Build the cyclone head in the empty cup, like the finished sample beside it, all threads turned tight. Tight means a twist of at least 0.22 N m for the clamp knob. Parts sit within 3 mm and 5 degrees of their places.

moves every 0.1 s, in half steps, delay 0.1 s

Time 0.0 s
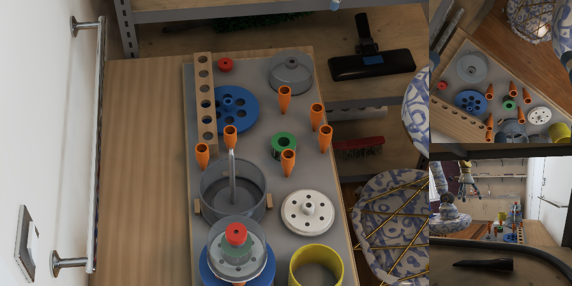C553 R567762545499600500523500403142t500418647i571541647m429541647e645685524

hold
R497504486500502500500t500506500i495497500m505497500
R492512465498506500500t500512500i490494500m510494500
R488522439498510500500t500511500i490494500m510494500
R486530421498512502500t500509499i491495499m509495499
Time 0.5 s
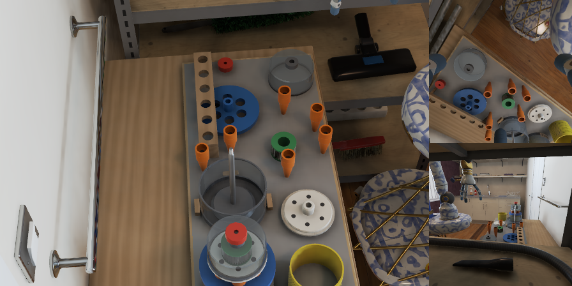C553 R566764540499600499520500402129t500427647i563536647m437536647e645685524

R483532411496514502500t500506500i491495500m509495500
R483532409496516500500t500505500i490495500m510495500
R481534407496516500500t500506500i490494500m510494500
R481534407494514503500t500507500i490494500m510494500
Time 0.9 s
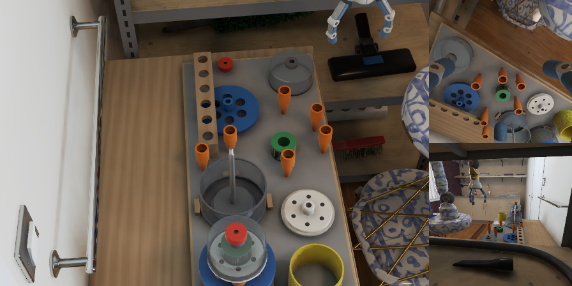C553 R562771521498600498510498400106t500436647i551530647m449530647e642685522

R483534407494514503500t500508500i490494500m510494500
R483534409496514500500t500508500i490494500m510494500
R483534407496514500500t500508500i490494500m510494500
R481534409494514503500t500508500i490494500m510494500
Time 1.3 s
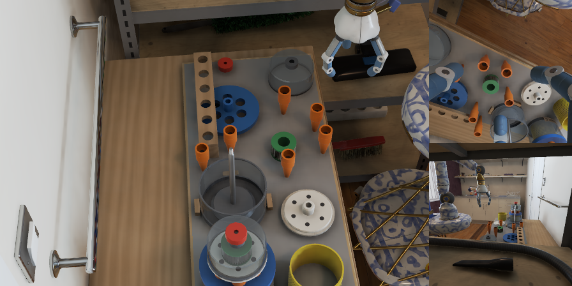C553 R558779498497600496498496400077t500447647i538522647m462522647e632684515

R481534409494516503500t500508500i489494500m511494500
R481534407494516501500t500511500i489494500m511494500
R481534407494514501500t500512500i490494500m510494500
R481532407494514503500t500512500i495497500m505497500
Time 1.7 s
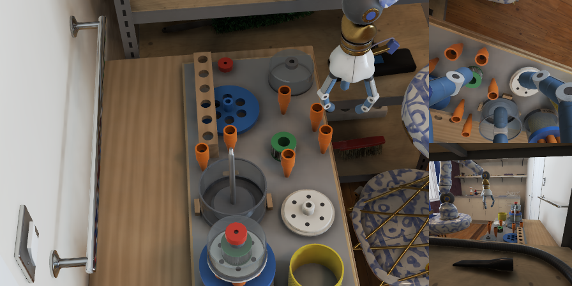C553 R554787478496600493487492401050t500460647i525515647m475515647e623685506

R481532409496514502500t500512500i496498500m504498500
R481534407496514500500t500504500i498499499m502499499
R481534409494514501500t500509497i486492494m514492494
R479534408494516503500t500503500i499500500m501500500
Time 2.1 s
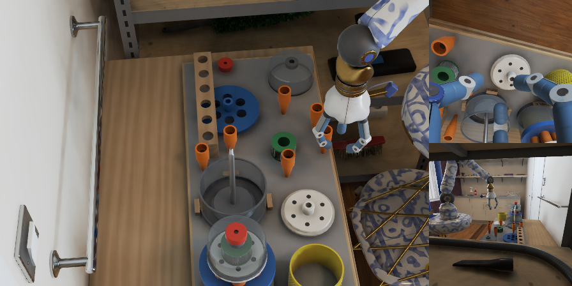C553 R551793461496600491478491403037t500469647i521512646m479512646e616687498

R479534408494516503500t500505499i496498499m504498499
R481534407494514501500t500513496i488493494m512493494
R479532410494514501500t500500501i502501501m498501501
R479532408494514501500t500497502i508504503m492504503e474536436
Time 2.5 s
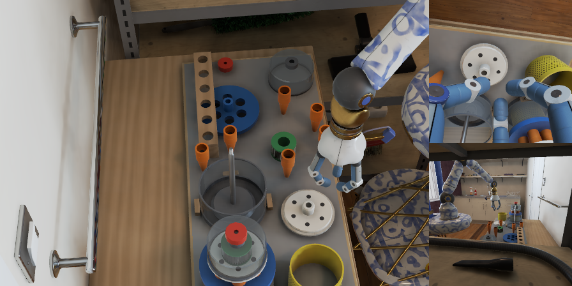C553 R546801442494599489467487406013t500481644i511506642m489506642e608692486

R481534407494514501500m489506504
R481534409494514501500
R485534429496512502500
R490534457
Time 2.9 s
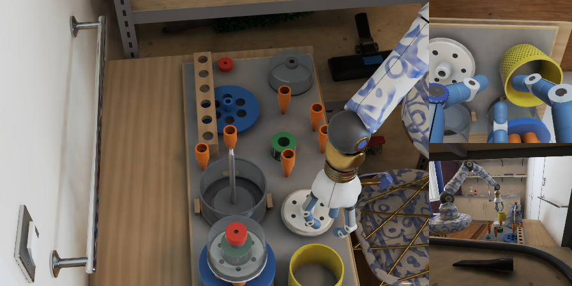C553 R543808422494599486457485411033t500475647i521512646m479512646e602700473

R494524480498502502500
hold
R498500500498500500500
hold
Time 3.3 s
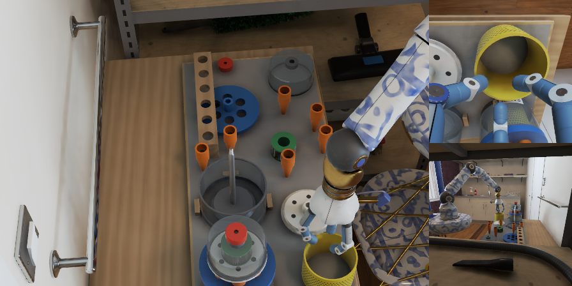C553 R542812418492599486456484412033t500475647i521512646m479512646e599704468

R500500502
R511500509
R528502517
R536500523
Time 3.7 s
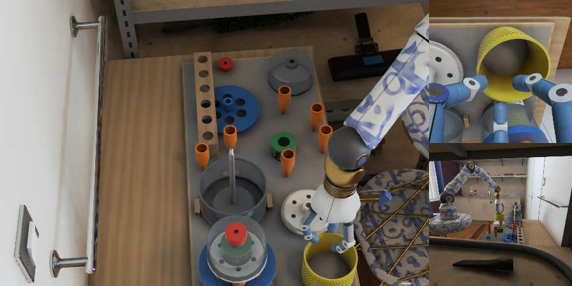C553 R544812420492599485456483412033t500475647i521512646m479512646e601703470

R534500523
R522500516
hold
R502500500
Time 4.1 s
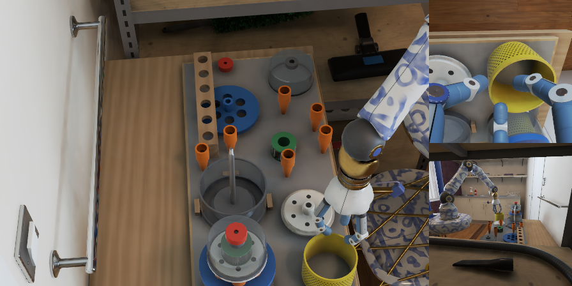C553 R549812423492599485456483412033t500475647i521512646m479512646e604700472

hold
Rt500501500
R500508500t500505500i496498500m504498500
R500524500
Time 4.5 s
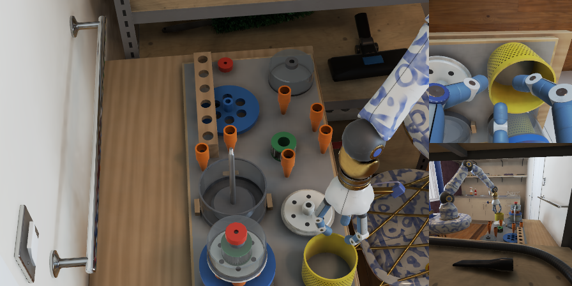C553 R549813423492599485456483412031t500477647i520512647m479512646e603700472

R502534500t500505500i496498500m504498500
R502538502t500505500i496498500m504498500
R500528502t500505500i496498500m504498500
Rt500505500i496497500m504497500
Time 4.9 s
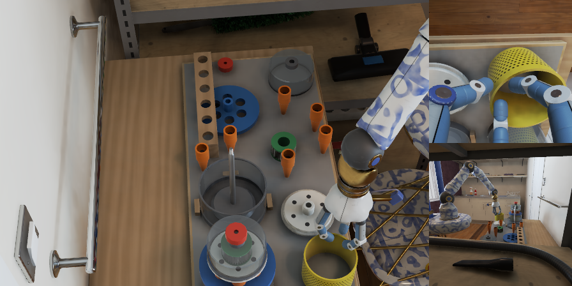C553 R549820423493599485456484412019t500483647i515509647m484509647e601703469

Rt500505500i496497500m504497500
Rt500505500i496497500m504497500
Rt500505500i495498500m504498500
Rt500500499i495497500m504498500
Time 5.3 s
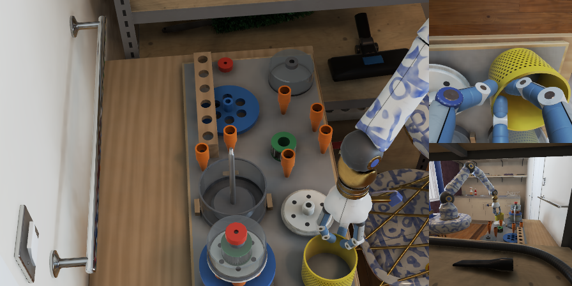C553 R549820423493599485456483412010t500488647i512507647m488507647e600703469

Ri495497500m505497500
Rt500499499i495496499
R500500500i495497499m505497499
Rt500504498i494496496m506496496
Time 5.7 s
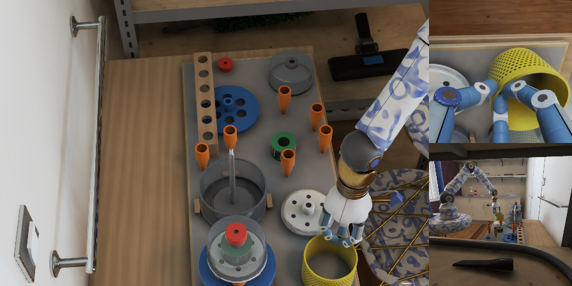C553 R549820423492599485456483412003t500487646i506504647m493504647e600703469

Rt500512494i484491489m515491489
Rt500519489i476486480m523487481
R500494500t500520488i475486479m524487480
R500484500t500519489
R497470506
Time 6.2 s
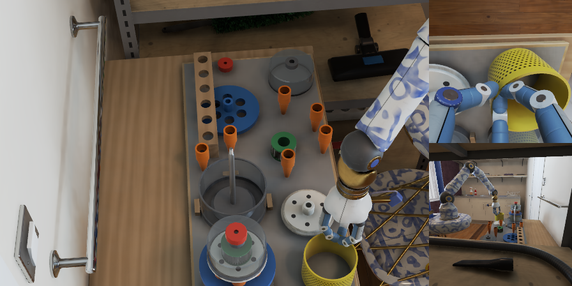C553 R549820423493599485456484412000t500490645i505502646m494502645e601703469

R489454515
R479436530
R469424547
R462414558
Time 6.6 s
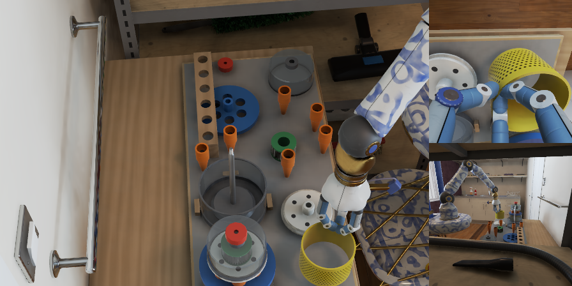C553 R547811427492599485456483412000t500490645i505503646m495503645e603699474

R458408564
R456408565
R456408565500500498500
R454408565
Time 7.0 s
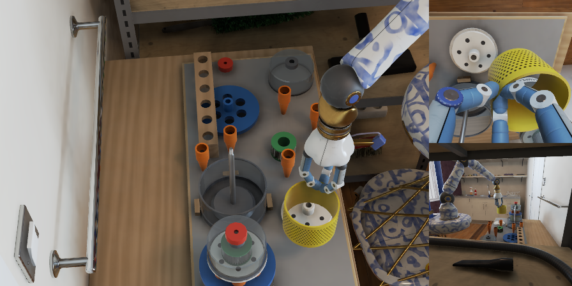C553 R538792440492599485456483412000t500490645i505503646m495503645e606693486

R456408565
R450410563e498496516
R439412558
R425422550
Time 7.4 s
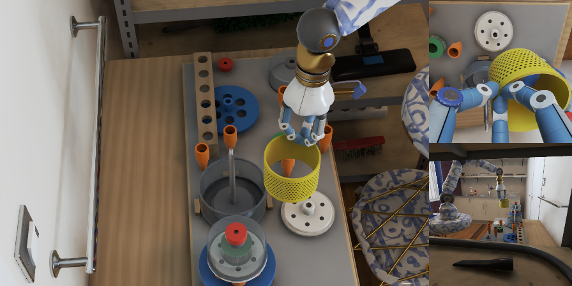C553 R529772454493599485456483412000t500490645i505503646m495503645e607691492

R410434545
R401464536
R400504530
R424552520
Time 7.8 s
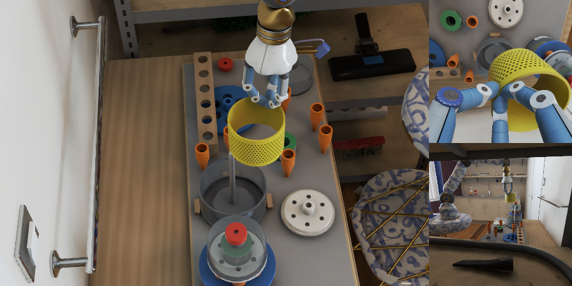C553 R509758465493599485456484412000t500490645i505503646m495503645e590699491

R463594510
R490616501
R500624498
R500626500
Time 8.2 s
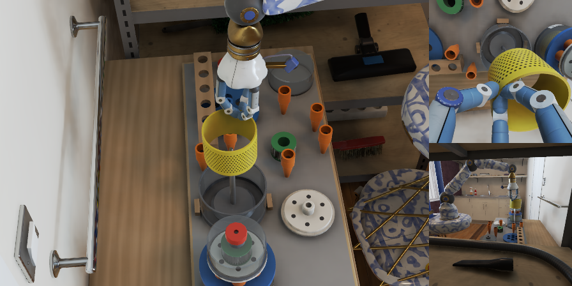C553 R501774467493599485456484412000t500490645i505503646m495503645e584703490

R502624502e478524484
R504614500e476526482
R504606500e475528486
R502582500
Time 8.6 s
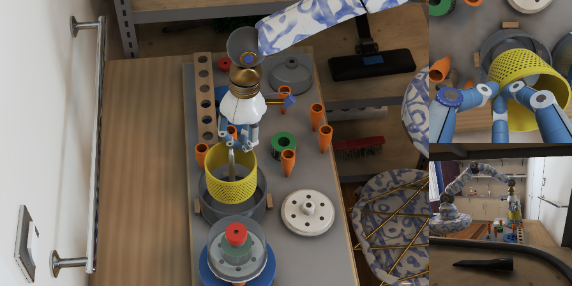C553 R501803467493599485456484412000t500490645i505503646m495503645e578710486

R500558502
R500530500
R500512500
hold
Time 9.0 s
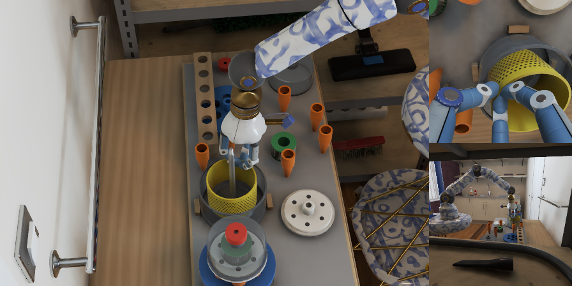C553 R501814467493599485456484412000t500490645i505503646m495503645e576713486

hold
R504508498
R504516496
R504518498
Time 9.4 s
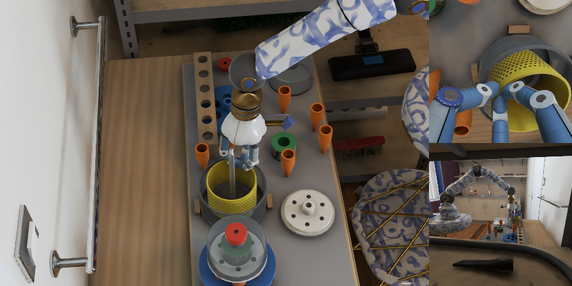C553 R501815467493599485456484412000t500490645i505503646m495503645e575713486

R502516500
hold
hold
hold
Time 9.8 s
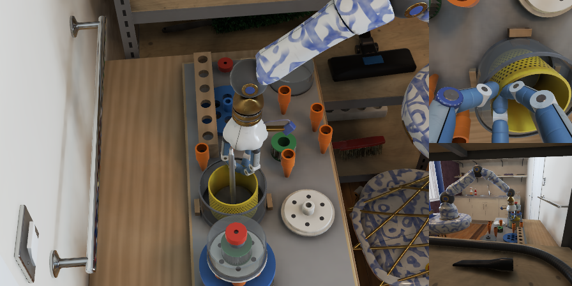C553 R501819466493599485456484412000t500490645i505503646m495503645e574714485

hold
R500500500
Rt500509495i487492491m513493492
R498498498t500501500i499500500m501500500
R498496496t500499500i501500500m499500500
Rt500499499i501500499m499500499
R502492500t500498499i501500499m499500499
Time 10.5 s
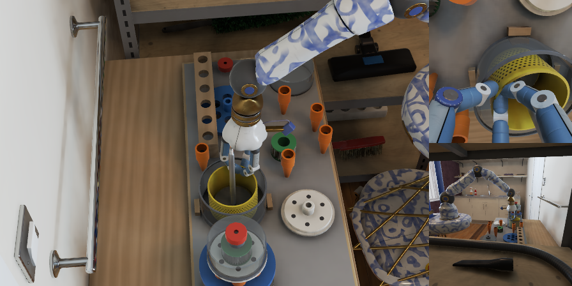C553 R501818466493599485456483412002t500488646i506504647m493504646e574714485

R500484502t500498499i502501499m498501499
R502476504t500498500
R503474506i504502500m496502500
R502480504t500499501i505503501m496502501
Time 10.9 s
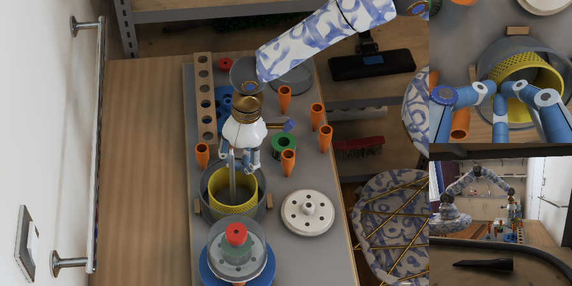C553 R501815466493599485456483412006t500486645i508505646m491505645e576713486

R500490502t500500501
Rt500500501m498501501
hold
hold
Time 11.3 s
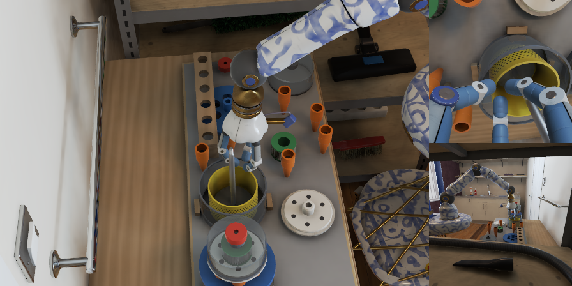C553 R501813467493599485456483412013t500485646i513507647m488507646e577712486

R512498523502494500500t500494500i505503500m494504500
R523496548504488500500t500488500i510506500m489506500
R536494575506480499500t500484500i514508500m486508500
R546494596510474499500t500489500
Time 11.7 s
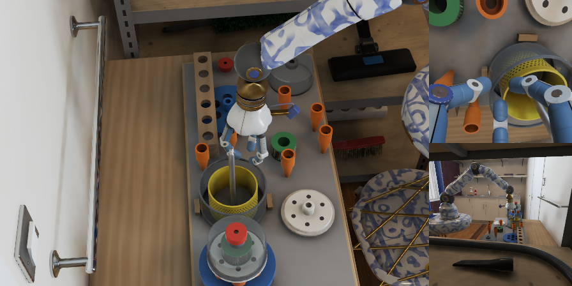C553 R506812476494599487464486408035t500474646i521513647m478512646e579708491

R551492608510470497500
R553492613510468497500
R556492617510468497500e528472539
R556492617512468497500
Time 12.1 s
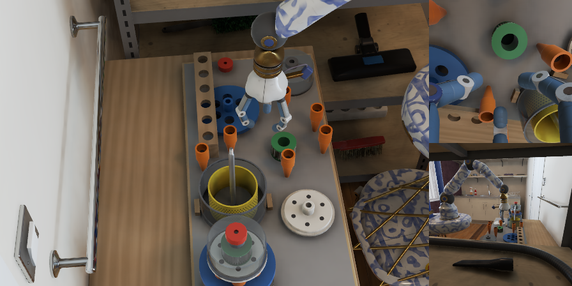C553 R516811497496600492483492402048t500468646i527516647m473516646e583702498

R551494609512470495500
R546496596510474495500
R531506565506482497500
R518516536504490498500
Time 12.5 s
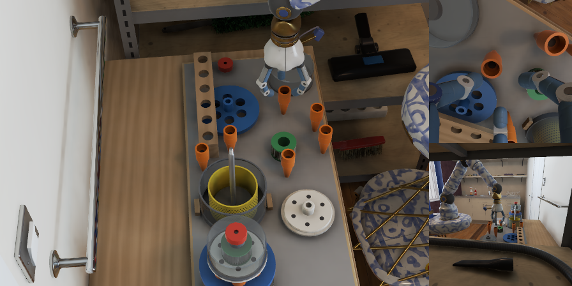C553 R527811520499600499504499400048t500468646i528516647m472516646e589697507

R506516516
R501506506
hold
hold
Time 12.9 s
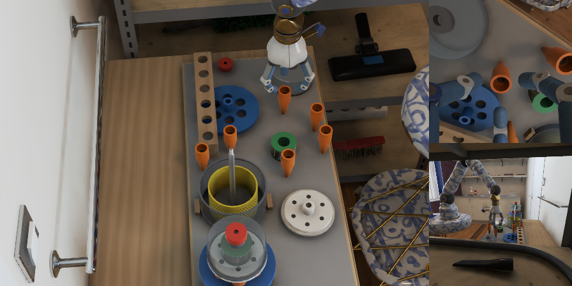C553 R528813522500600500506500400048t500468646i528516647m472516646e588698508

R496514496t500502500i498498500m502499500
R493526493t500504500i496497500m504498500
R497532494t500504500
R500528498t500504500i496498500m504498500
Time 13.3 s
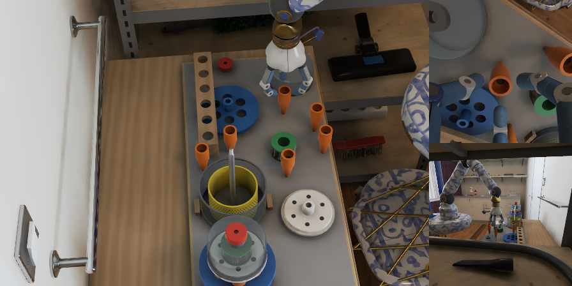C553 R527817521500600500505500400041t500472646i525514647m475514646e585700507

R502518502t500504500i496498500m504498500
Rt500504500i496498500m504498500
Rt500504500i496498500m504498500
Rt500504500i496498500m504498500
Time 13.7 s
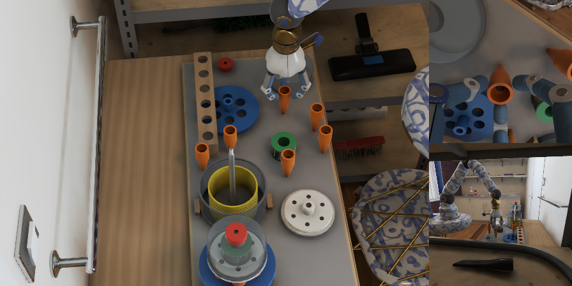C553 R527820521500600500505500400032t500476646i521512647m479512646e584701508

Rt500504500i496498500m504498500
Rt500504500i495497500m504498500
Rt500502499i496498498m503498498
R500498500t500506497i491495495m508495496
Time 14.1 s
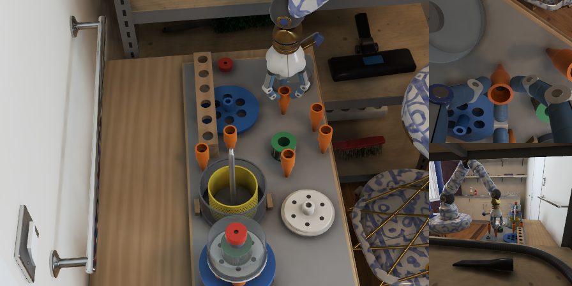C553 R527819521500600500505500400026t500479647i518510647m482511647e584701508

R500486500t500510495i487492492m513492493
R502474500i487492493
R512478503
R525490506i488493494
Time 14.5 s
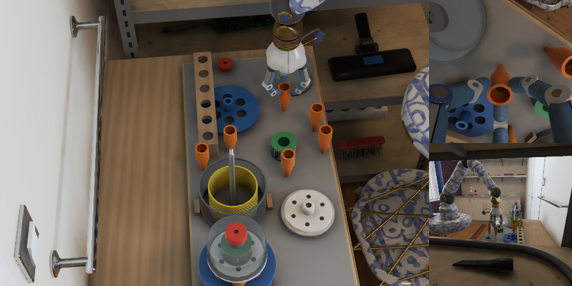C553 R528816521500600500505500400024t500480646i517510646m482510646e587699508

R523504506
R515514505
R506516501
R502514500
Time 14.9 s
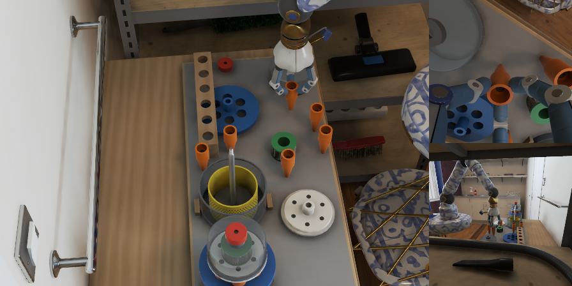C553 R531818522500600500506500400024t500480646i517510646m482510646e587698508

R500510500
R500506500
hold
hold
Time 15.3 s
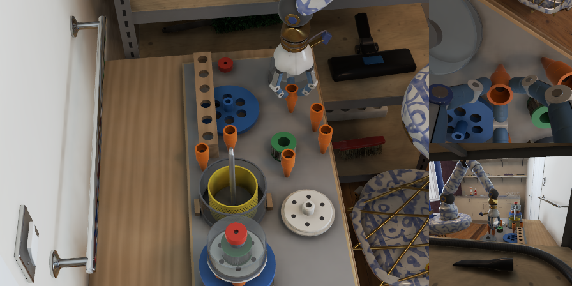C553 R531819522500600500505500400025t500479646i518510646m482510646e586699508

hold
Rt500505498i494497497m506496497
R500498500t500501500i499500500m501500500
Rt500499500i501500500m499500500
R500496500t500498500i501500500m499501500
R500490502t500498500i501501500m498501500
R500482502t500497500i502501500m498501500
R500480500t500492500i508505500m493504500
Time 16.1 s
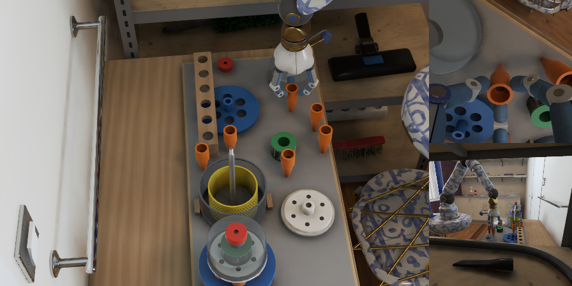C553 R531818522500600500505500400029t500477646i519511646m481511646e587698508

R500482498m493504500
R498488500t500495500
Rt500498500i503502500m497502500
R500500500t500499500
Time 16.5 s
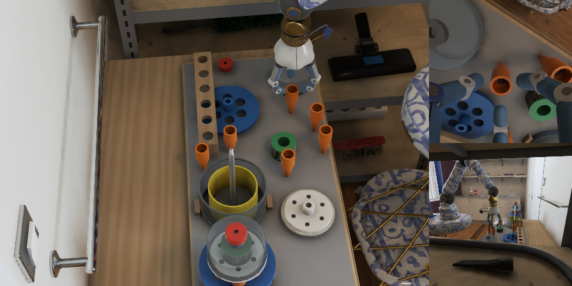C553 R531815522500600500505500400045t500469646i526515646m474515646e589697508

Rt500499500
hold
hold
hold
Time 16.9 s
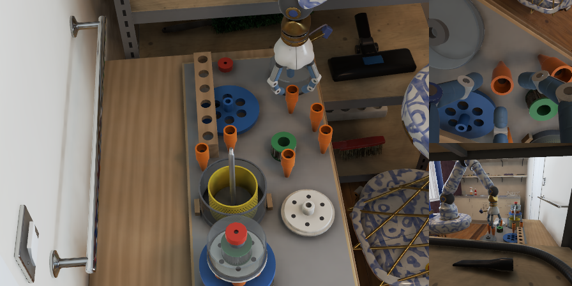C553 R531815522500600500505500400048t500468646i528516647m473516646e589697508

hold
hold
hold
hold
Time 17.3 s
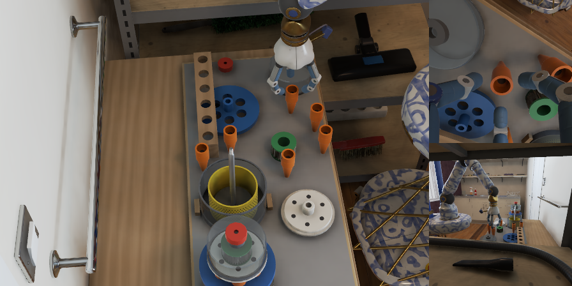C553 R531815522500600500505500400048t500468646i528516647m473516646e589697508

hold
hold
hold
R494478501500496500500t500504500i497498500m503498500
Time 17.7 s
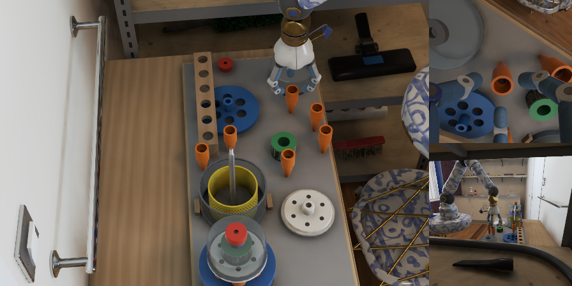C553 R531815522500600500505500400048t500468646i528516647m473516646e589697508

R482462500500492500500t500505500i496498500m504498500
R448476499500478500500t500505500i496498500m504498500
R412504501500464500500t500502499i497498499m503498499e441540498
R390528501500458500500t500505498i492496497m507495497
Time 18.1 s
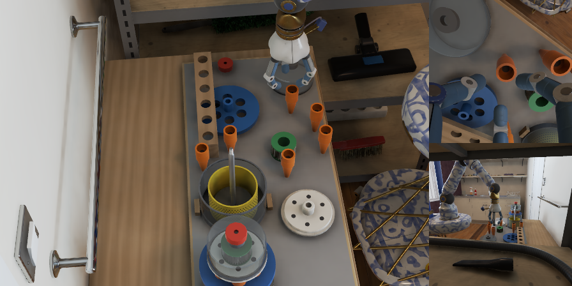C553 R526810522500600500514500401040t500473646i524514647m476514646e588697509

R383536500500454502500t500501500i498499500m501499500
R392538501500456502500t500504500i495497499m505497499
R406536501500462502500t500507498i492495497m509495497
R436534500500474502500t500498501i503501501m498502501
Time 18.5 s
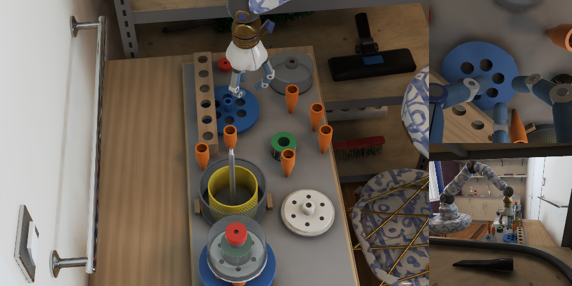C553 R501817522501600500547500412028t500477646i519511645m481511645e568716511

R468532499498486502500
R488520499
hold
R500500500500500502500
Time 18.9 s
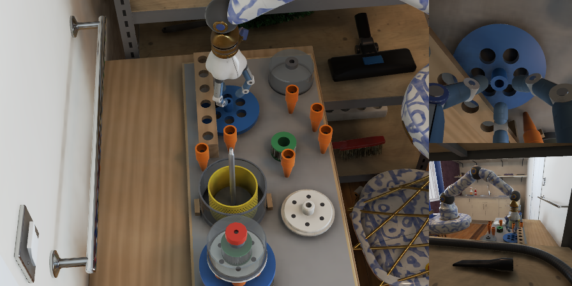C553 R494822522501600500555499417035t500474647i522512646m479513646e564721512

hold
R500502500500494500500t500503500i498499500m501499500
R500514500500462500500t500505500i496498500m503498500
R500528500500432500500t500505500
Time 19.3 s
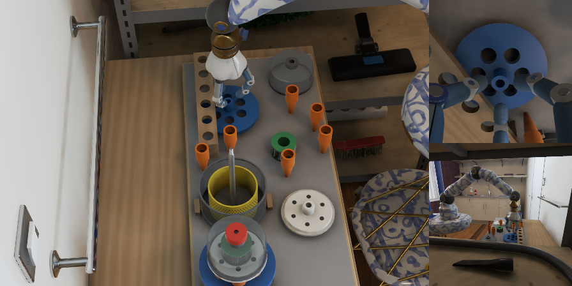C553 R494822522500600500557500417035t500475647i522512646m478513646e564721512

R500534500500430500500t500505500i496498500m503498500
R500532498500444500500t500505500i496498500m503498500
R500520500500470500500t500505500i496498500m503498500
R500506500498490500500t500501500i496498500m504498500
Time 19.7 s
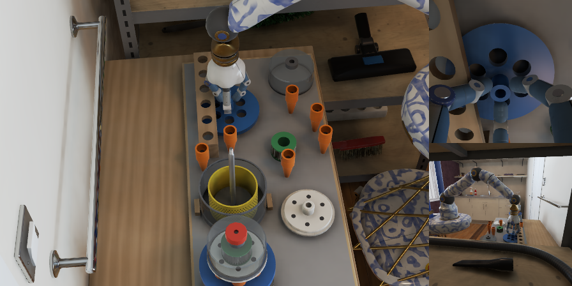C553 R494829522500600501589500454022t500483646i517510646m482511646e562724516

Rt500498500i500500501m501499500
Rt500506498i493496497m507496497
Rt500512494i486491491m514492492
Rt500516492i480488487m519489488
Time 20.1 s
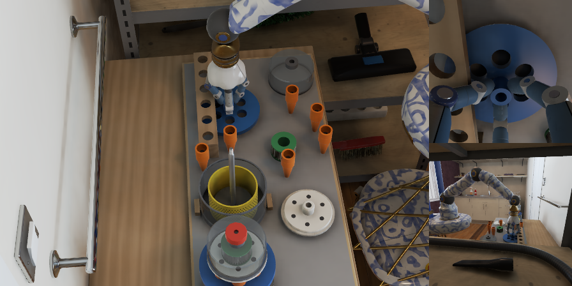C553 R494830522500600500590500456019t500484646i515509647m484509646e562724517

hold
R502498500t500510496i487492493m512493494
R504492500
R508488499
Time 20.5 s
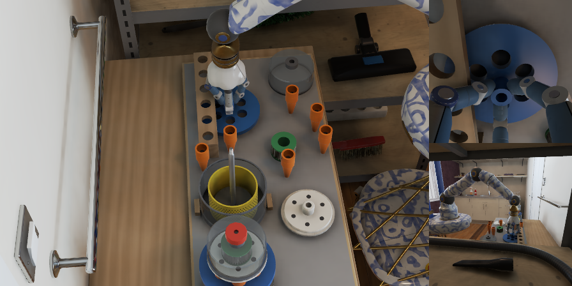C553 R494830522500600500589500455018t500485646i515509646m484509646e562724517

R520490498e513478491
R534494497
R542494496t500511494i487491492m513493493
R544496496t500513493i485489490m515492491
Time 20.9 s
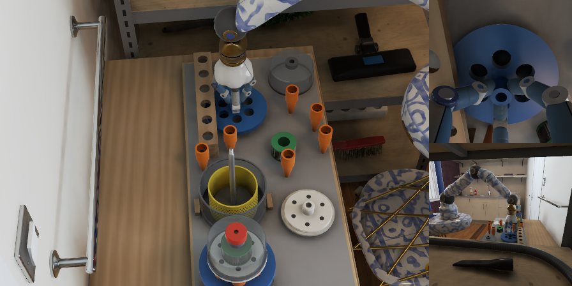C553 R499828522500600500589500455018t500485646i515509646m484509646e565720516

R540496496t500514492i483488489m517491490
R532492497t500515492i481488488m518490490
R518472498m517490490
R506448499
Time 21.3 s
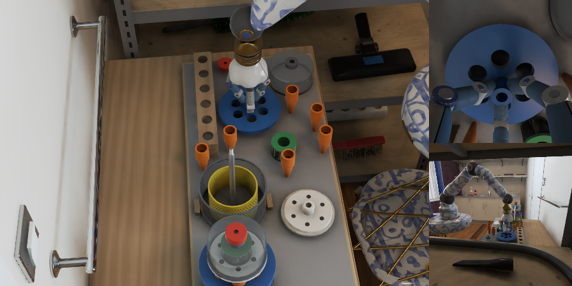C553 R507825521500600500589500455017t500485646i515508646m485509645e570713515

R500416500
R498392500
R498378498
R497374492500504500500
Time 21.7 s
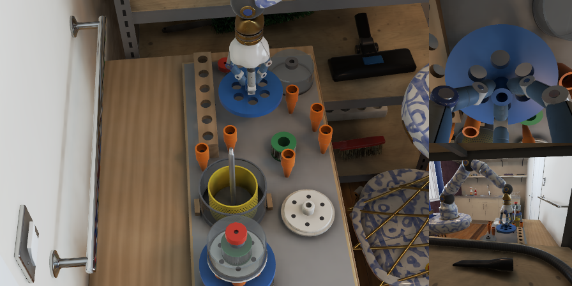C553 R507804521500600500589500455017t500485646i515508646m485509645e579704515

R494378477500512500500
R488384455500520500500
R481406426500532498500
R476428402500542498500e491510451
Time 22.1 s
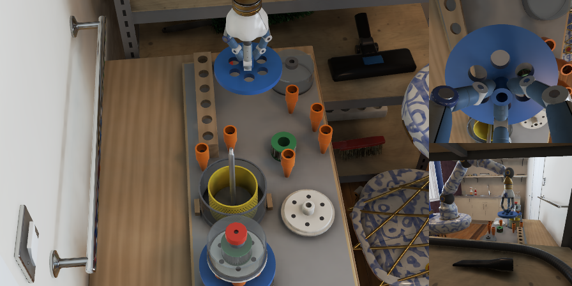C553 R505782514499600500584501446017t500485646i515508646m485509645e584700513

R473454386500548500500
R470468378502552500500
R470476378500554500500
R470480376500554500500
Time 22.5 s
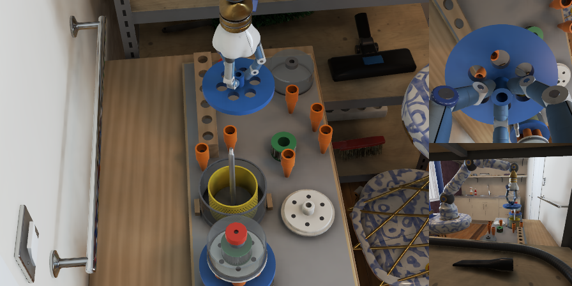C553 R499772486500600500555500417017t500485646i515508646m485509645e579706499

R472478376500554500500m516489491
R470480378500552502500
R476486398498544502500
R480494422498534500500
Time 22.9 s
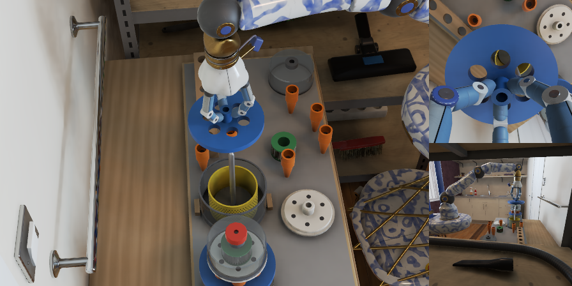C553 R493768461500600501521501402017t500485646i515508646m485509645e569721486

R487498449498522500500e443618471
R494502479e465578487
Re488530499
R500498504500500500500
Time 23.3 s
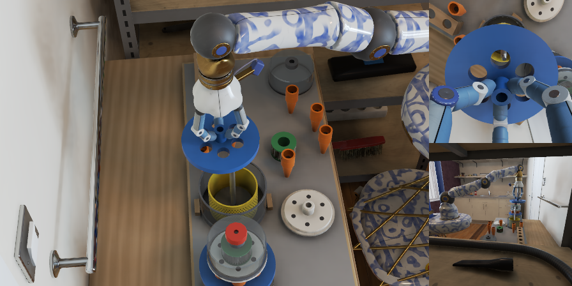C553 R492768455500600500511500401017t500485646i515508646m485508645e561737482

hold
R500498500500500500500
Re496508500
R502498500 B501500500
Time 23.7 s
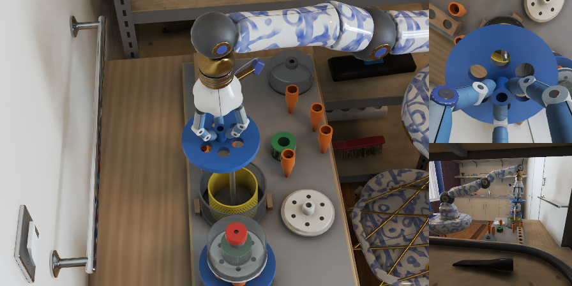C553 R492768455500600500511500401017t500485646i515508646m485508645e561738482

R504500500i481487487m517491491 B502500500
R506500501 B503500500
hold
hold
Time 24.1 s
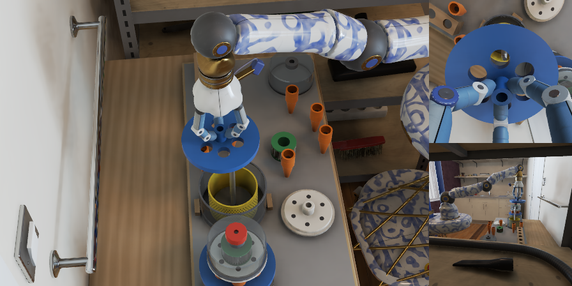C553 R491768455500600500511500401017t500485646i515508646m485509645e558744482

hold
hold
R500498500
hold
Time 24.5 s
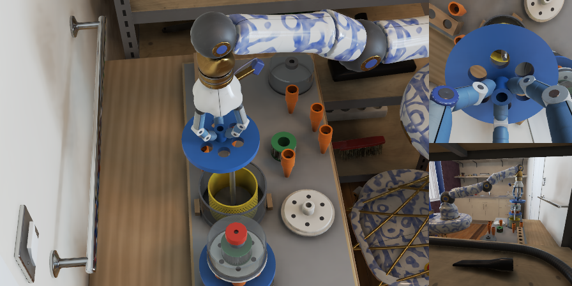C553 R491768455500600500511500401017t500485646i515508646m485509645e558744482

hold
hold
R497512492500506500500
R494524484500510500500
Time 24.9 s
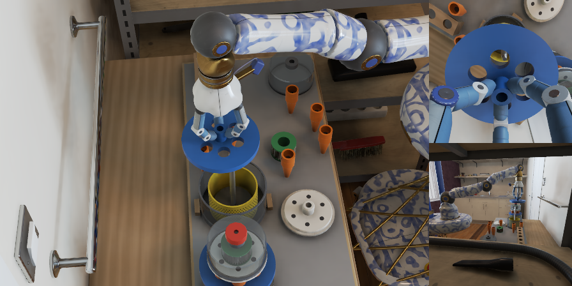C553 R491768455500600500511500401017t500485646i515508646m485509645e558744482

R494530484500508500500
R497526490
R498516496
R498506498
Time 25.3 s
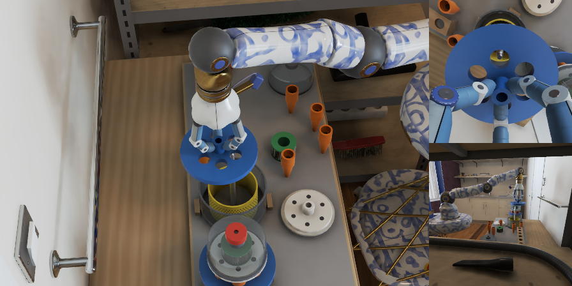C553 R490774452500600500506500400017t500485646i515508646m485509645e558747480

R500498500t501514493i480488487m516490491
hold
hold
hold
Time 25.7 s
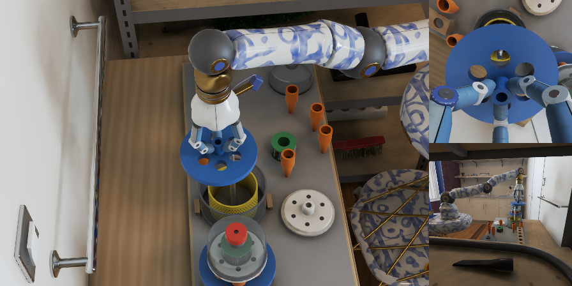C553 R490774452500600500506500400017t500485646i515508646m485509646e558747480

hold
hold
R500506500500500498500
R500508500
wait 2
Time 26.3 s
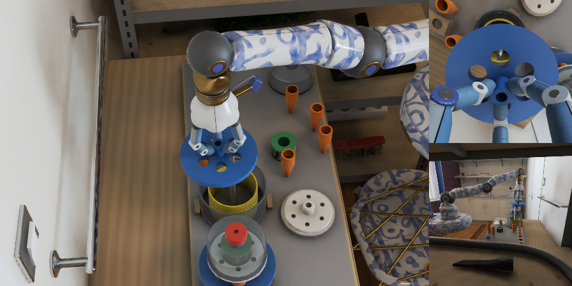C553 R490775452501600500506500400017t500485646i515508646m485509646e558747480

hold
R500494500
R500482500e500482500
R500464502e498468500
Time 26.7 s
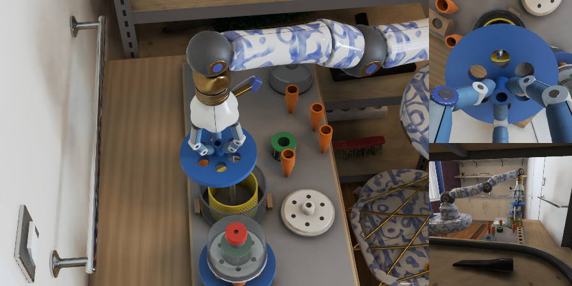C553 R490774452501600500506500400017t500485646i515508646m485509646e558745480

R500452502e500452500
R500452500e504442500
R500458500e500460500
R500470500e496480500
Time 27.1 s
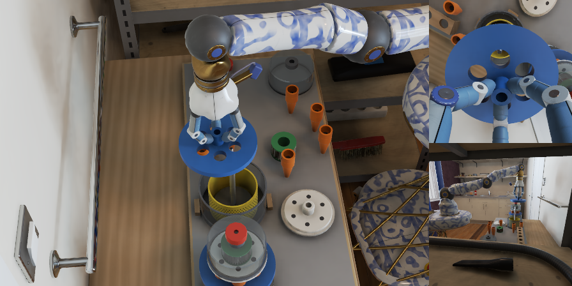C553 R490764452501600500506500400017t500485646i515508646m485509646e558735480

hold
hold
hold
hold
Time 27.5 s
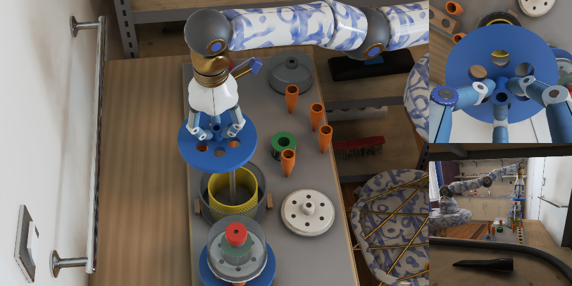C553 R490763452501600500506500400017t500485646i515508646m485509646e558735480

hold
hold
R498500500
R494506499
R492512499500502500500e512468503
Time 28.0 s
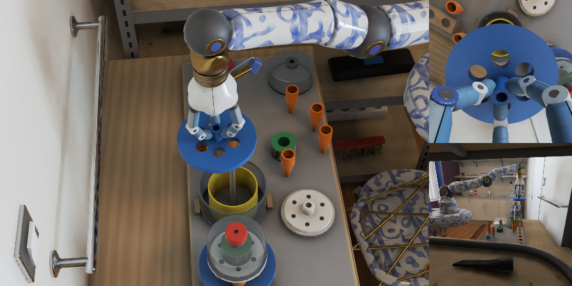C553 R489764452501600500506500400017t500485646i515508646m485509646e558732480

R492516499e516462502
R494522503e522450502
R500526504e527442505
R509528505500500502500e527438507
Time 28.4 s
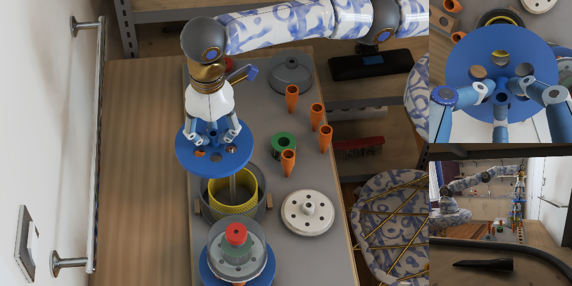C553 R488769452501600500505500400017t500485646i515508646m485509646e562722481

R515526505
R517522506500498502500t501514493i480488486m516491491
R513514505t501514493
Rt501514493
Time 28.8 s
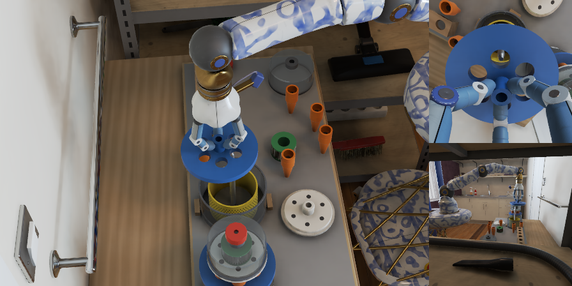C553 R491774453500600500506500400017t500485646i515508646m485509646e566714482

Rt501514493i480488487
Rt501514493
Rt501514493
Rt501514493
R502500502t501514493
R507500505500502500500t501514493
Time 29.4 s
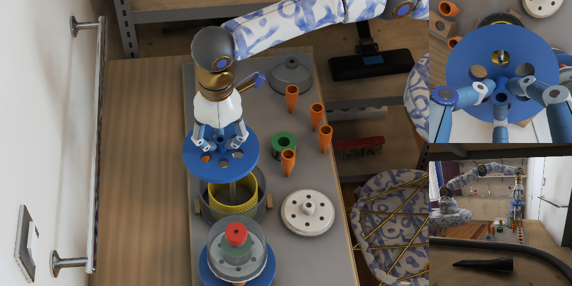C553 R491774453500600500506500400017t500485646i515508646m485509646e567712482

R511500507502504500500t501514493
R511500507t501514493
R509500507502502500500t501514493m515491491
R509500507500504500500t501514493
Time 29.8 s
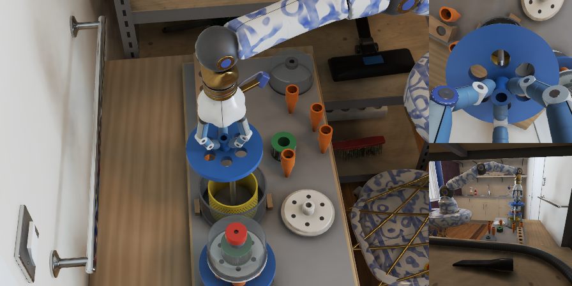C553 R493775454500600501504501400017t500485646i515508646m485509646e568710482

R511500507500504502500t501514493
R511500507502502502500t501514493
R509500507502502500500t501514493
R509500507502504500500t501514493
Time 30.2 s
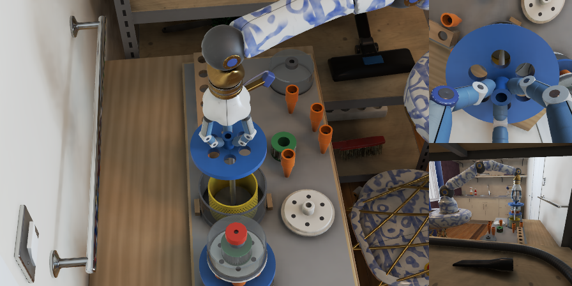C553 R495775455499600502502502400017t500485646i515508646m485508646e571706483

R507504507t501514493
R504506502t501514493
R500508500t501514493
R500508500t501514493
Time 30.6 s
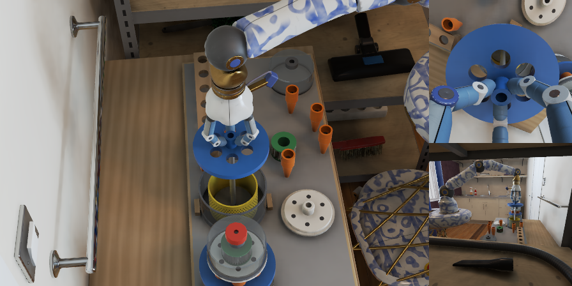C553 R496776456499600503500503400017t500485646i515508646m485508646e572705483

R500506502t501514493
R502508500t501515493
R500510500t501515493
R500510500t501515493
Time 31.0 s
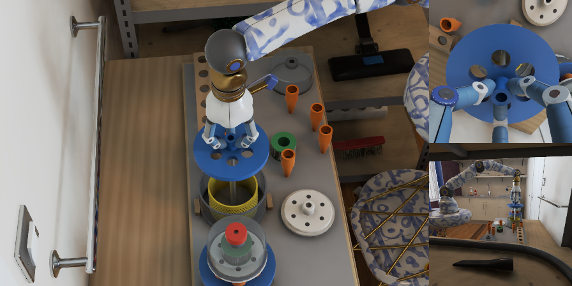C553 R496778456499600503500503400017t500485646i515508646m485508646e572705483

R500508502t502515493
R502508500t502515492
R502508500t502515492
R500510500t502515492i480487487m515492492
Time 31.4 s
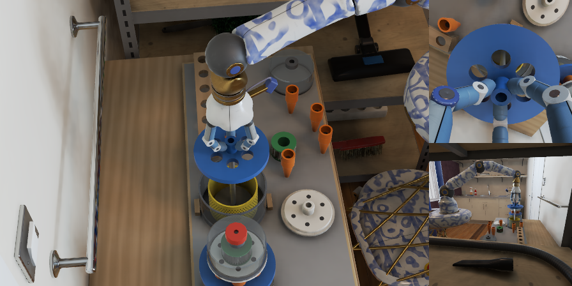C553 R496781456499600503500503400017t500485646i515508646m485508646e571705483

Rt502515492
R500502500t502515492i480488487
Rt502515492
Rt502515492
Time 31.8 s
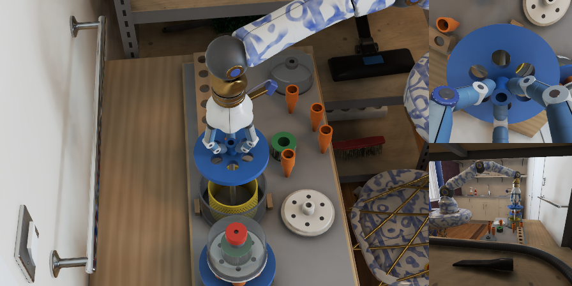C553 R496782456499600503500503400017t500485646i515508646m485509646e571706483

Rt502515492
R500510502t502515492
R500528502t502515492
R500548500t502515492
R502562500t502515492
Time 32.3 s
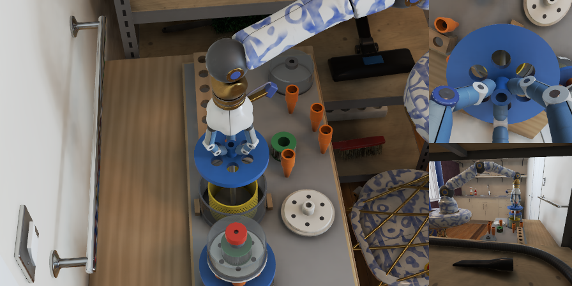C553 R496786456499600503500503400017t500485646i515508646m485509646e570707482

R502568500t502515492
R500568502t502515492
R500556502t502515492
R502540500t502515492i481487487
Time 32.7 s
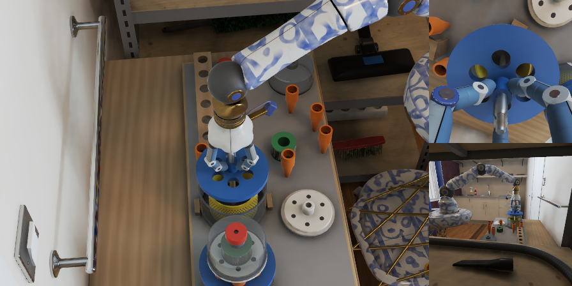C553 R496799456500600503500503400017t500485646i515508646m485509646e568711482

R502526500t502515492
R502522500t502515492
R500514502t502515492
R500504502t502515492
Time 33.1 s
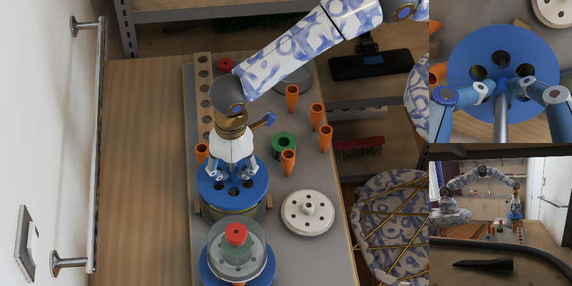C553 R496806456499600503500503400017t500485646i515508646m485509646e567713481

Rt502515492
Rt502515492
R500498500t502515492
Rt502515492
Rt501510495i486491492m511494495
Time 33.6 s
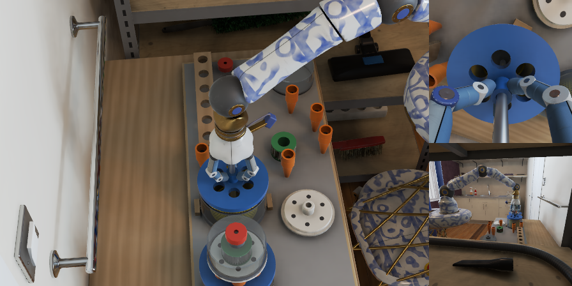C553 R496807456499600503500503400017t500485646i515508646m485509646e567713481

Rt500503499i496497498m503498499
Rt500499500i501500500m499500500
Rt500499500i501500500m499501500
R502492500t500499499i501501499m499501499
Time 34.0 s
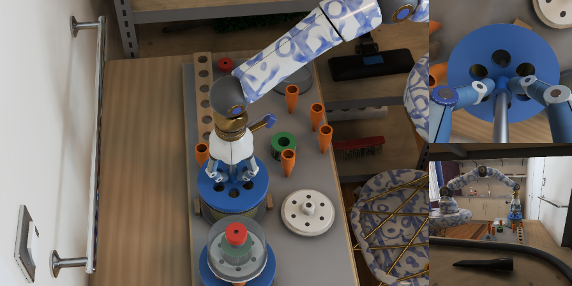C553 R496807456499600503500503400021t500483647i517509646m483510646e567713481

R500470500t500498499i501501499m498501499
R500446500t500492500i505503500m495503500
R500418500t500487501i510506501m489506501
R500396500t500488501m491505501
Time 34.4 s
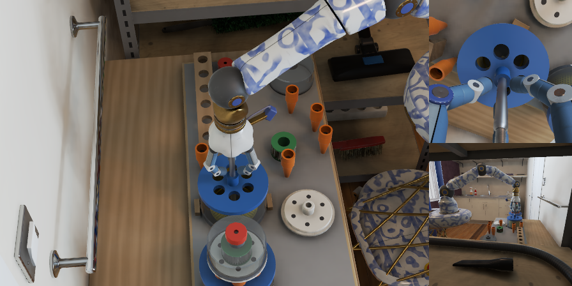C553 R496799456499600503500503400029t500478646i520511646m480512646e568711482

R498382500
R499392510
R498452544500498498500i501501500
R498520577498496498500
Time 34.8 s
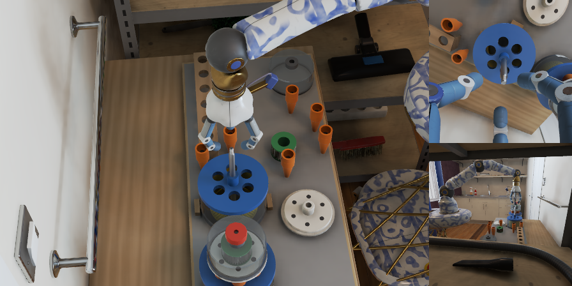C553 R496777458499600502501502400047t500468647i527515646m473516647e572704484

R497568589498496498500e497490532
R499586587498496500500
R500592584
R501592586500498500500
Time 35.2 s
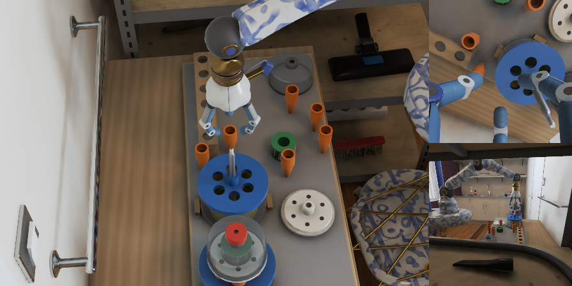C553 R495791476500600501504501400047t500468647i527516646m472516647e571702491

R500582576498496498500
R498574564
R500558542500498500500
R500542522
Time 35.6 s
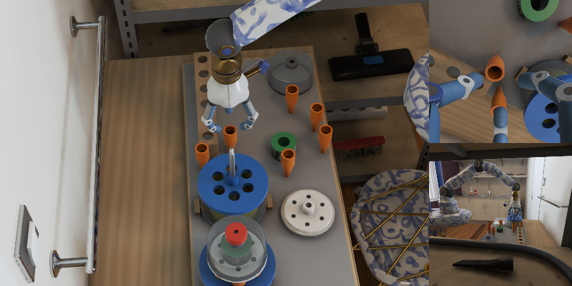C553 R495809492501600500505500400048t500468647i527516646m472516647e566706499

R501520506
R500506502
hold
hold
R498512496t500504500i497498500m503498500
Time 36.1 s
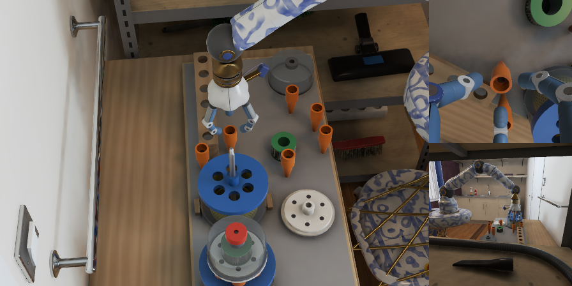C553 R495813493500600500506500400048t500468647i527516646m472516647e564708500

R495526494t500506500i496498500m504497500
R498530496t500506500i496498500m504498500
R500528500t500506500i496498500m504498500
R502516502t500506500i496498500m504498500
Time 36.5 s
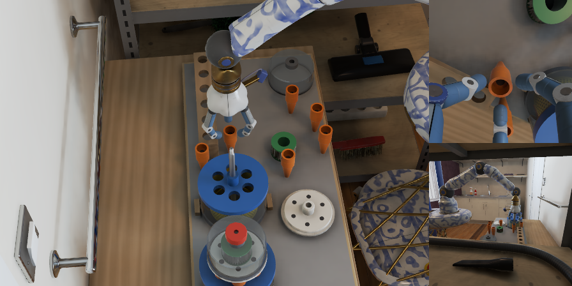C553 R494817492500600500506500400039t500474647i524514646m476514647e562711499

R500506500t500506500i496498500m504498500
Rt500506500i496498500m504497500
Rt500506500i496497500m504497500
Rt500501500i500499500m501500500
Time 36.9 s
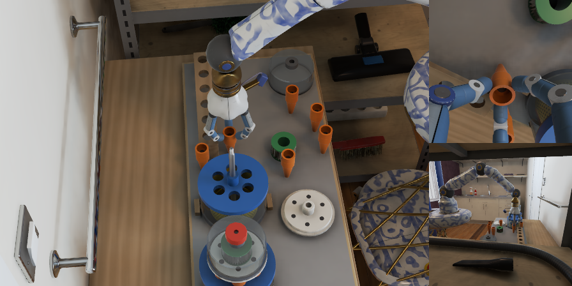C553 R494819492500600500506500400028t500481647i520512647m480512647e562712499

Rt500504497i495496497m506497497
Rt500509495i489494494m511494494
R500496500t500512494i486492493m514492493
R500478500t500511495
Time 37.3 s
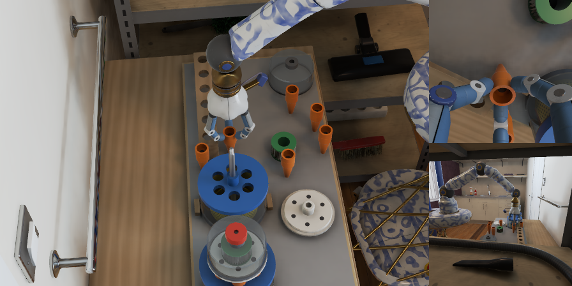C553 R494819492500600500506500400025t500482646i519511646m482511646e562712499

R500456500
R500428498i487493494
R495408494
R486398481
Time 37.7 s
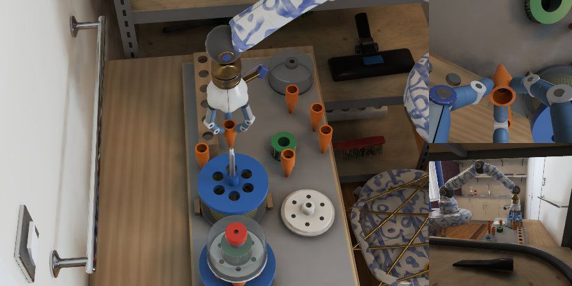C553 R494808492500600500506500400024t500483646i518511646m482511646e566706500

R475398466
R461408448
R453422432
R457434416
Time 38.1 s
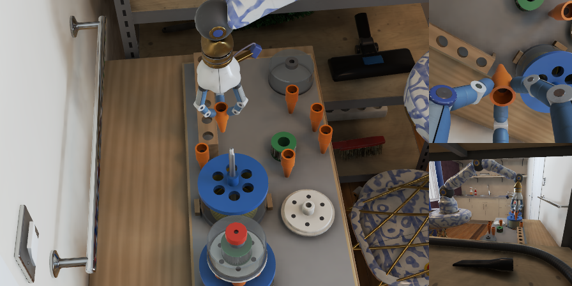C553 R490789486500600500506500400024t500483646i518511646m482511646e567705498

R470442404
R498454396
R520470394
R527498409
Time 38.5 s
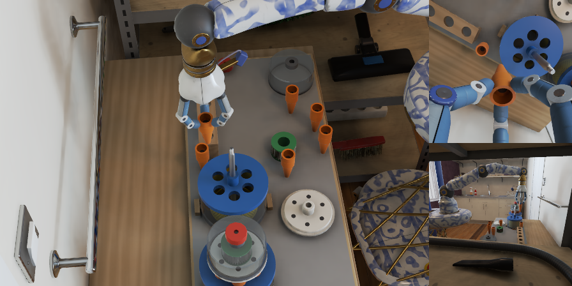C553 R484776467500600500506500400024t500483646i518511646m482511646e562716489

R523528431
R514540460
R507536485
R502520500
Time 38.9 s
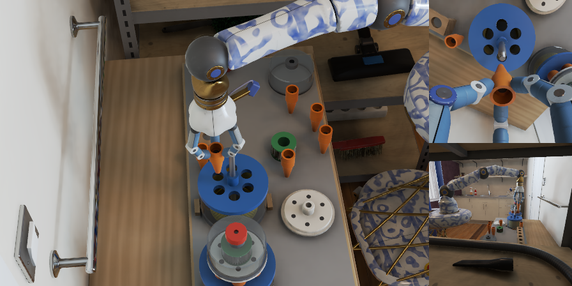C553 R489781451500600500506500400024t500483646i518511646m482511646e564717481

hold
hold
Rm512491494
R498502500
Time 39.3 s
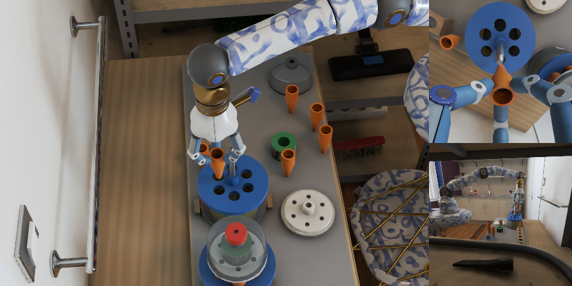C553 R489782451500600500506500400024t500483646i518511646m482511646e564717482

R498522500
R500546502498500500500
R500566504496500500500
R500576504496500500500e496512496
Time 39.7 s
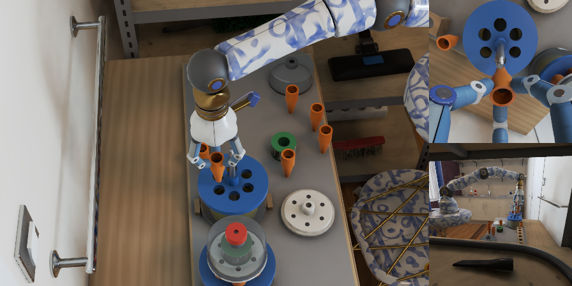C553 R489787451500600499506499400024t500483646i518511646m481510646e564718482

R498574502
R500564502
R500546502m513493494
R500530502
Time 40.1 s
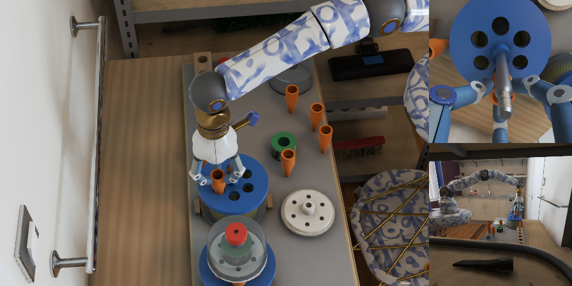C553 R488804452501600498506498400024t500483646i518511646m481510646e562722481

R500516500
hold
hold
hold
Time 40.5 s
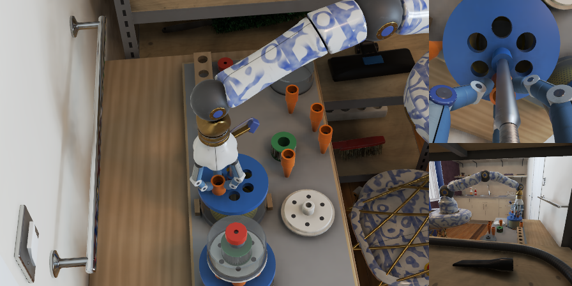C553 R488807452500600498506498400024t500483646i518511646m482511646e562723481

hold
Rt500505498i493496497m507496497
R500496500t500500501i499500500m501500500
Rt500499500i501500500m499500500
R500494500t500499500i501501500m499501500
R500478500t500498499i502501500m498501500
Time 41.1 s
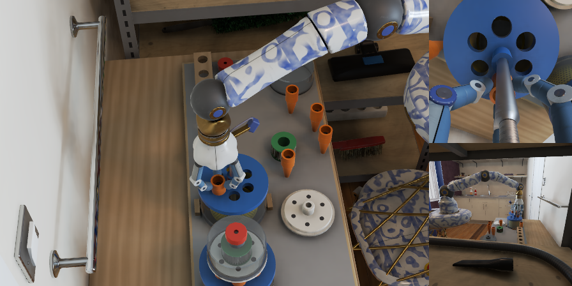C553 R488807452500600498506498400027t500481647i519512646m480511647e562723481

R500454500t500497499
R502426500t500490500i507504500m493504500
R502404500t500489500i507504500m493504500
R502388500i505503500m495503500
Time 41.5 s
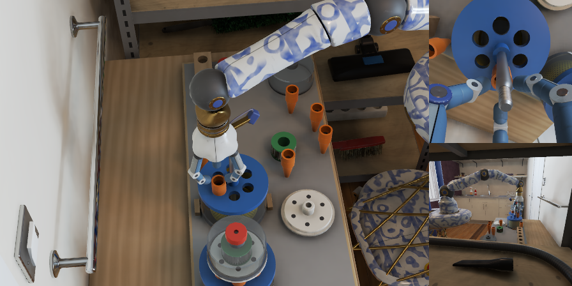C553 R489795452500600498506498400038t500474646i524514646m476514647e564718482

R508388501
R541412506500506498500i501500500
R575440511500512500500
R600482518502514500500
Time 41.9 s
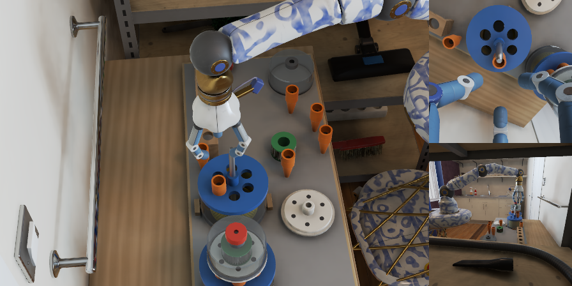C553 R492776452500600498504498400047t500469646i527516646m473516647e568710483

R609518527502516498500
R601544542502516498500
R594554555502516498500
R583560564502516498500
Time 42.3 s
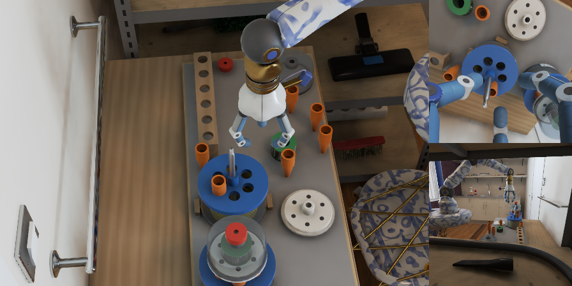C553 R513777458499600498493498400047t500468646i527516646m472516647e585690488

R573564569502516498500
R570566573502516498500e528478515
R570566573502514498500
R569566572502514498500
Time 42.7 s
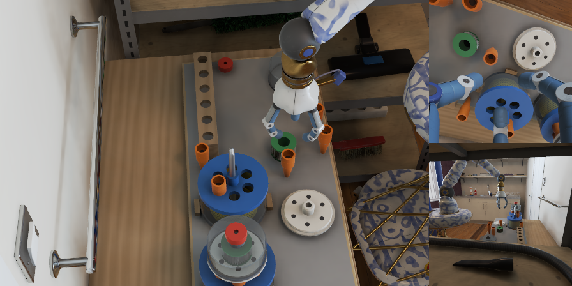C553 R530791472499600499481499402047t500468646i527516646m472516647e594683493

R567564570502514500500
R563558564502514500500
R554552557502512500500
R536544537502508498500
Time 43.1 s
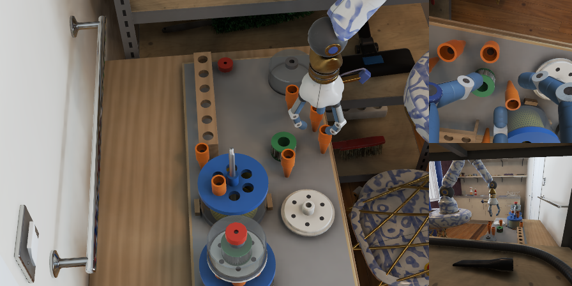C553 R545806488499600500470499405047t500468646i527516646m472516647e596681498

R518536518
R505520506
R500506502
hold
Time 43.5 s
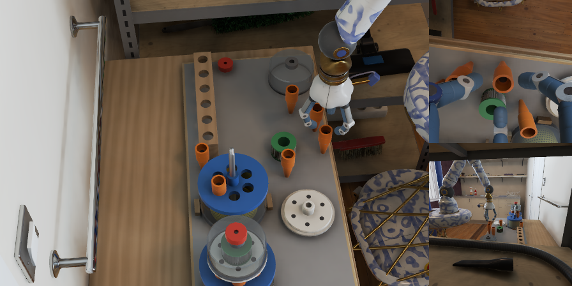C553 R549813492500600500468500405047t500468646i527516646m472516647e593682498

hold
R497512492t500502500i498499500m503499500
R495526488t500504500i496498500m505497500
R495532492i496498500
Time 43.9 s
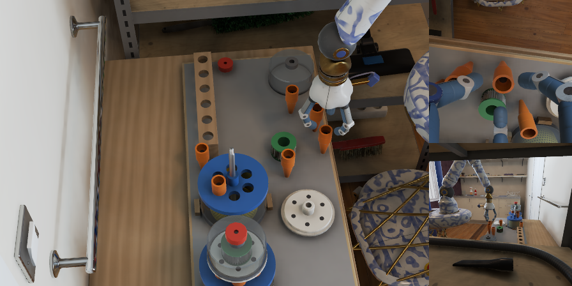C553 R548815491500600500468500405045t500470646i527515646m474515647e590684496

R500528500t500504500i496498500m504497500
R502516502t500504500i496497500m505497500
Rt500504500i496497500
Rt500504500i496497500m505497500
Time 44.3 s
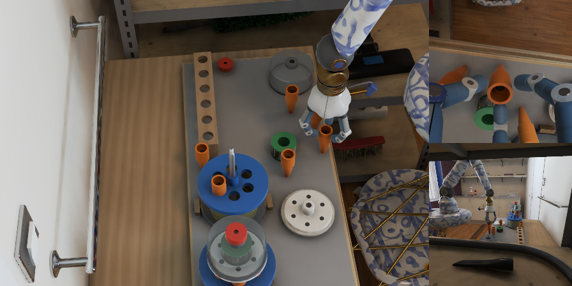C553 R548820491500600500468500405033t500475646i522513646m479512647e587686496

Rt500504500i496498500m505497500
Rt500504500i496498500m505497500
Rt500501500i499499499m502499499
Rt500504498i494496497m507496496
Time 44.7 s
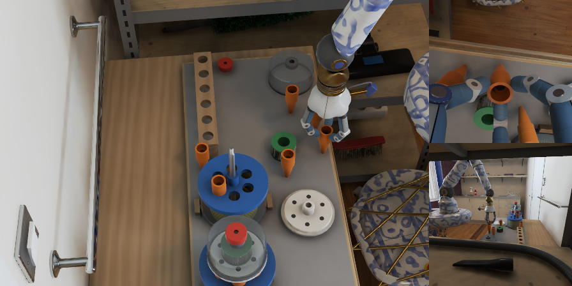C553 R548819491500600500468500405026t500478647i519511647m483510648e588686496

R500496500t500508496i488494494m512493493
R495478494t500510495i486493493m514492492
R488454483500498502500m513493493
R474438458500490502500
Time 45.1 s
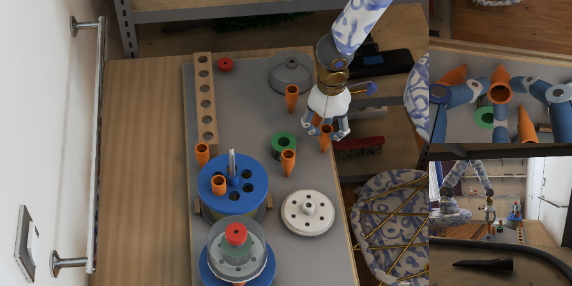C553 R547816490500600500468500405024t500479646i518510646m484509646e591684496

R459432432500484500500
R448428417500482498500
R443426413500482500500
R441426413500480500500
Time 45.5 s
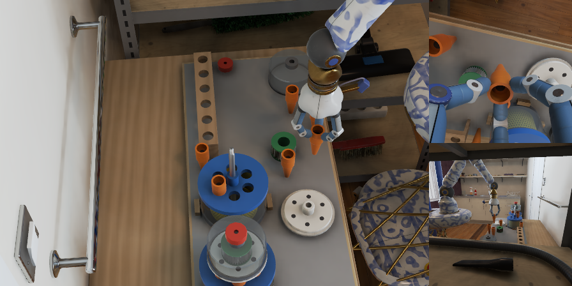C553 R540803477500600500477500403024t500479646i518510646m484509646e595682493

R435430414498480500500
R418438424498480500500
R404448439500478500500
R397460454500478500500e439554470
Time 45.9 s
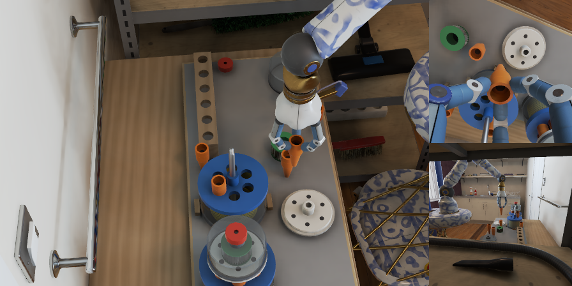C553 R523786459500600500493500400024t500479646i518510646m484509646e588689487

R400472468498482500500e437560474
R426490481498488500500
R453504491498492502500
R479508494
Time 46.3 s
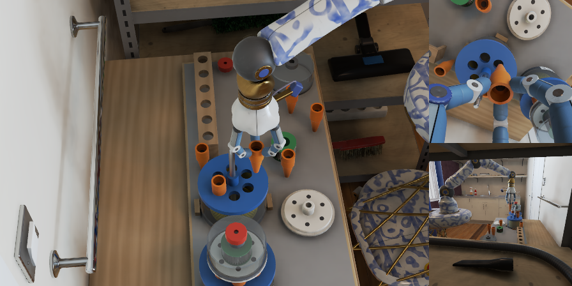C553 R505781453501600500505500400024t500479646i518510646m484509646e577699483

hold
hold
hold
R498522500
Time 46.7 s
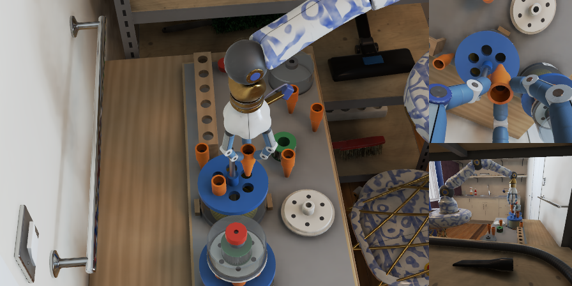C553 R504782452500600500506500400024t500479646i518510646m484509646e577700483

R498546500502500498500
R498568500504500496500
R498578498
R500574500
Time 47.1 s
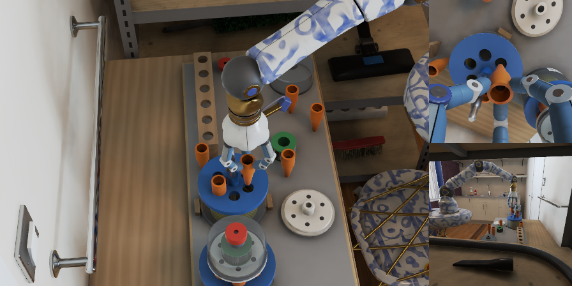C553 R503793452502600501506501400024t500479646i518510646m484509646e574703481

R500564500
R502546502
R500532502
R500514500
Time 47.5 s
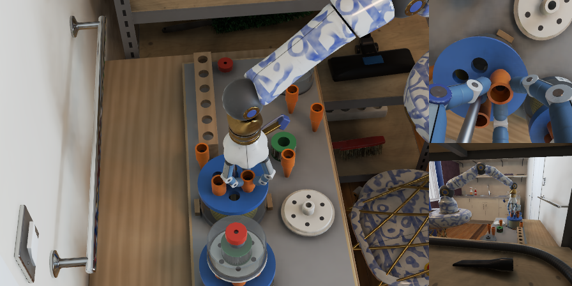C553 R504806452502600501506501400024t500479646i518510646m484509646e570709480

Ri487493494m512492494
hold
hold
R500498502t500505498i494496497m507496497
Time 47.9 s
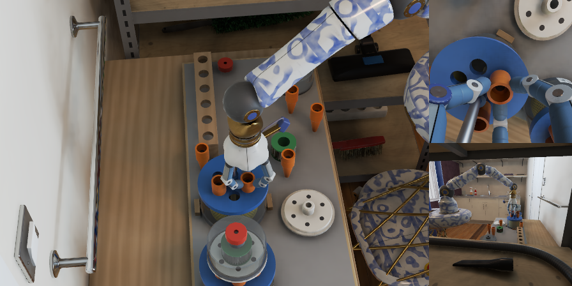C553 R503807452501600501506501400024t500479646i518510646m484509646e570709480

Rt500501500i501500500m501500500
R500498500t500499500m500501500
R500494500t500499500i501501500m499501500
R500474500t500498500i501501500m498501500
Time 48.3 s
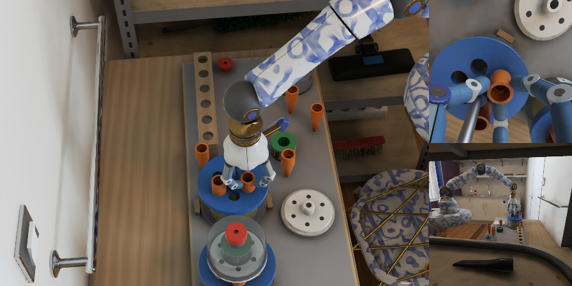C553 R503806452501600501506501400027t500477646i519511646m483510647e570709480

R502450500t500497500i502501500m498501500
R510426503t500491500i507504500m491505500
R527416511t500493500i507504500
R559446532
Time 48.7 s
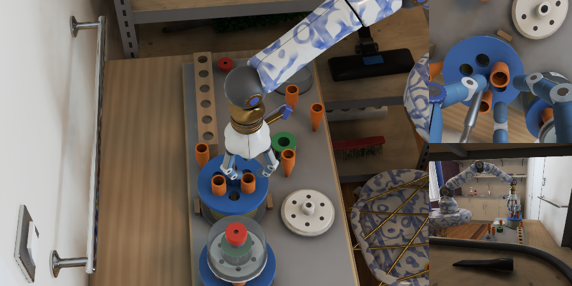C553 R505795452501600501506501400039t500471646i524513646m477513647e573705481

R582488554i503502500
R571516583m498501500
R545530606
R530536618t500499501
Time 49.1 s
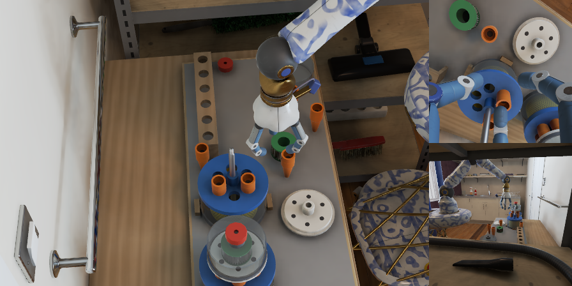C553 R520794469501600501506501400047t500469646i528516646m473516647e585689491

R526536618500500500500e510482541
R526536616e506488540
R526536618500500500500e500492544
R526534618e497494547
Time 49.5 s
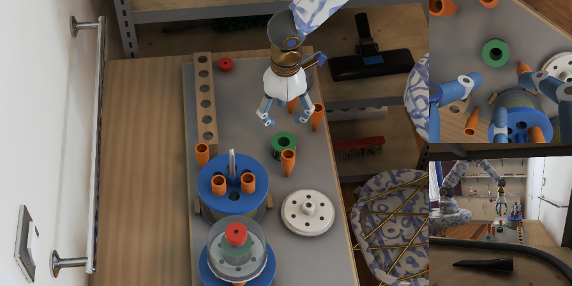C553 R525801491500600501506501400048t500468647i528516646m472516647e586687498

R525534614500500500500e495498547
R524532604e492502545
R521530592500500500500e490506541
R514530565
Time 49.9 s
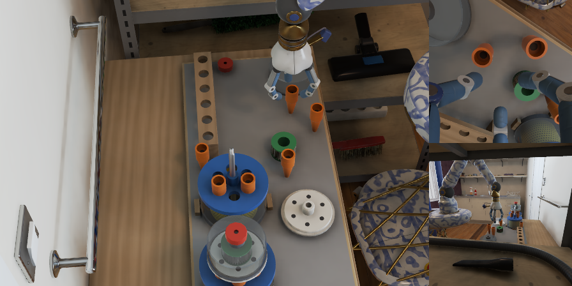C553 R530809517500600500506500400048t500468647i528516646m472516647e585686511

R507530533
R501518510
hold
hold
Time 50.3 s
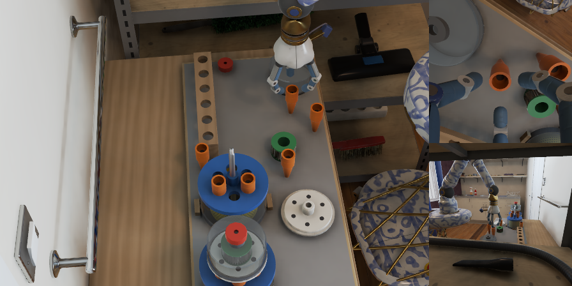C553 R531813521500600500506500400048t500468647i528516646m472516647e582688513

R500500500
R500502500t500504500i498499501m503498500
R500512500t500506500i496498501m505497500
R500524500t500506500i496498500
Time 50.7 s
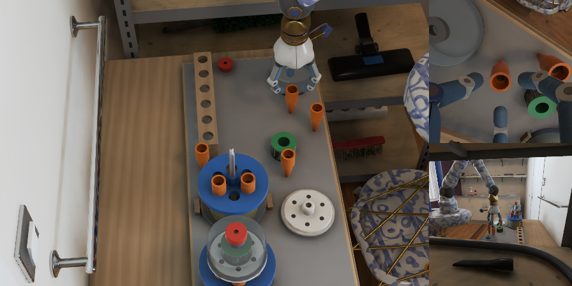C553 R531814521500600500506500400043t500471647i526515647m475515647e582689513

R500530502t500506500i494497500m505497500
R502528502t500506500i494497500m505497500
R502518500t500506500i495497500m505497500
Rt500506500i495497500m505497500
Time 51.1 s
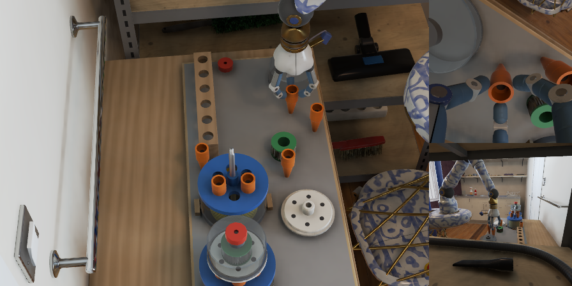C553 R531820522500600500506500400029t500479647i520512647m480511647e578691513

Rt500506500i495497500m505497500
Rt500503498i496498498m504498498
Rt500507496i491495495m509495495
Rt500511494i486492492m514492492
Ri485491492m514492492
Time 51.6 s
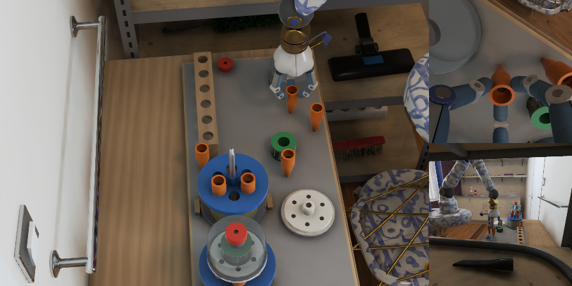C553 R531820521500600500506500400024t500481646i518511647m482510647e578691513

R500496500m514492493
R495480494i486492493
R490460485
R476450462
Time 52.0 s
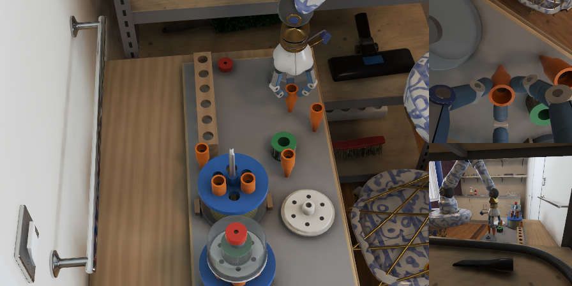C553 R531817521500600500506500400024t500482646i518510647m483510646e579691513

R460450438
R450450423
R445448415
R445446411
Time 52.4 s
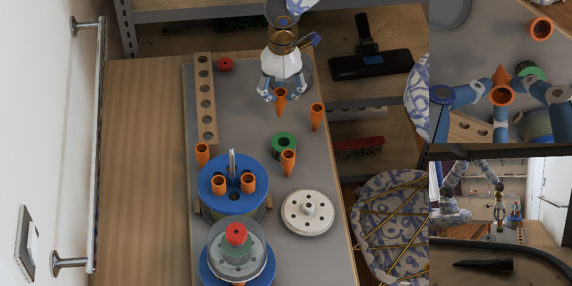C553 R522806507500600500506500400024t500482646i518510647m483510646e582688507

R445448411
R443448413
R443448413
R443448409
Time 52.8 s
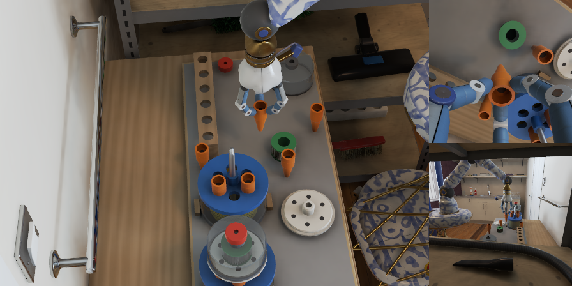C553 R509793486500600500506500400024t500482646i518510647m483510646e579692497

R445450411
R450454421
R457460432500500502500
R471480453
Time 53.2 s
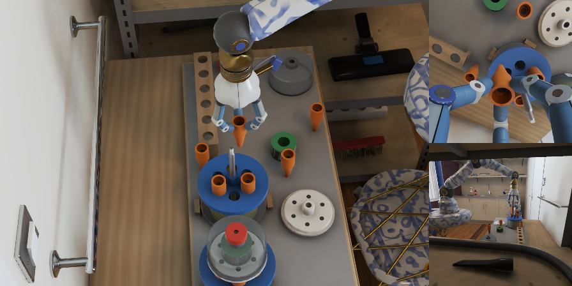C553 R499783470501600500506500400024t500482646i518510647m483510646e575698492

R481496472
R491502487
R498502496
hold
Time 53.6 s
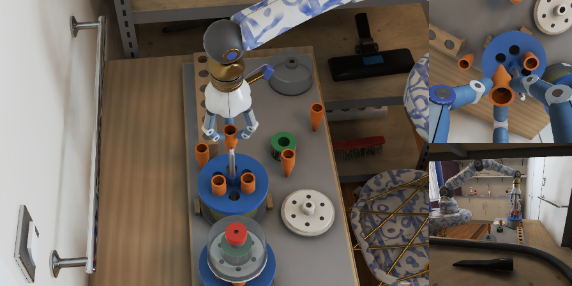C553 R495782464500600501506501400024t500482646i518510647m483510646e571703488

hold
R498522502
R498546502e491514491
R498568502498500498500e485522489
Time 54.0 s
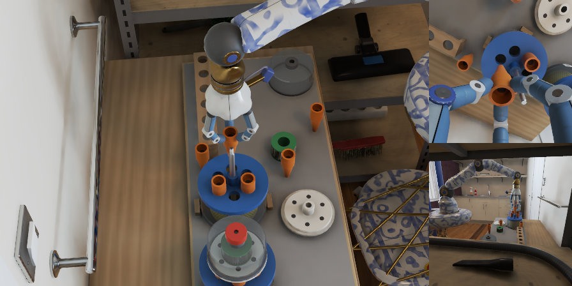C553 R495787465500600500506500400024t500482646i518510647m483510646e570704487

R500578502
R500576502
R500564502500500500500
R500546500
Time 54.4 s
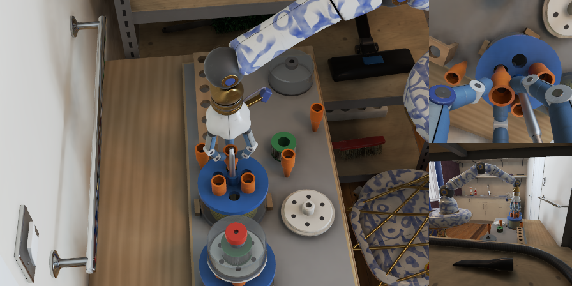C553 R495803465501600500506499400024t500482646i518510647m483510646e567710486

R502532500
R502516500
hold
hold
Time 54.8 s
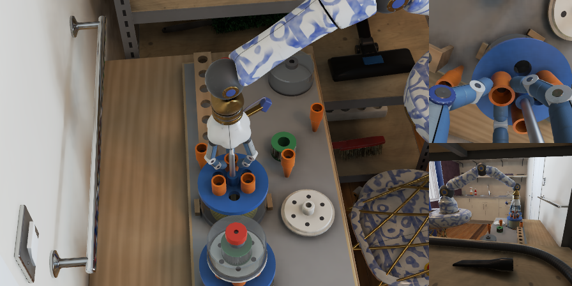C553 R495807465501600499506499400024t500482646i518510647m483510646e566711486

Rm513491493
hold
Rt500505498i492496497m507496497
R500498500t500501500i500499500m501500500
Rt500499500i501500500m499501500
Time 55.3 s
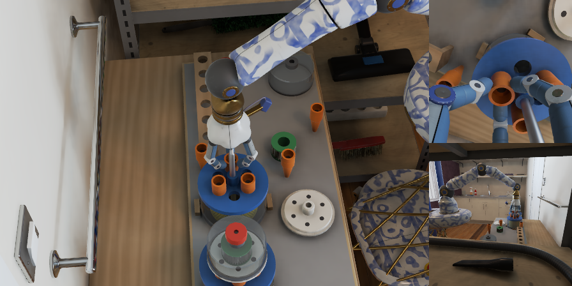C553 R495807465501600499506499400025t500481647i518511647m482510646e566711486

Rt500499500i501501500m499501500
R500486502t500498499i501501499m499501499
R500462504500504500500t500497500i502501500m498501500
R502450524500524500500t500491500i507504500m493504500
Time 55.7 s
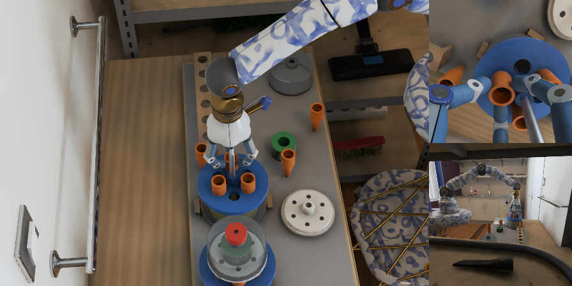C553 R495803465501600499505499400030t500478646i521512647m480512646e567710486

R505460554502554500500t500490500i507504500m492504500
R497478569502580500500
R482496560502590500500
R460510540502592502500
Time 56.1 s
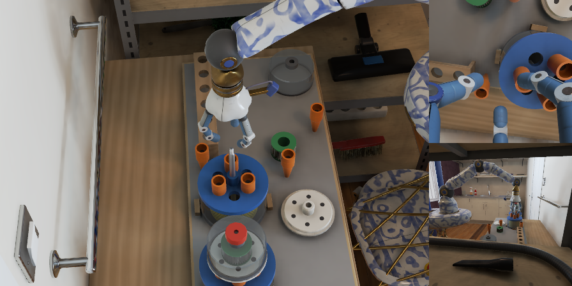C553 R494798477501600500454500411047t500468646i527516647m473516646e568706489

R442516522502592502500
R437530512502588502500
R440552508500578502500
R456560504500558502500
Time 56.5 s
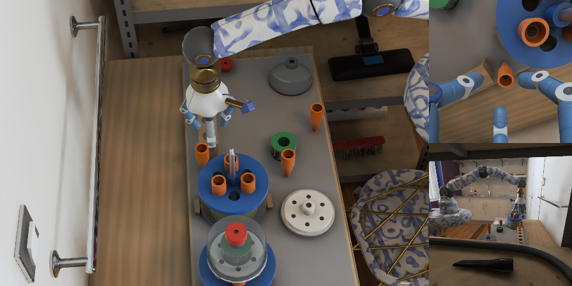C553 R482805481501600500410501456048t500468646i527516647m472516646e560721488

R478554502500528502500
R494536501500510502500
hold
R500504500
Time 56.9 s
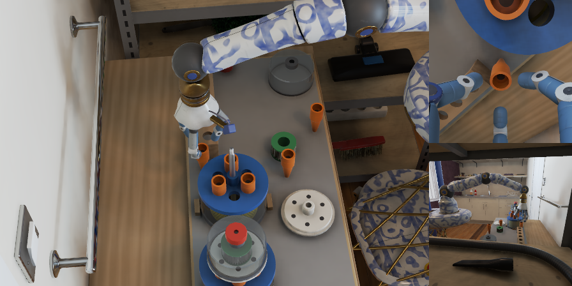C553 R479813481500600500405500469048t500468646i527516647m472516646e557728488

hold
hold
R502510498t500505500i496498500m504498500
R504522496
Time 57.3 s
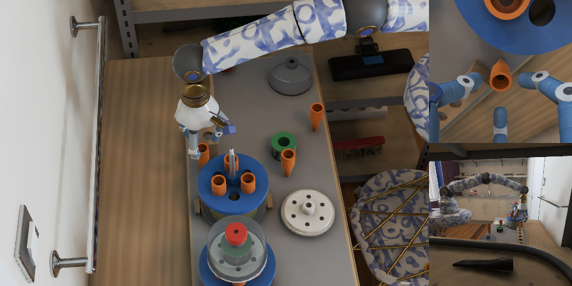C553 R479813481500600500405500469047t500468646i527516647m472516646e557728488

R502530498t500505500i496497500m504498500
R500528500t500505500i496497500m504498500
R500516502t500505500i496497500m504498500
Rt500505500i495498500m504498500
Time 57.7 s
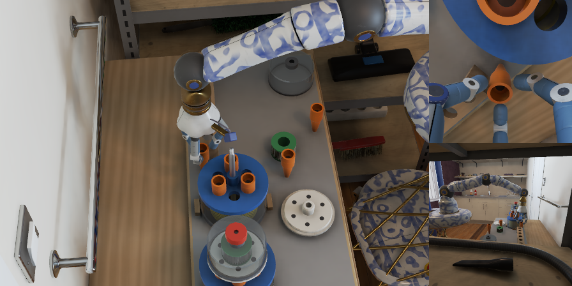C553 R479819481500600500405500469033t500476646i522512647m478513646e556731488

Rt500505500i495498500m504498500
Rt500505500i495498500m504498500
Rt500500501i499500500m501499500
R500500500t500503498i494496497m505497497
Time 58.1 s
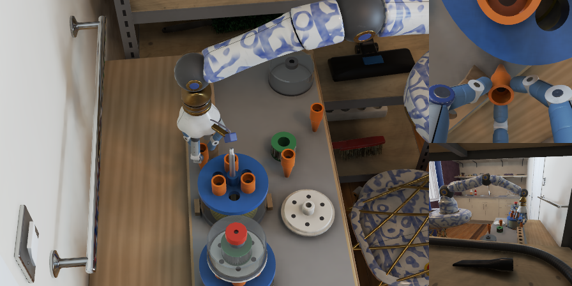C553 R479819481500600500405500469027t500480647i518511647m480512647e556731488

Rt500508496i489493494m510494495
R500496500t500511494i486492492m514492493
R500478500
R500454500t500510496i487493494
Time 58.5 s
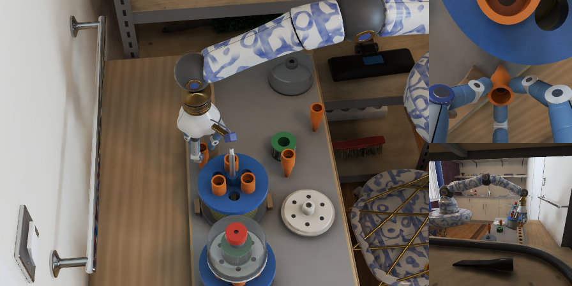C553 R479818481500600500405500469024t500481646i517510646m482511646e556731488

R500426500
R502406498
R505392487500494500500
R511392471500488500500
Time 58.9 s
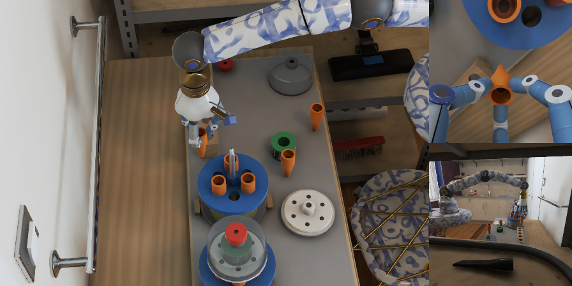C553 R480799480500600500406500467024t500481646i517510646m482511646e559722489

R523402447500482500500
R531418429500476498500
R533440422500472498500e525482465
R531462429500474498500
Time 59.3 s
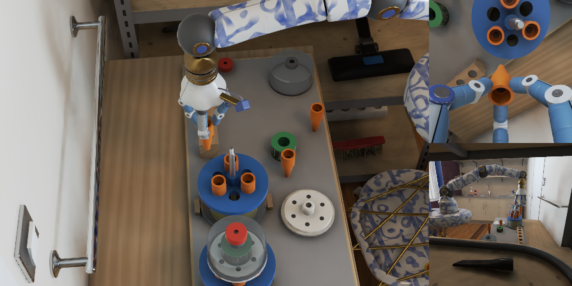C553 R485782468500600500411500454024t500481646i517510646m482511646e564715486

R522494454500482500500
R510520479500492500500
R502520496
hold
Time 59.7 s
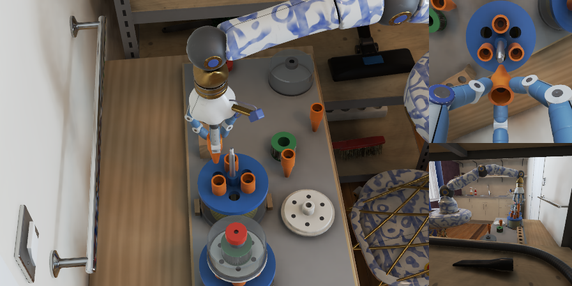C553 R488782460500600500417500445024t500481646i517510646m482511646e567714480

hold
hold
R502520500
R502540500
R502558500502500498500
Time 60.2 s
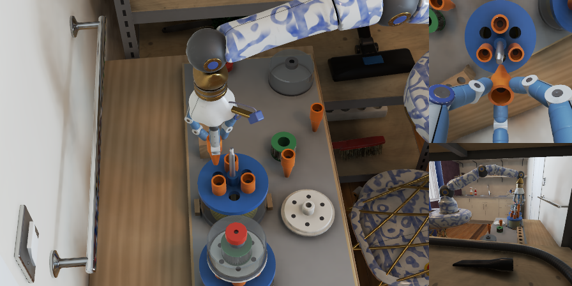C553 R488785460500600500417500445024t500481646i517510646m482511646e567714480

R502568502
R502564502
R502552500
R500536500
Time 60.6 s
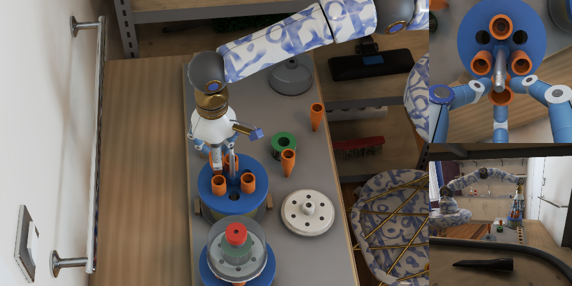C553 R489797460501600501417501445024t500481646i517510646m482511646e565718479

R500526500
R500512502
hold
R500500500
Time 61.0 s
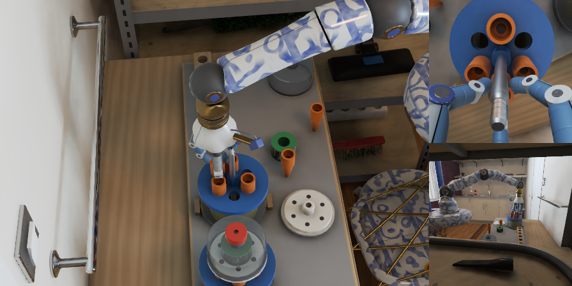C553 R489803460501600501417501445024t500481646i517510646m482511646e564720478

hold
Rt500507497i490494496m509494496
R500496500t500503499i497498499m503498499
Rt500499500i501500500m499500500
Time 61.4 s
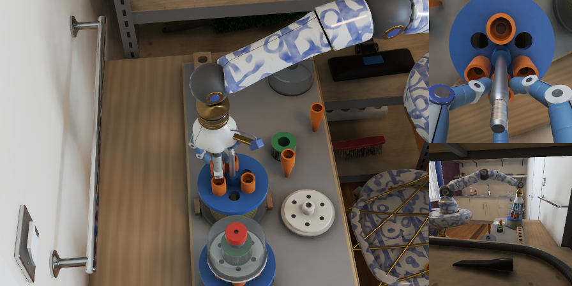C553 R489803460501600501417501445024t500481646i517510646m482511646e564720478

Rt500499500i501501500m499501500
R500496500t500498500i501501500m499501500
R500478500t500498500i502501500m498501500
R500454500t500494500i505503500m495502500
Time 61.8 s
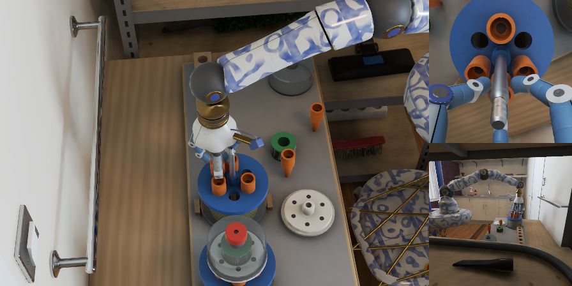C553 R489802460501600501417501445029t500479646i519511647m480512646e565719478

R500428500t500490500i508504500m492504500
R500408500m494503500
R508394499
R520396498i502501500
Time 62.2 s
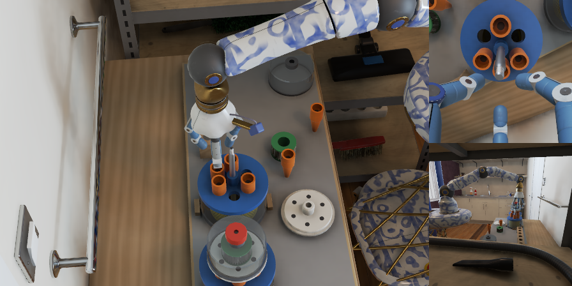C553 R489786460500600501417501445046t500469647i527515647m473515646e567713480

R554434495
R588482493
R600526500e582420494
R596556513e568438499
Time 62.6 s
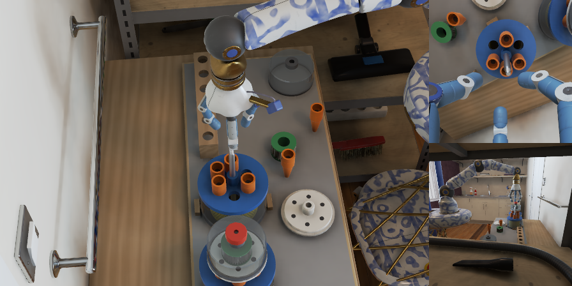C553 R502775458500600501417500445048t500468646i528516647m472516646e581697480

R581576528e547460505
R567584544e527476511
R555588553500500500500e509488511
R548590554e497496510
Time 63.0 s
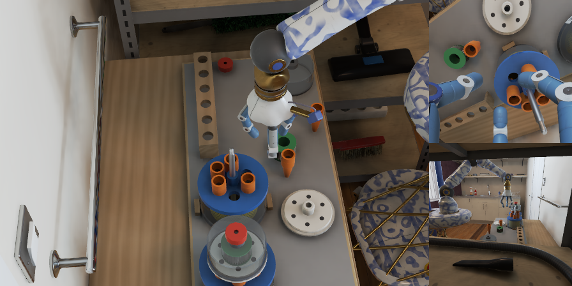C553 R517790464500600501417500445048t500468646i528516647m472516646e587691481

R539582550e491504509
R532570543e487508507
R523554528e484510504
R511538513e486510499
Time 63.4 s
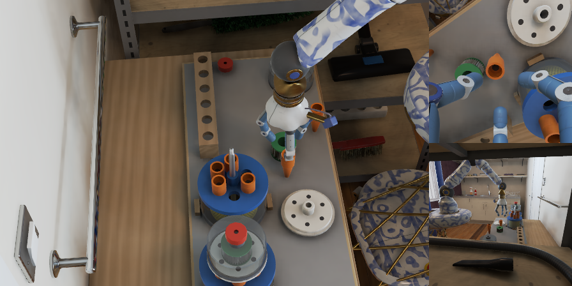C553 R525808474500600500417500445048t500468646i528516647m472516646e586692483

R504522504e490508497
Re498502498
hold
hold
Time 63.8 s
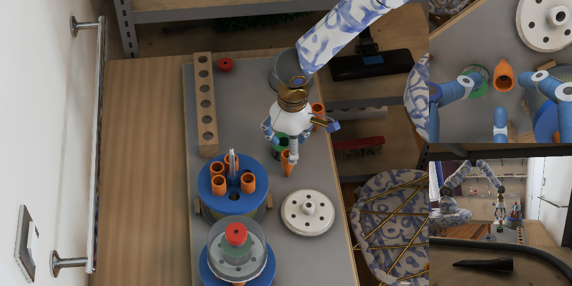C553 R527813476500600501417500445048t500468646i528516647m472516646e584693483

R497510494t500505500i495498500m504498500
R497524490498500500500
R497530494t500505500i495497500m504498500
R500526500t500505500i495497500m504498500
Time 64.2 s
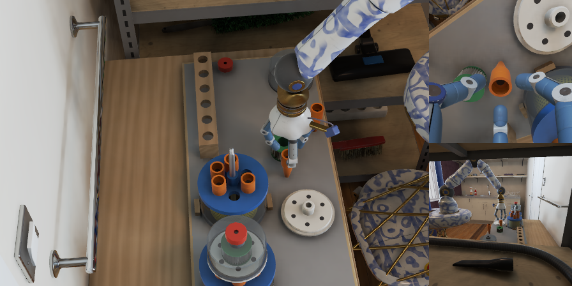C553 R526817474500600500417500445038t500473646i523514647m476514646e582695482

R500516502t500505500i495497500m504498500
Rt500505500i495497500m504498500
Rt500505500i495497500m504498500
Rt500505500i495497499m504498500
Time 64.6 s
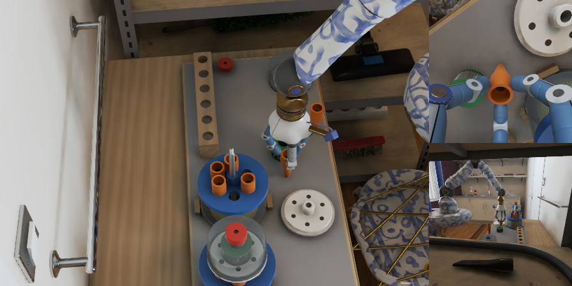C553 R526819475500600500417500445028t500479647i518511647m480512646e580696482

Rt500501500i498499499m501499500
Rt500504498i493496496m506496497
Rt500508496i488493494m511493495
R500496500t500511495i486492493m514492493
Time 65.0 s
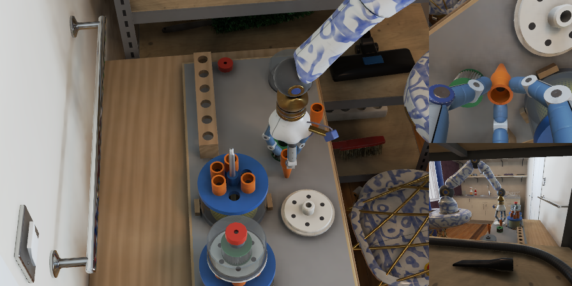C553 R526819475500600500417500445025t500480647i517510647m481511647e581696482

R500478500
R500456498
R495432492
R490412483
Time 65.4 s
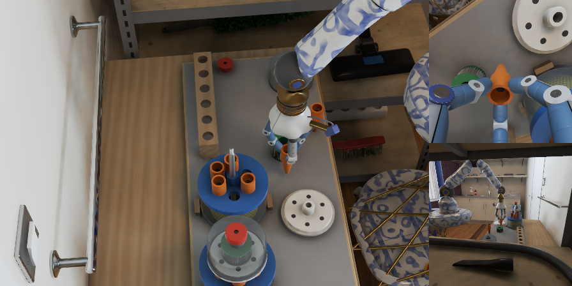C553 R526813474500600500417500445024t500481646i516510646m481511646e583694483

R483404466
R473406450
R463416435
R458426424
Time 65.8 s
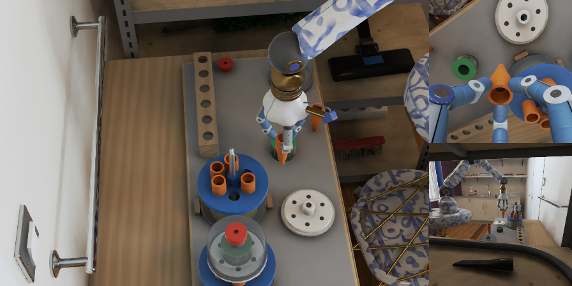C553 R521790464500600500417500445024t500481646i516510646m481511646e590689483

R456434418
R452438418
R434446438
R416458460
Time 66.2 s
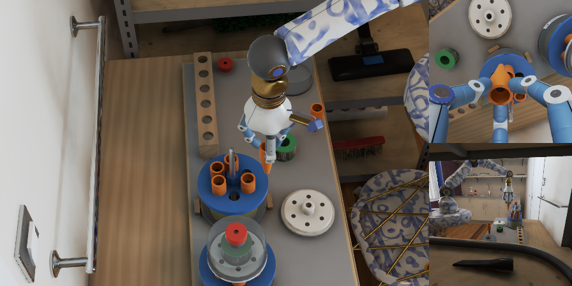C553 R512778450500600500417500445024t500481646i516510646m481511646e587693478

R420496484
R438530500
R464542504
R486538503
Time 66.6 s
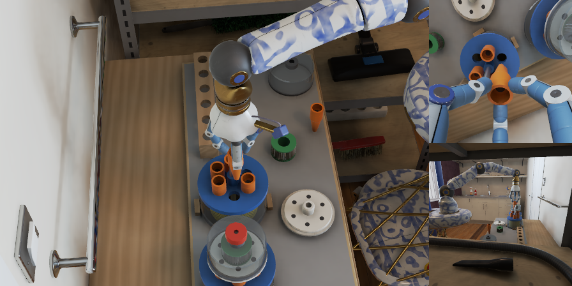C553 R497778447500600500416500445024t500481646i516510646m481511646e574707475

R498522500
hold
hold
hold
R502520500502500500500e501508488
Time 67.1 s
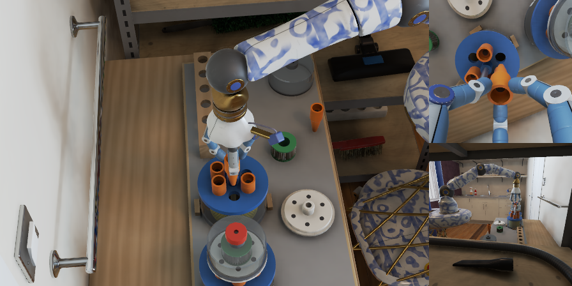C553 R497782447500600500417500445024t500481646i516510646m481511646e572710475

R502540500
R502560498504500500500
R502566500
R502562500502500500500
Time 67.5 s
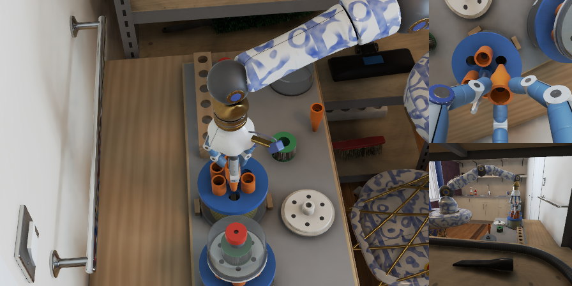C553 R497792447501600502417501445024t500481646i516510646m481511646e571713472

R502550500
R500538500i488492494
R500526500
R500514500
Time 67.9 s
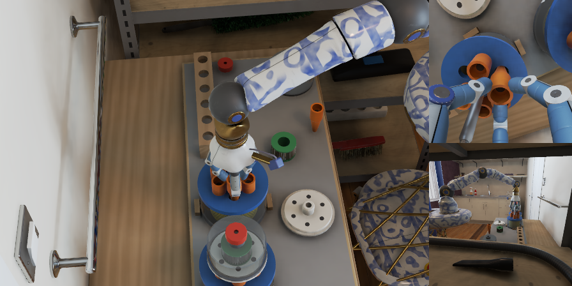C553 R497802447501600502417502445024t500481646i517509646m482511646e570716471

hold
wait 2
Rt500505498i494496497m507496497
R500496500t500501500i499500500m501500500
Rt500499500i501500500m499500500
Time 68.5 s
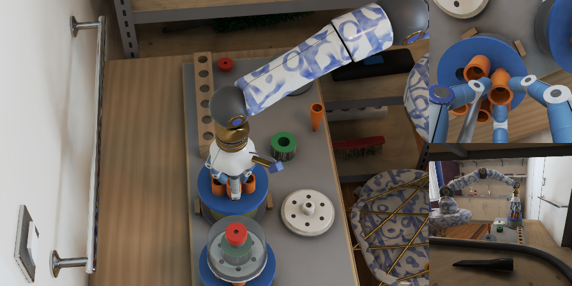C553 R497803447500600502417502445024t500480646i517509646m482511646e570717471

R500494500t500498500i501501500m499501500
R500476500i501501500m498501500
R502450498t500498500i502501500m498501500
R513424489t500492500i508505500m493504500
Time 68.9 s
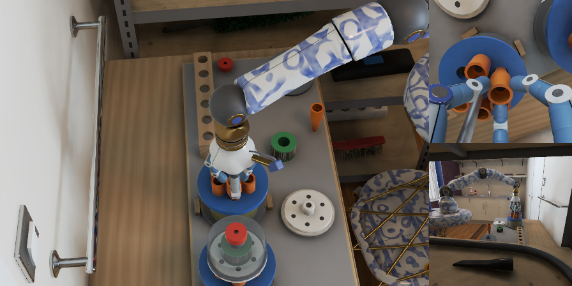C553 R497801447500600502417502445029t500478647i519510647m480512647e570716471

R528414475t500491500i509505500m493504500
R558440460t500493500
R585478461m498501500
R586512512
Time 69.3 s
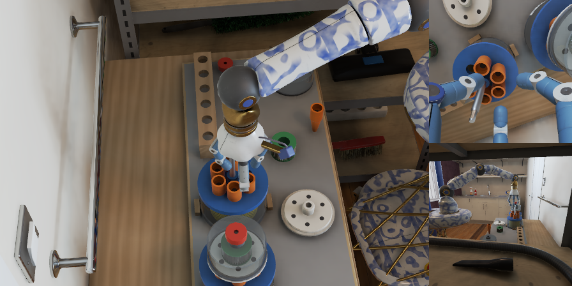C553 R503786442500600502417501445046t500469647i527515647m473516647e577707471

R568528574
R557536609e540442540
R555536613
R555536611500500498500
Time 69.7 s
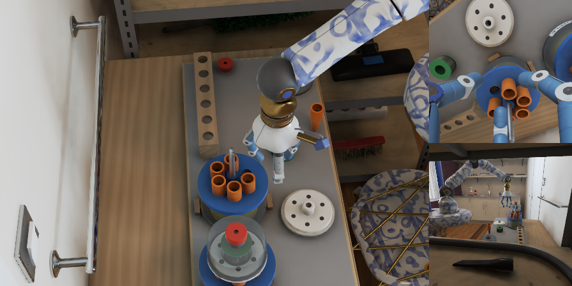C553 R520792455500600502417501445048t500468647i528516647m473516647e590691478

R553536613
R553536613500500498500
R553536609
R553536611500500500500
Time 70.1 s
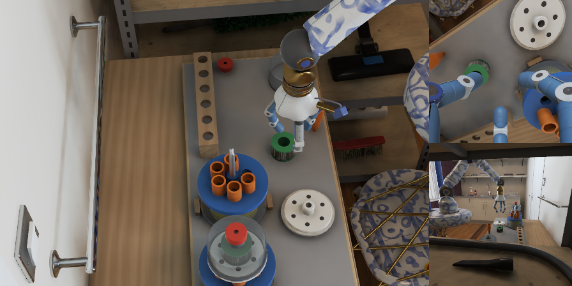C553 R530799476500600501417500445048t500468647i528516647m473516647e593686486

R553536609
R550534602500500498500
R543530588
R528530560
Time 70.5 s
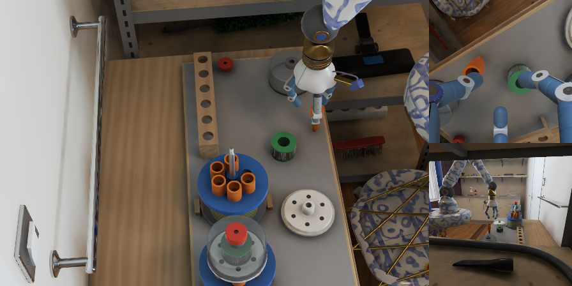C553 R542808502500600500417500445048t500468647i528516647m473516647e593682498

R515530533500502500500
R507520511
hold
hold
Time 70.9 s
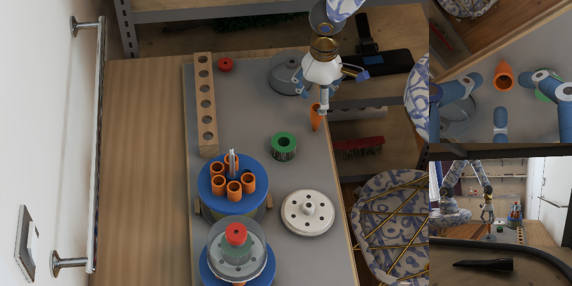C553 R545813508500600500416500445048t500468647i528516647m473516647e591683500

hold
R498500500
hold
R498506498t500506500i495497500m504497500
R493520493
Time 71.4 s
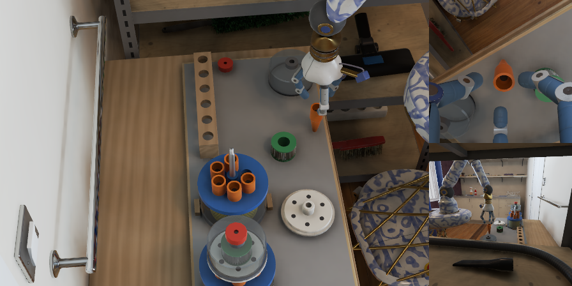C553 R545813508500600500416500445047t500469647i528516647m473516647e590684500

R493530493t500506500i495497500m504497500
R498532496t500506500i494497500m505498500
R502524500t500506500i495497500m505498500
Rt500506500i494497500m505498500
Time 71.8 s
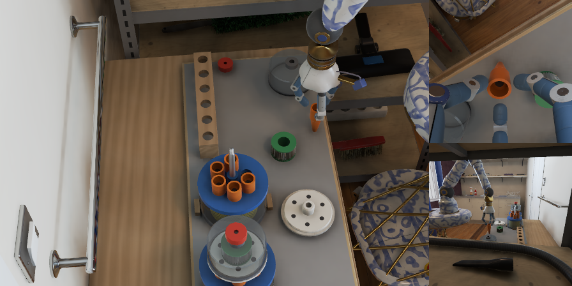C553 R544818507500600500416500445034t500476647i522512647m477513647e586686499

Rt500506500i494497500m505497500
Rt500501499i498499499m501499499
Rt500505497i493496496m506496497
Rt500509495i488493493m512493494
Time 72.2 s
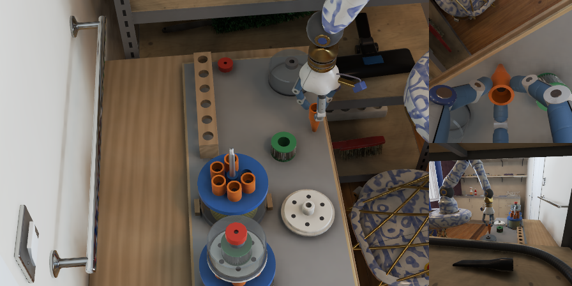C553 R544819507500600500416500445026t500480647i518511648m480512647e585687499

Rt500511495i486492492m514492493
Rm514492493
R498486500i487492493
R496464496
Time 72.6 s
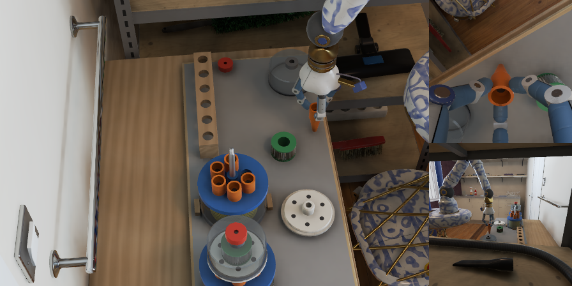C553 R544819507500600500416500445024t500481646i517510646m481511646e586686500

R482444480e536480482
R459432456
R439432432
R428438421
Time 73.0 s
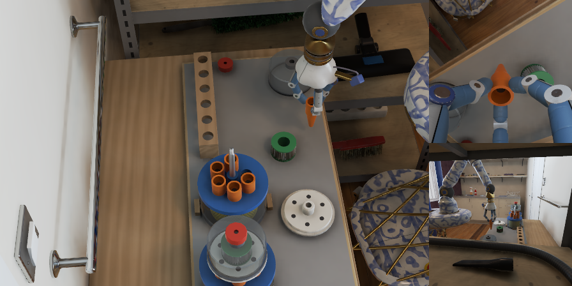C553 R539807501500600500416500445024t500481646i517509646m482511646e592683495

R423442415
R423446411
R421446411
R421446413
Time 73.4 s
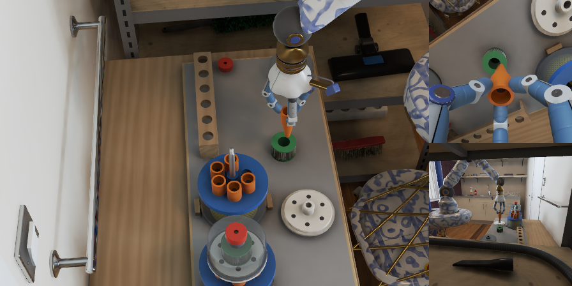C553 R523794482500600500416501445024t500481646i517509646m482511646e589688488

R425446415
R432450420
R443464435
R462486458
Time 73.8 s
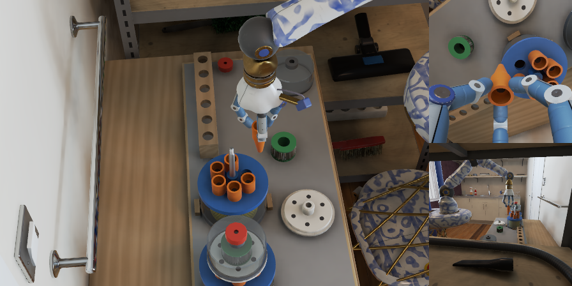C553 R507783465501600500416501445024t500481646i517509646m482511646e581696481

R480500478
hold
hold
hold
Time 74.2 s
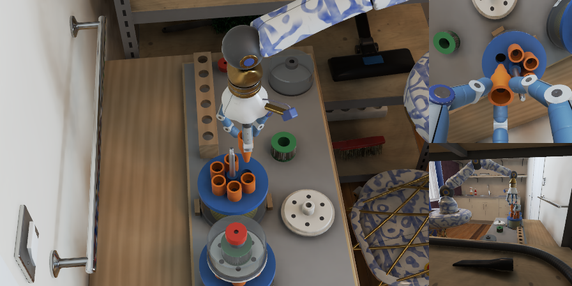C553 R503782460500600500416500445024t500481646i517509646m482511646e579699480

R500520500500498502500
R500540500
R502558500502500502500
R502568502
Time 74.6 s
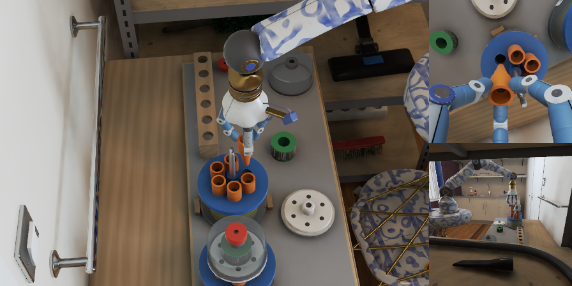C553 R503788460499600500417500445024t500481646i517509646m482511646e578700479

R502562500502500502500
R502552502e492518485
R500536500
R500526500
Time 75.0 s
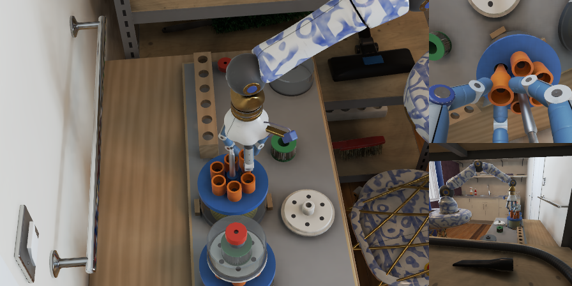C553 R504800460499600502417500445024t500481646i517509646m482511646e576703477

R500512502
hold
hold
hold
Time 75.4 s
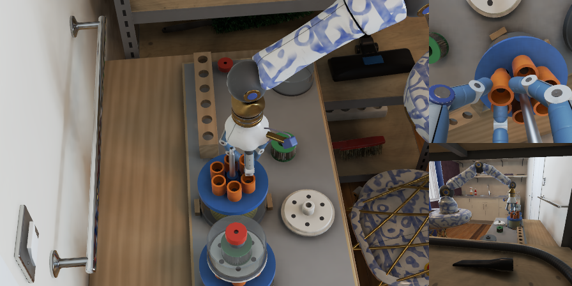C553 R504803461499600502417500445024t500481646i517509646m482511646e576705476

Rt500508497i490495496m510494495
R500498500t500503499i497498499m504498499
Rt500499500i501500500m499500500
R500494500t500499500i501500500m499501500
R502476500t500498500i501501500m498501500
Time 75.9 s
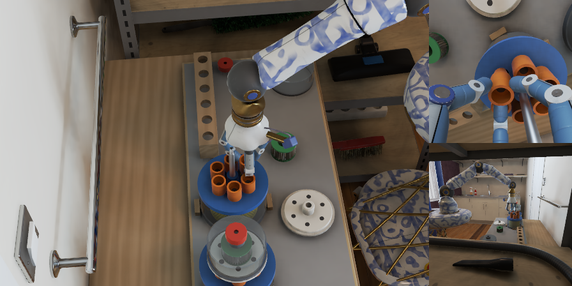C553 R504803461499600502417500445026t500480647i519510647m481511647e576705476

R512462503500496500500t500498500i501501500m498501500
R543468512500484500500t500494500i505503500m495502500
R576486519500470498500t500491500i507504500m494504500
R594518511500462498500i506504500m495503500
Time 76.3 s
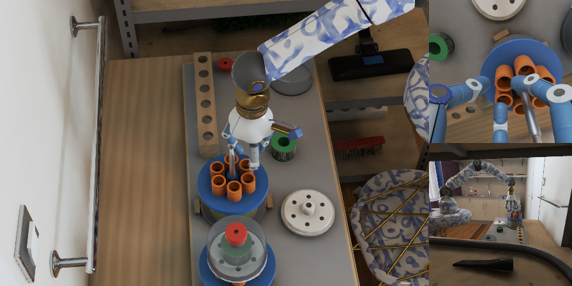C553 R510797462498600501421499438035t500475647i522512647m477513647e583696479

R596548495500460496500
R581570470500462496500
R564576451500466498500
R553576445500470498500
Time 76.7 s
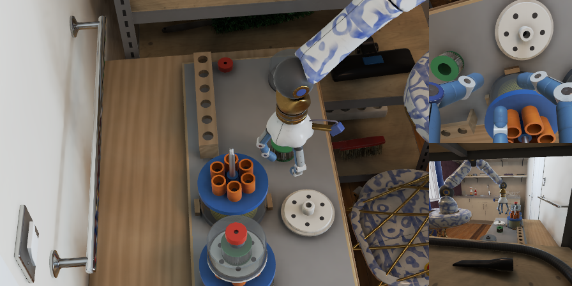C553 R527806460499600501439500421045t500469647i526515647m473516647e587692479

R541566450500476498500
R527552467498484498500
R513540485
R504522496
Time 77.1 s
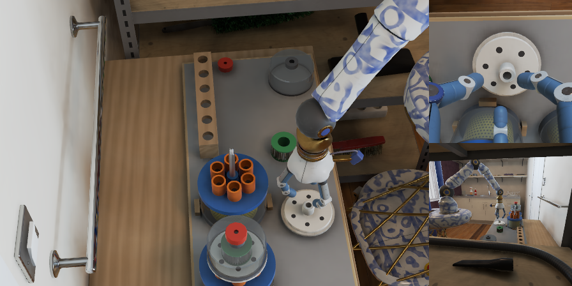C553 R535820450500600500455500411046t500469647i527515647m473516647e585698473

R500506500
hold
hold
R499512494t500503500i497498500m502499500
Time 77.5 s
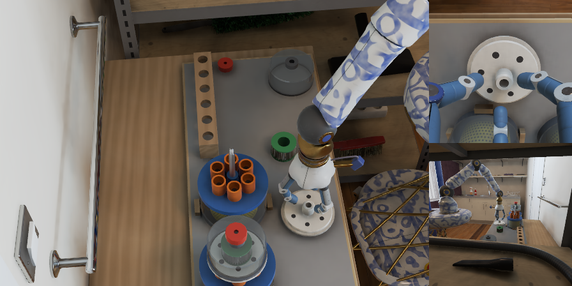C553 R536823449500600500455500411046t500469647i527515647m473516647e584699472

R501528490t500505500i495497500m504497500
R501534492t500505500i495497500m504497500
R500530498500498502500t500505500i495497500m504497500
R500518502t500505500i495497500m505498500
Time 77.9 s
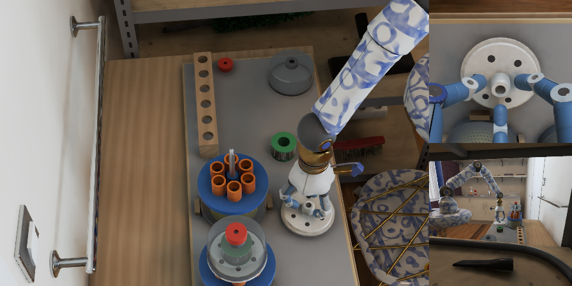C553 R536829448500600500455500411036t500474647i522513647m477513647e581703470

R500508502500500500500t500505500i495497500m505498500
R500500500t500505500i495497500m505498500
Rt500505500i495497500m504497500
Rt500501500i499499499m504497500
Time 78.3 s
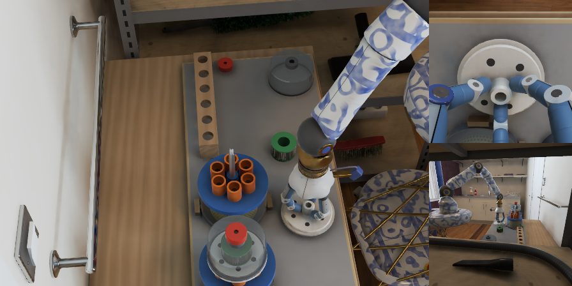C553 R536831448500600500455500411024t500480647i517510647m482511647e581704470

Rt500502499i497498498m502499499
Rt500508496i489494494m509495495
R500498500t500513494i483491491m514492492
R500490500
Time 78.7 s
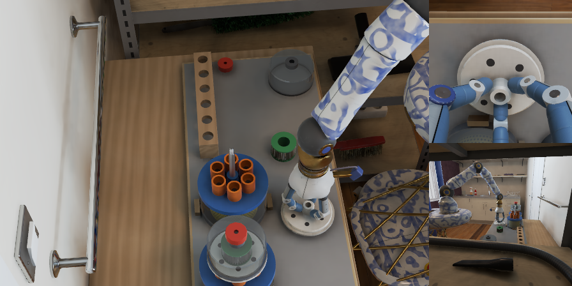C553 R536831448500600500455500411021t500482646i515509646m484510646e581704470

R500476500m514492493
R500454500i486491493e523474506
R500432500e533462511
R500406500t500513494i484490491m516491491
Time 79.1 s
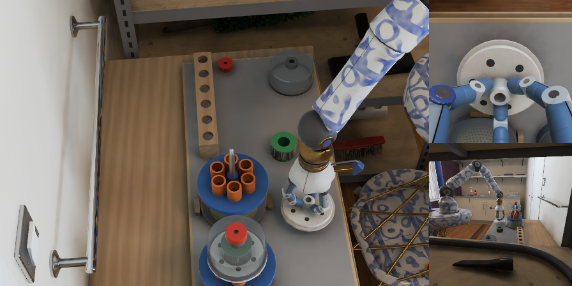C553 R536824448500600500455500411020t500482646i515509646m484510646e583701471

R500384500t500515493i482489489m518489490
R500372500t500516492i480488488m519488488
R498372500
R484376502500498498500
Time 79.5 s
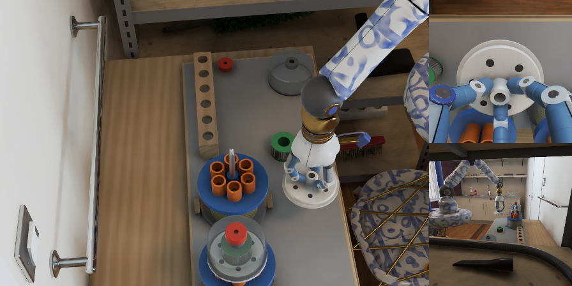C553 R536799448499600500455500410020t500482646i515508646m484509646e593689477

R466380505500496498500
R437398510502492500500
R409418515502488500500
R387446519500486500500
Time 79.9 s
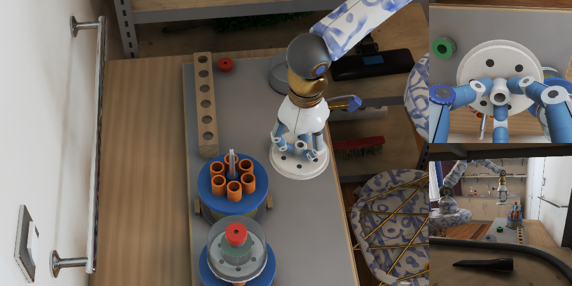C553 R524773450500600500461500408020t500482646i515508646m484509646e594686483

R378468522500484500500
R382484522500484500500
R395498518500486500500
R431518513500490502500
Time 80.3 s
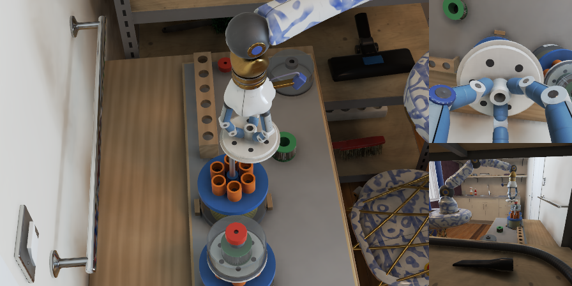C553 R503768454501600500470500405020t500482646i515508646m484509646e581696482

R469534507
R492536503
R498530500
R500518500
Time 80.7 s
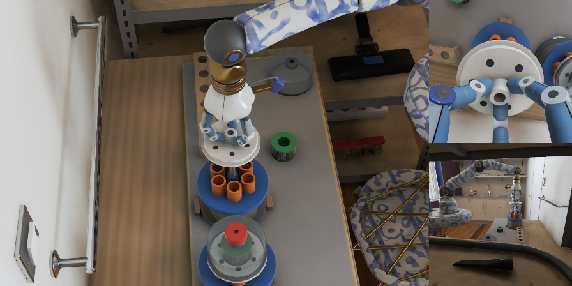C553 R496775456500600500473500404020t500482646i515508646m484509646e573704482

hold
hold
hold
R500500500
R500502500502498498500
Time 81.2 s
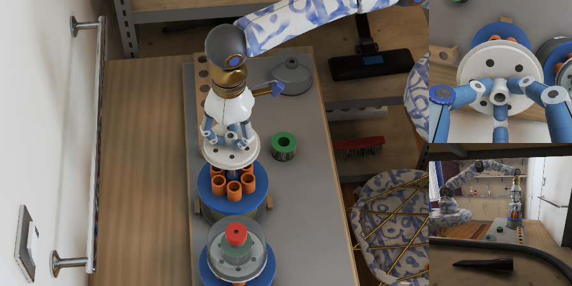C553 R496776456500600500473500404020t500482646i515508646m484509646e573704482

R500506498502498496500
R500510498
R500510500
R502508502
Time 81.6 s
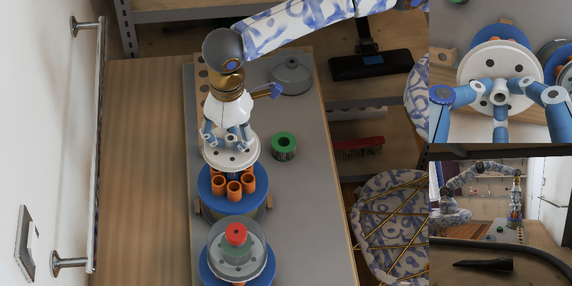C553 R496778455501600501473501404020t500482646i515508646m484509646e571706481

R502508500e503502490
R500508500e501504490
R500508500502500500500e500504496
R500508502
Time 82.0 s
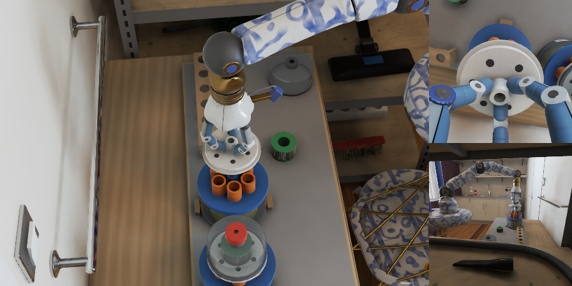C553 R496780455502600502474502404020t500482646i515508646m484509646e572707480

R500510502
R500510500
R500510500
R500510500
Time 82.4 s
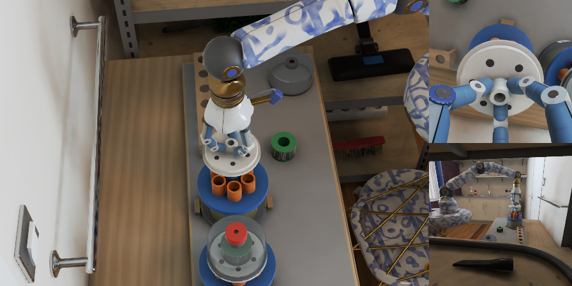C553 R496782455502600502473502404020t500482646i515508646m484509646e571707480

R500508500
hold
hold
R502500500
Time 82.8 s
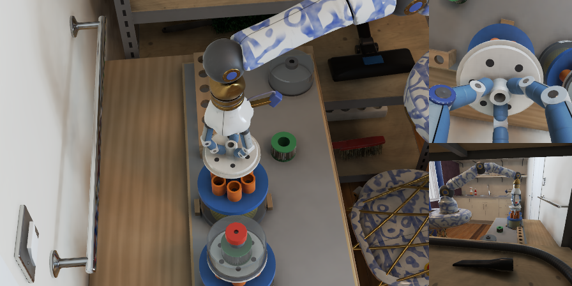C553 R496783455502600502473502404020t500482646i515508646m484509646e571708480

hold
R500500500
R500502500
R500516500t500517492i481488489m518488489
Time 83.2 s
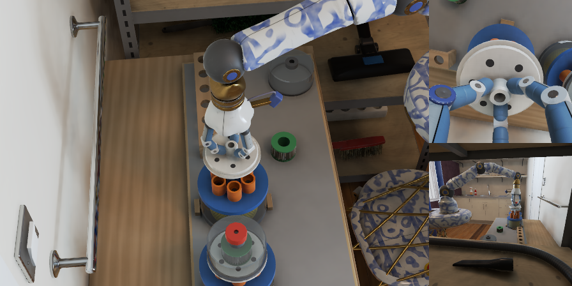C553 R496784455502600502473502404020t500482646i515508646m484509646e571708480

R500534500
R500548500
R500552500
R500544500
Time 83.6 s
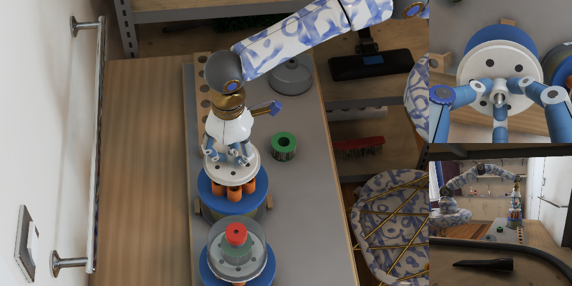C553 R496792455502600502473502404020t500482646i515508647m484509646e570709479

R500534500
R500524500t500514493i484489491m515489491
R502518500t500512494i487491492m512491493
R500510500
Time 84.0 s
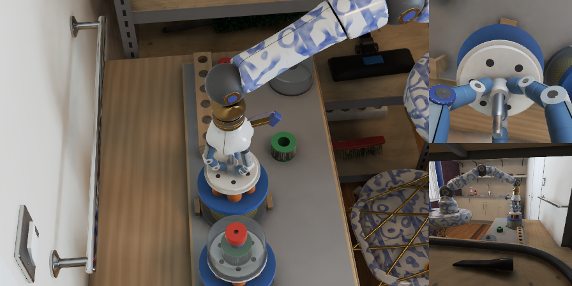C553 R496799455502600502473502404020t500482646i515508647m484509646e569712479

Rt500513494i487491493
R500500502
hold
Rt500510496i490493495m510494495
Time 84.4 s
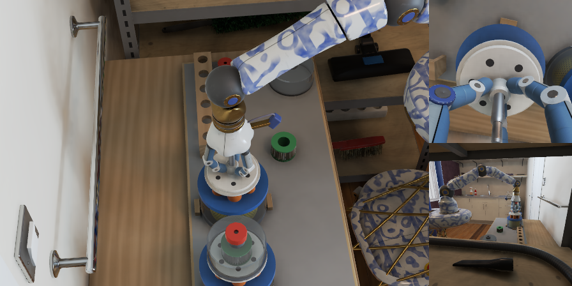C553 R496800455502600502473502404020t500481646i515508647m483509646e569712479

R500498500t500503499i497498499m503498499
R500496500t500499500i501500500m499500500
Rt500499500i501500500m499500500
R500494500t500498499i501501499m499501499
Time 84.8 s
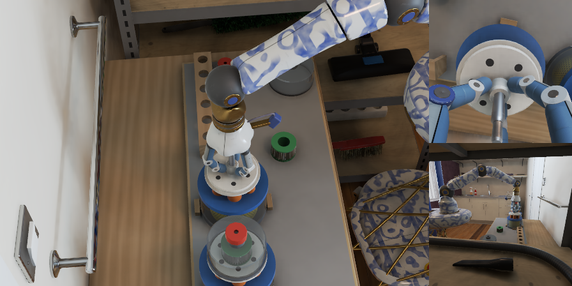C553 R496800455502600502473502404024t500479647i516509647m482510647e569712479

R500476500t500498499i502501499m498501499
R500452502t500495500i506504500m495503500
R503424512t500490500i511507500m491506501
R507414527500502500500t500486500i514509500m487508501
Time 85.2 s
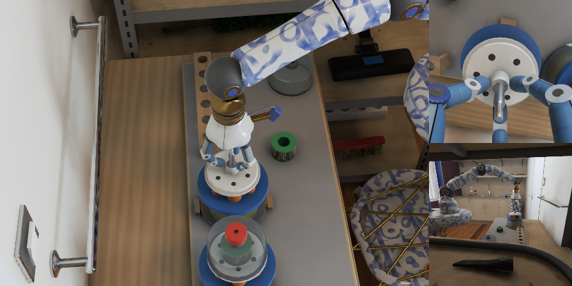C553 R496793456501600502473502404032t500475646i520511647m479512646e570710479

R512444563498506500500t500483500i515509500m485509500
R521494594498510500500t500486500i514508500m487508500
R532534603500512500500t500491500i509505500
R544560594500512500500
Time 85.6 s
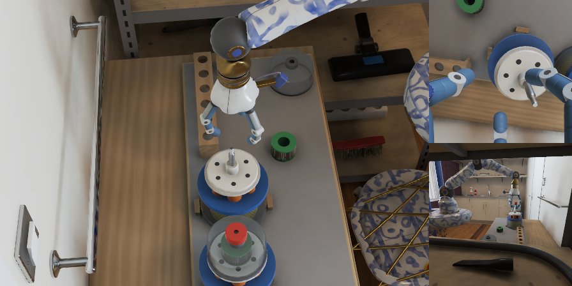C553 R500785471501600500468501405070t500456646i537521647m463521647e574700486

R553578573500512500500e518476516
R564588556500510500500
R569592543500510500500
R568590537500508500500
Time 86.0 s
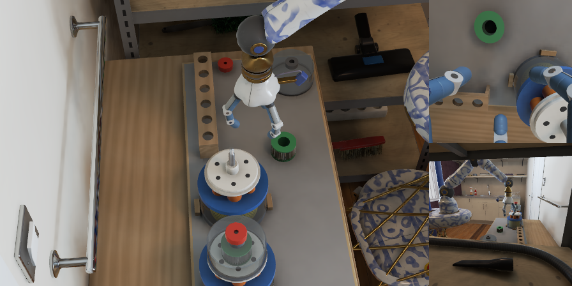C553 R512803485500600500461500408076t500454646i540523647m460523647e578695491

R564584534500508500500
R557576529500506500500
R538558518500504500500
R519542510
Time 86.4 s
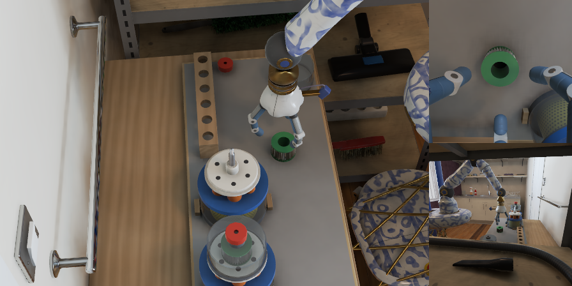C553 R525821492500600499456500410076t500454646i540523647m460523647e576696493

R504522504
hold
hold
hold
R500514496t500505500i495498500m504497500
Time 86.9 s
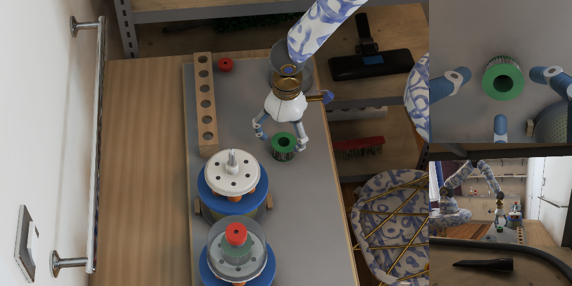C553 R525824493500600500456500410076t500454646i540523647m460523647e575697493

R499530492
R499538494t500505500i495497500m504497500
R500534498t500505500i496497500m505498500
R500520500500500502500t500505500i495497500m505498500
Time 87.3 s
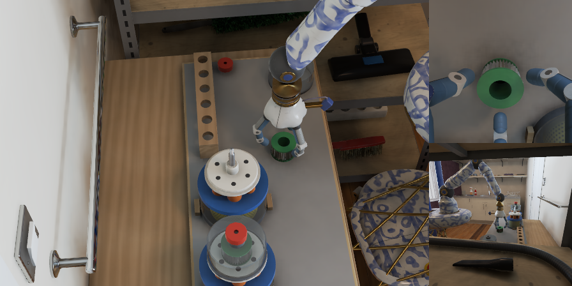C553 R525830492500600500456500410067t500459647i535521647m464521647e572700493

Rt500505500i495497500m505498500
R500500500t500505500i495497500m505497500
Rt500505500i495497500m505497500
Rt500502499i496498499m503498499
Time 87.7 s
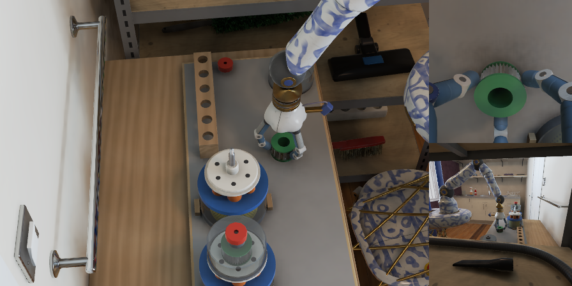C553 R525832492500600500456500410055t500465647i530518647m469518647e570702492

Rt500505498i492496497m507495497
Rt500509498i488493496m512493496
R500498500t500509497
R500490500
R500478500
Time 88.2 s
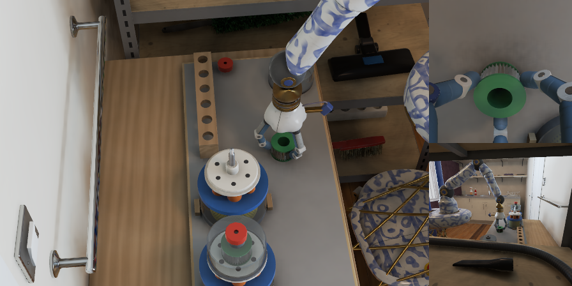C553 R525832492500600500456500410053t500465646i529517647m470518646e571702492

R500456500t500508498
R500434500i489494496
R500408500e550452501
R498390500e560448502
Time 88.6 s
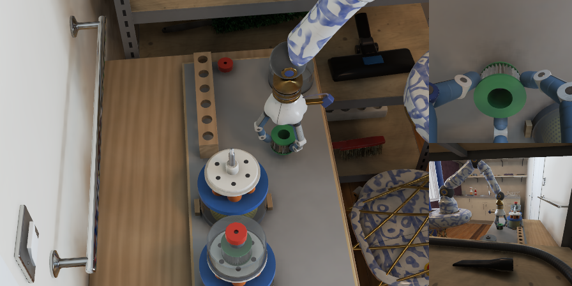C553 R525821492499600500456499410053t500465646i529517646m470518646e579694493

R493380493
R486378483
R473384467
R457398448
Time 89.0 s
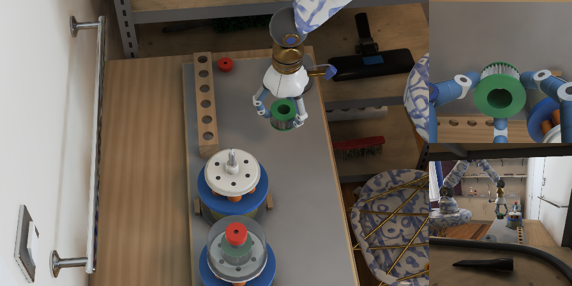C553 R524798490499600500456499410053t500465646i529517646m470518646e588686494

R441416431
R432430418
R427444411
R426452407
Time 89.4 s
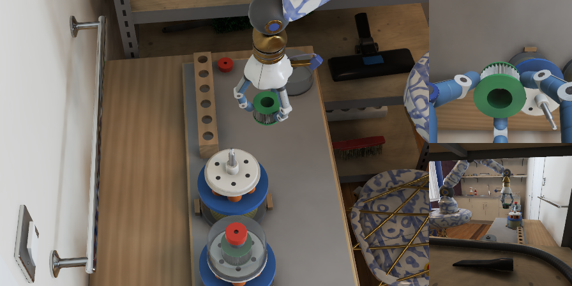C553 R511778475500600500456500410053t500465646i529517646m470518646e585690489

R429462411
R438474422
R459502450
R480524476
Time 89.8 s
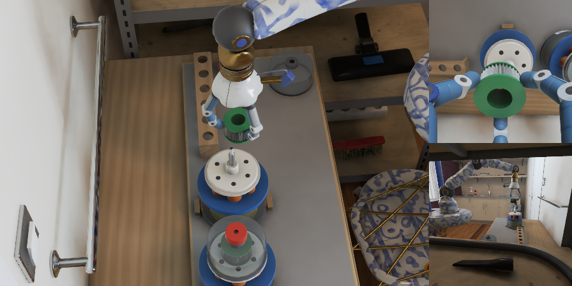C553 R499770459500600500456501410053t500465646i529517646m470518646e576701483

R493522493
hold
hold
hold
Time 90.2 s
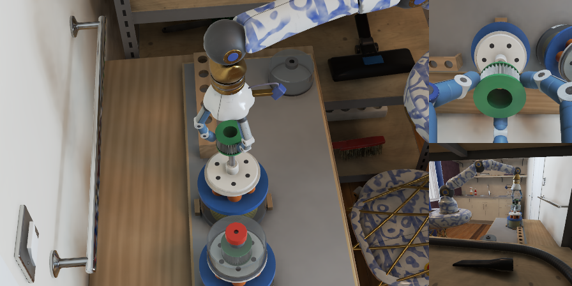C553 R496774456500600500456500410053t500465646i529517646m470518646e573704481

R500518500
R500538500502500500500
R502556498
R502564500502500500500
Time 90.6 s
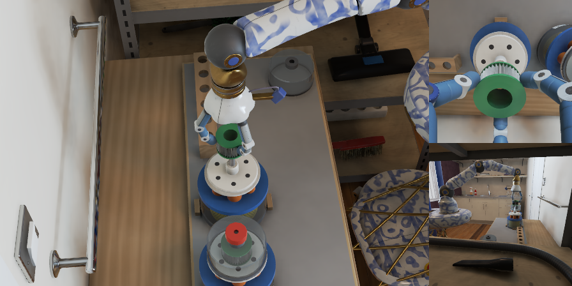C553 R496778456500600500456500410053t500465646i529517646m470518646e573705481

R502556500
R500544500
R500534500
R500528500
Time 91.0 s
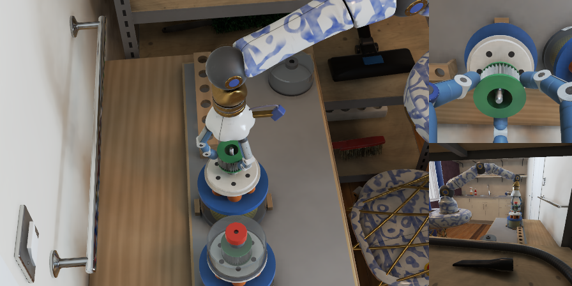C553 R496790455500600501456501410053t500465646i529517646m470518646e571708479

R500524500
R500520500
R500512502
hold
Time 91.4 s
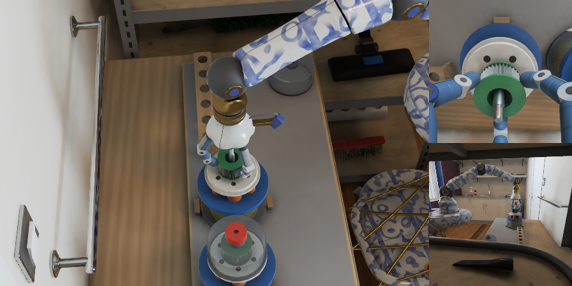C553 R496795455500600501456501410053t500465646i529517646m470518646e570710479

hold
hold
R502498500t500504499i495497498m506496498
Rt500499500i499500500m501500500
R500498500i501500500m499501500
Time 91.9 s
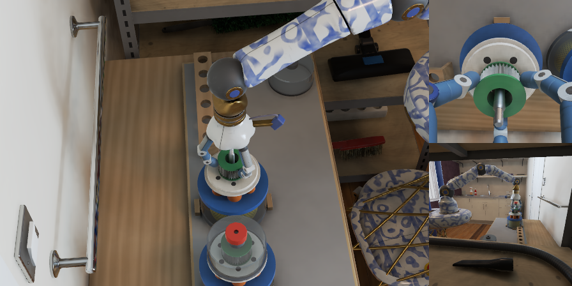C553 R496796456500600501456501410055t500464646i530517646m469518647e570709479

R500494500t500499500i501501500m499501500
R500474502t500498500i502501500m498501500e506494495
R503454510t500497500i502501500m498501500
R516450539t500492500i508505500m493504500
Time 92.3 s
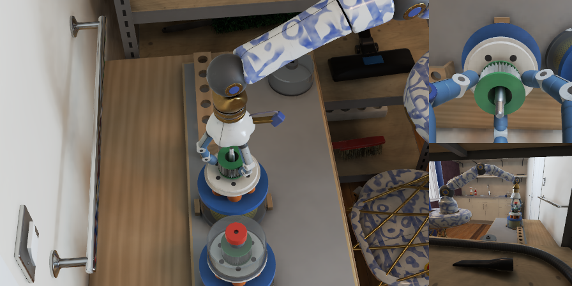C553 R496792456500600501456501410059t500462646i532518647m467519647e571709479

R529462571500502498500t500487500i512507500m489506500
R538492597t500483500i515509500m486508500
R543524610t500482500i516509500m484509500
R545540612500500500500t500482500i516509500m484509500
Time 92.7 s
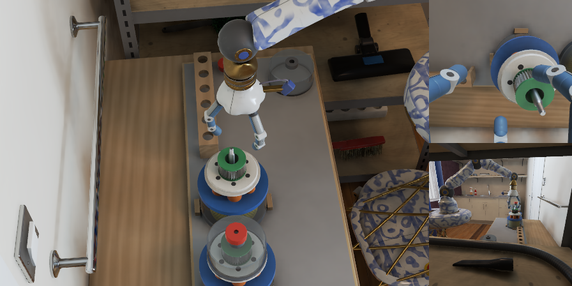C553 R504789475500600501455501411095t500443646i548527647m452528647e578696488

R547540612t500485500i516509499m484509499
R547538612t500488500i512507499m488507499
R545540610
R545542610i503502500m497502500
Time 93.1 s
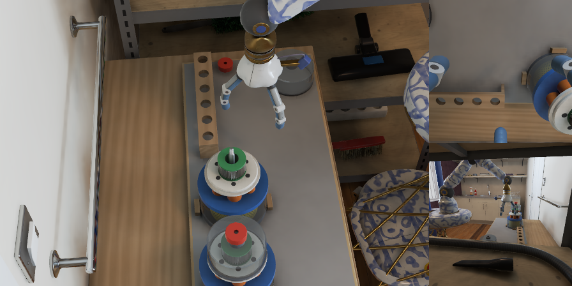C553 R514798499500600500455500411131t500426647i564536646m436537646e581690498

R545540612500500498500
R545540612
R545540612500500500500e494500545
R545540610
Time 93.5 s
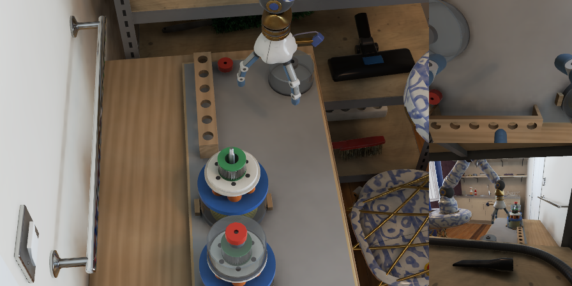C553 R523807523500600500455500411134t500425647i565537646m435538647e581689508

R545538608
R540538603
R535536589
R524534560
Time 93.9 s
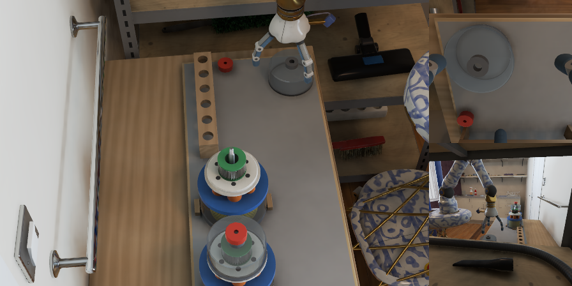C553 R532815545500600500455500411134t500425647i565537646m435538647e579691520

R513530531
R505518510500500500500
hold
R500500500
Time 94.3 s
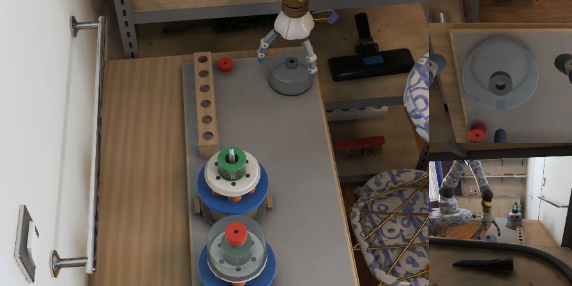C553 R533819549500600500455500410134t500425647i565537646m435538647e577693523

hold
R500504500t500504500i497498500m503498500
R498520500t500506500i495497500m504497500
R496538498m504497500
R498548498i495498500m504498500
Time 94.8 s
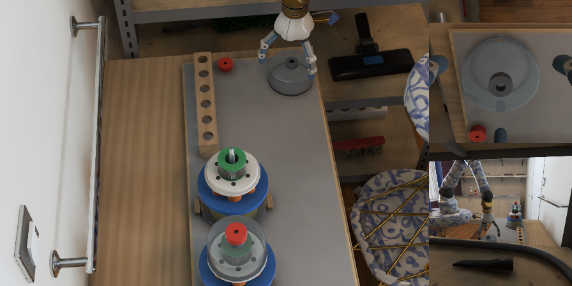C553 R533822549500600500455500411125t500430647i561535647m439535647e575696524

R500548500t500501500i495497500m504498500
R502530500t500502500i495497500m504498500
Rt500503500i495497500m504497500
Rt500503500i495497500m504497500
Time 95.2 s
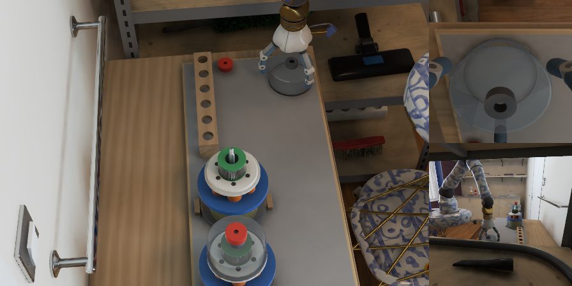C553 R533830549500600500455500411115t500433647i555532646m443533647e571700526

R500498500t500503500i495497500m505497500
Rt500504500i499500500m505498500
Rt500504500m500501500
Rt500502501i495497501m504498501
Rt500505501i488493501m511493501
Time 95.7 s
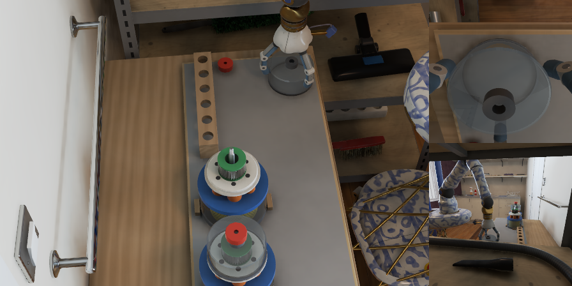C553 R533830548500600500455500411108t500436647i552530647m446531647e571700526

Rt500510501i482490500m517489500
R500498500t500512500m517491500
R500490500
R500480498m517492500
R495466486i484491499
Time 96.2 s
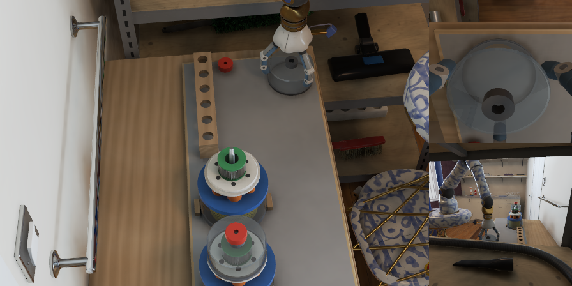C553 R533829548500600500455500411106t500437647i551529647m447530647e572698525

R485452467
R476442440e521472444
R466436419e524472433
R463432407e526474439
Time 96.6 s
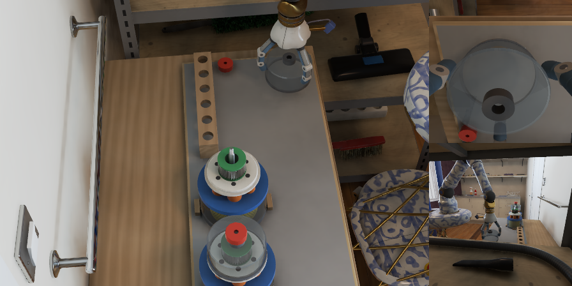C553 R529818539500600500455500411106t500437647i551529647m447530647e577693515

R462430405
R460430403
R460432403
R460432403500500500500
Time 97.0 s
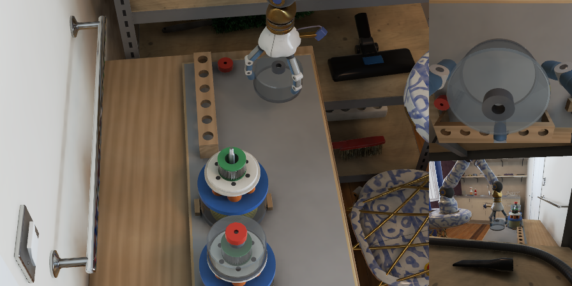C553 R522805521500600500455500411106t500437647i551529647m447530647e581689507

R460432403
R460430403
R460430403
R460430403
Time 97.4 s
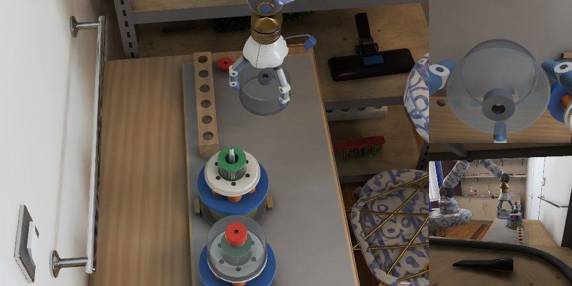C553 R513788498500600500455500411106t500437647i551529647m447530647e585688497

R460432401
R460432401
R460432401
R460436401
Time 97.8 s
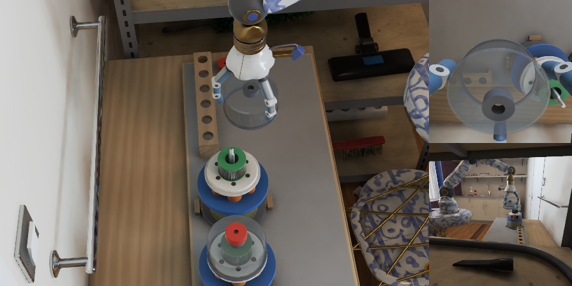C553 R505775479500600500455501411106t500437647i551529647m447530647e583691491

R460450401
R466498419
R474546442
R487560469
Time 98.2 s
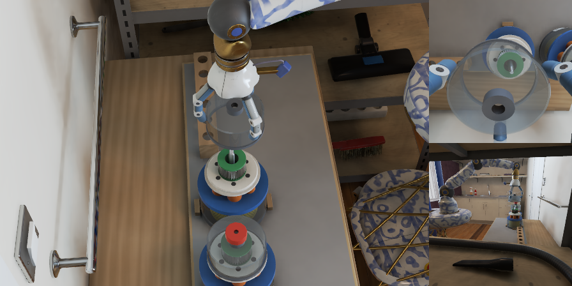C553 R498766460501600500455501411106t500437647i551529647m447530647e575701483

R497546490
R500524502
hold
hold
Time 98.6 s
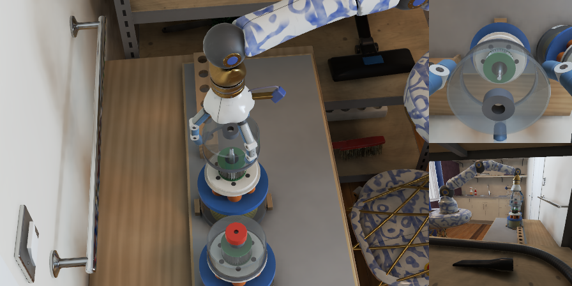C553 R496776456500600500455500411106t500437647i551529647m447530647e573705481

hold
R502518498
R502536498502500500500
R502546498
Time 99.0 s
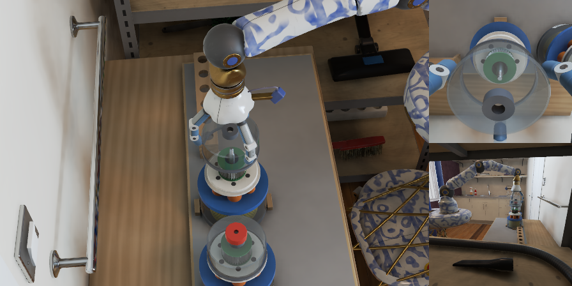C553 R496778456500600500455500411106t500437647i551529647m447530647e572705481

R500544500e497512488
R500538500
R502532500
R502528500
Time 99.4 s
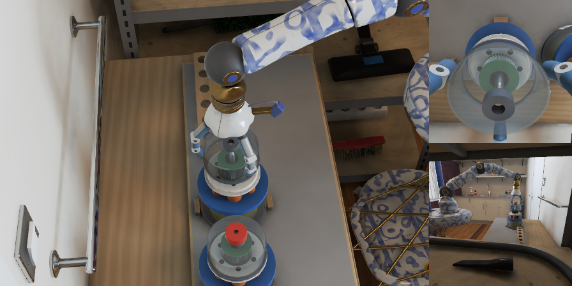C553 R496787455501600501455501411106t500437647i551529647m447530647e572708479

R500526500
R500526500
R500524500
R500514500
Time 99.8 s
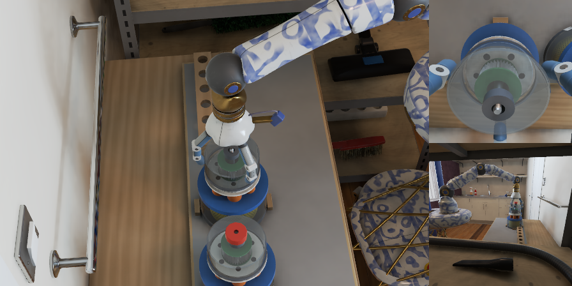C553 R496794455501600501455501411106t500437647i551529647m447530647e570710478

hold
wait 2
Rt500506500i492496500m509496500
R500496500t500501500i500500501m500500501
Rt500499500i501500500m499500500
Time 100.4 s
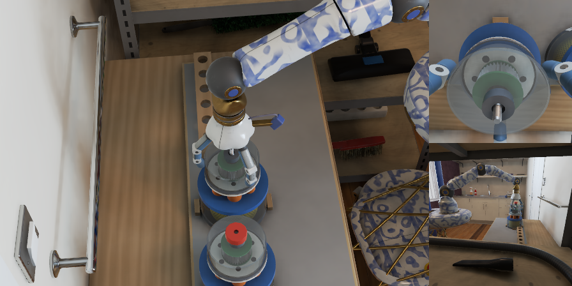C553 R496795455500600501455501411107t500437647i552530647m447530647e570710478

R500494500t500499500i501501500m499501500
R500478500t500498500i501501500m499501500
R500458500t500497500i502501500m498501500
R500450500t500493500i508505500m493504500
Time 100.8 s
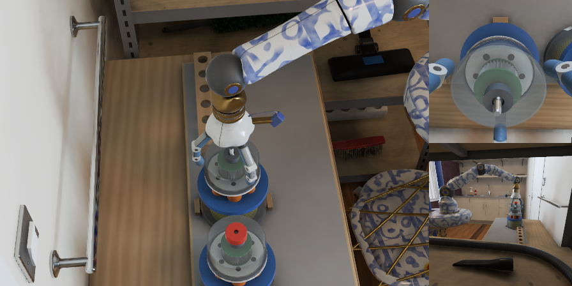C553 R496790455500600501455501411112t500434647i554531647m444532647e571709479

R500458500t500495500m494504500
R500476500
hold
hold
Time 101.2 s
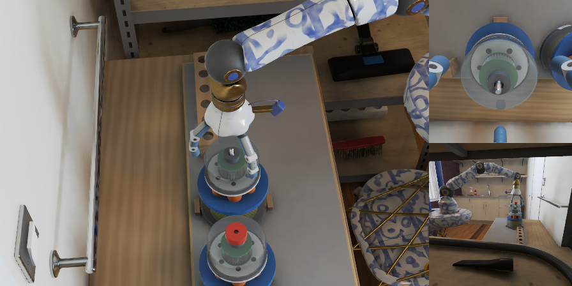C553 R496784455500600501455501411125t500429647i561535647m439535647e572707479

hold
R502486516500496500500t500505500i499499500m501499500
R504476536500488500500t500511500i494496500m506497500
R509488567500476500500t500512500i491495500m509495500
R512510597500466498500t500508500i491495500m509495500
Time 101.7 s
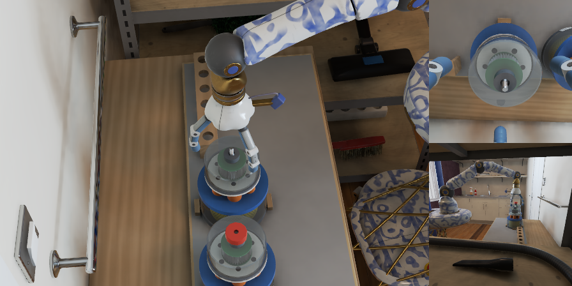C553 R496782459500600501459501409119t500434647i559534647m441534647e573705481

R511520615498460498500t500505500i491495500m509495500
R512520621498458500500t500503500i491495500m509495500
R514520623500456500500t500504500i490495500m510495500
R514520623500456500500t500506500i490494500m510494500e503482552
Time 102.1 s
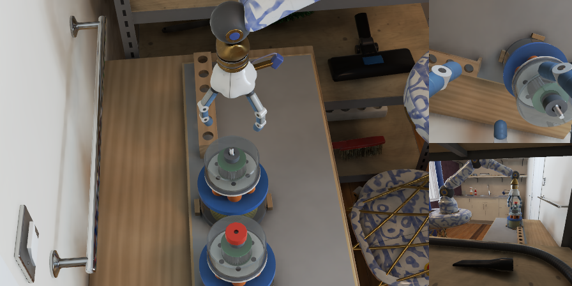C553 R499785482500600500486500401096t500443647i548527647m452528647e575697493

R512522623500456500500t500508500i490494500m510494500
R512522623500456500500t500508500i490494500m510494500
R514520623502456500500t500509500i495497500m505497500
R512522621502456500500t500511500i496498500m504498500
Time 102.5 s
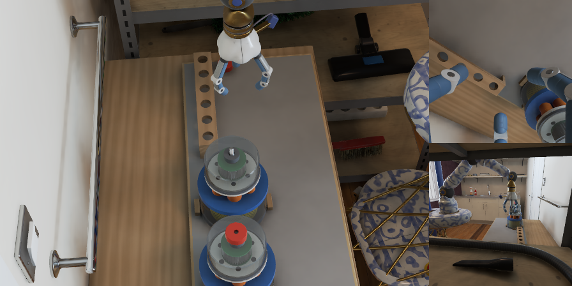C553 R502790508500600499519499402072t500452647i536521647m464521647e575694506

R506530618500458500500t500503500i495497499m505497499
R498542617500458498500t500501500i499499500m502499500
R485556612500460500500t500501500i499499500m501499500
R474568601500464500500t500507499i495497498m506497498
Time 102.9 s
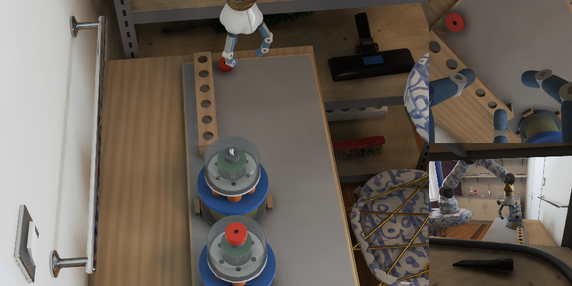C553 R502798537501600500552499414060t500459647i531518647m469518647e571699523

R465578590500466502500t500502500i501501500m499500500
R460584578500470502500t500502500
R466588560500478502500
R478590540502486502500
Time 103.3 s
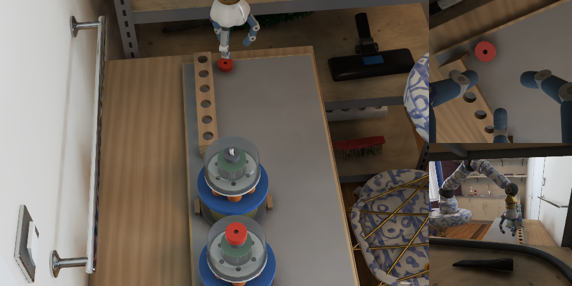C553 R495815556501600499570499429057t500463646i531518647m469518647e562717535

R488572519502492502500e477554508
R494548505
R498524498
hold
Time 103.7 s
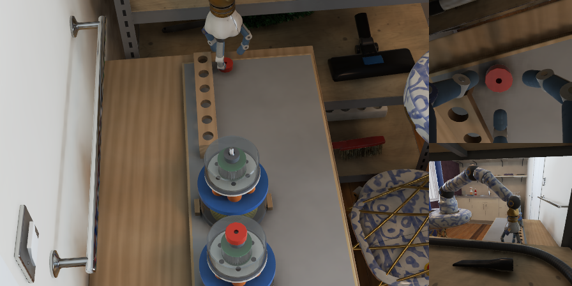C553 R493828560500600500574500432058t500463646i532519647m468518647e559725537

hold
hold
hold
R498514500t500502500i497498500m503499500
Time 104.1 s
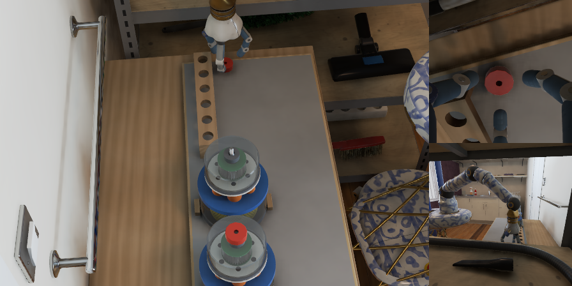C553 R493829560500600500574500432058t500463646i532519647m468518647e559725536

R496528500t500505500i495497500m505498500
R496534500m505498500
R500530500t500505500i495497500m505497500
R502518500t500505500i495497500m504497500
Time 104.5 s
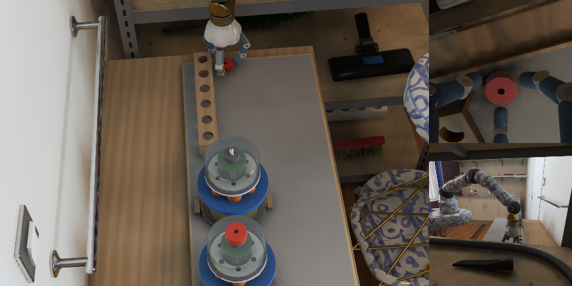C553 R492835560500600500574500432048t500468646i528516647m473516647e557729537

Rt500505500i495497500m504497500
Rt500505500i495497500m505497500
Rt500505500i495497500m505497500
Rt500501500i499499500m501500500
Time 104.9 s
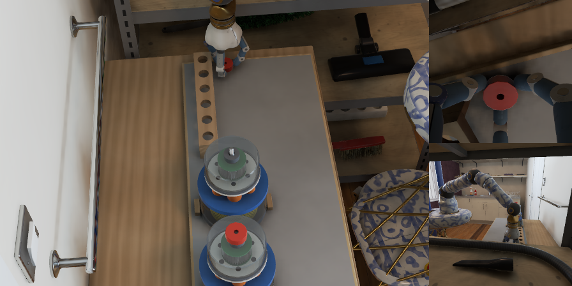C553 R492836560500600500574500432037t500473647i523513647m477513647e557730537

Rt500508497i488493495m511493495
Rt500517492i477487487m522487487
R500498500t500524488i470483481m529483481
R500490500t500523489i472484482m528484483
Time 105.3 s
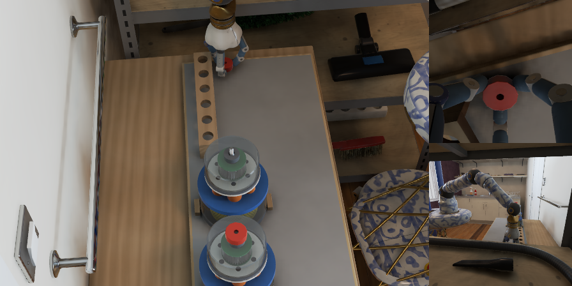C553 R492836560500600500574500432033t500475646i521512646m479512646e557730537

R500478500
R500460500i472484482
R498442498
R499418494500498500500
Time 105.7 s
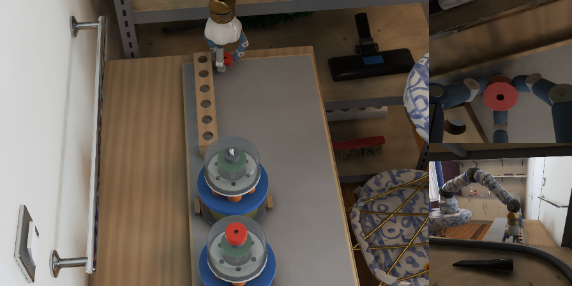C553 R492830560500600500574500432033t500475646i521512646m479512646e558727537

R500400484500496500500
R502402456500488498500
R503416425498480498500
R502436403498476498500
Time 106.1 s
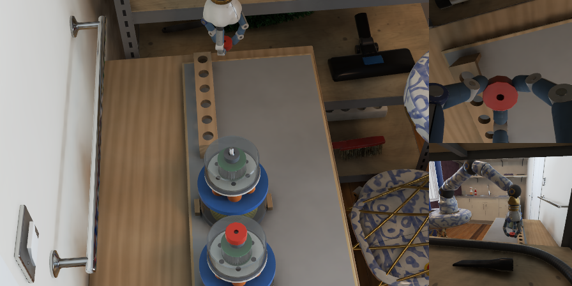C553 R492810553500600500578500437032t500475646i521512646m479512646e563715534

R505448393500474500500e517454444
R505454387500472500500
R505456387500470498500
R503456389500470498500
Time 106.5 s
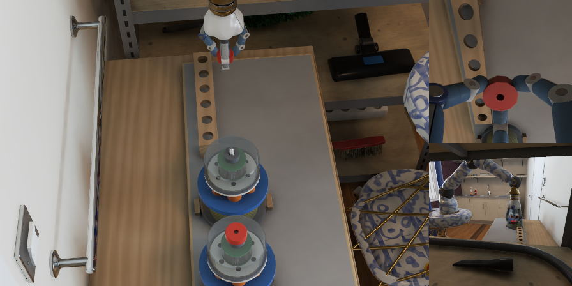C553 R493799530499600500589501453032t500475646i521512646m479512646e567704523

R505454387498472498500
R505454387498472500500
R503456389500472500500
R503456389500472500500
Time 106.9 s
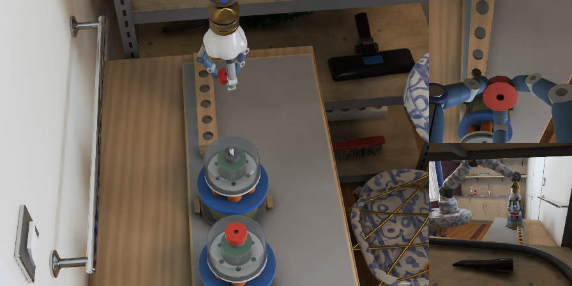C553 R494789506499600500597501474032t500475646i521512646m479512646e570699513

R503456389500472500500
R505456389498472498500
R505454387498472498500
R503456389500472500500
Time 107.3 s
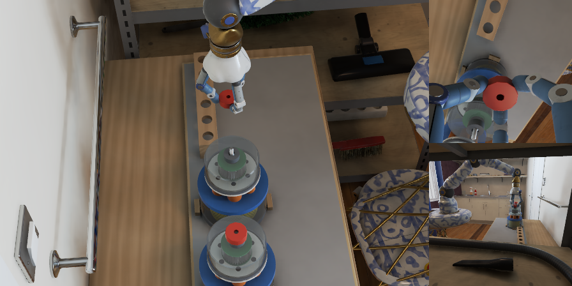C553 R495780482500600500600500494032t500475646i521512646m479512646e571699504

R503460389500472500500
R502484401500474500500
R502510421498480500500
R501528454498488500500
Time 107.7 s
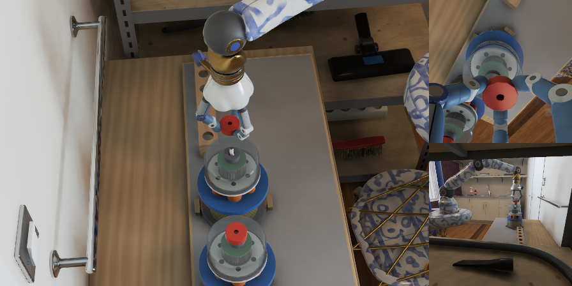C553 R496774460500600501599500514032t500475646i521512646m479512646e570703494

R502534482
R502522498e499502492
R500508502
hold
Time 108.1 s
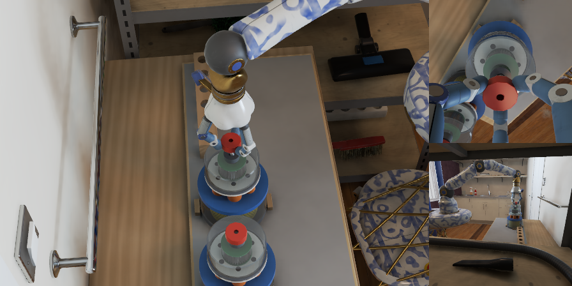C553 R496780456500600500598500517032t500475646i521512646m479512646e568706491

hold
hold
hold
R500502500
R500506502
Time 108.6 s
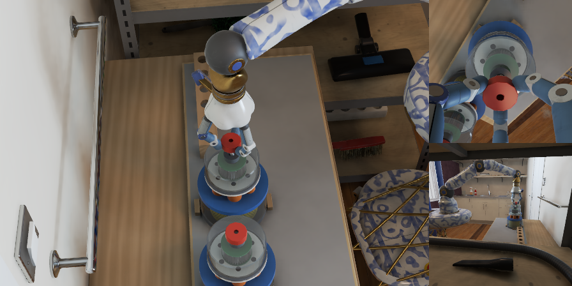C553 R496780456500600500598500517032t500475646i521512646m479512646e568705491

R500508502
R500508502
R500508502
R500508500
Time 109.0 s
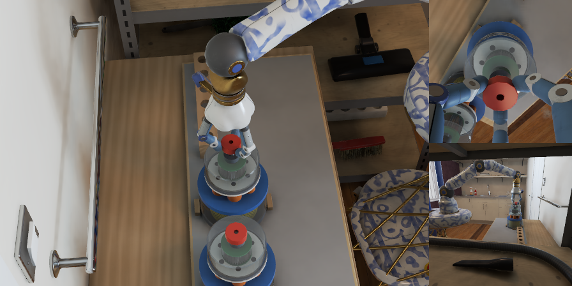C553 R496782456500600500598500517032t500475646i521512646m479512646e568706491

R500508500
R500508500t500522489m526484484
R500508500
R500506500
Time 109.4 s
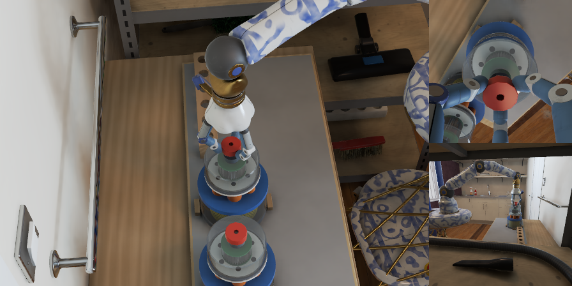C553 R496783456500600500598500517032t500476646i521512646m479512646e568706491

R500504500
R500502500
hold
hold
R500500500500520500500t500523488i470483480m528483482
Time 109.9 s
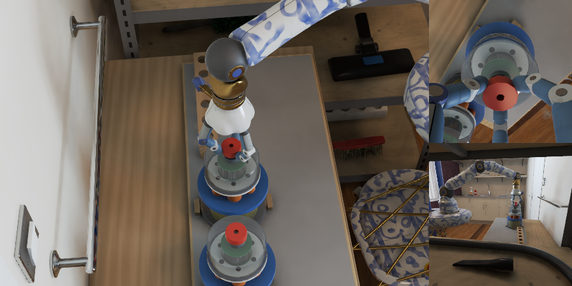C553 R496784456500600500599500517032t500476646i521512646m479512646e568706491

R500502500500562500500
R500504500500594500500
R500504500502606500500
R500506500502608500500
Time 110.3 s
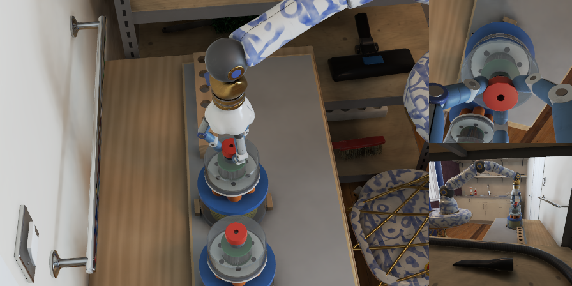C553 R496785456500600500595500468032t500476645i521512646m479512646e569706488

R500504500502610502500
R500504500500610502500
R500504500500610500500
R500504502500608500500
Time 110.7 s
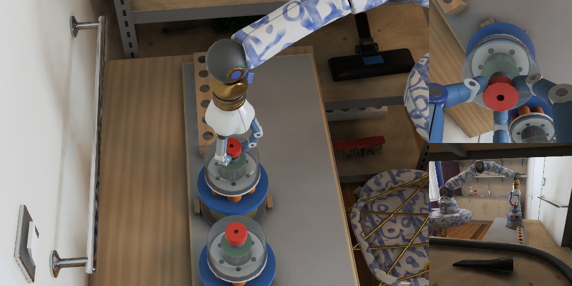C553 R496785456500600500543500410032t500476645i521512646m479512646e570706485

R500504502502608500500
R500506502502610500500
R500506502502610500500
R500504502500610500500
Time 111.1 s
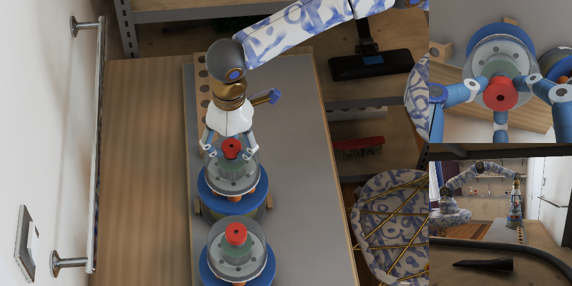C553 R496785456500600500475500403032t500476645i521512646m479512646e571706482

R500504502500608502500
R500504502502610500500
R498504502502610500500
R498504502502608500500
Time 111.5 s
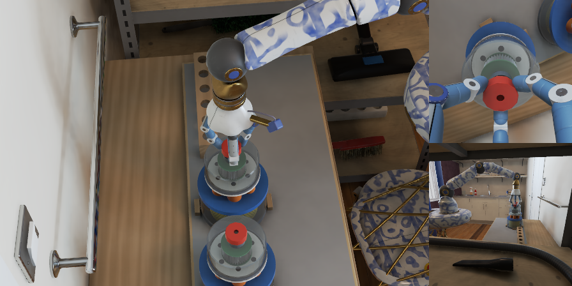C553 R496785456500600499413500451032t500476645i521512646m479512646e573707478

R500506502502608500500
R500504502500610500500
R500504502500610502500
R500506502502608502500
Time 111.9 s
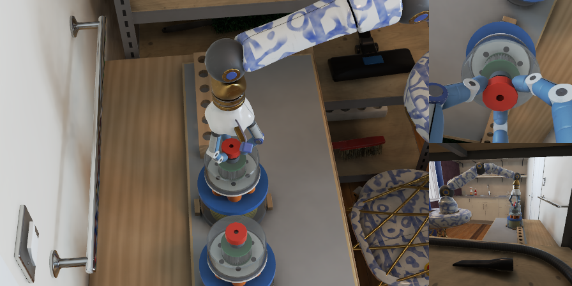C553 R496785456500600499408500538032t500476645i521512646m479512646e574708474

R500504502502608500500
R500504502500608500500
R500506502500608500500
R500506502502610500500
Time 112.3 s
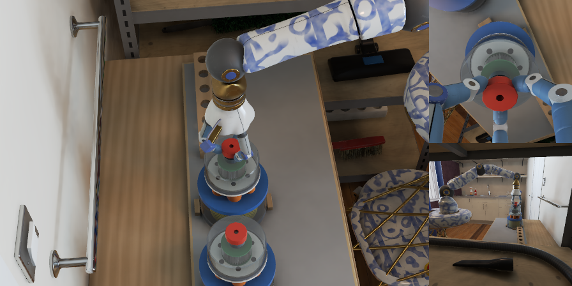C553 R496785456500600499454500589032t500475645i520512646m479512646e575709471

R498504502502608500500
R498504502502608500500
R498506502500610500500
R498506502500610502500
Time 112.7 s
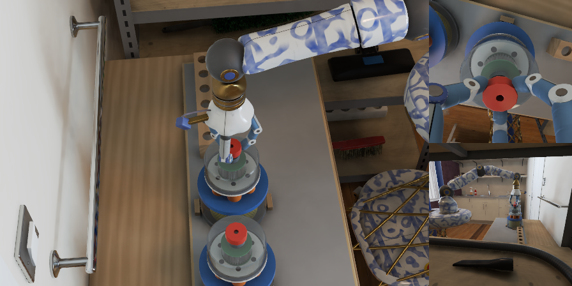C553 R496786456500600500541500591032t500476645i520512646m479512646e576712467

R500506502500610500500t500524488i470484481m529482482
R498504502502588500500
R498504500502546500500
hold
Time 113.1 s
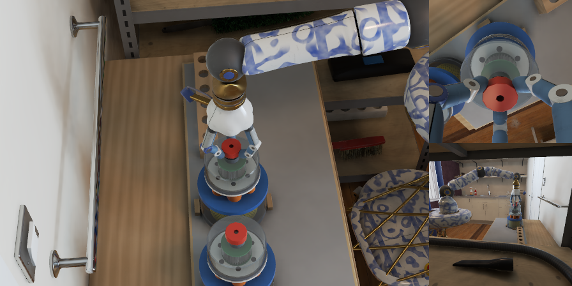C553 R496786456500600500590500544032t500476645i520513646m478512646e577714465

hold
R498500502t500519491i476485486m524485486
R498498502t500507497i490494496m510494496
R498498502t500499500i500501500m500500501
R498498502500492500500t500499500i501501500m499500500
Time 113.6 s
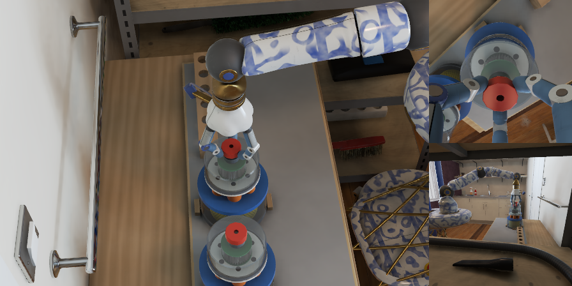C553 R496786456500600500591500542034t500475645i521513646m478512646e577714465

R498500502500452500500t500499500m499500500
R500500502500410500500t500498500i501500500m499501499
R500500500500390498500t500495500i505502500m498503499
R502500500500386498500t500494500i506502500m498504499
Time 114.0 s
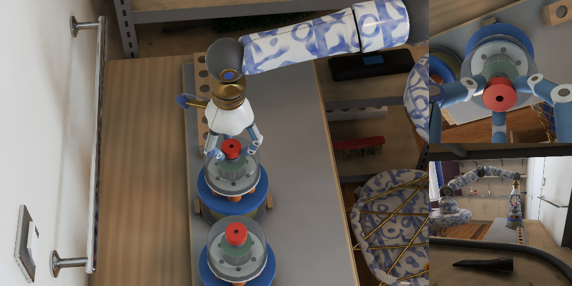C553 R496785456500600500564500577039t500472646i522514646m475513647e576712467

R500500500498386498500t500496501m497502500
R500500500498386500500t500499501e497490512
R500500500500384500500
R502500500500386498500
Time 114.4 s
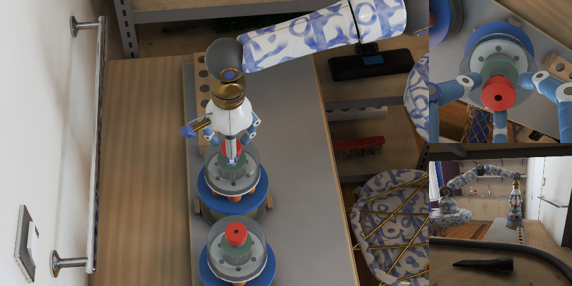C553 R496785456500600500475500597048t500468647i527516646m472516646e575710471

R500500500500384498500
R500500500500384500500
R500500500498386500500t500499500
R502500500498386498500
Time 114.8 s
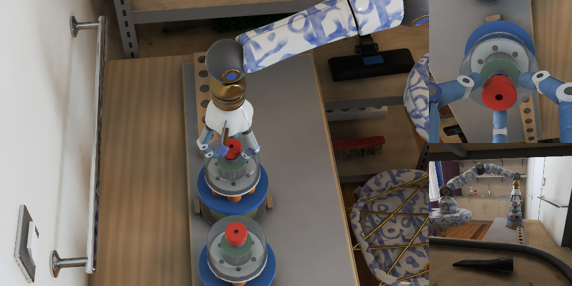C553 R496785456499600500411500545048t500468647i528516646m472516646e574708475

R500500500500386498500
R500500500500388498500
R500500500500388498500
R500500500500384500500
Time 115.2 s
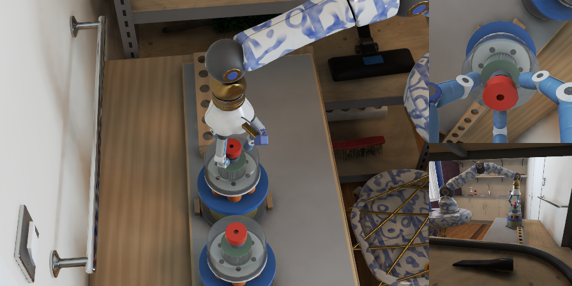C553 R496785456500600500407500463049t500467647i528516646m472516646e572707480

R500500500500386500500
R502498500500386498500e495498513
R502500500498386498500
R502500500498386498500
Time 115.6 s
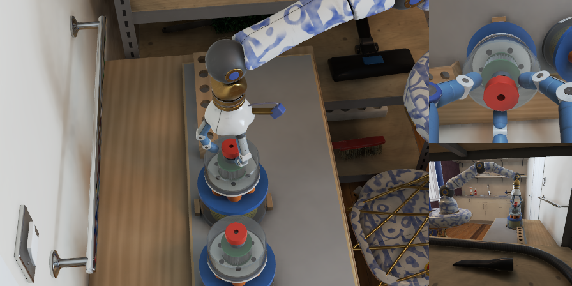C553 R496785456500600500466500406049t500467647i528516646m472516646e571706483

R500500500500386498500
R500500500500386500500
R500500500500386500500
R500498500498386500500
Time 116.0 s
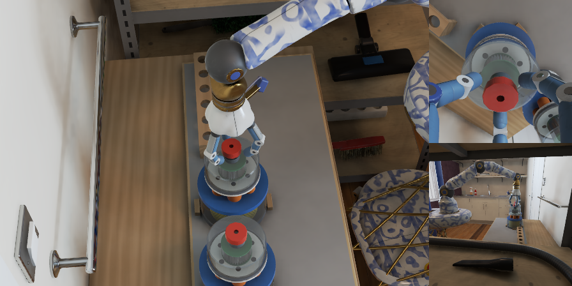C553 R496785456500600500539500408049t500467647i528516646m472516646e569706486

R500500500498386498500
R500500500500386498500
R500500500500386500500
R502500500498392500500
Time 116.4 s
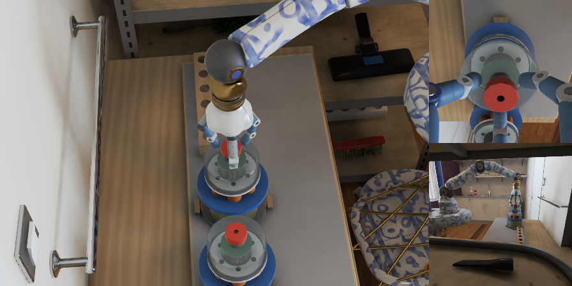C553 R496785456500600500595500468049t500467647i528516646m472516646e567707491

R502500500500432500500
R500500500500476500500
R500500498500496500500
hold
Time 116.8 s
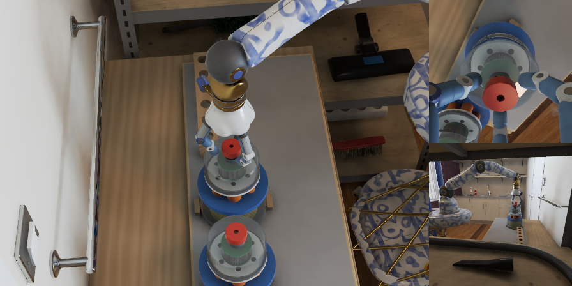C553 R496785456500600500600500508049t500467647i528516646m472516646e566707493

Rt500503500i498499500m502499500
R500496500t500505500i496498500m504498500
R500494500t500505500i496498500
R500494500t500505500i496498500m504498500
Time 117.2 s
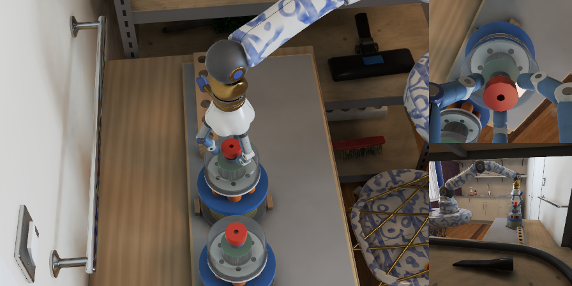C553 R496785456500600500600500508043t500471647i525515646m474514646e566707493

Rt500505500i496497500m504498500
Rt500501500i496497500
R500502500500508500500t500501499i499499499m501500500
R500504500500544500500t500511496i488493494m512493495
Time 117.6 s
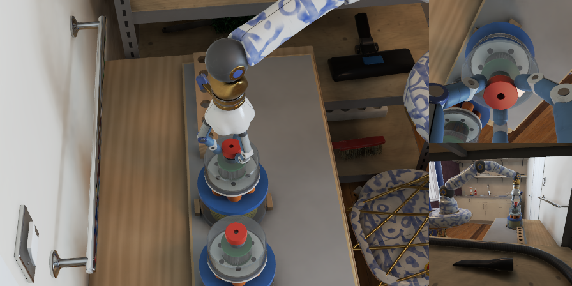C553 R496785456500600500600500507038t500473647i523514647m477513647e567707493

R500504500500582500500t500521491i476486487m523487488
R500504500500602500500t500526487i469483481m530482481
R500504502500606500500m528482481
R502504500502606500500
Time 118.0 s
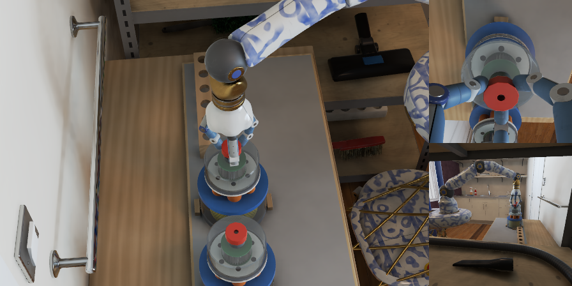C553 R496785456500600499581500442032t500476646i522512646m480513645e568706490

R502502500502606500500i469485481m527482482
R500504500502606500500
R500504500502606500500
R500504500500608502500
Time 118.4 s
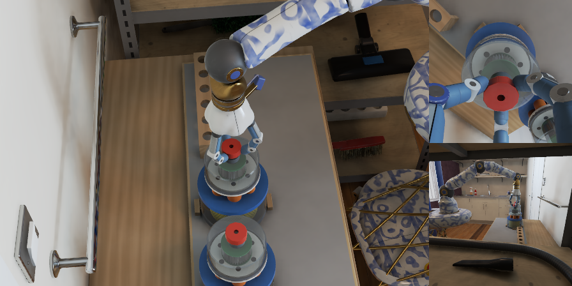C553 R496785456500600500526500404032t500476646i522512645m480513645e569706487

R500504500500606502500
R500504500500606500500
R500504500502608500500
R500504500502606500500
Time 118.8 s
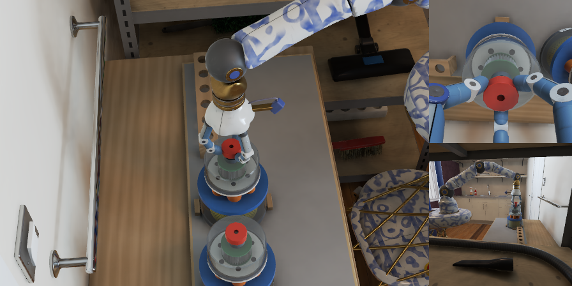C553 R496785456500600500442500419032t500476646i522512645m480513645e571706483

R500504500502606500500i469485482m527481482
R500504500500606500500
R500504502500606502500
R498504502502606502500
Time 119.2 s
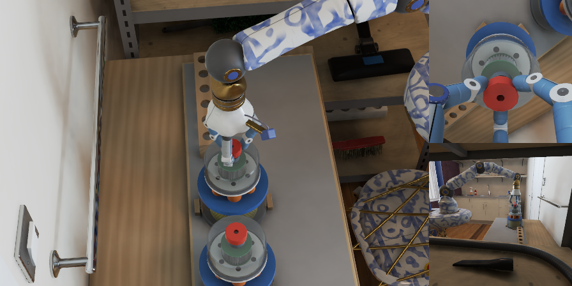C553 R496786456500600499401500483032t500476646i521512645m479512645e572706479

R498504502502606500500
R498506502500606500500
R498506502500606500500
R498504502502608500500
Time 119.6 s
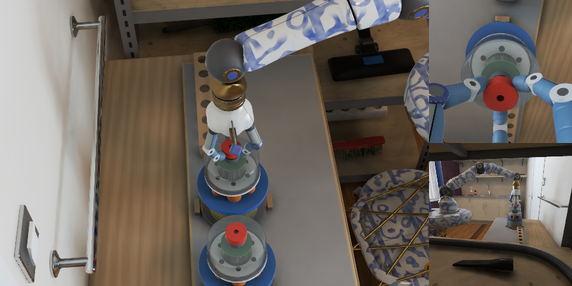C553 R496786456500600499413500549032t500476646i521512645m479512645e573707477

R498504502502606500500
R498506502502606502500
R500506502502608502500
R498504502502608500500i470486482
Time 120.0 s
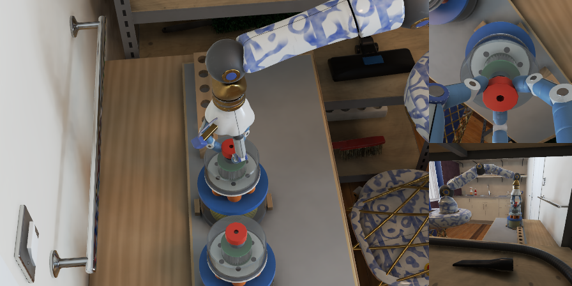C553 R496786456499600500483500599032t500476646i521512645m479512645e575709472

R498504502500606500500
R498506502500604500500
R500506504502606500500
R500504502502606500500
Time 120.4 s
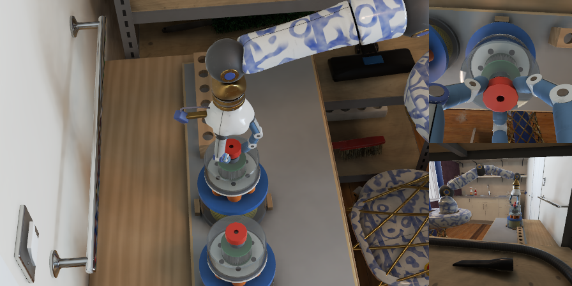C553 R496786456500600499558500582032t500476646i520513645m478512646e575711469

R500504502502600500500
R500506502500562500500
R500506502500524500500
hold
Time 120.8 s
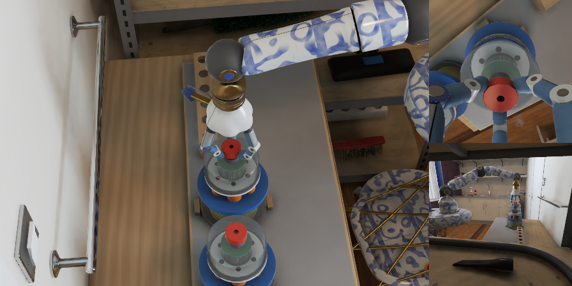C553 R496786456500600499589500546032t500476646i520513645m478512646e576712467

Rt500524488i472484483m529482481
R498504502t500518492i478488488m523486487
R498500502t500506498i492496497m508495497
R500496502t500499500i500501500m500500501
R500496502t500499500i501500500m499500500
R500498502500490500500t500499500i501501500
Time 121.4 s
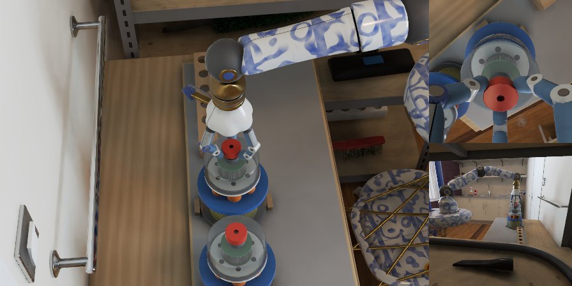C553 R496786456500600500589500546035t500475646i521514646m477513646e576712467

R500498502500452500500t500498499i501501499m499500499
R500500502500412500500t500495500i504502500m497502500
R500500500500390500500t500494500i505502501m497504500
R500500500500386500500
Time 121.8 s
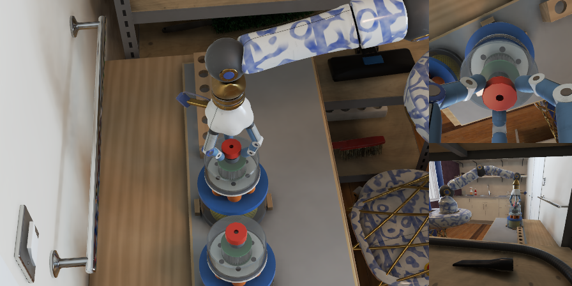C553 R496786456500600500568500573041t500472646i523515645m474513646e576711469

R500500500500386498500t500498500
R500500500500386498500i502500500
R500500500500386498500
R502500500498384500500
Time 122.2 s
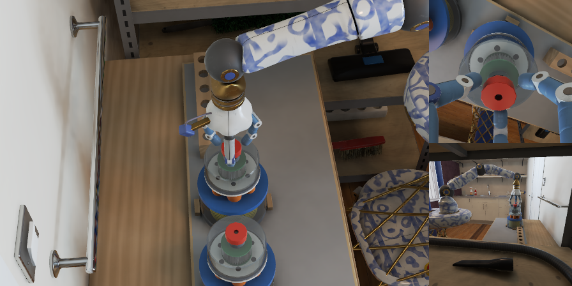C553 R496786456500600500481500598049t500467646i527516646m472516646e574709474

R502500500498386500500e497492514
R500498500500386498500
R500500500500386498500
R500500500498386498500
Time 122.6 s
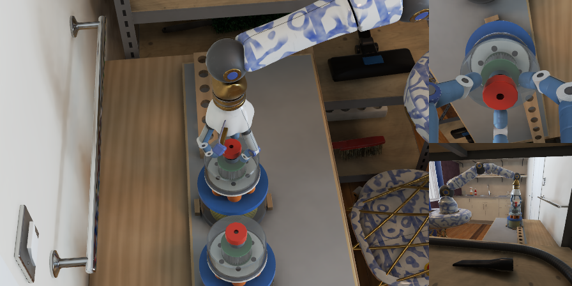C553 R496785456500600500420500560049t500467646i528516646m472517646e573708476

R500500500498386500500
R500500500500386500500
R500500500500386498500
R500500500500386498500
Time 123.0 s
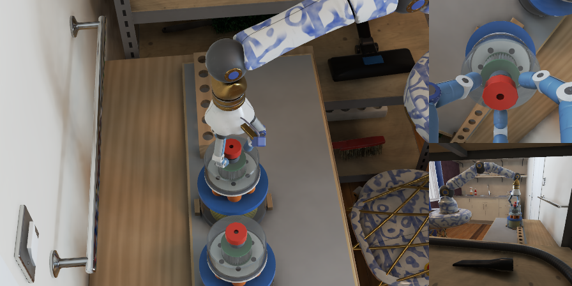C553 R496786456500600500402500480049t500467646i528516646m472517646e572706481

R502500500500386498500
R502498500500386500500
R500500500498386500500
R500500500498386498500
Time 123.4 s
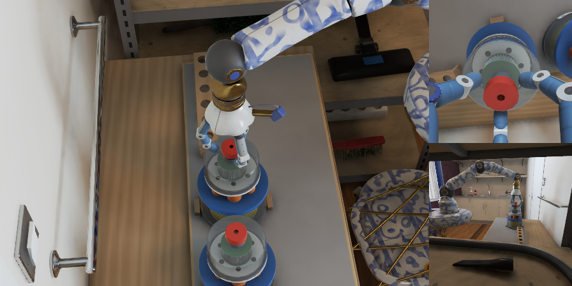C553 R496785456500600500459500409049t500467646i528516646m472517646e570706486

R500500500500386498500
R500500500500386500500
R500500500500386500500e495500513
R502500500500386498500
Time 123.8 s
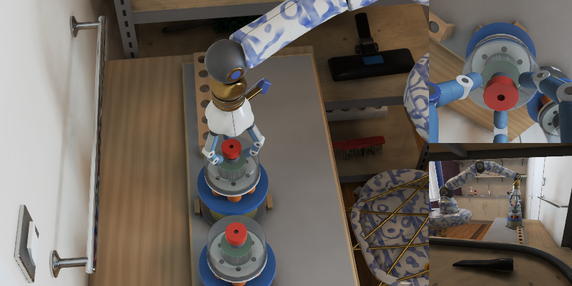C553 R496785456500600500531500405049t500467646i528516646m472517646e568706489

R502500498500386498500
R500500500498386498500
R500500500498386500500
R500500500498392500500
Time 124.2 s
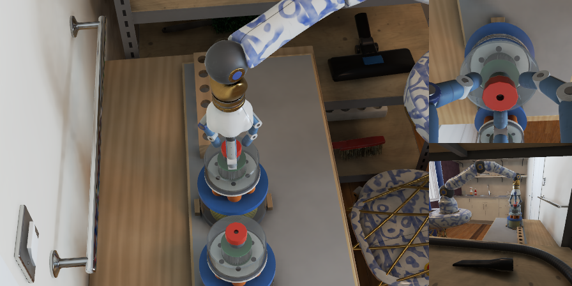C553 R496785456500600500596500471049t500467646i528516646m472517646e566707493

R500500500500434500500
R500500500500476500500
R500498500500496500500
hold
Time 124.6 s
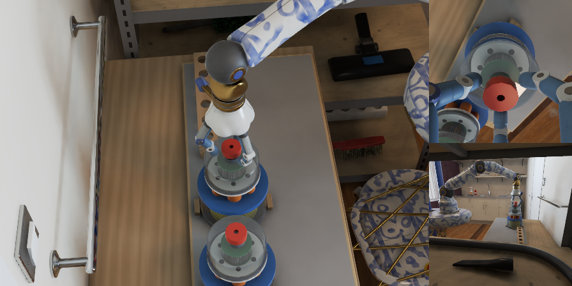C553 R496786456500600500599500511049t500467646i528516646m472517646e566708495

R500500500
Rt500502500i498499500m502499500
R500498500t500504500i496498500m504498500
R500494502i496498500m504498500
Rt500504500i496498500m504498500
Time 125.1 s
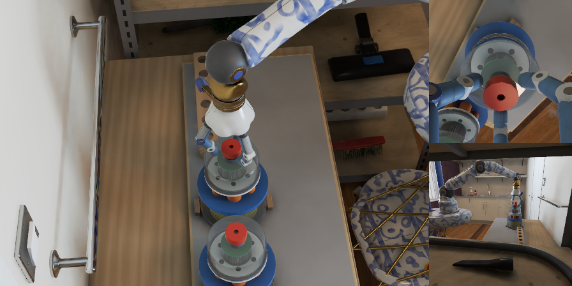C553 R496785456500600500599500511044t500470646i526515646m474515646e566708495

Rt500504500i496498500m504497500
Ri496498500m504497500
R500500500500508500500t500499500i501500500m501499500
R500502500500544500500t500508497i489493495m511493495
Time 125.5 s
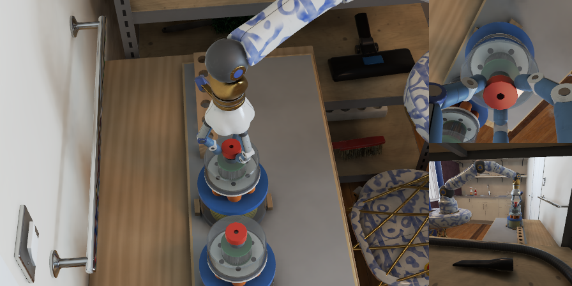C553 R496785456500600500599500511038t500473646i523513647m477513647e566707495

R500504500500582500500t500518492i477487487m523487487
R500502500500600502500t500523490i472485483m527483483
R500502500500606502500t500524488i470485481m528482481
R500502502502606500500t500523489i470485482m527481482
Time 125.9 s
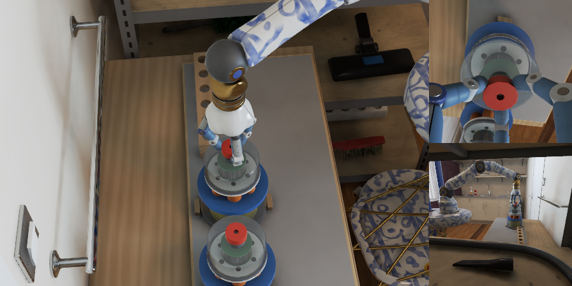C553 R496785456500600500592500462033t500475645i522511645m480514645e567707493

R500502502502606500500
R500502502500606500500
R500504502500606500500
R500504502502606500500
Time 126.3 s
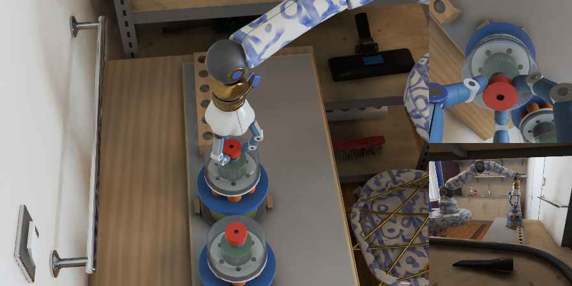C553 R496785456500600500538500408033t500476645i521511645m480513645e568706489

R500504502502606500500
R500504502500606500500
R500504502500606500500
R500504502502606500500
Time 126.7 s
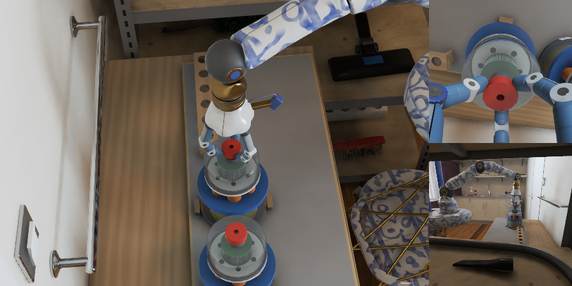C553 R496786456500600499453499412033t500476645i522511645m480513645e570706485

R500504502502606500500i470486482m527480482
R500504502502606502500
R500504502502606502500
R500504502500606500500
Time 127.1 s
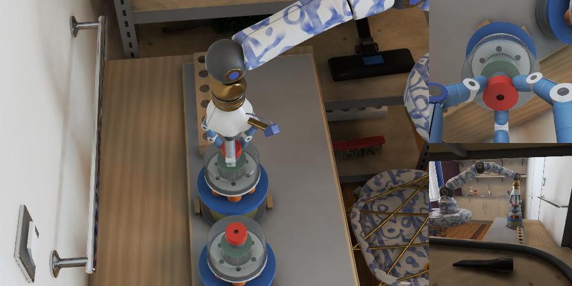C553 R496786456500600500408500461033t500476645i521512645m480513645e571706482

R500504502500608500500
R500504502502608500500
R500504502502606500500
R500504502502606502500
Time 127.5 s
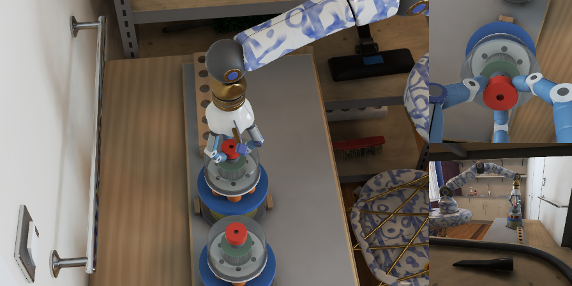C553 R496786456500600500412500547033t500475645i521512645m480513645e573707477

R500504502502606502500
R498504502500606500500m526480482
R498504502500606500500
R500506502502606502500
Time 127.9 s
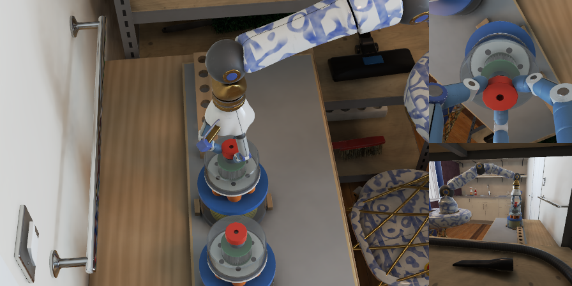C553 R496786456500600500461500592033t500475645i521512645m479513645e574708475

R500504502502608502500
R500504502500606500500i471486484
R498506502500606500500
R498506502502606500500
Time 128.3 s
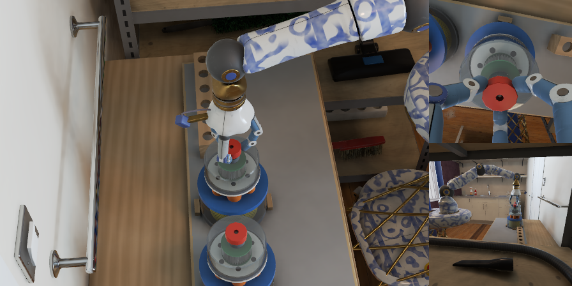C553 R496786456500600499546501589033t500475645i520512645m478512645e575710470

R498506502502600500500
R498506500502564500500
hold
R498506500500504500500i473485483m529481481
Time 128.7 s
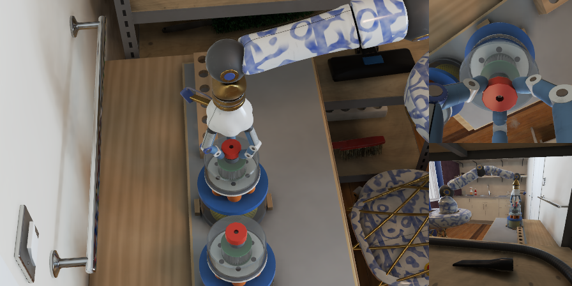C553 R496786456500600500587500549033t500476645i519513645m478512645e576712468

hold
hold
R498500502t500518492i479488488m523485487
R498496502t500506498i492496497m508495497
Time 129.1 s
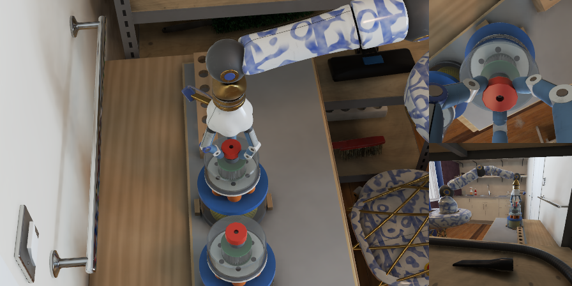C553 R496786456500600500588500548033t500475645i520513645m478512645e576711468

Rt500499500i500501500m499500500
R500496500500490500500t500499500i501501500m499500500
R500498500500452500500t500498500i501500500m499500500
R500500500500410500500t500498500i502500500
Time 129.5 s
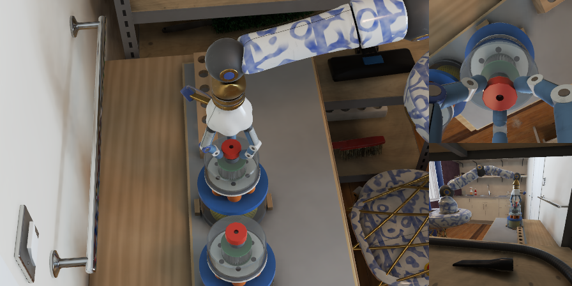C553 R496786456500600500580500561038t500473646i521515646m475513646e576711469

R500500502500390498500t500497500i503501500m499501500
R500500500500386498500t500498500i502501500
R500500500500386500500
R502500500500386500500i502501500m499501500
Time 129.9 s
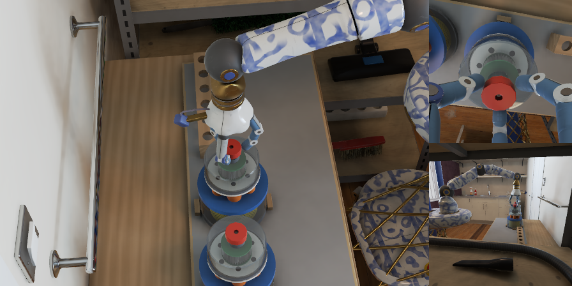C553 R496786456500600500520500598042t500471646i524515646m474514646e574709472

R502500500500386498500t500498500i503501500m499502500
R500500500498386498500i503501500m499502500
R500500500498386498500t500498501i503501501m499501500
R500500502500386498500m499501500
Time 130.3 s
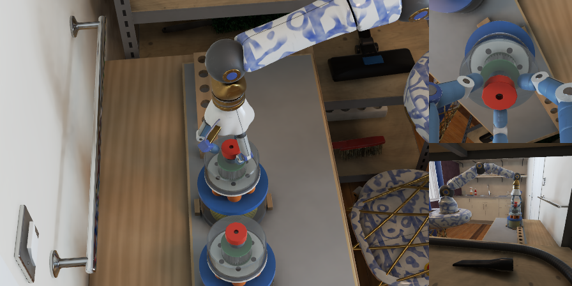C553 R496786456500600500432500574047t500469646i527516646m473516646e573707477

R500500500500386498500
R500500500498386498500
R500500500498388500500e497496512
R500500500500386500500
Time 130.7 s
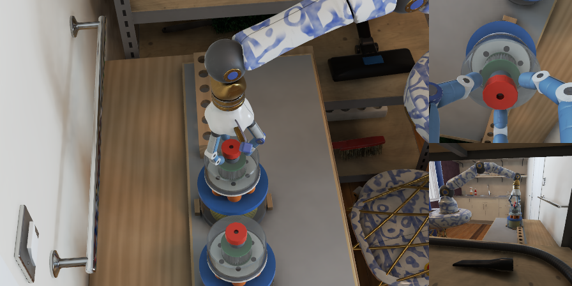C553 R496786456500600500400500509049t500468647i528517647m472516646e572707480

R502500498500386498500
R500500500500386498500
R500500502498386498500
R500498500498386500500
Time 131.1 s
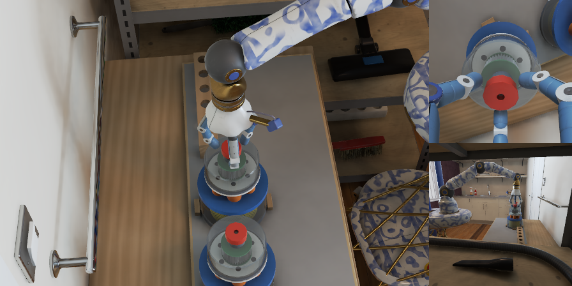C553 R496786456500600500428500431049t500468647i528517647m472516646e570706483

R502498500500388500500
R502500500500388500500
R500502500500386498500
R500500500500386498500
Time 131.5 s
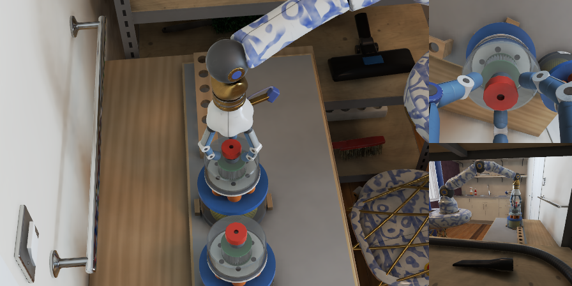C553 R496785456500600500503500400049t500468647i528517647m472516646e569706488

R500500500500386498500
R500500500498386500500
R500500500498386500500
R502498500500386498500
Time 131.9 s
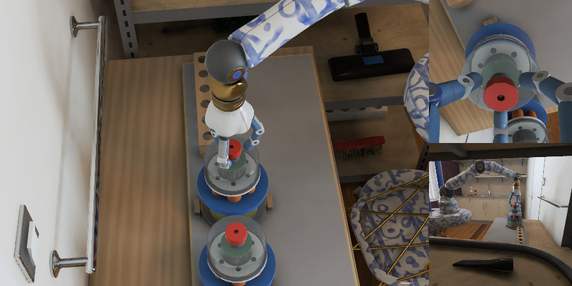C553 R496786456500600500576500436049t500468647i528517647m472516646e567707492

R502500498500386498500
R500500500498392500500
R500500500498434500500
R500498500500476500500
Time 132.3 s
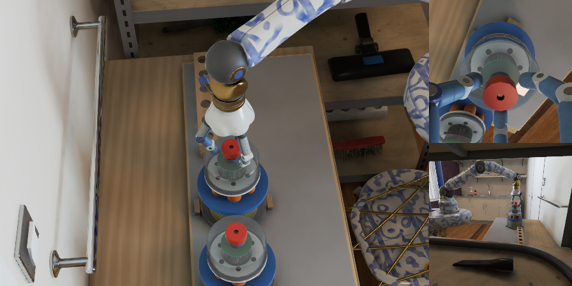C553 R496785456500600500600500508049t500468647i528517647m472516646e565708496

R500500500500496500500
R500500500
hold
Rt500503500i497498500m502499500
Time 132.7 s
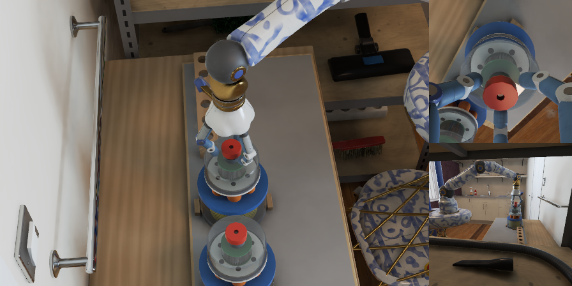C553 R496785456500600500599500513049t500468647i528517647m472516646e565708496

R500496500t500505500i495497500m504498500
Rt500505500i495497500m504498500
R500496500t500505500i495497500m504497500
Rt500505500i495497500m504497500
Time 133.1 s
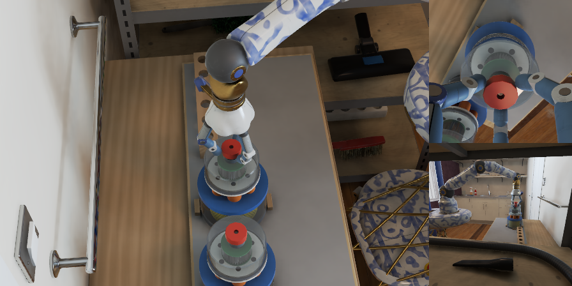C553 R496785456500600500599500513039t500473647i523514647m476514646e565708496

R500500500t500500499i499499499m504497500
R500502500500508500500t500502499i497498498m501499499
R500506500500544500500t500512495i485491493m512493494
R500508502500582500500t500521491i474485486m523487487
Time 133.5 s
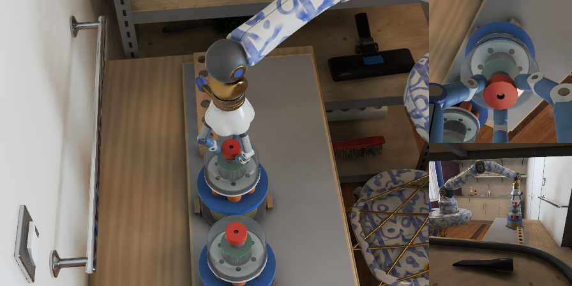C553 R496785456500600500600500500035t500475646i522513646m478513646e565708496

R500506500502602500500t500521491i474485486m523486487
R500506500502608500500t500522490i473484484m526485486
R500506500502608502500t500524488i471482481m529484483
R500506500500606502500t500525487i469481480m530483482
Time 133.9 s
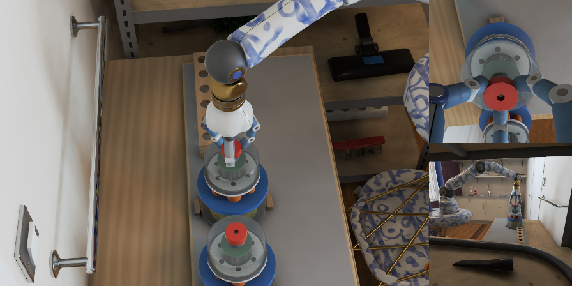C553 R496786456500600500572500431033t500476646i521513646m479512645e567707492

R500506500500608500500m529483482
R500506502500606500500
R500506502502606500500
R500506500502606500500
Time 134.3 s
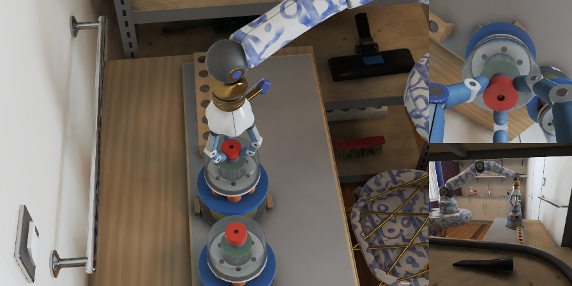C553 R496786456500600500502500400033t500476646i521513646m479512645e568706489

R500506500500606500500
R500506500500608500500
R500506502502608500500
R498506502502608500500
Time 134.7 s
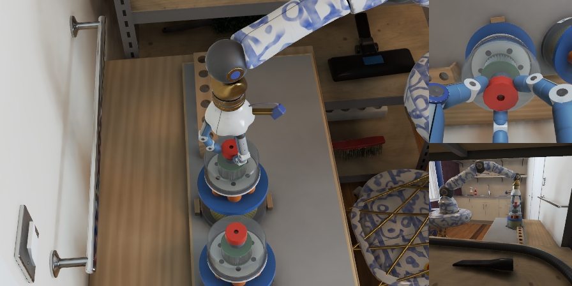C553 R496786456500600499439499421033t500476646i521513646m479512645e570706486

R498506502502608500500
R500508502502608500500
R498506502502606502500
R498506502502606502500
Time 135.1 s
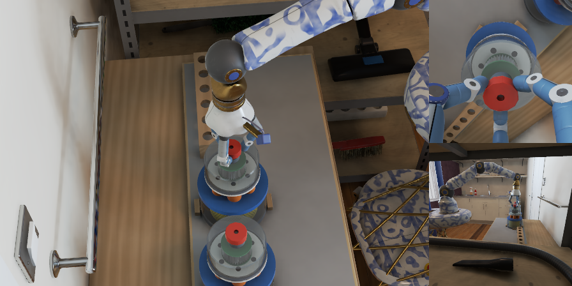C553 R496786456500600500400500498033t500476646i521513646m479512645e571706481

R498508502500606500500
R498506502500608500500
R498506502502608500500
R498508502502606500500
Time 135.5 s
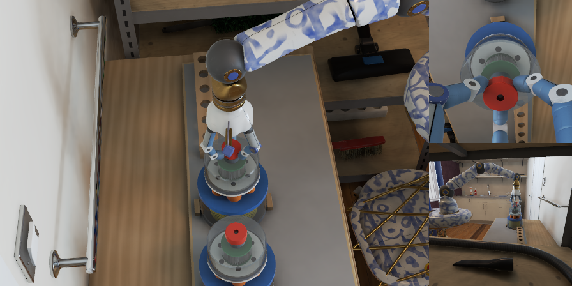C553 R496786456500600499427500569033t500476646i521512646m479512645e573707478

R498508504502606500500
R498506504502608500500
R498508502502608500500
R498508502500608502500
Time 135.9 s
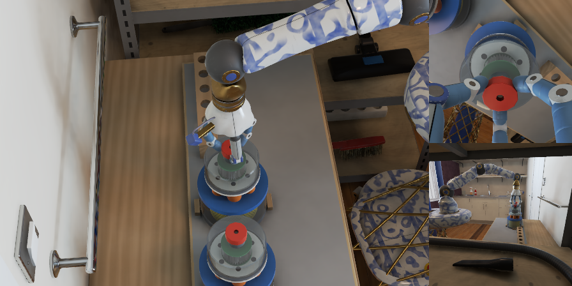C553 R496786456500600500497500600033t500476646i520513646m478512645e574709474

R498506504500608502500
R498506504502608500500
R498506502502608500500
R500508502502600500500i471481481m531484482
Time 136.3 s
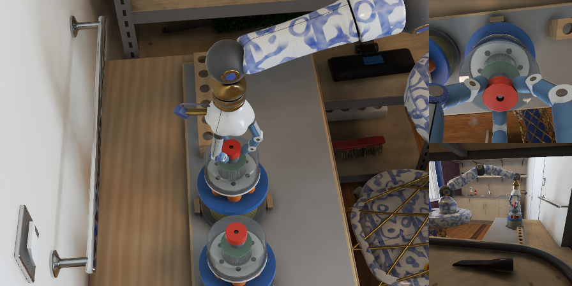C553 R496786456500600500561500579033t500476646i520513646m478511645e575710471

R498508502500564500500
R498506502500524500500
hold
hold
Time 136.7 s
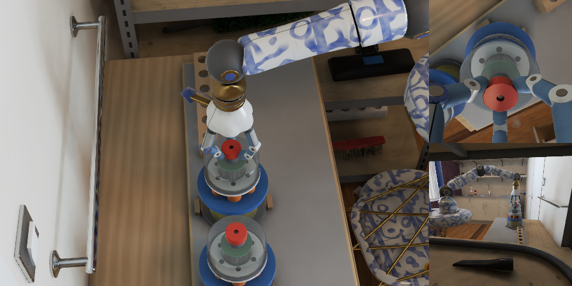C553 R496786456500600500586500551033t500476646i520513646m478512646e575711469

R498502502t500513495i484489492m517491492
R498498502t500499500i499500500m501500500
Ri501500500m499500500
R500500502500492500500t500499500i501500500m499500500
R500500502500454500500t500499500i501500500m500501500
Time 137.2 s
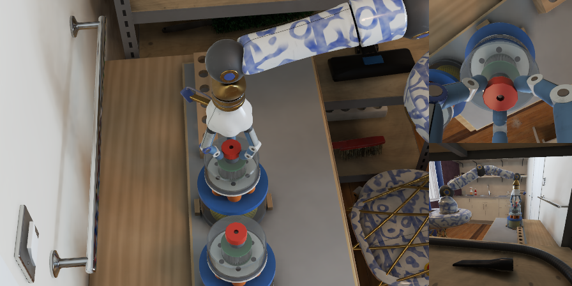C553 R496786456500600500586500551037t500474646i522514647m476513646e575711469

R500500502500412500500t500498500i502501500m499501500
R500500502500390498500t500494500i505502500m497503500
R500500500500386498500t500494500i505502500m496504500
R500500500500386500500m498502500
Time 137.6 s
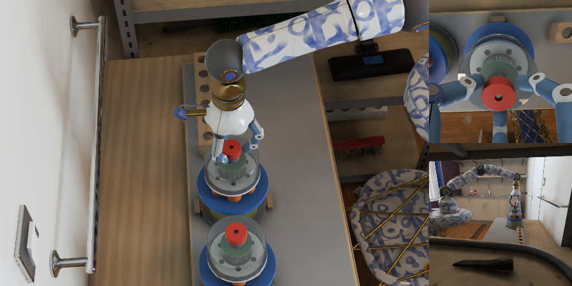C553 R496786456500600500528500596046t500468646i526516647m473515646e574709473

R500500500500386500500t500499500i502501500
R502500500498386498500
R500500500498386498500i501500500
R500500500500388498500
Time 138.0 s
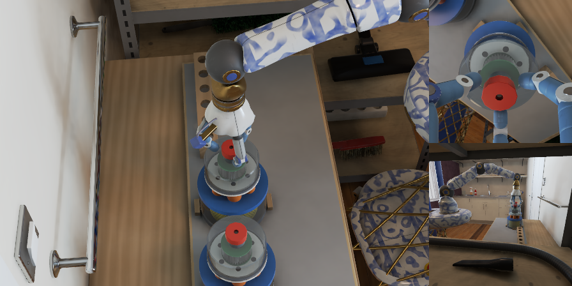C553 R496786456500600500447500585049t500467646i528516647m472516646e573707477

R502500500500386498500
R500500500498386498500
R500500500498386500500
R500500500500386500500
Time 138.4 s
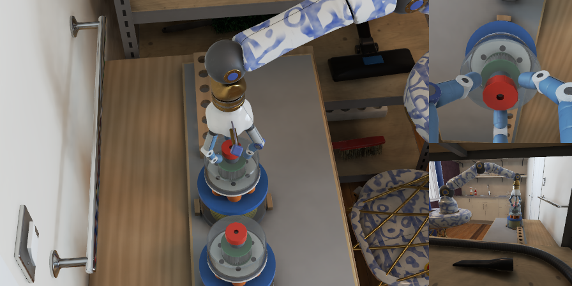C553 R496786456500600500404500528049t500467646i528516647m472516646e572707480

R500500500500386500500
R500500500500386498500
R500500500500388498500
R500500500500386498500
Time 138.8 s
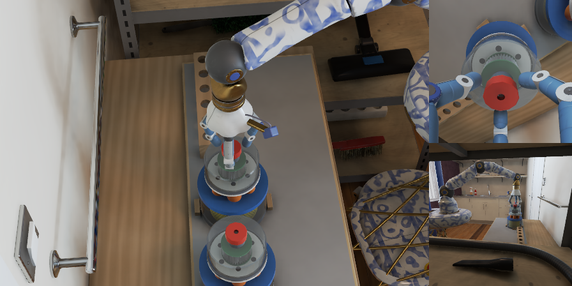C553 R496786456500600500415500447049t500467646i528516647m472516646e570706484

R500500500498386498500
R502500500498386498500e495500513
R502498500498386500500
R500498498500388500500
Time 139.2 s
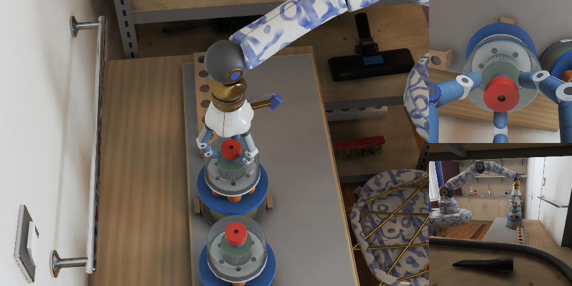C553 R496786456500600500483500401049t500467646i528516647m472516646e568707488

R500500500500386500500
R500502500500388498500
R502500500500386498500
R500500500498386498500
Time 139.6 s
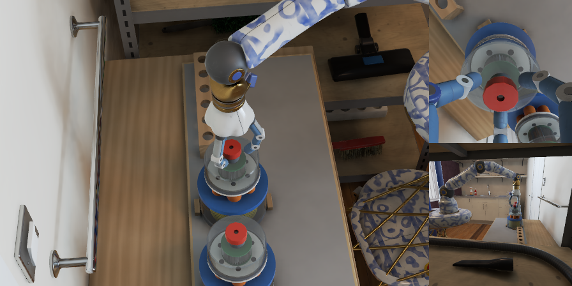C553 R496786456500600500562500422049t500467646i528516647m472516646e567707492

R500500500498388500500
R500500500498388500500
R502498500500394500500
R500500500500432500500
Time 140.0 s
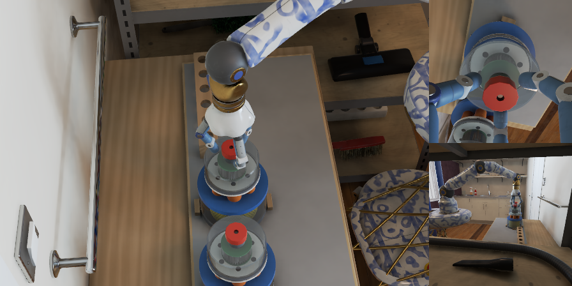C553 R496786456500600500600500493049t500467646i528516647m472516646e565708496

R500500500500474500500
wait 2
Rt500502500i497498500m502499500
R500496500t500504500i496497500m504498500
R500492500t500504500i496497500m504498500
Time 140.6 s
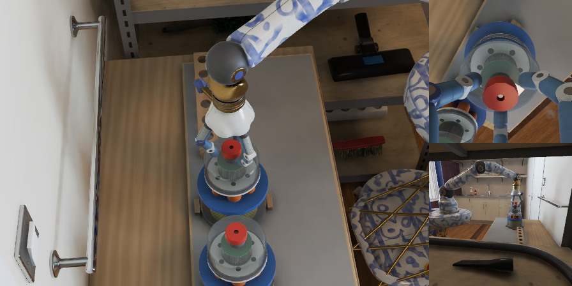C553 R496786456500600500599500513047t500468646i527515647m473516646e564709497

Rt500504500i495497500m504498500
Rt500504500i495498500m504498500
Rt500504500i498499500m504498500
R500500500500508500500t500504500i500500499m504497500
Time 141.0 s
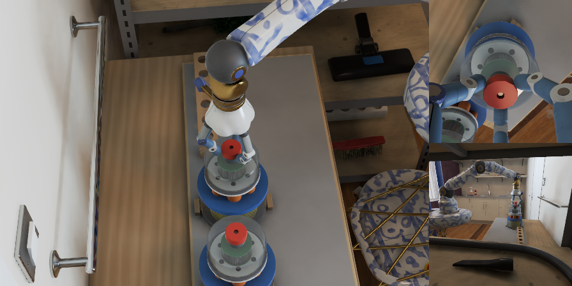C553 R496785456500600500599500513037t500473646i523513647m477514646e565708497

R500502500500544500500t500504499i492495497m506496498
R500504502500586500500t500513494i480489490m517490491
R500506502500606500500t500519491i473486485m523486486
R500506500502608500500t500521490i472485483m525485484
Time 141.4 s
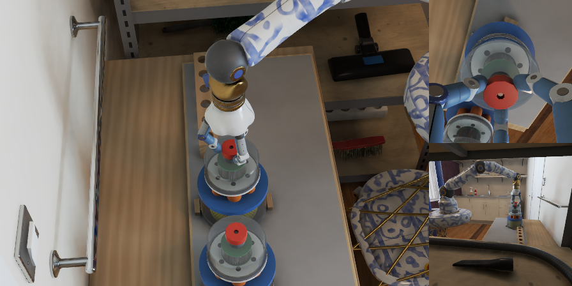C553 R496786456500600500596500471033t500475646i521512646m479512646e566708495

R500504502502610500500t500522489i470484481m528484482
R500504502502610502500t500523488i469483480m529483481
R500506502500610502500
R500506502500606500500
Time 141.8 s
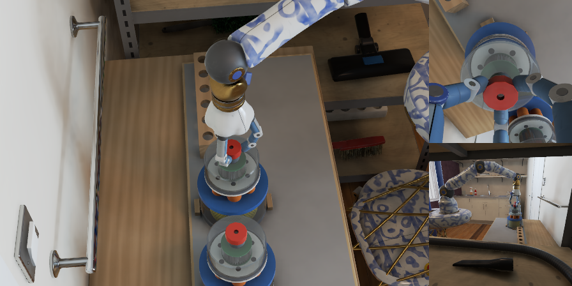C553 R496786456500600500546500411032t500476645i521512646m480512646e567707491

R500506502500592500500
R500506502502574500500
R500506500502566500500
R500506500502564500500
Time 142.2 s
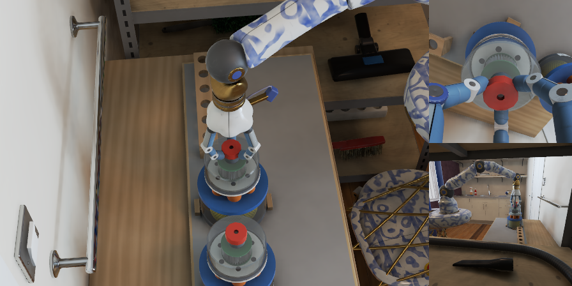C553 R496786456500600500490500401032t500476645i521512646m480513646e568706489

R500506500500564500500
R500506502500564500500
R500506502502564500500
R500506500502564500500
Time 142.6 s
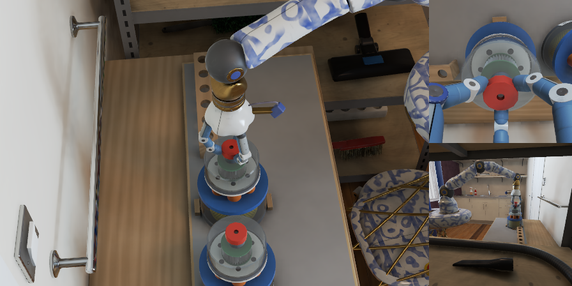C553 R496786456500600499446499416032t500476645i521512646m480513646e569706487

R500508500500564500500
R500506500500564500500i468484481m528482481
R500506500502562500500
R500508500502562500500
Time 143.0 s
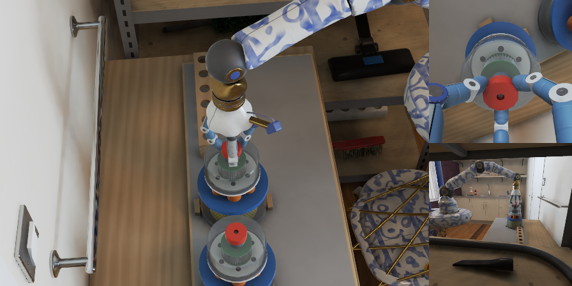C553 R496786456500600499413499450032t500476645i521511646m480513645e570706484

R500508502500564500500
R500506502500566500500
R500506500502564500500
R500508500502564500500
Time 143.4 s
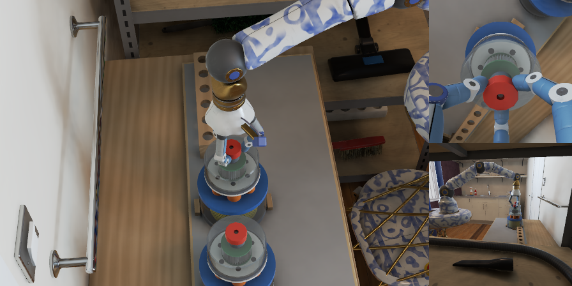C553 R496786456500600499400500501032t500476645i522511646m481513645e571706481

R500508500500564500500
R500506500500560500500i467486481m526480482
R498506500502546500500
R498508500502532500500
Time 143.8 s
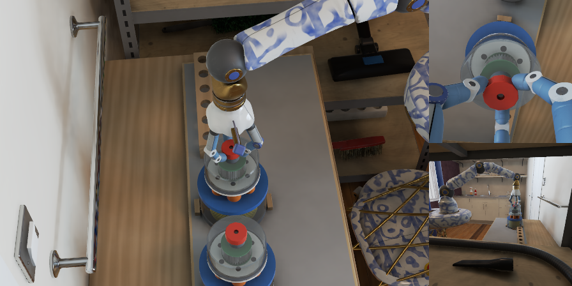C553 R496786456499600499408500539032t500476645i522510646m481514645e572706480

R500508500500524500500
R500506500500522500500i466488481
R498506500502522498500
R500500500500496500500
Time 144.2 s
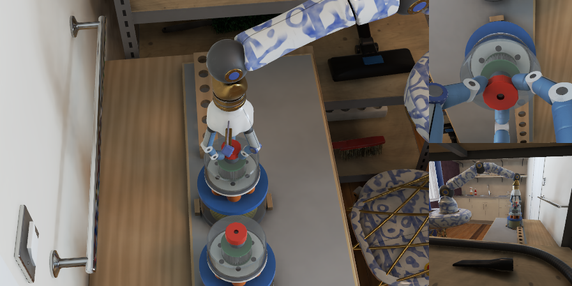C553 R496786456499600499418500557032t500476645i522510646m481513645e573706479

hold
hold
hold
hold
R500498502t500518492i475489487m521484487
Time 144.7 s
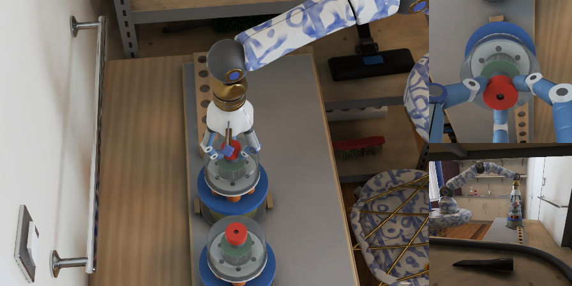C553 R496786456499600499416500555032t500476645i521512646m480512645e573706479

Rt500506498i491496497m508494497
R500496500t500499500i500500501m500501500
R500494500t500499500i501501500m499501500
R500480500t500499499i501501499m499501499
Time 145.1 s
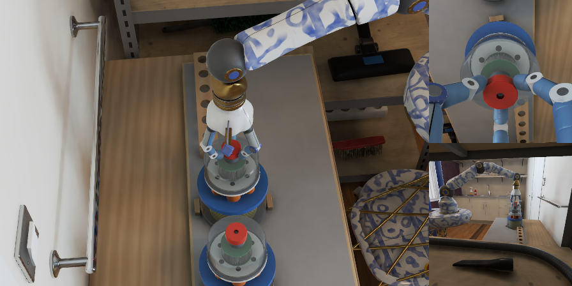C553 R496786456499600499417500555037t500473646i523512647m478514646e573706479

R504460502t500498499i501501499m499500499
R520442502t500495500i505503500m494503500
R536436502t500489501i510506501m489506501
R563440504
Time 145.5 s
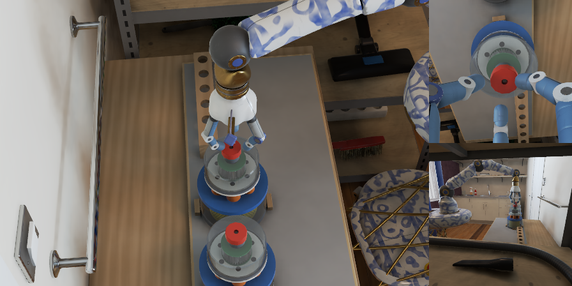C553 R499776456499600499417500555044t500470645i526514646m475515646e575703480

R583452504i506504500
R591460505
R583466506m498500500
R563476504
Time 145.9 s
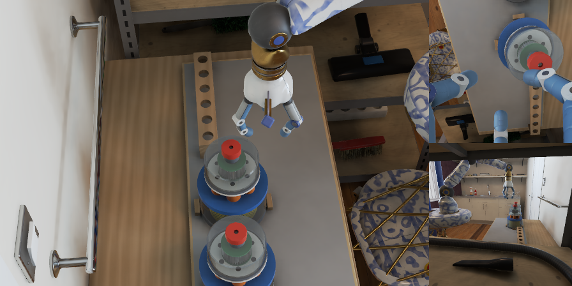C553 R516767457498600499417499555060t500462646i534519647m467519646e590689483

R542486502t500499500m499500500
R520494502
hold
hold
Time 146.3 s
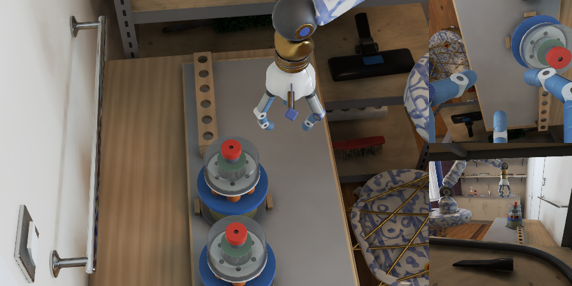C553 R523764458499600499417499555062t500461646i534519646m466519646e598683486

R500500498
hold
hold
hold
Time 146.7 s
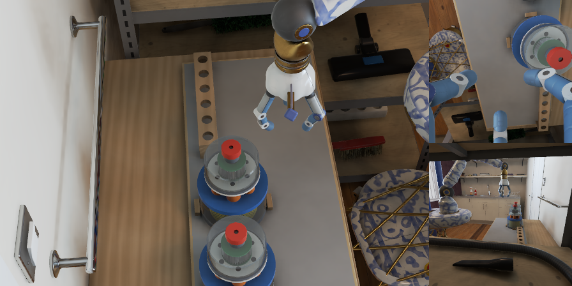C553 R523764458499600500417500555062t500461646i534519646m466519646e598683486

hold
hold
hold
hold
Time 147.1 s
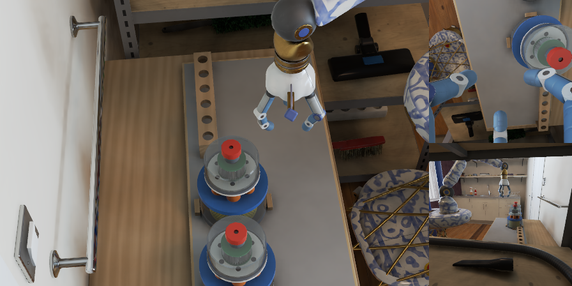C553 R523764458499600500417500555062t500461646i534519646m466519646e598683486

hold
hold
hold
hold
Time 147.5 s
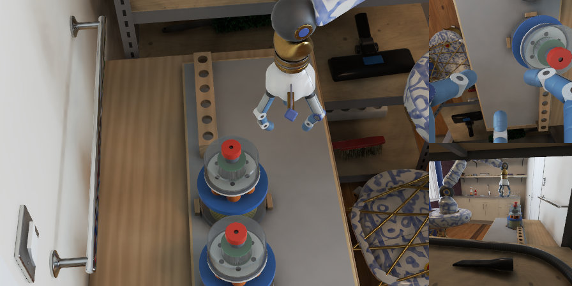C553 R523764458499600500417500555062t500461646i534519646m466519646e598683486

done
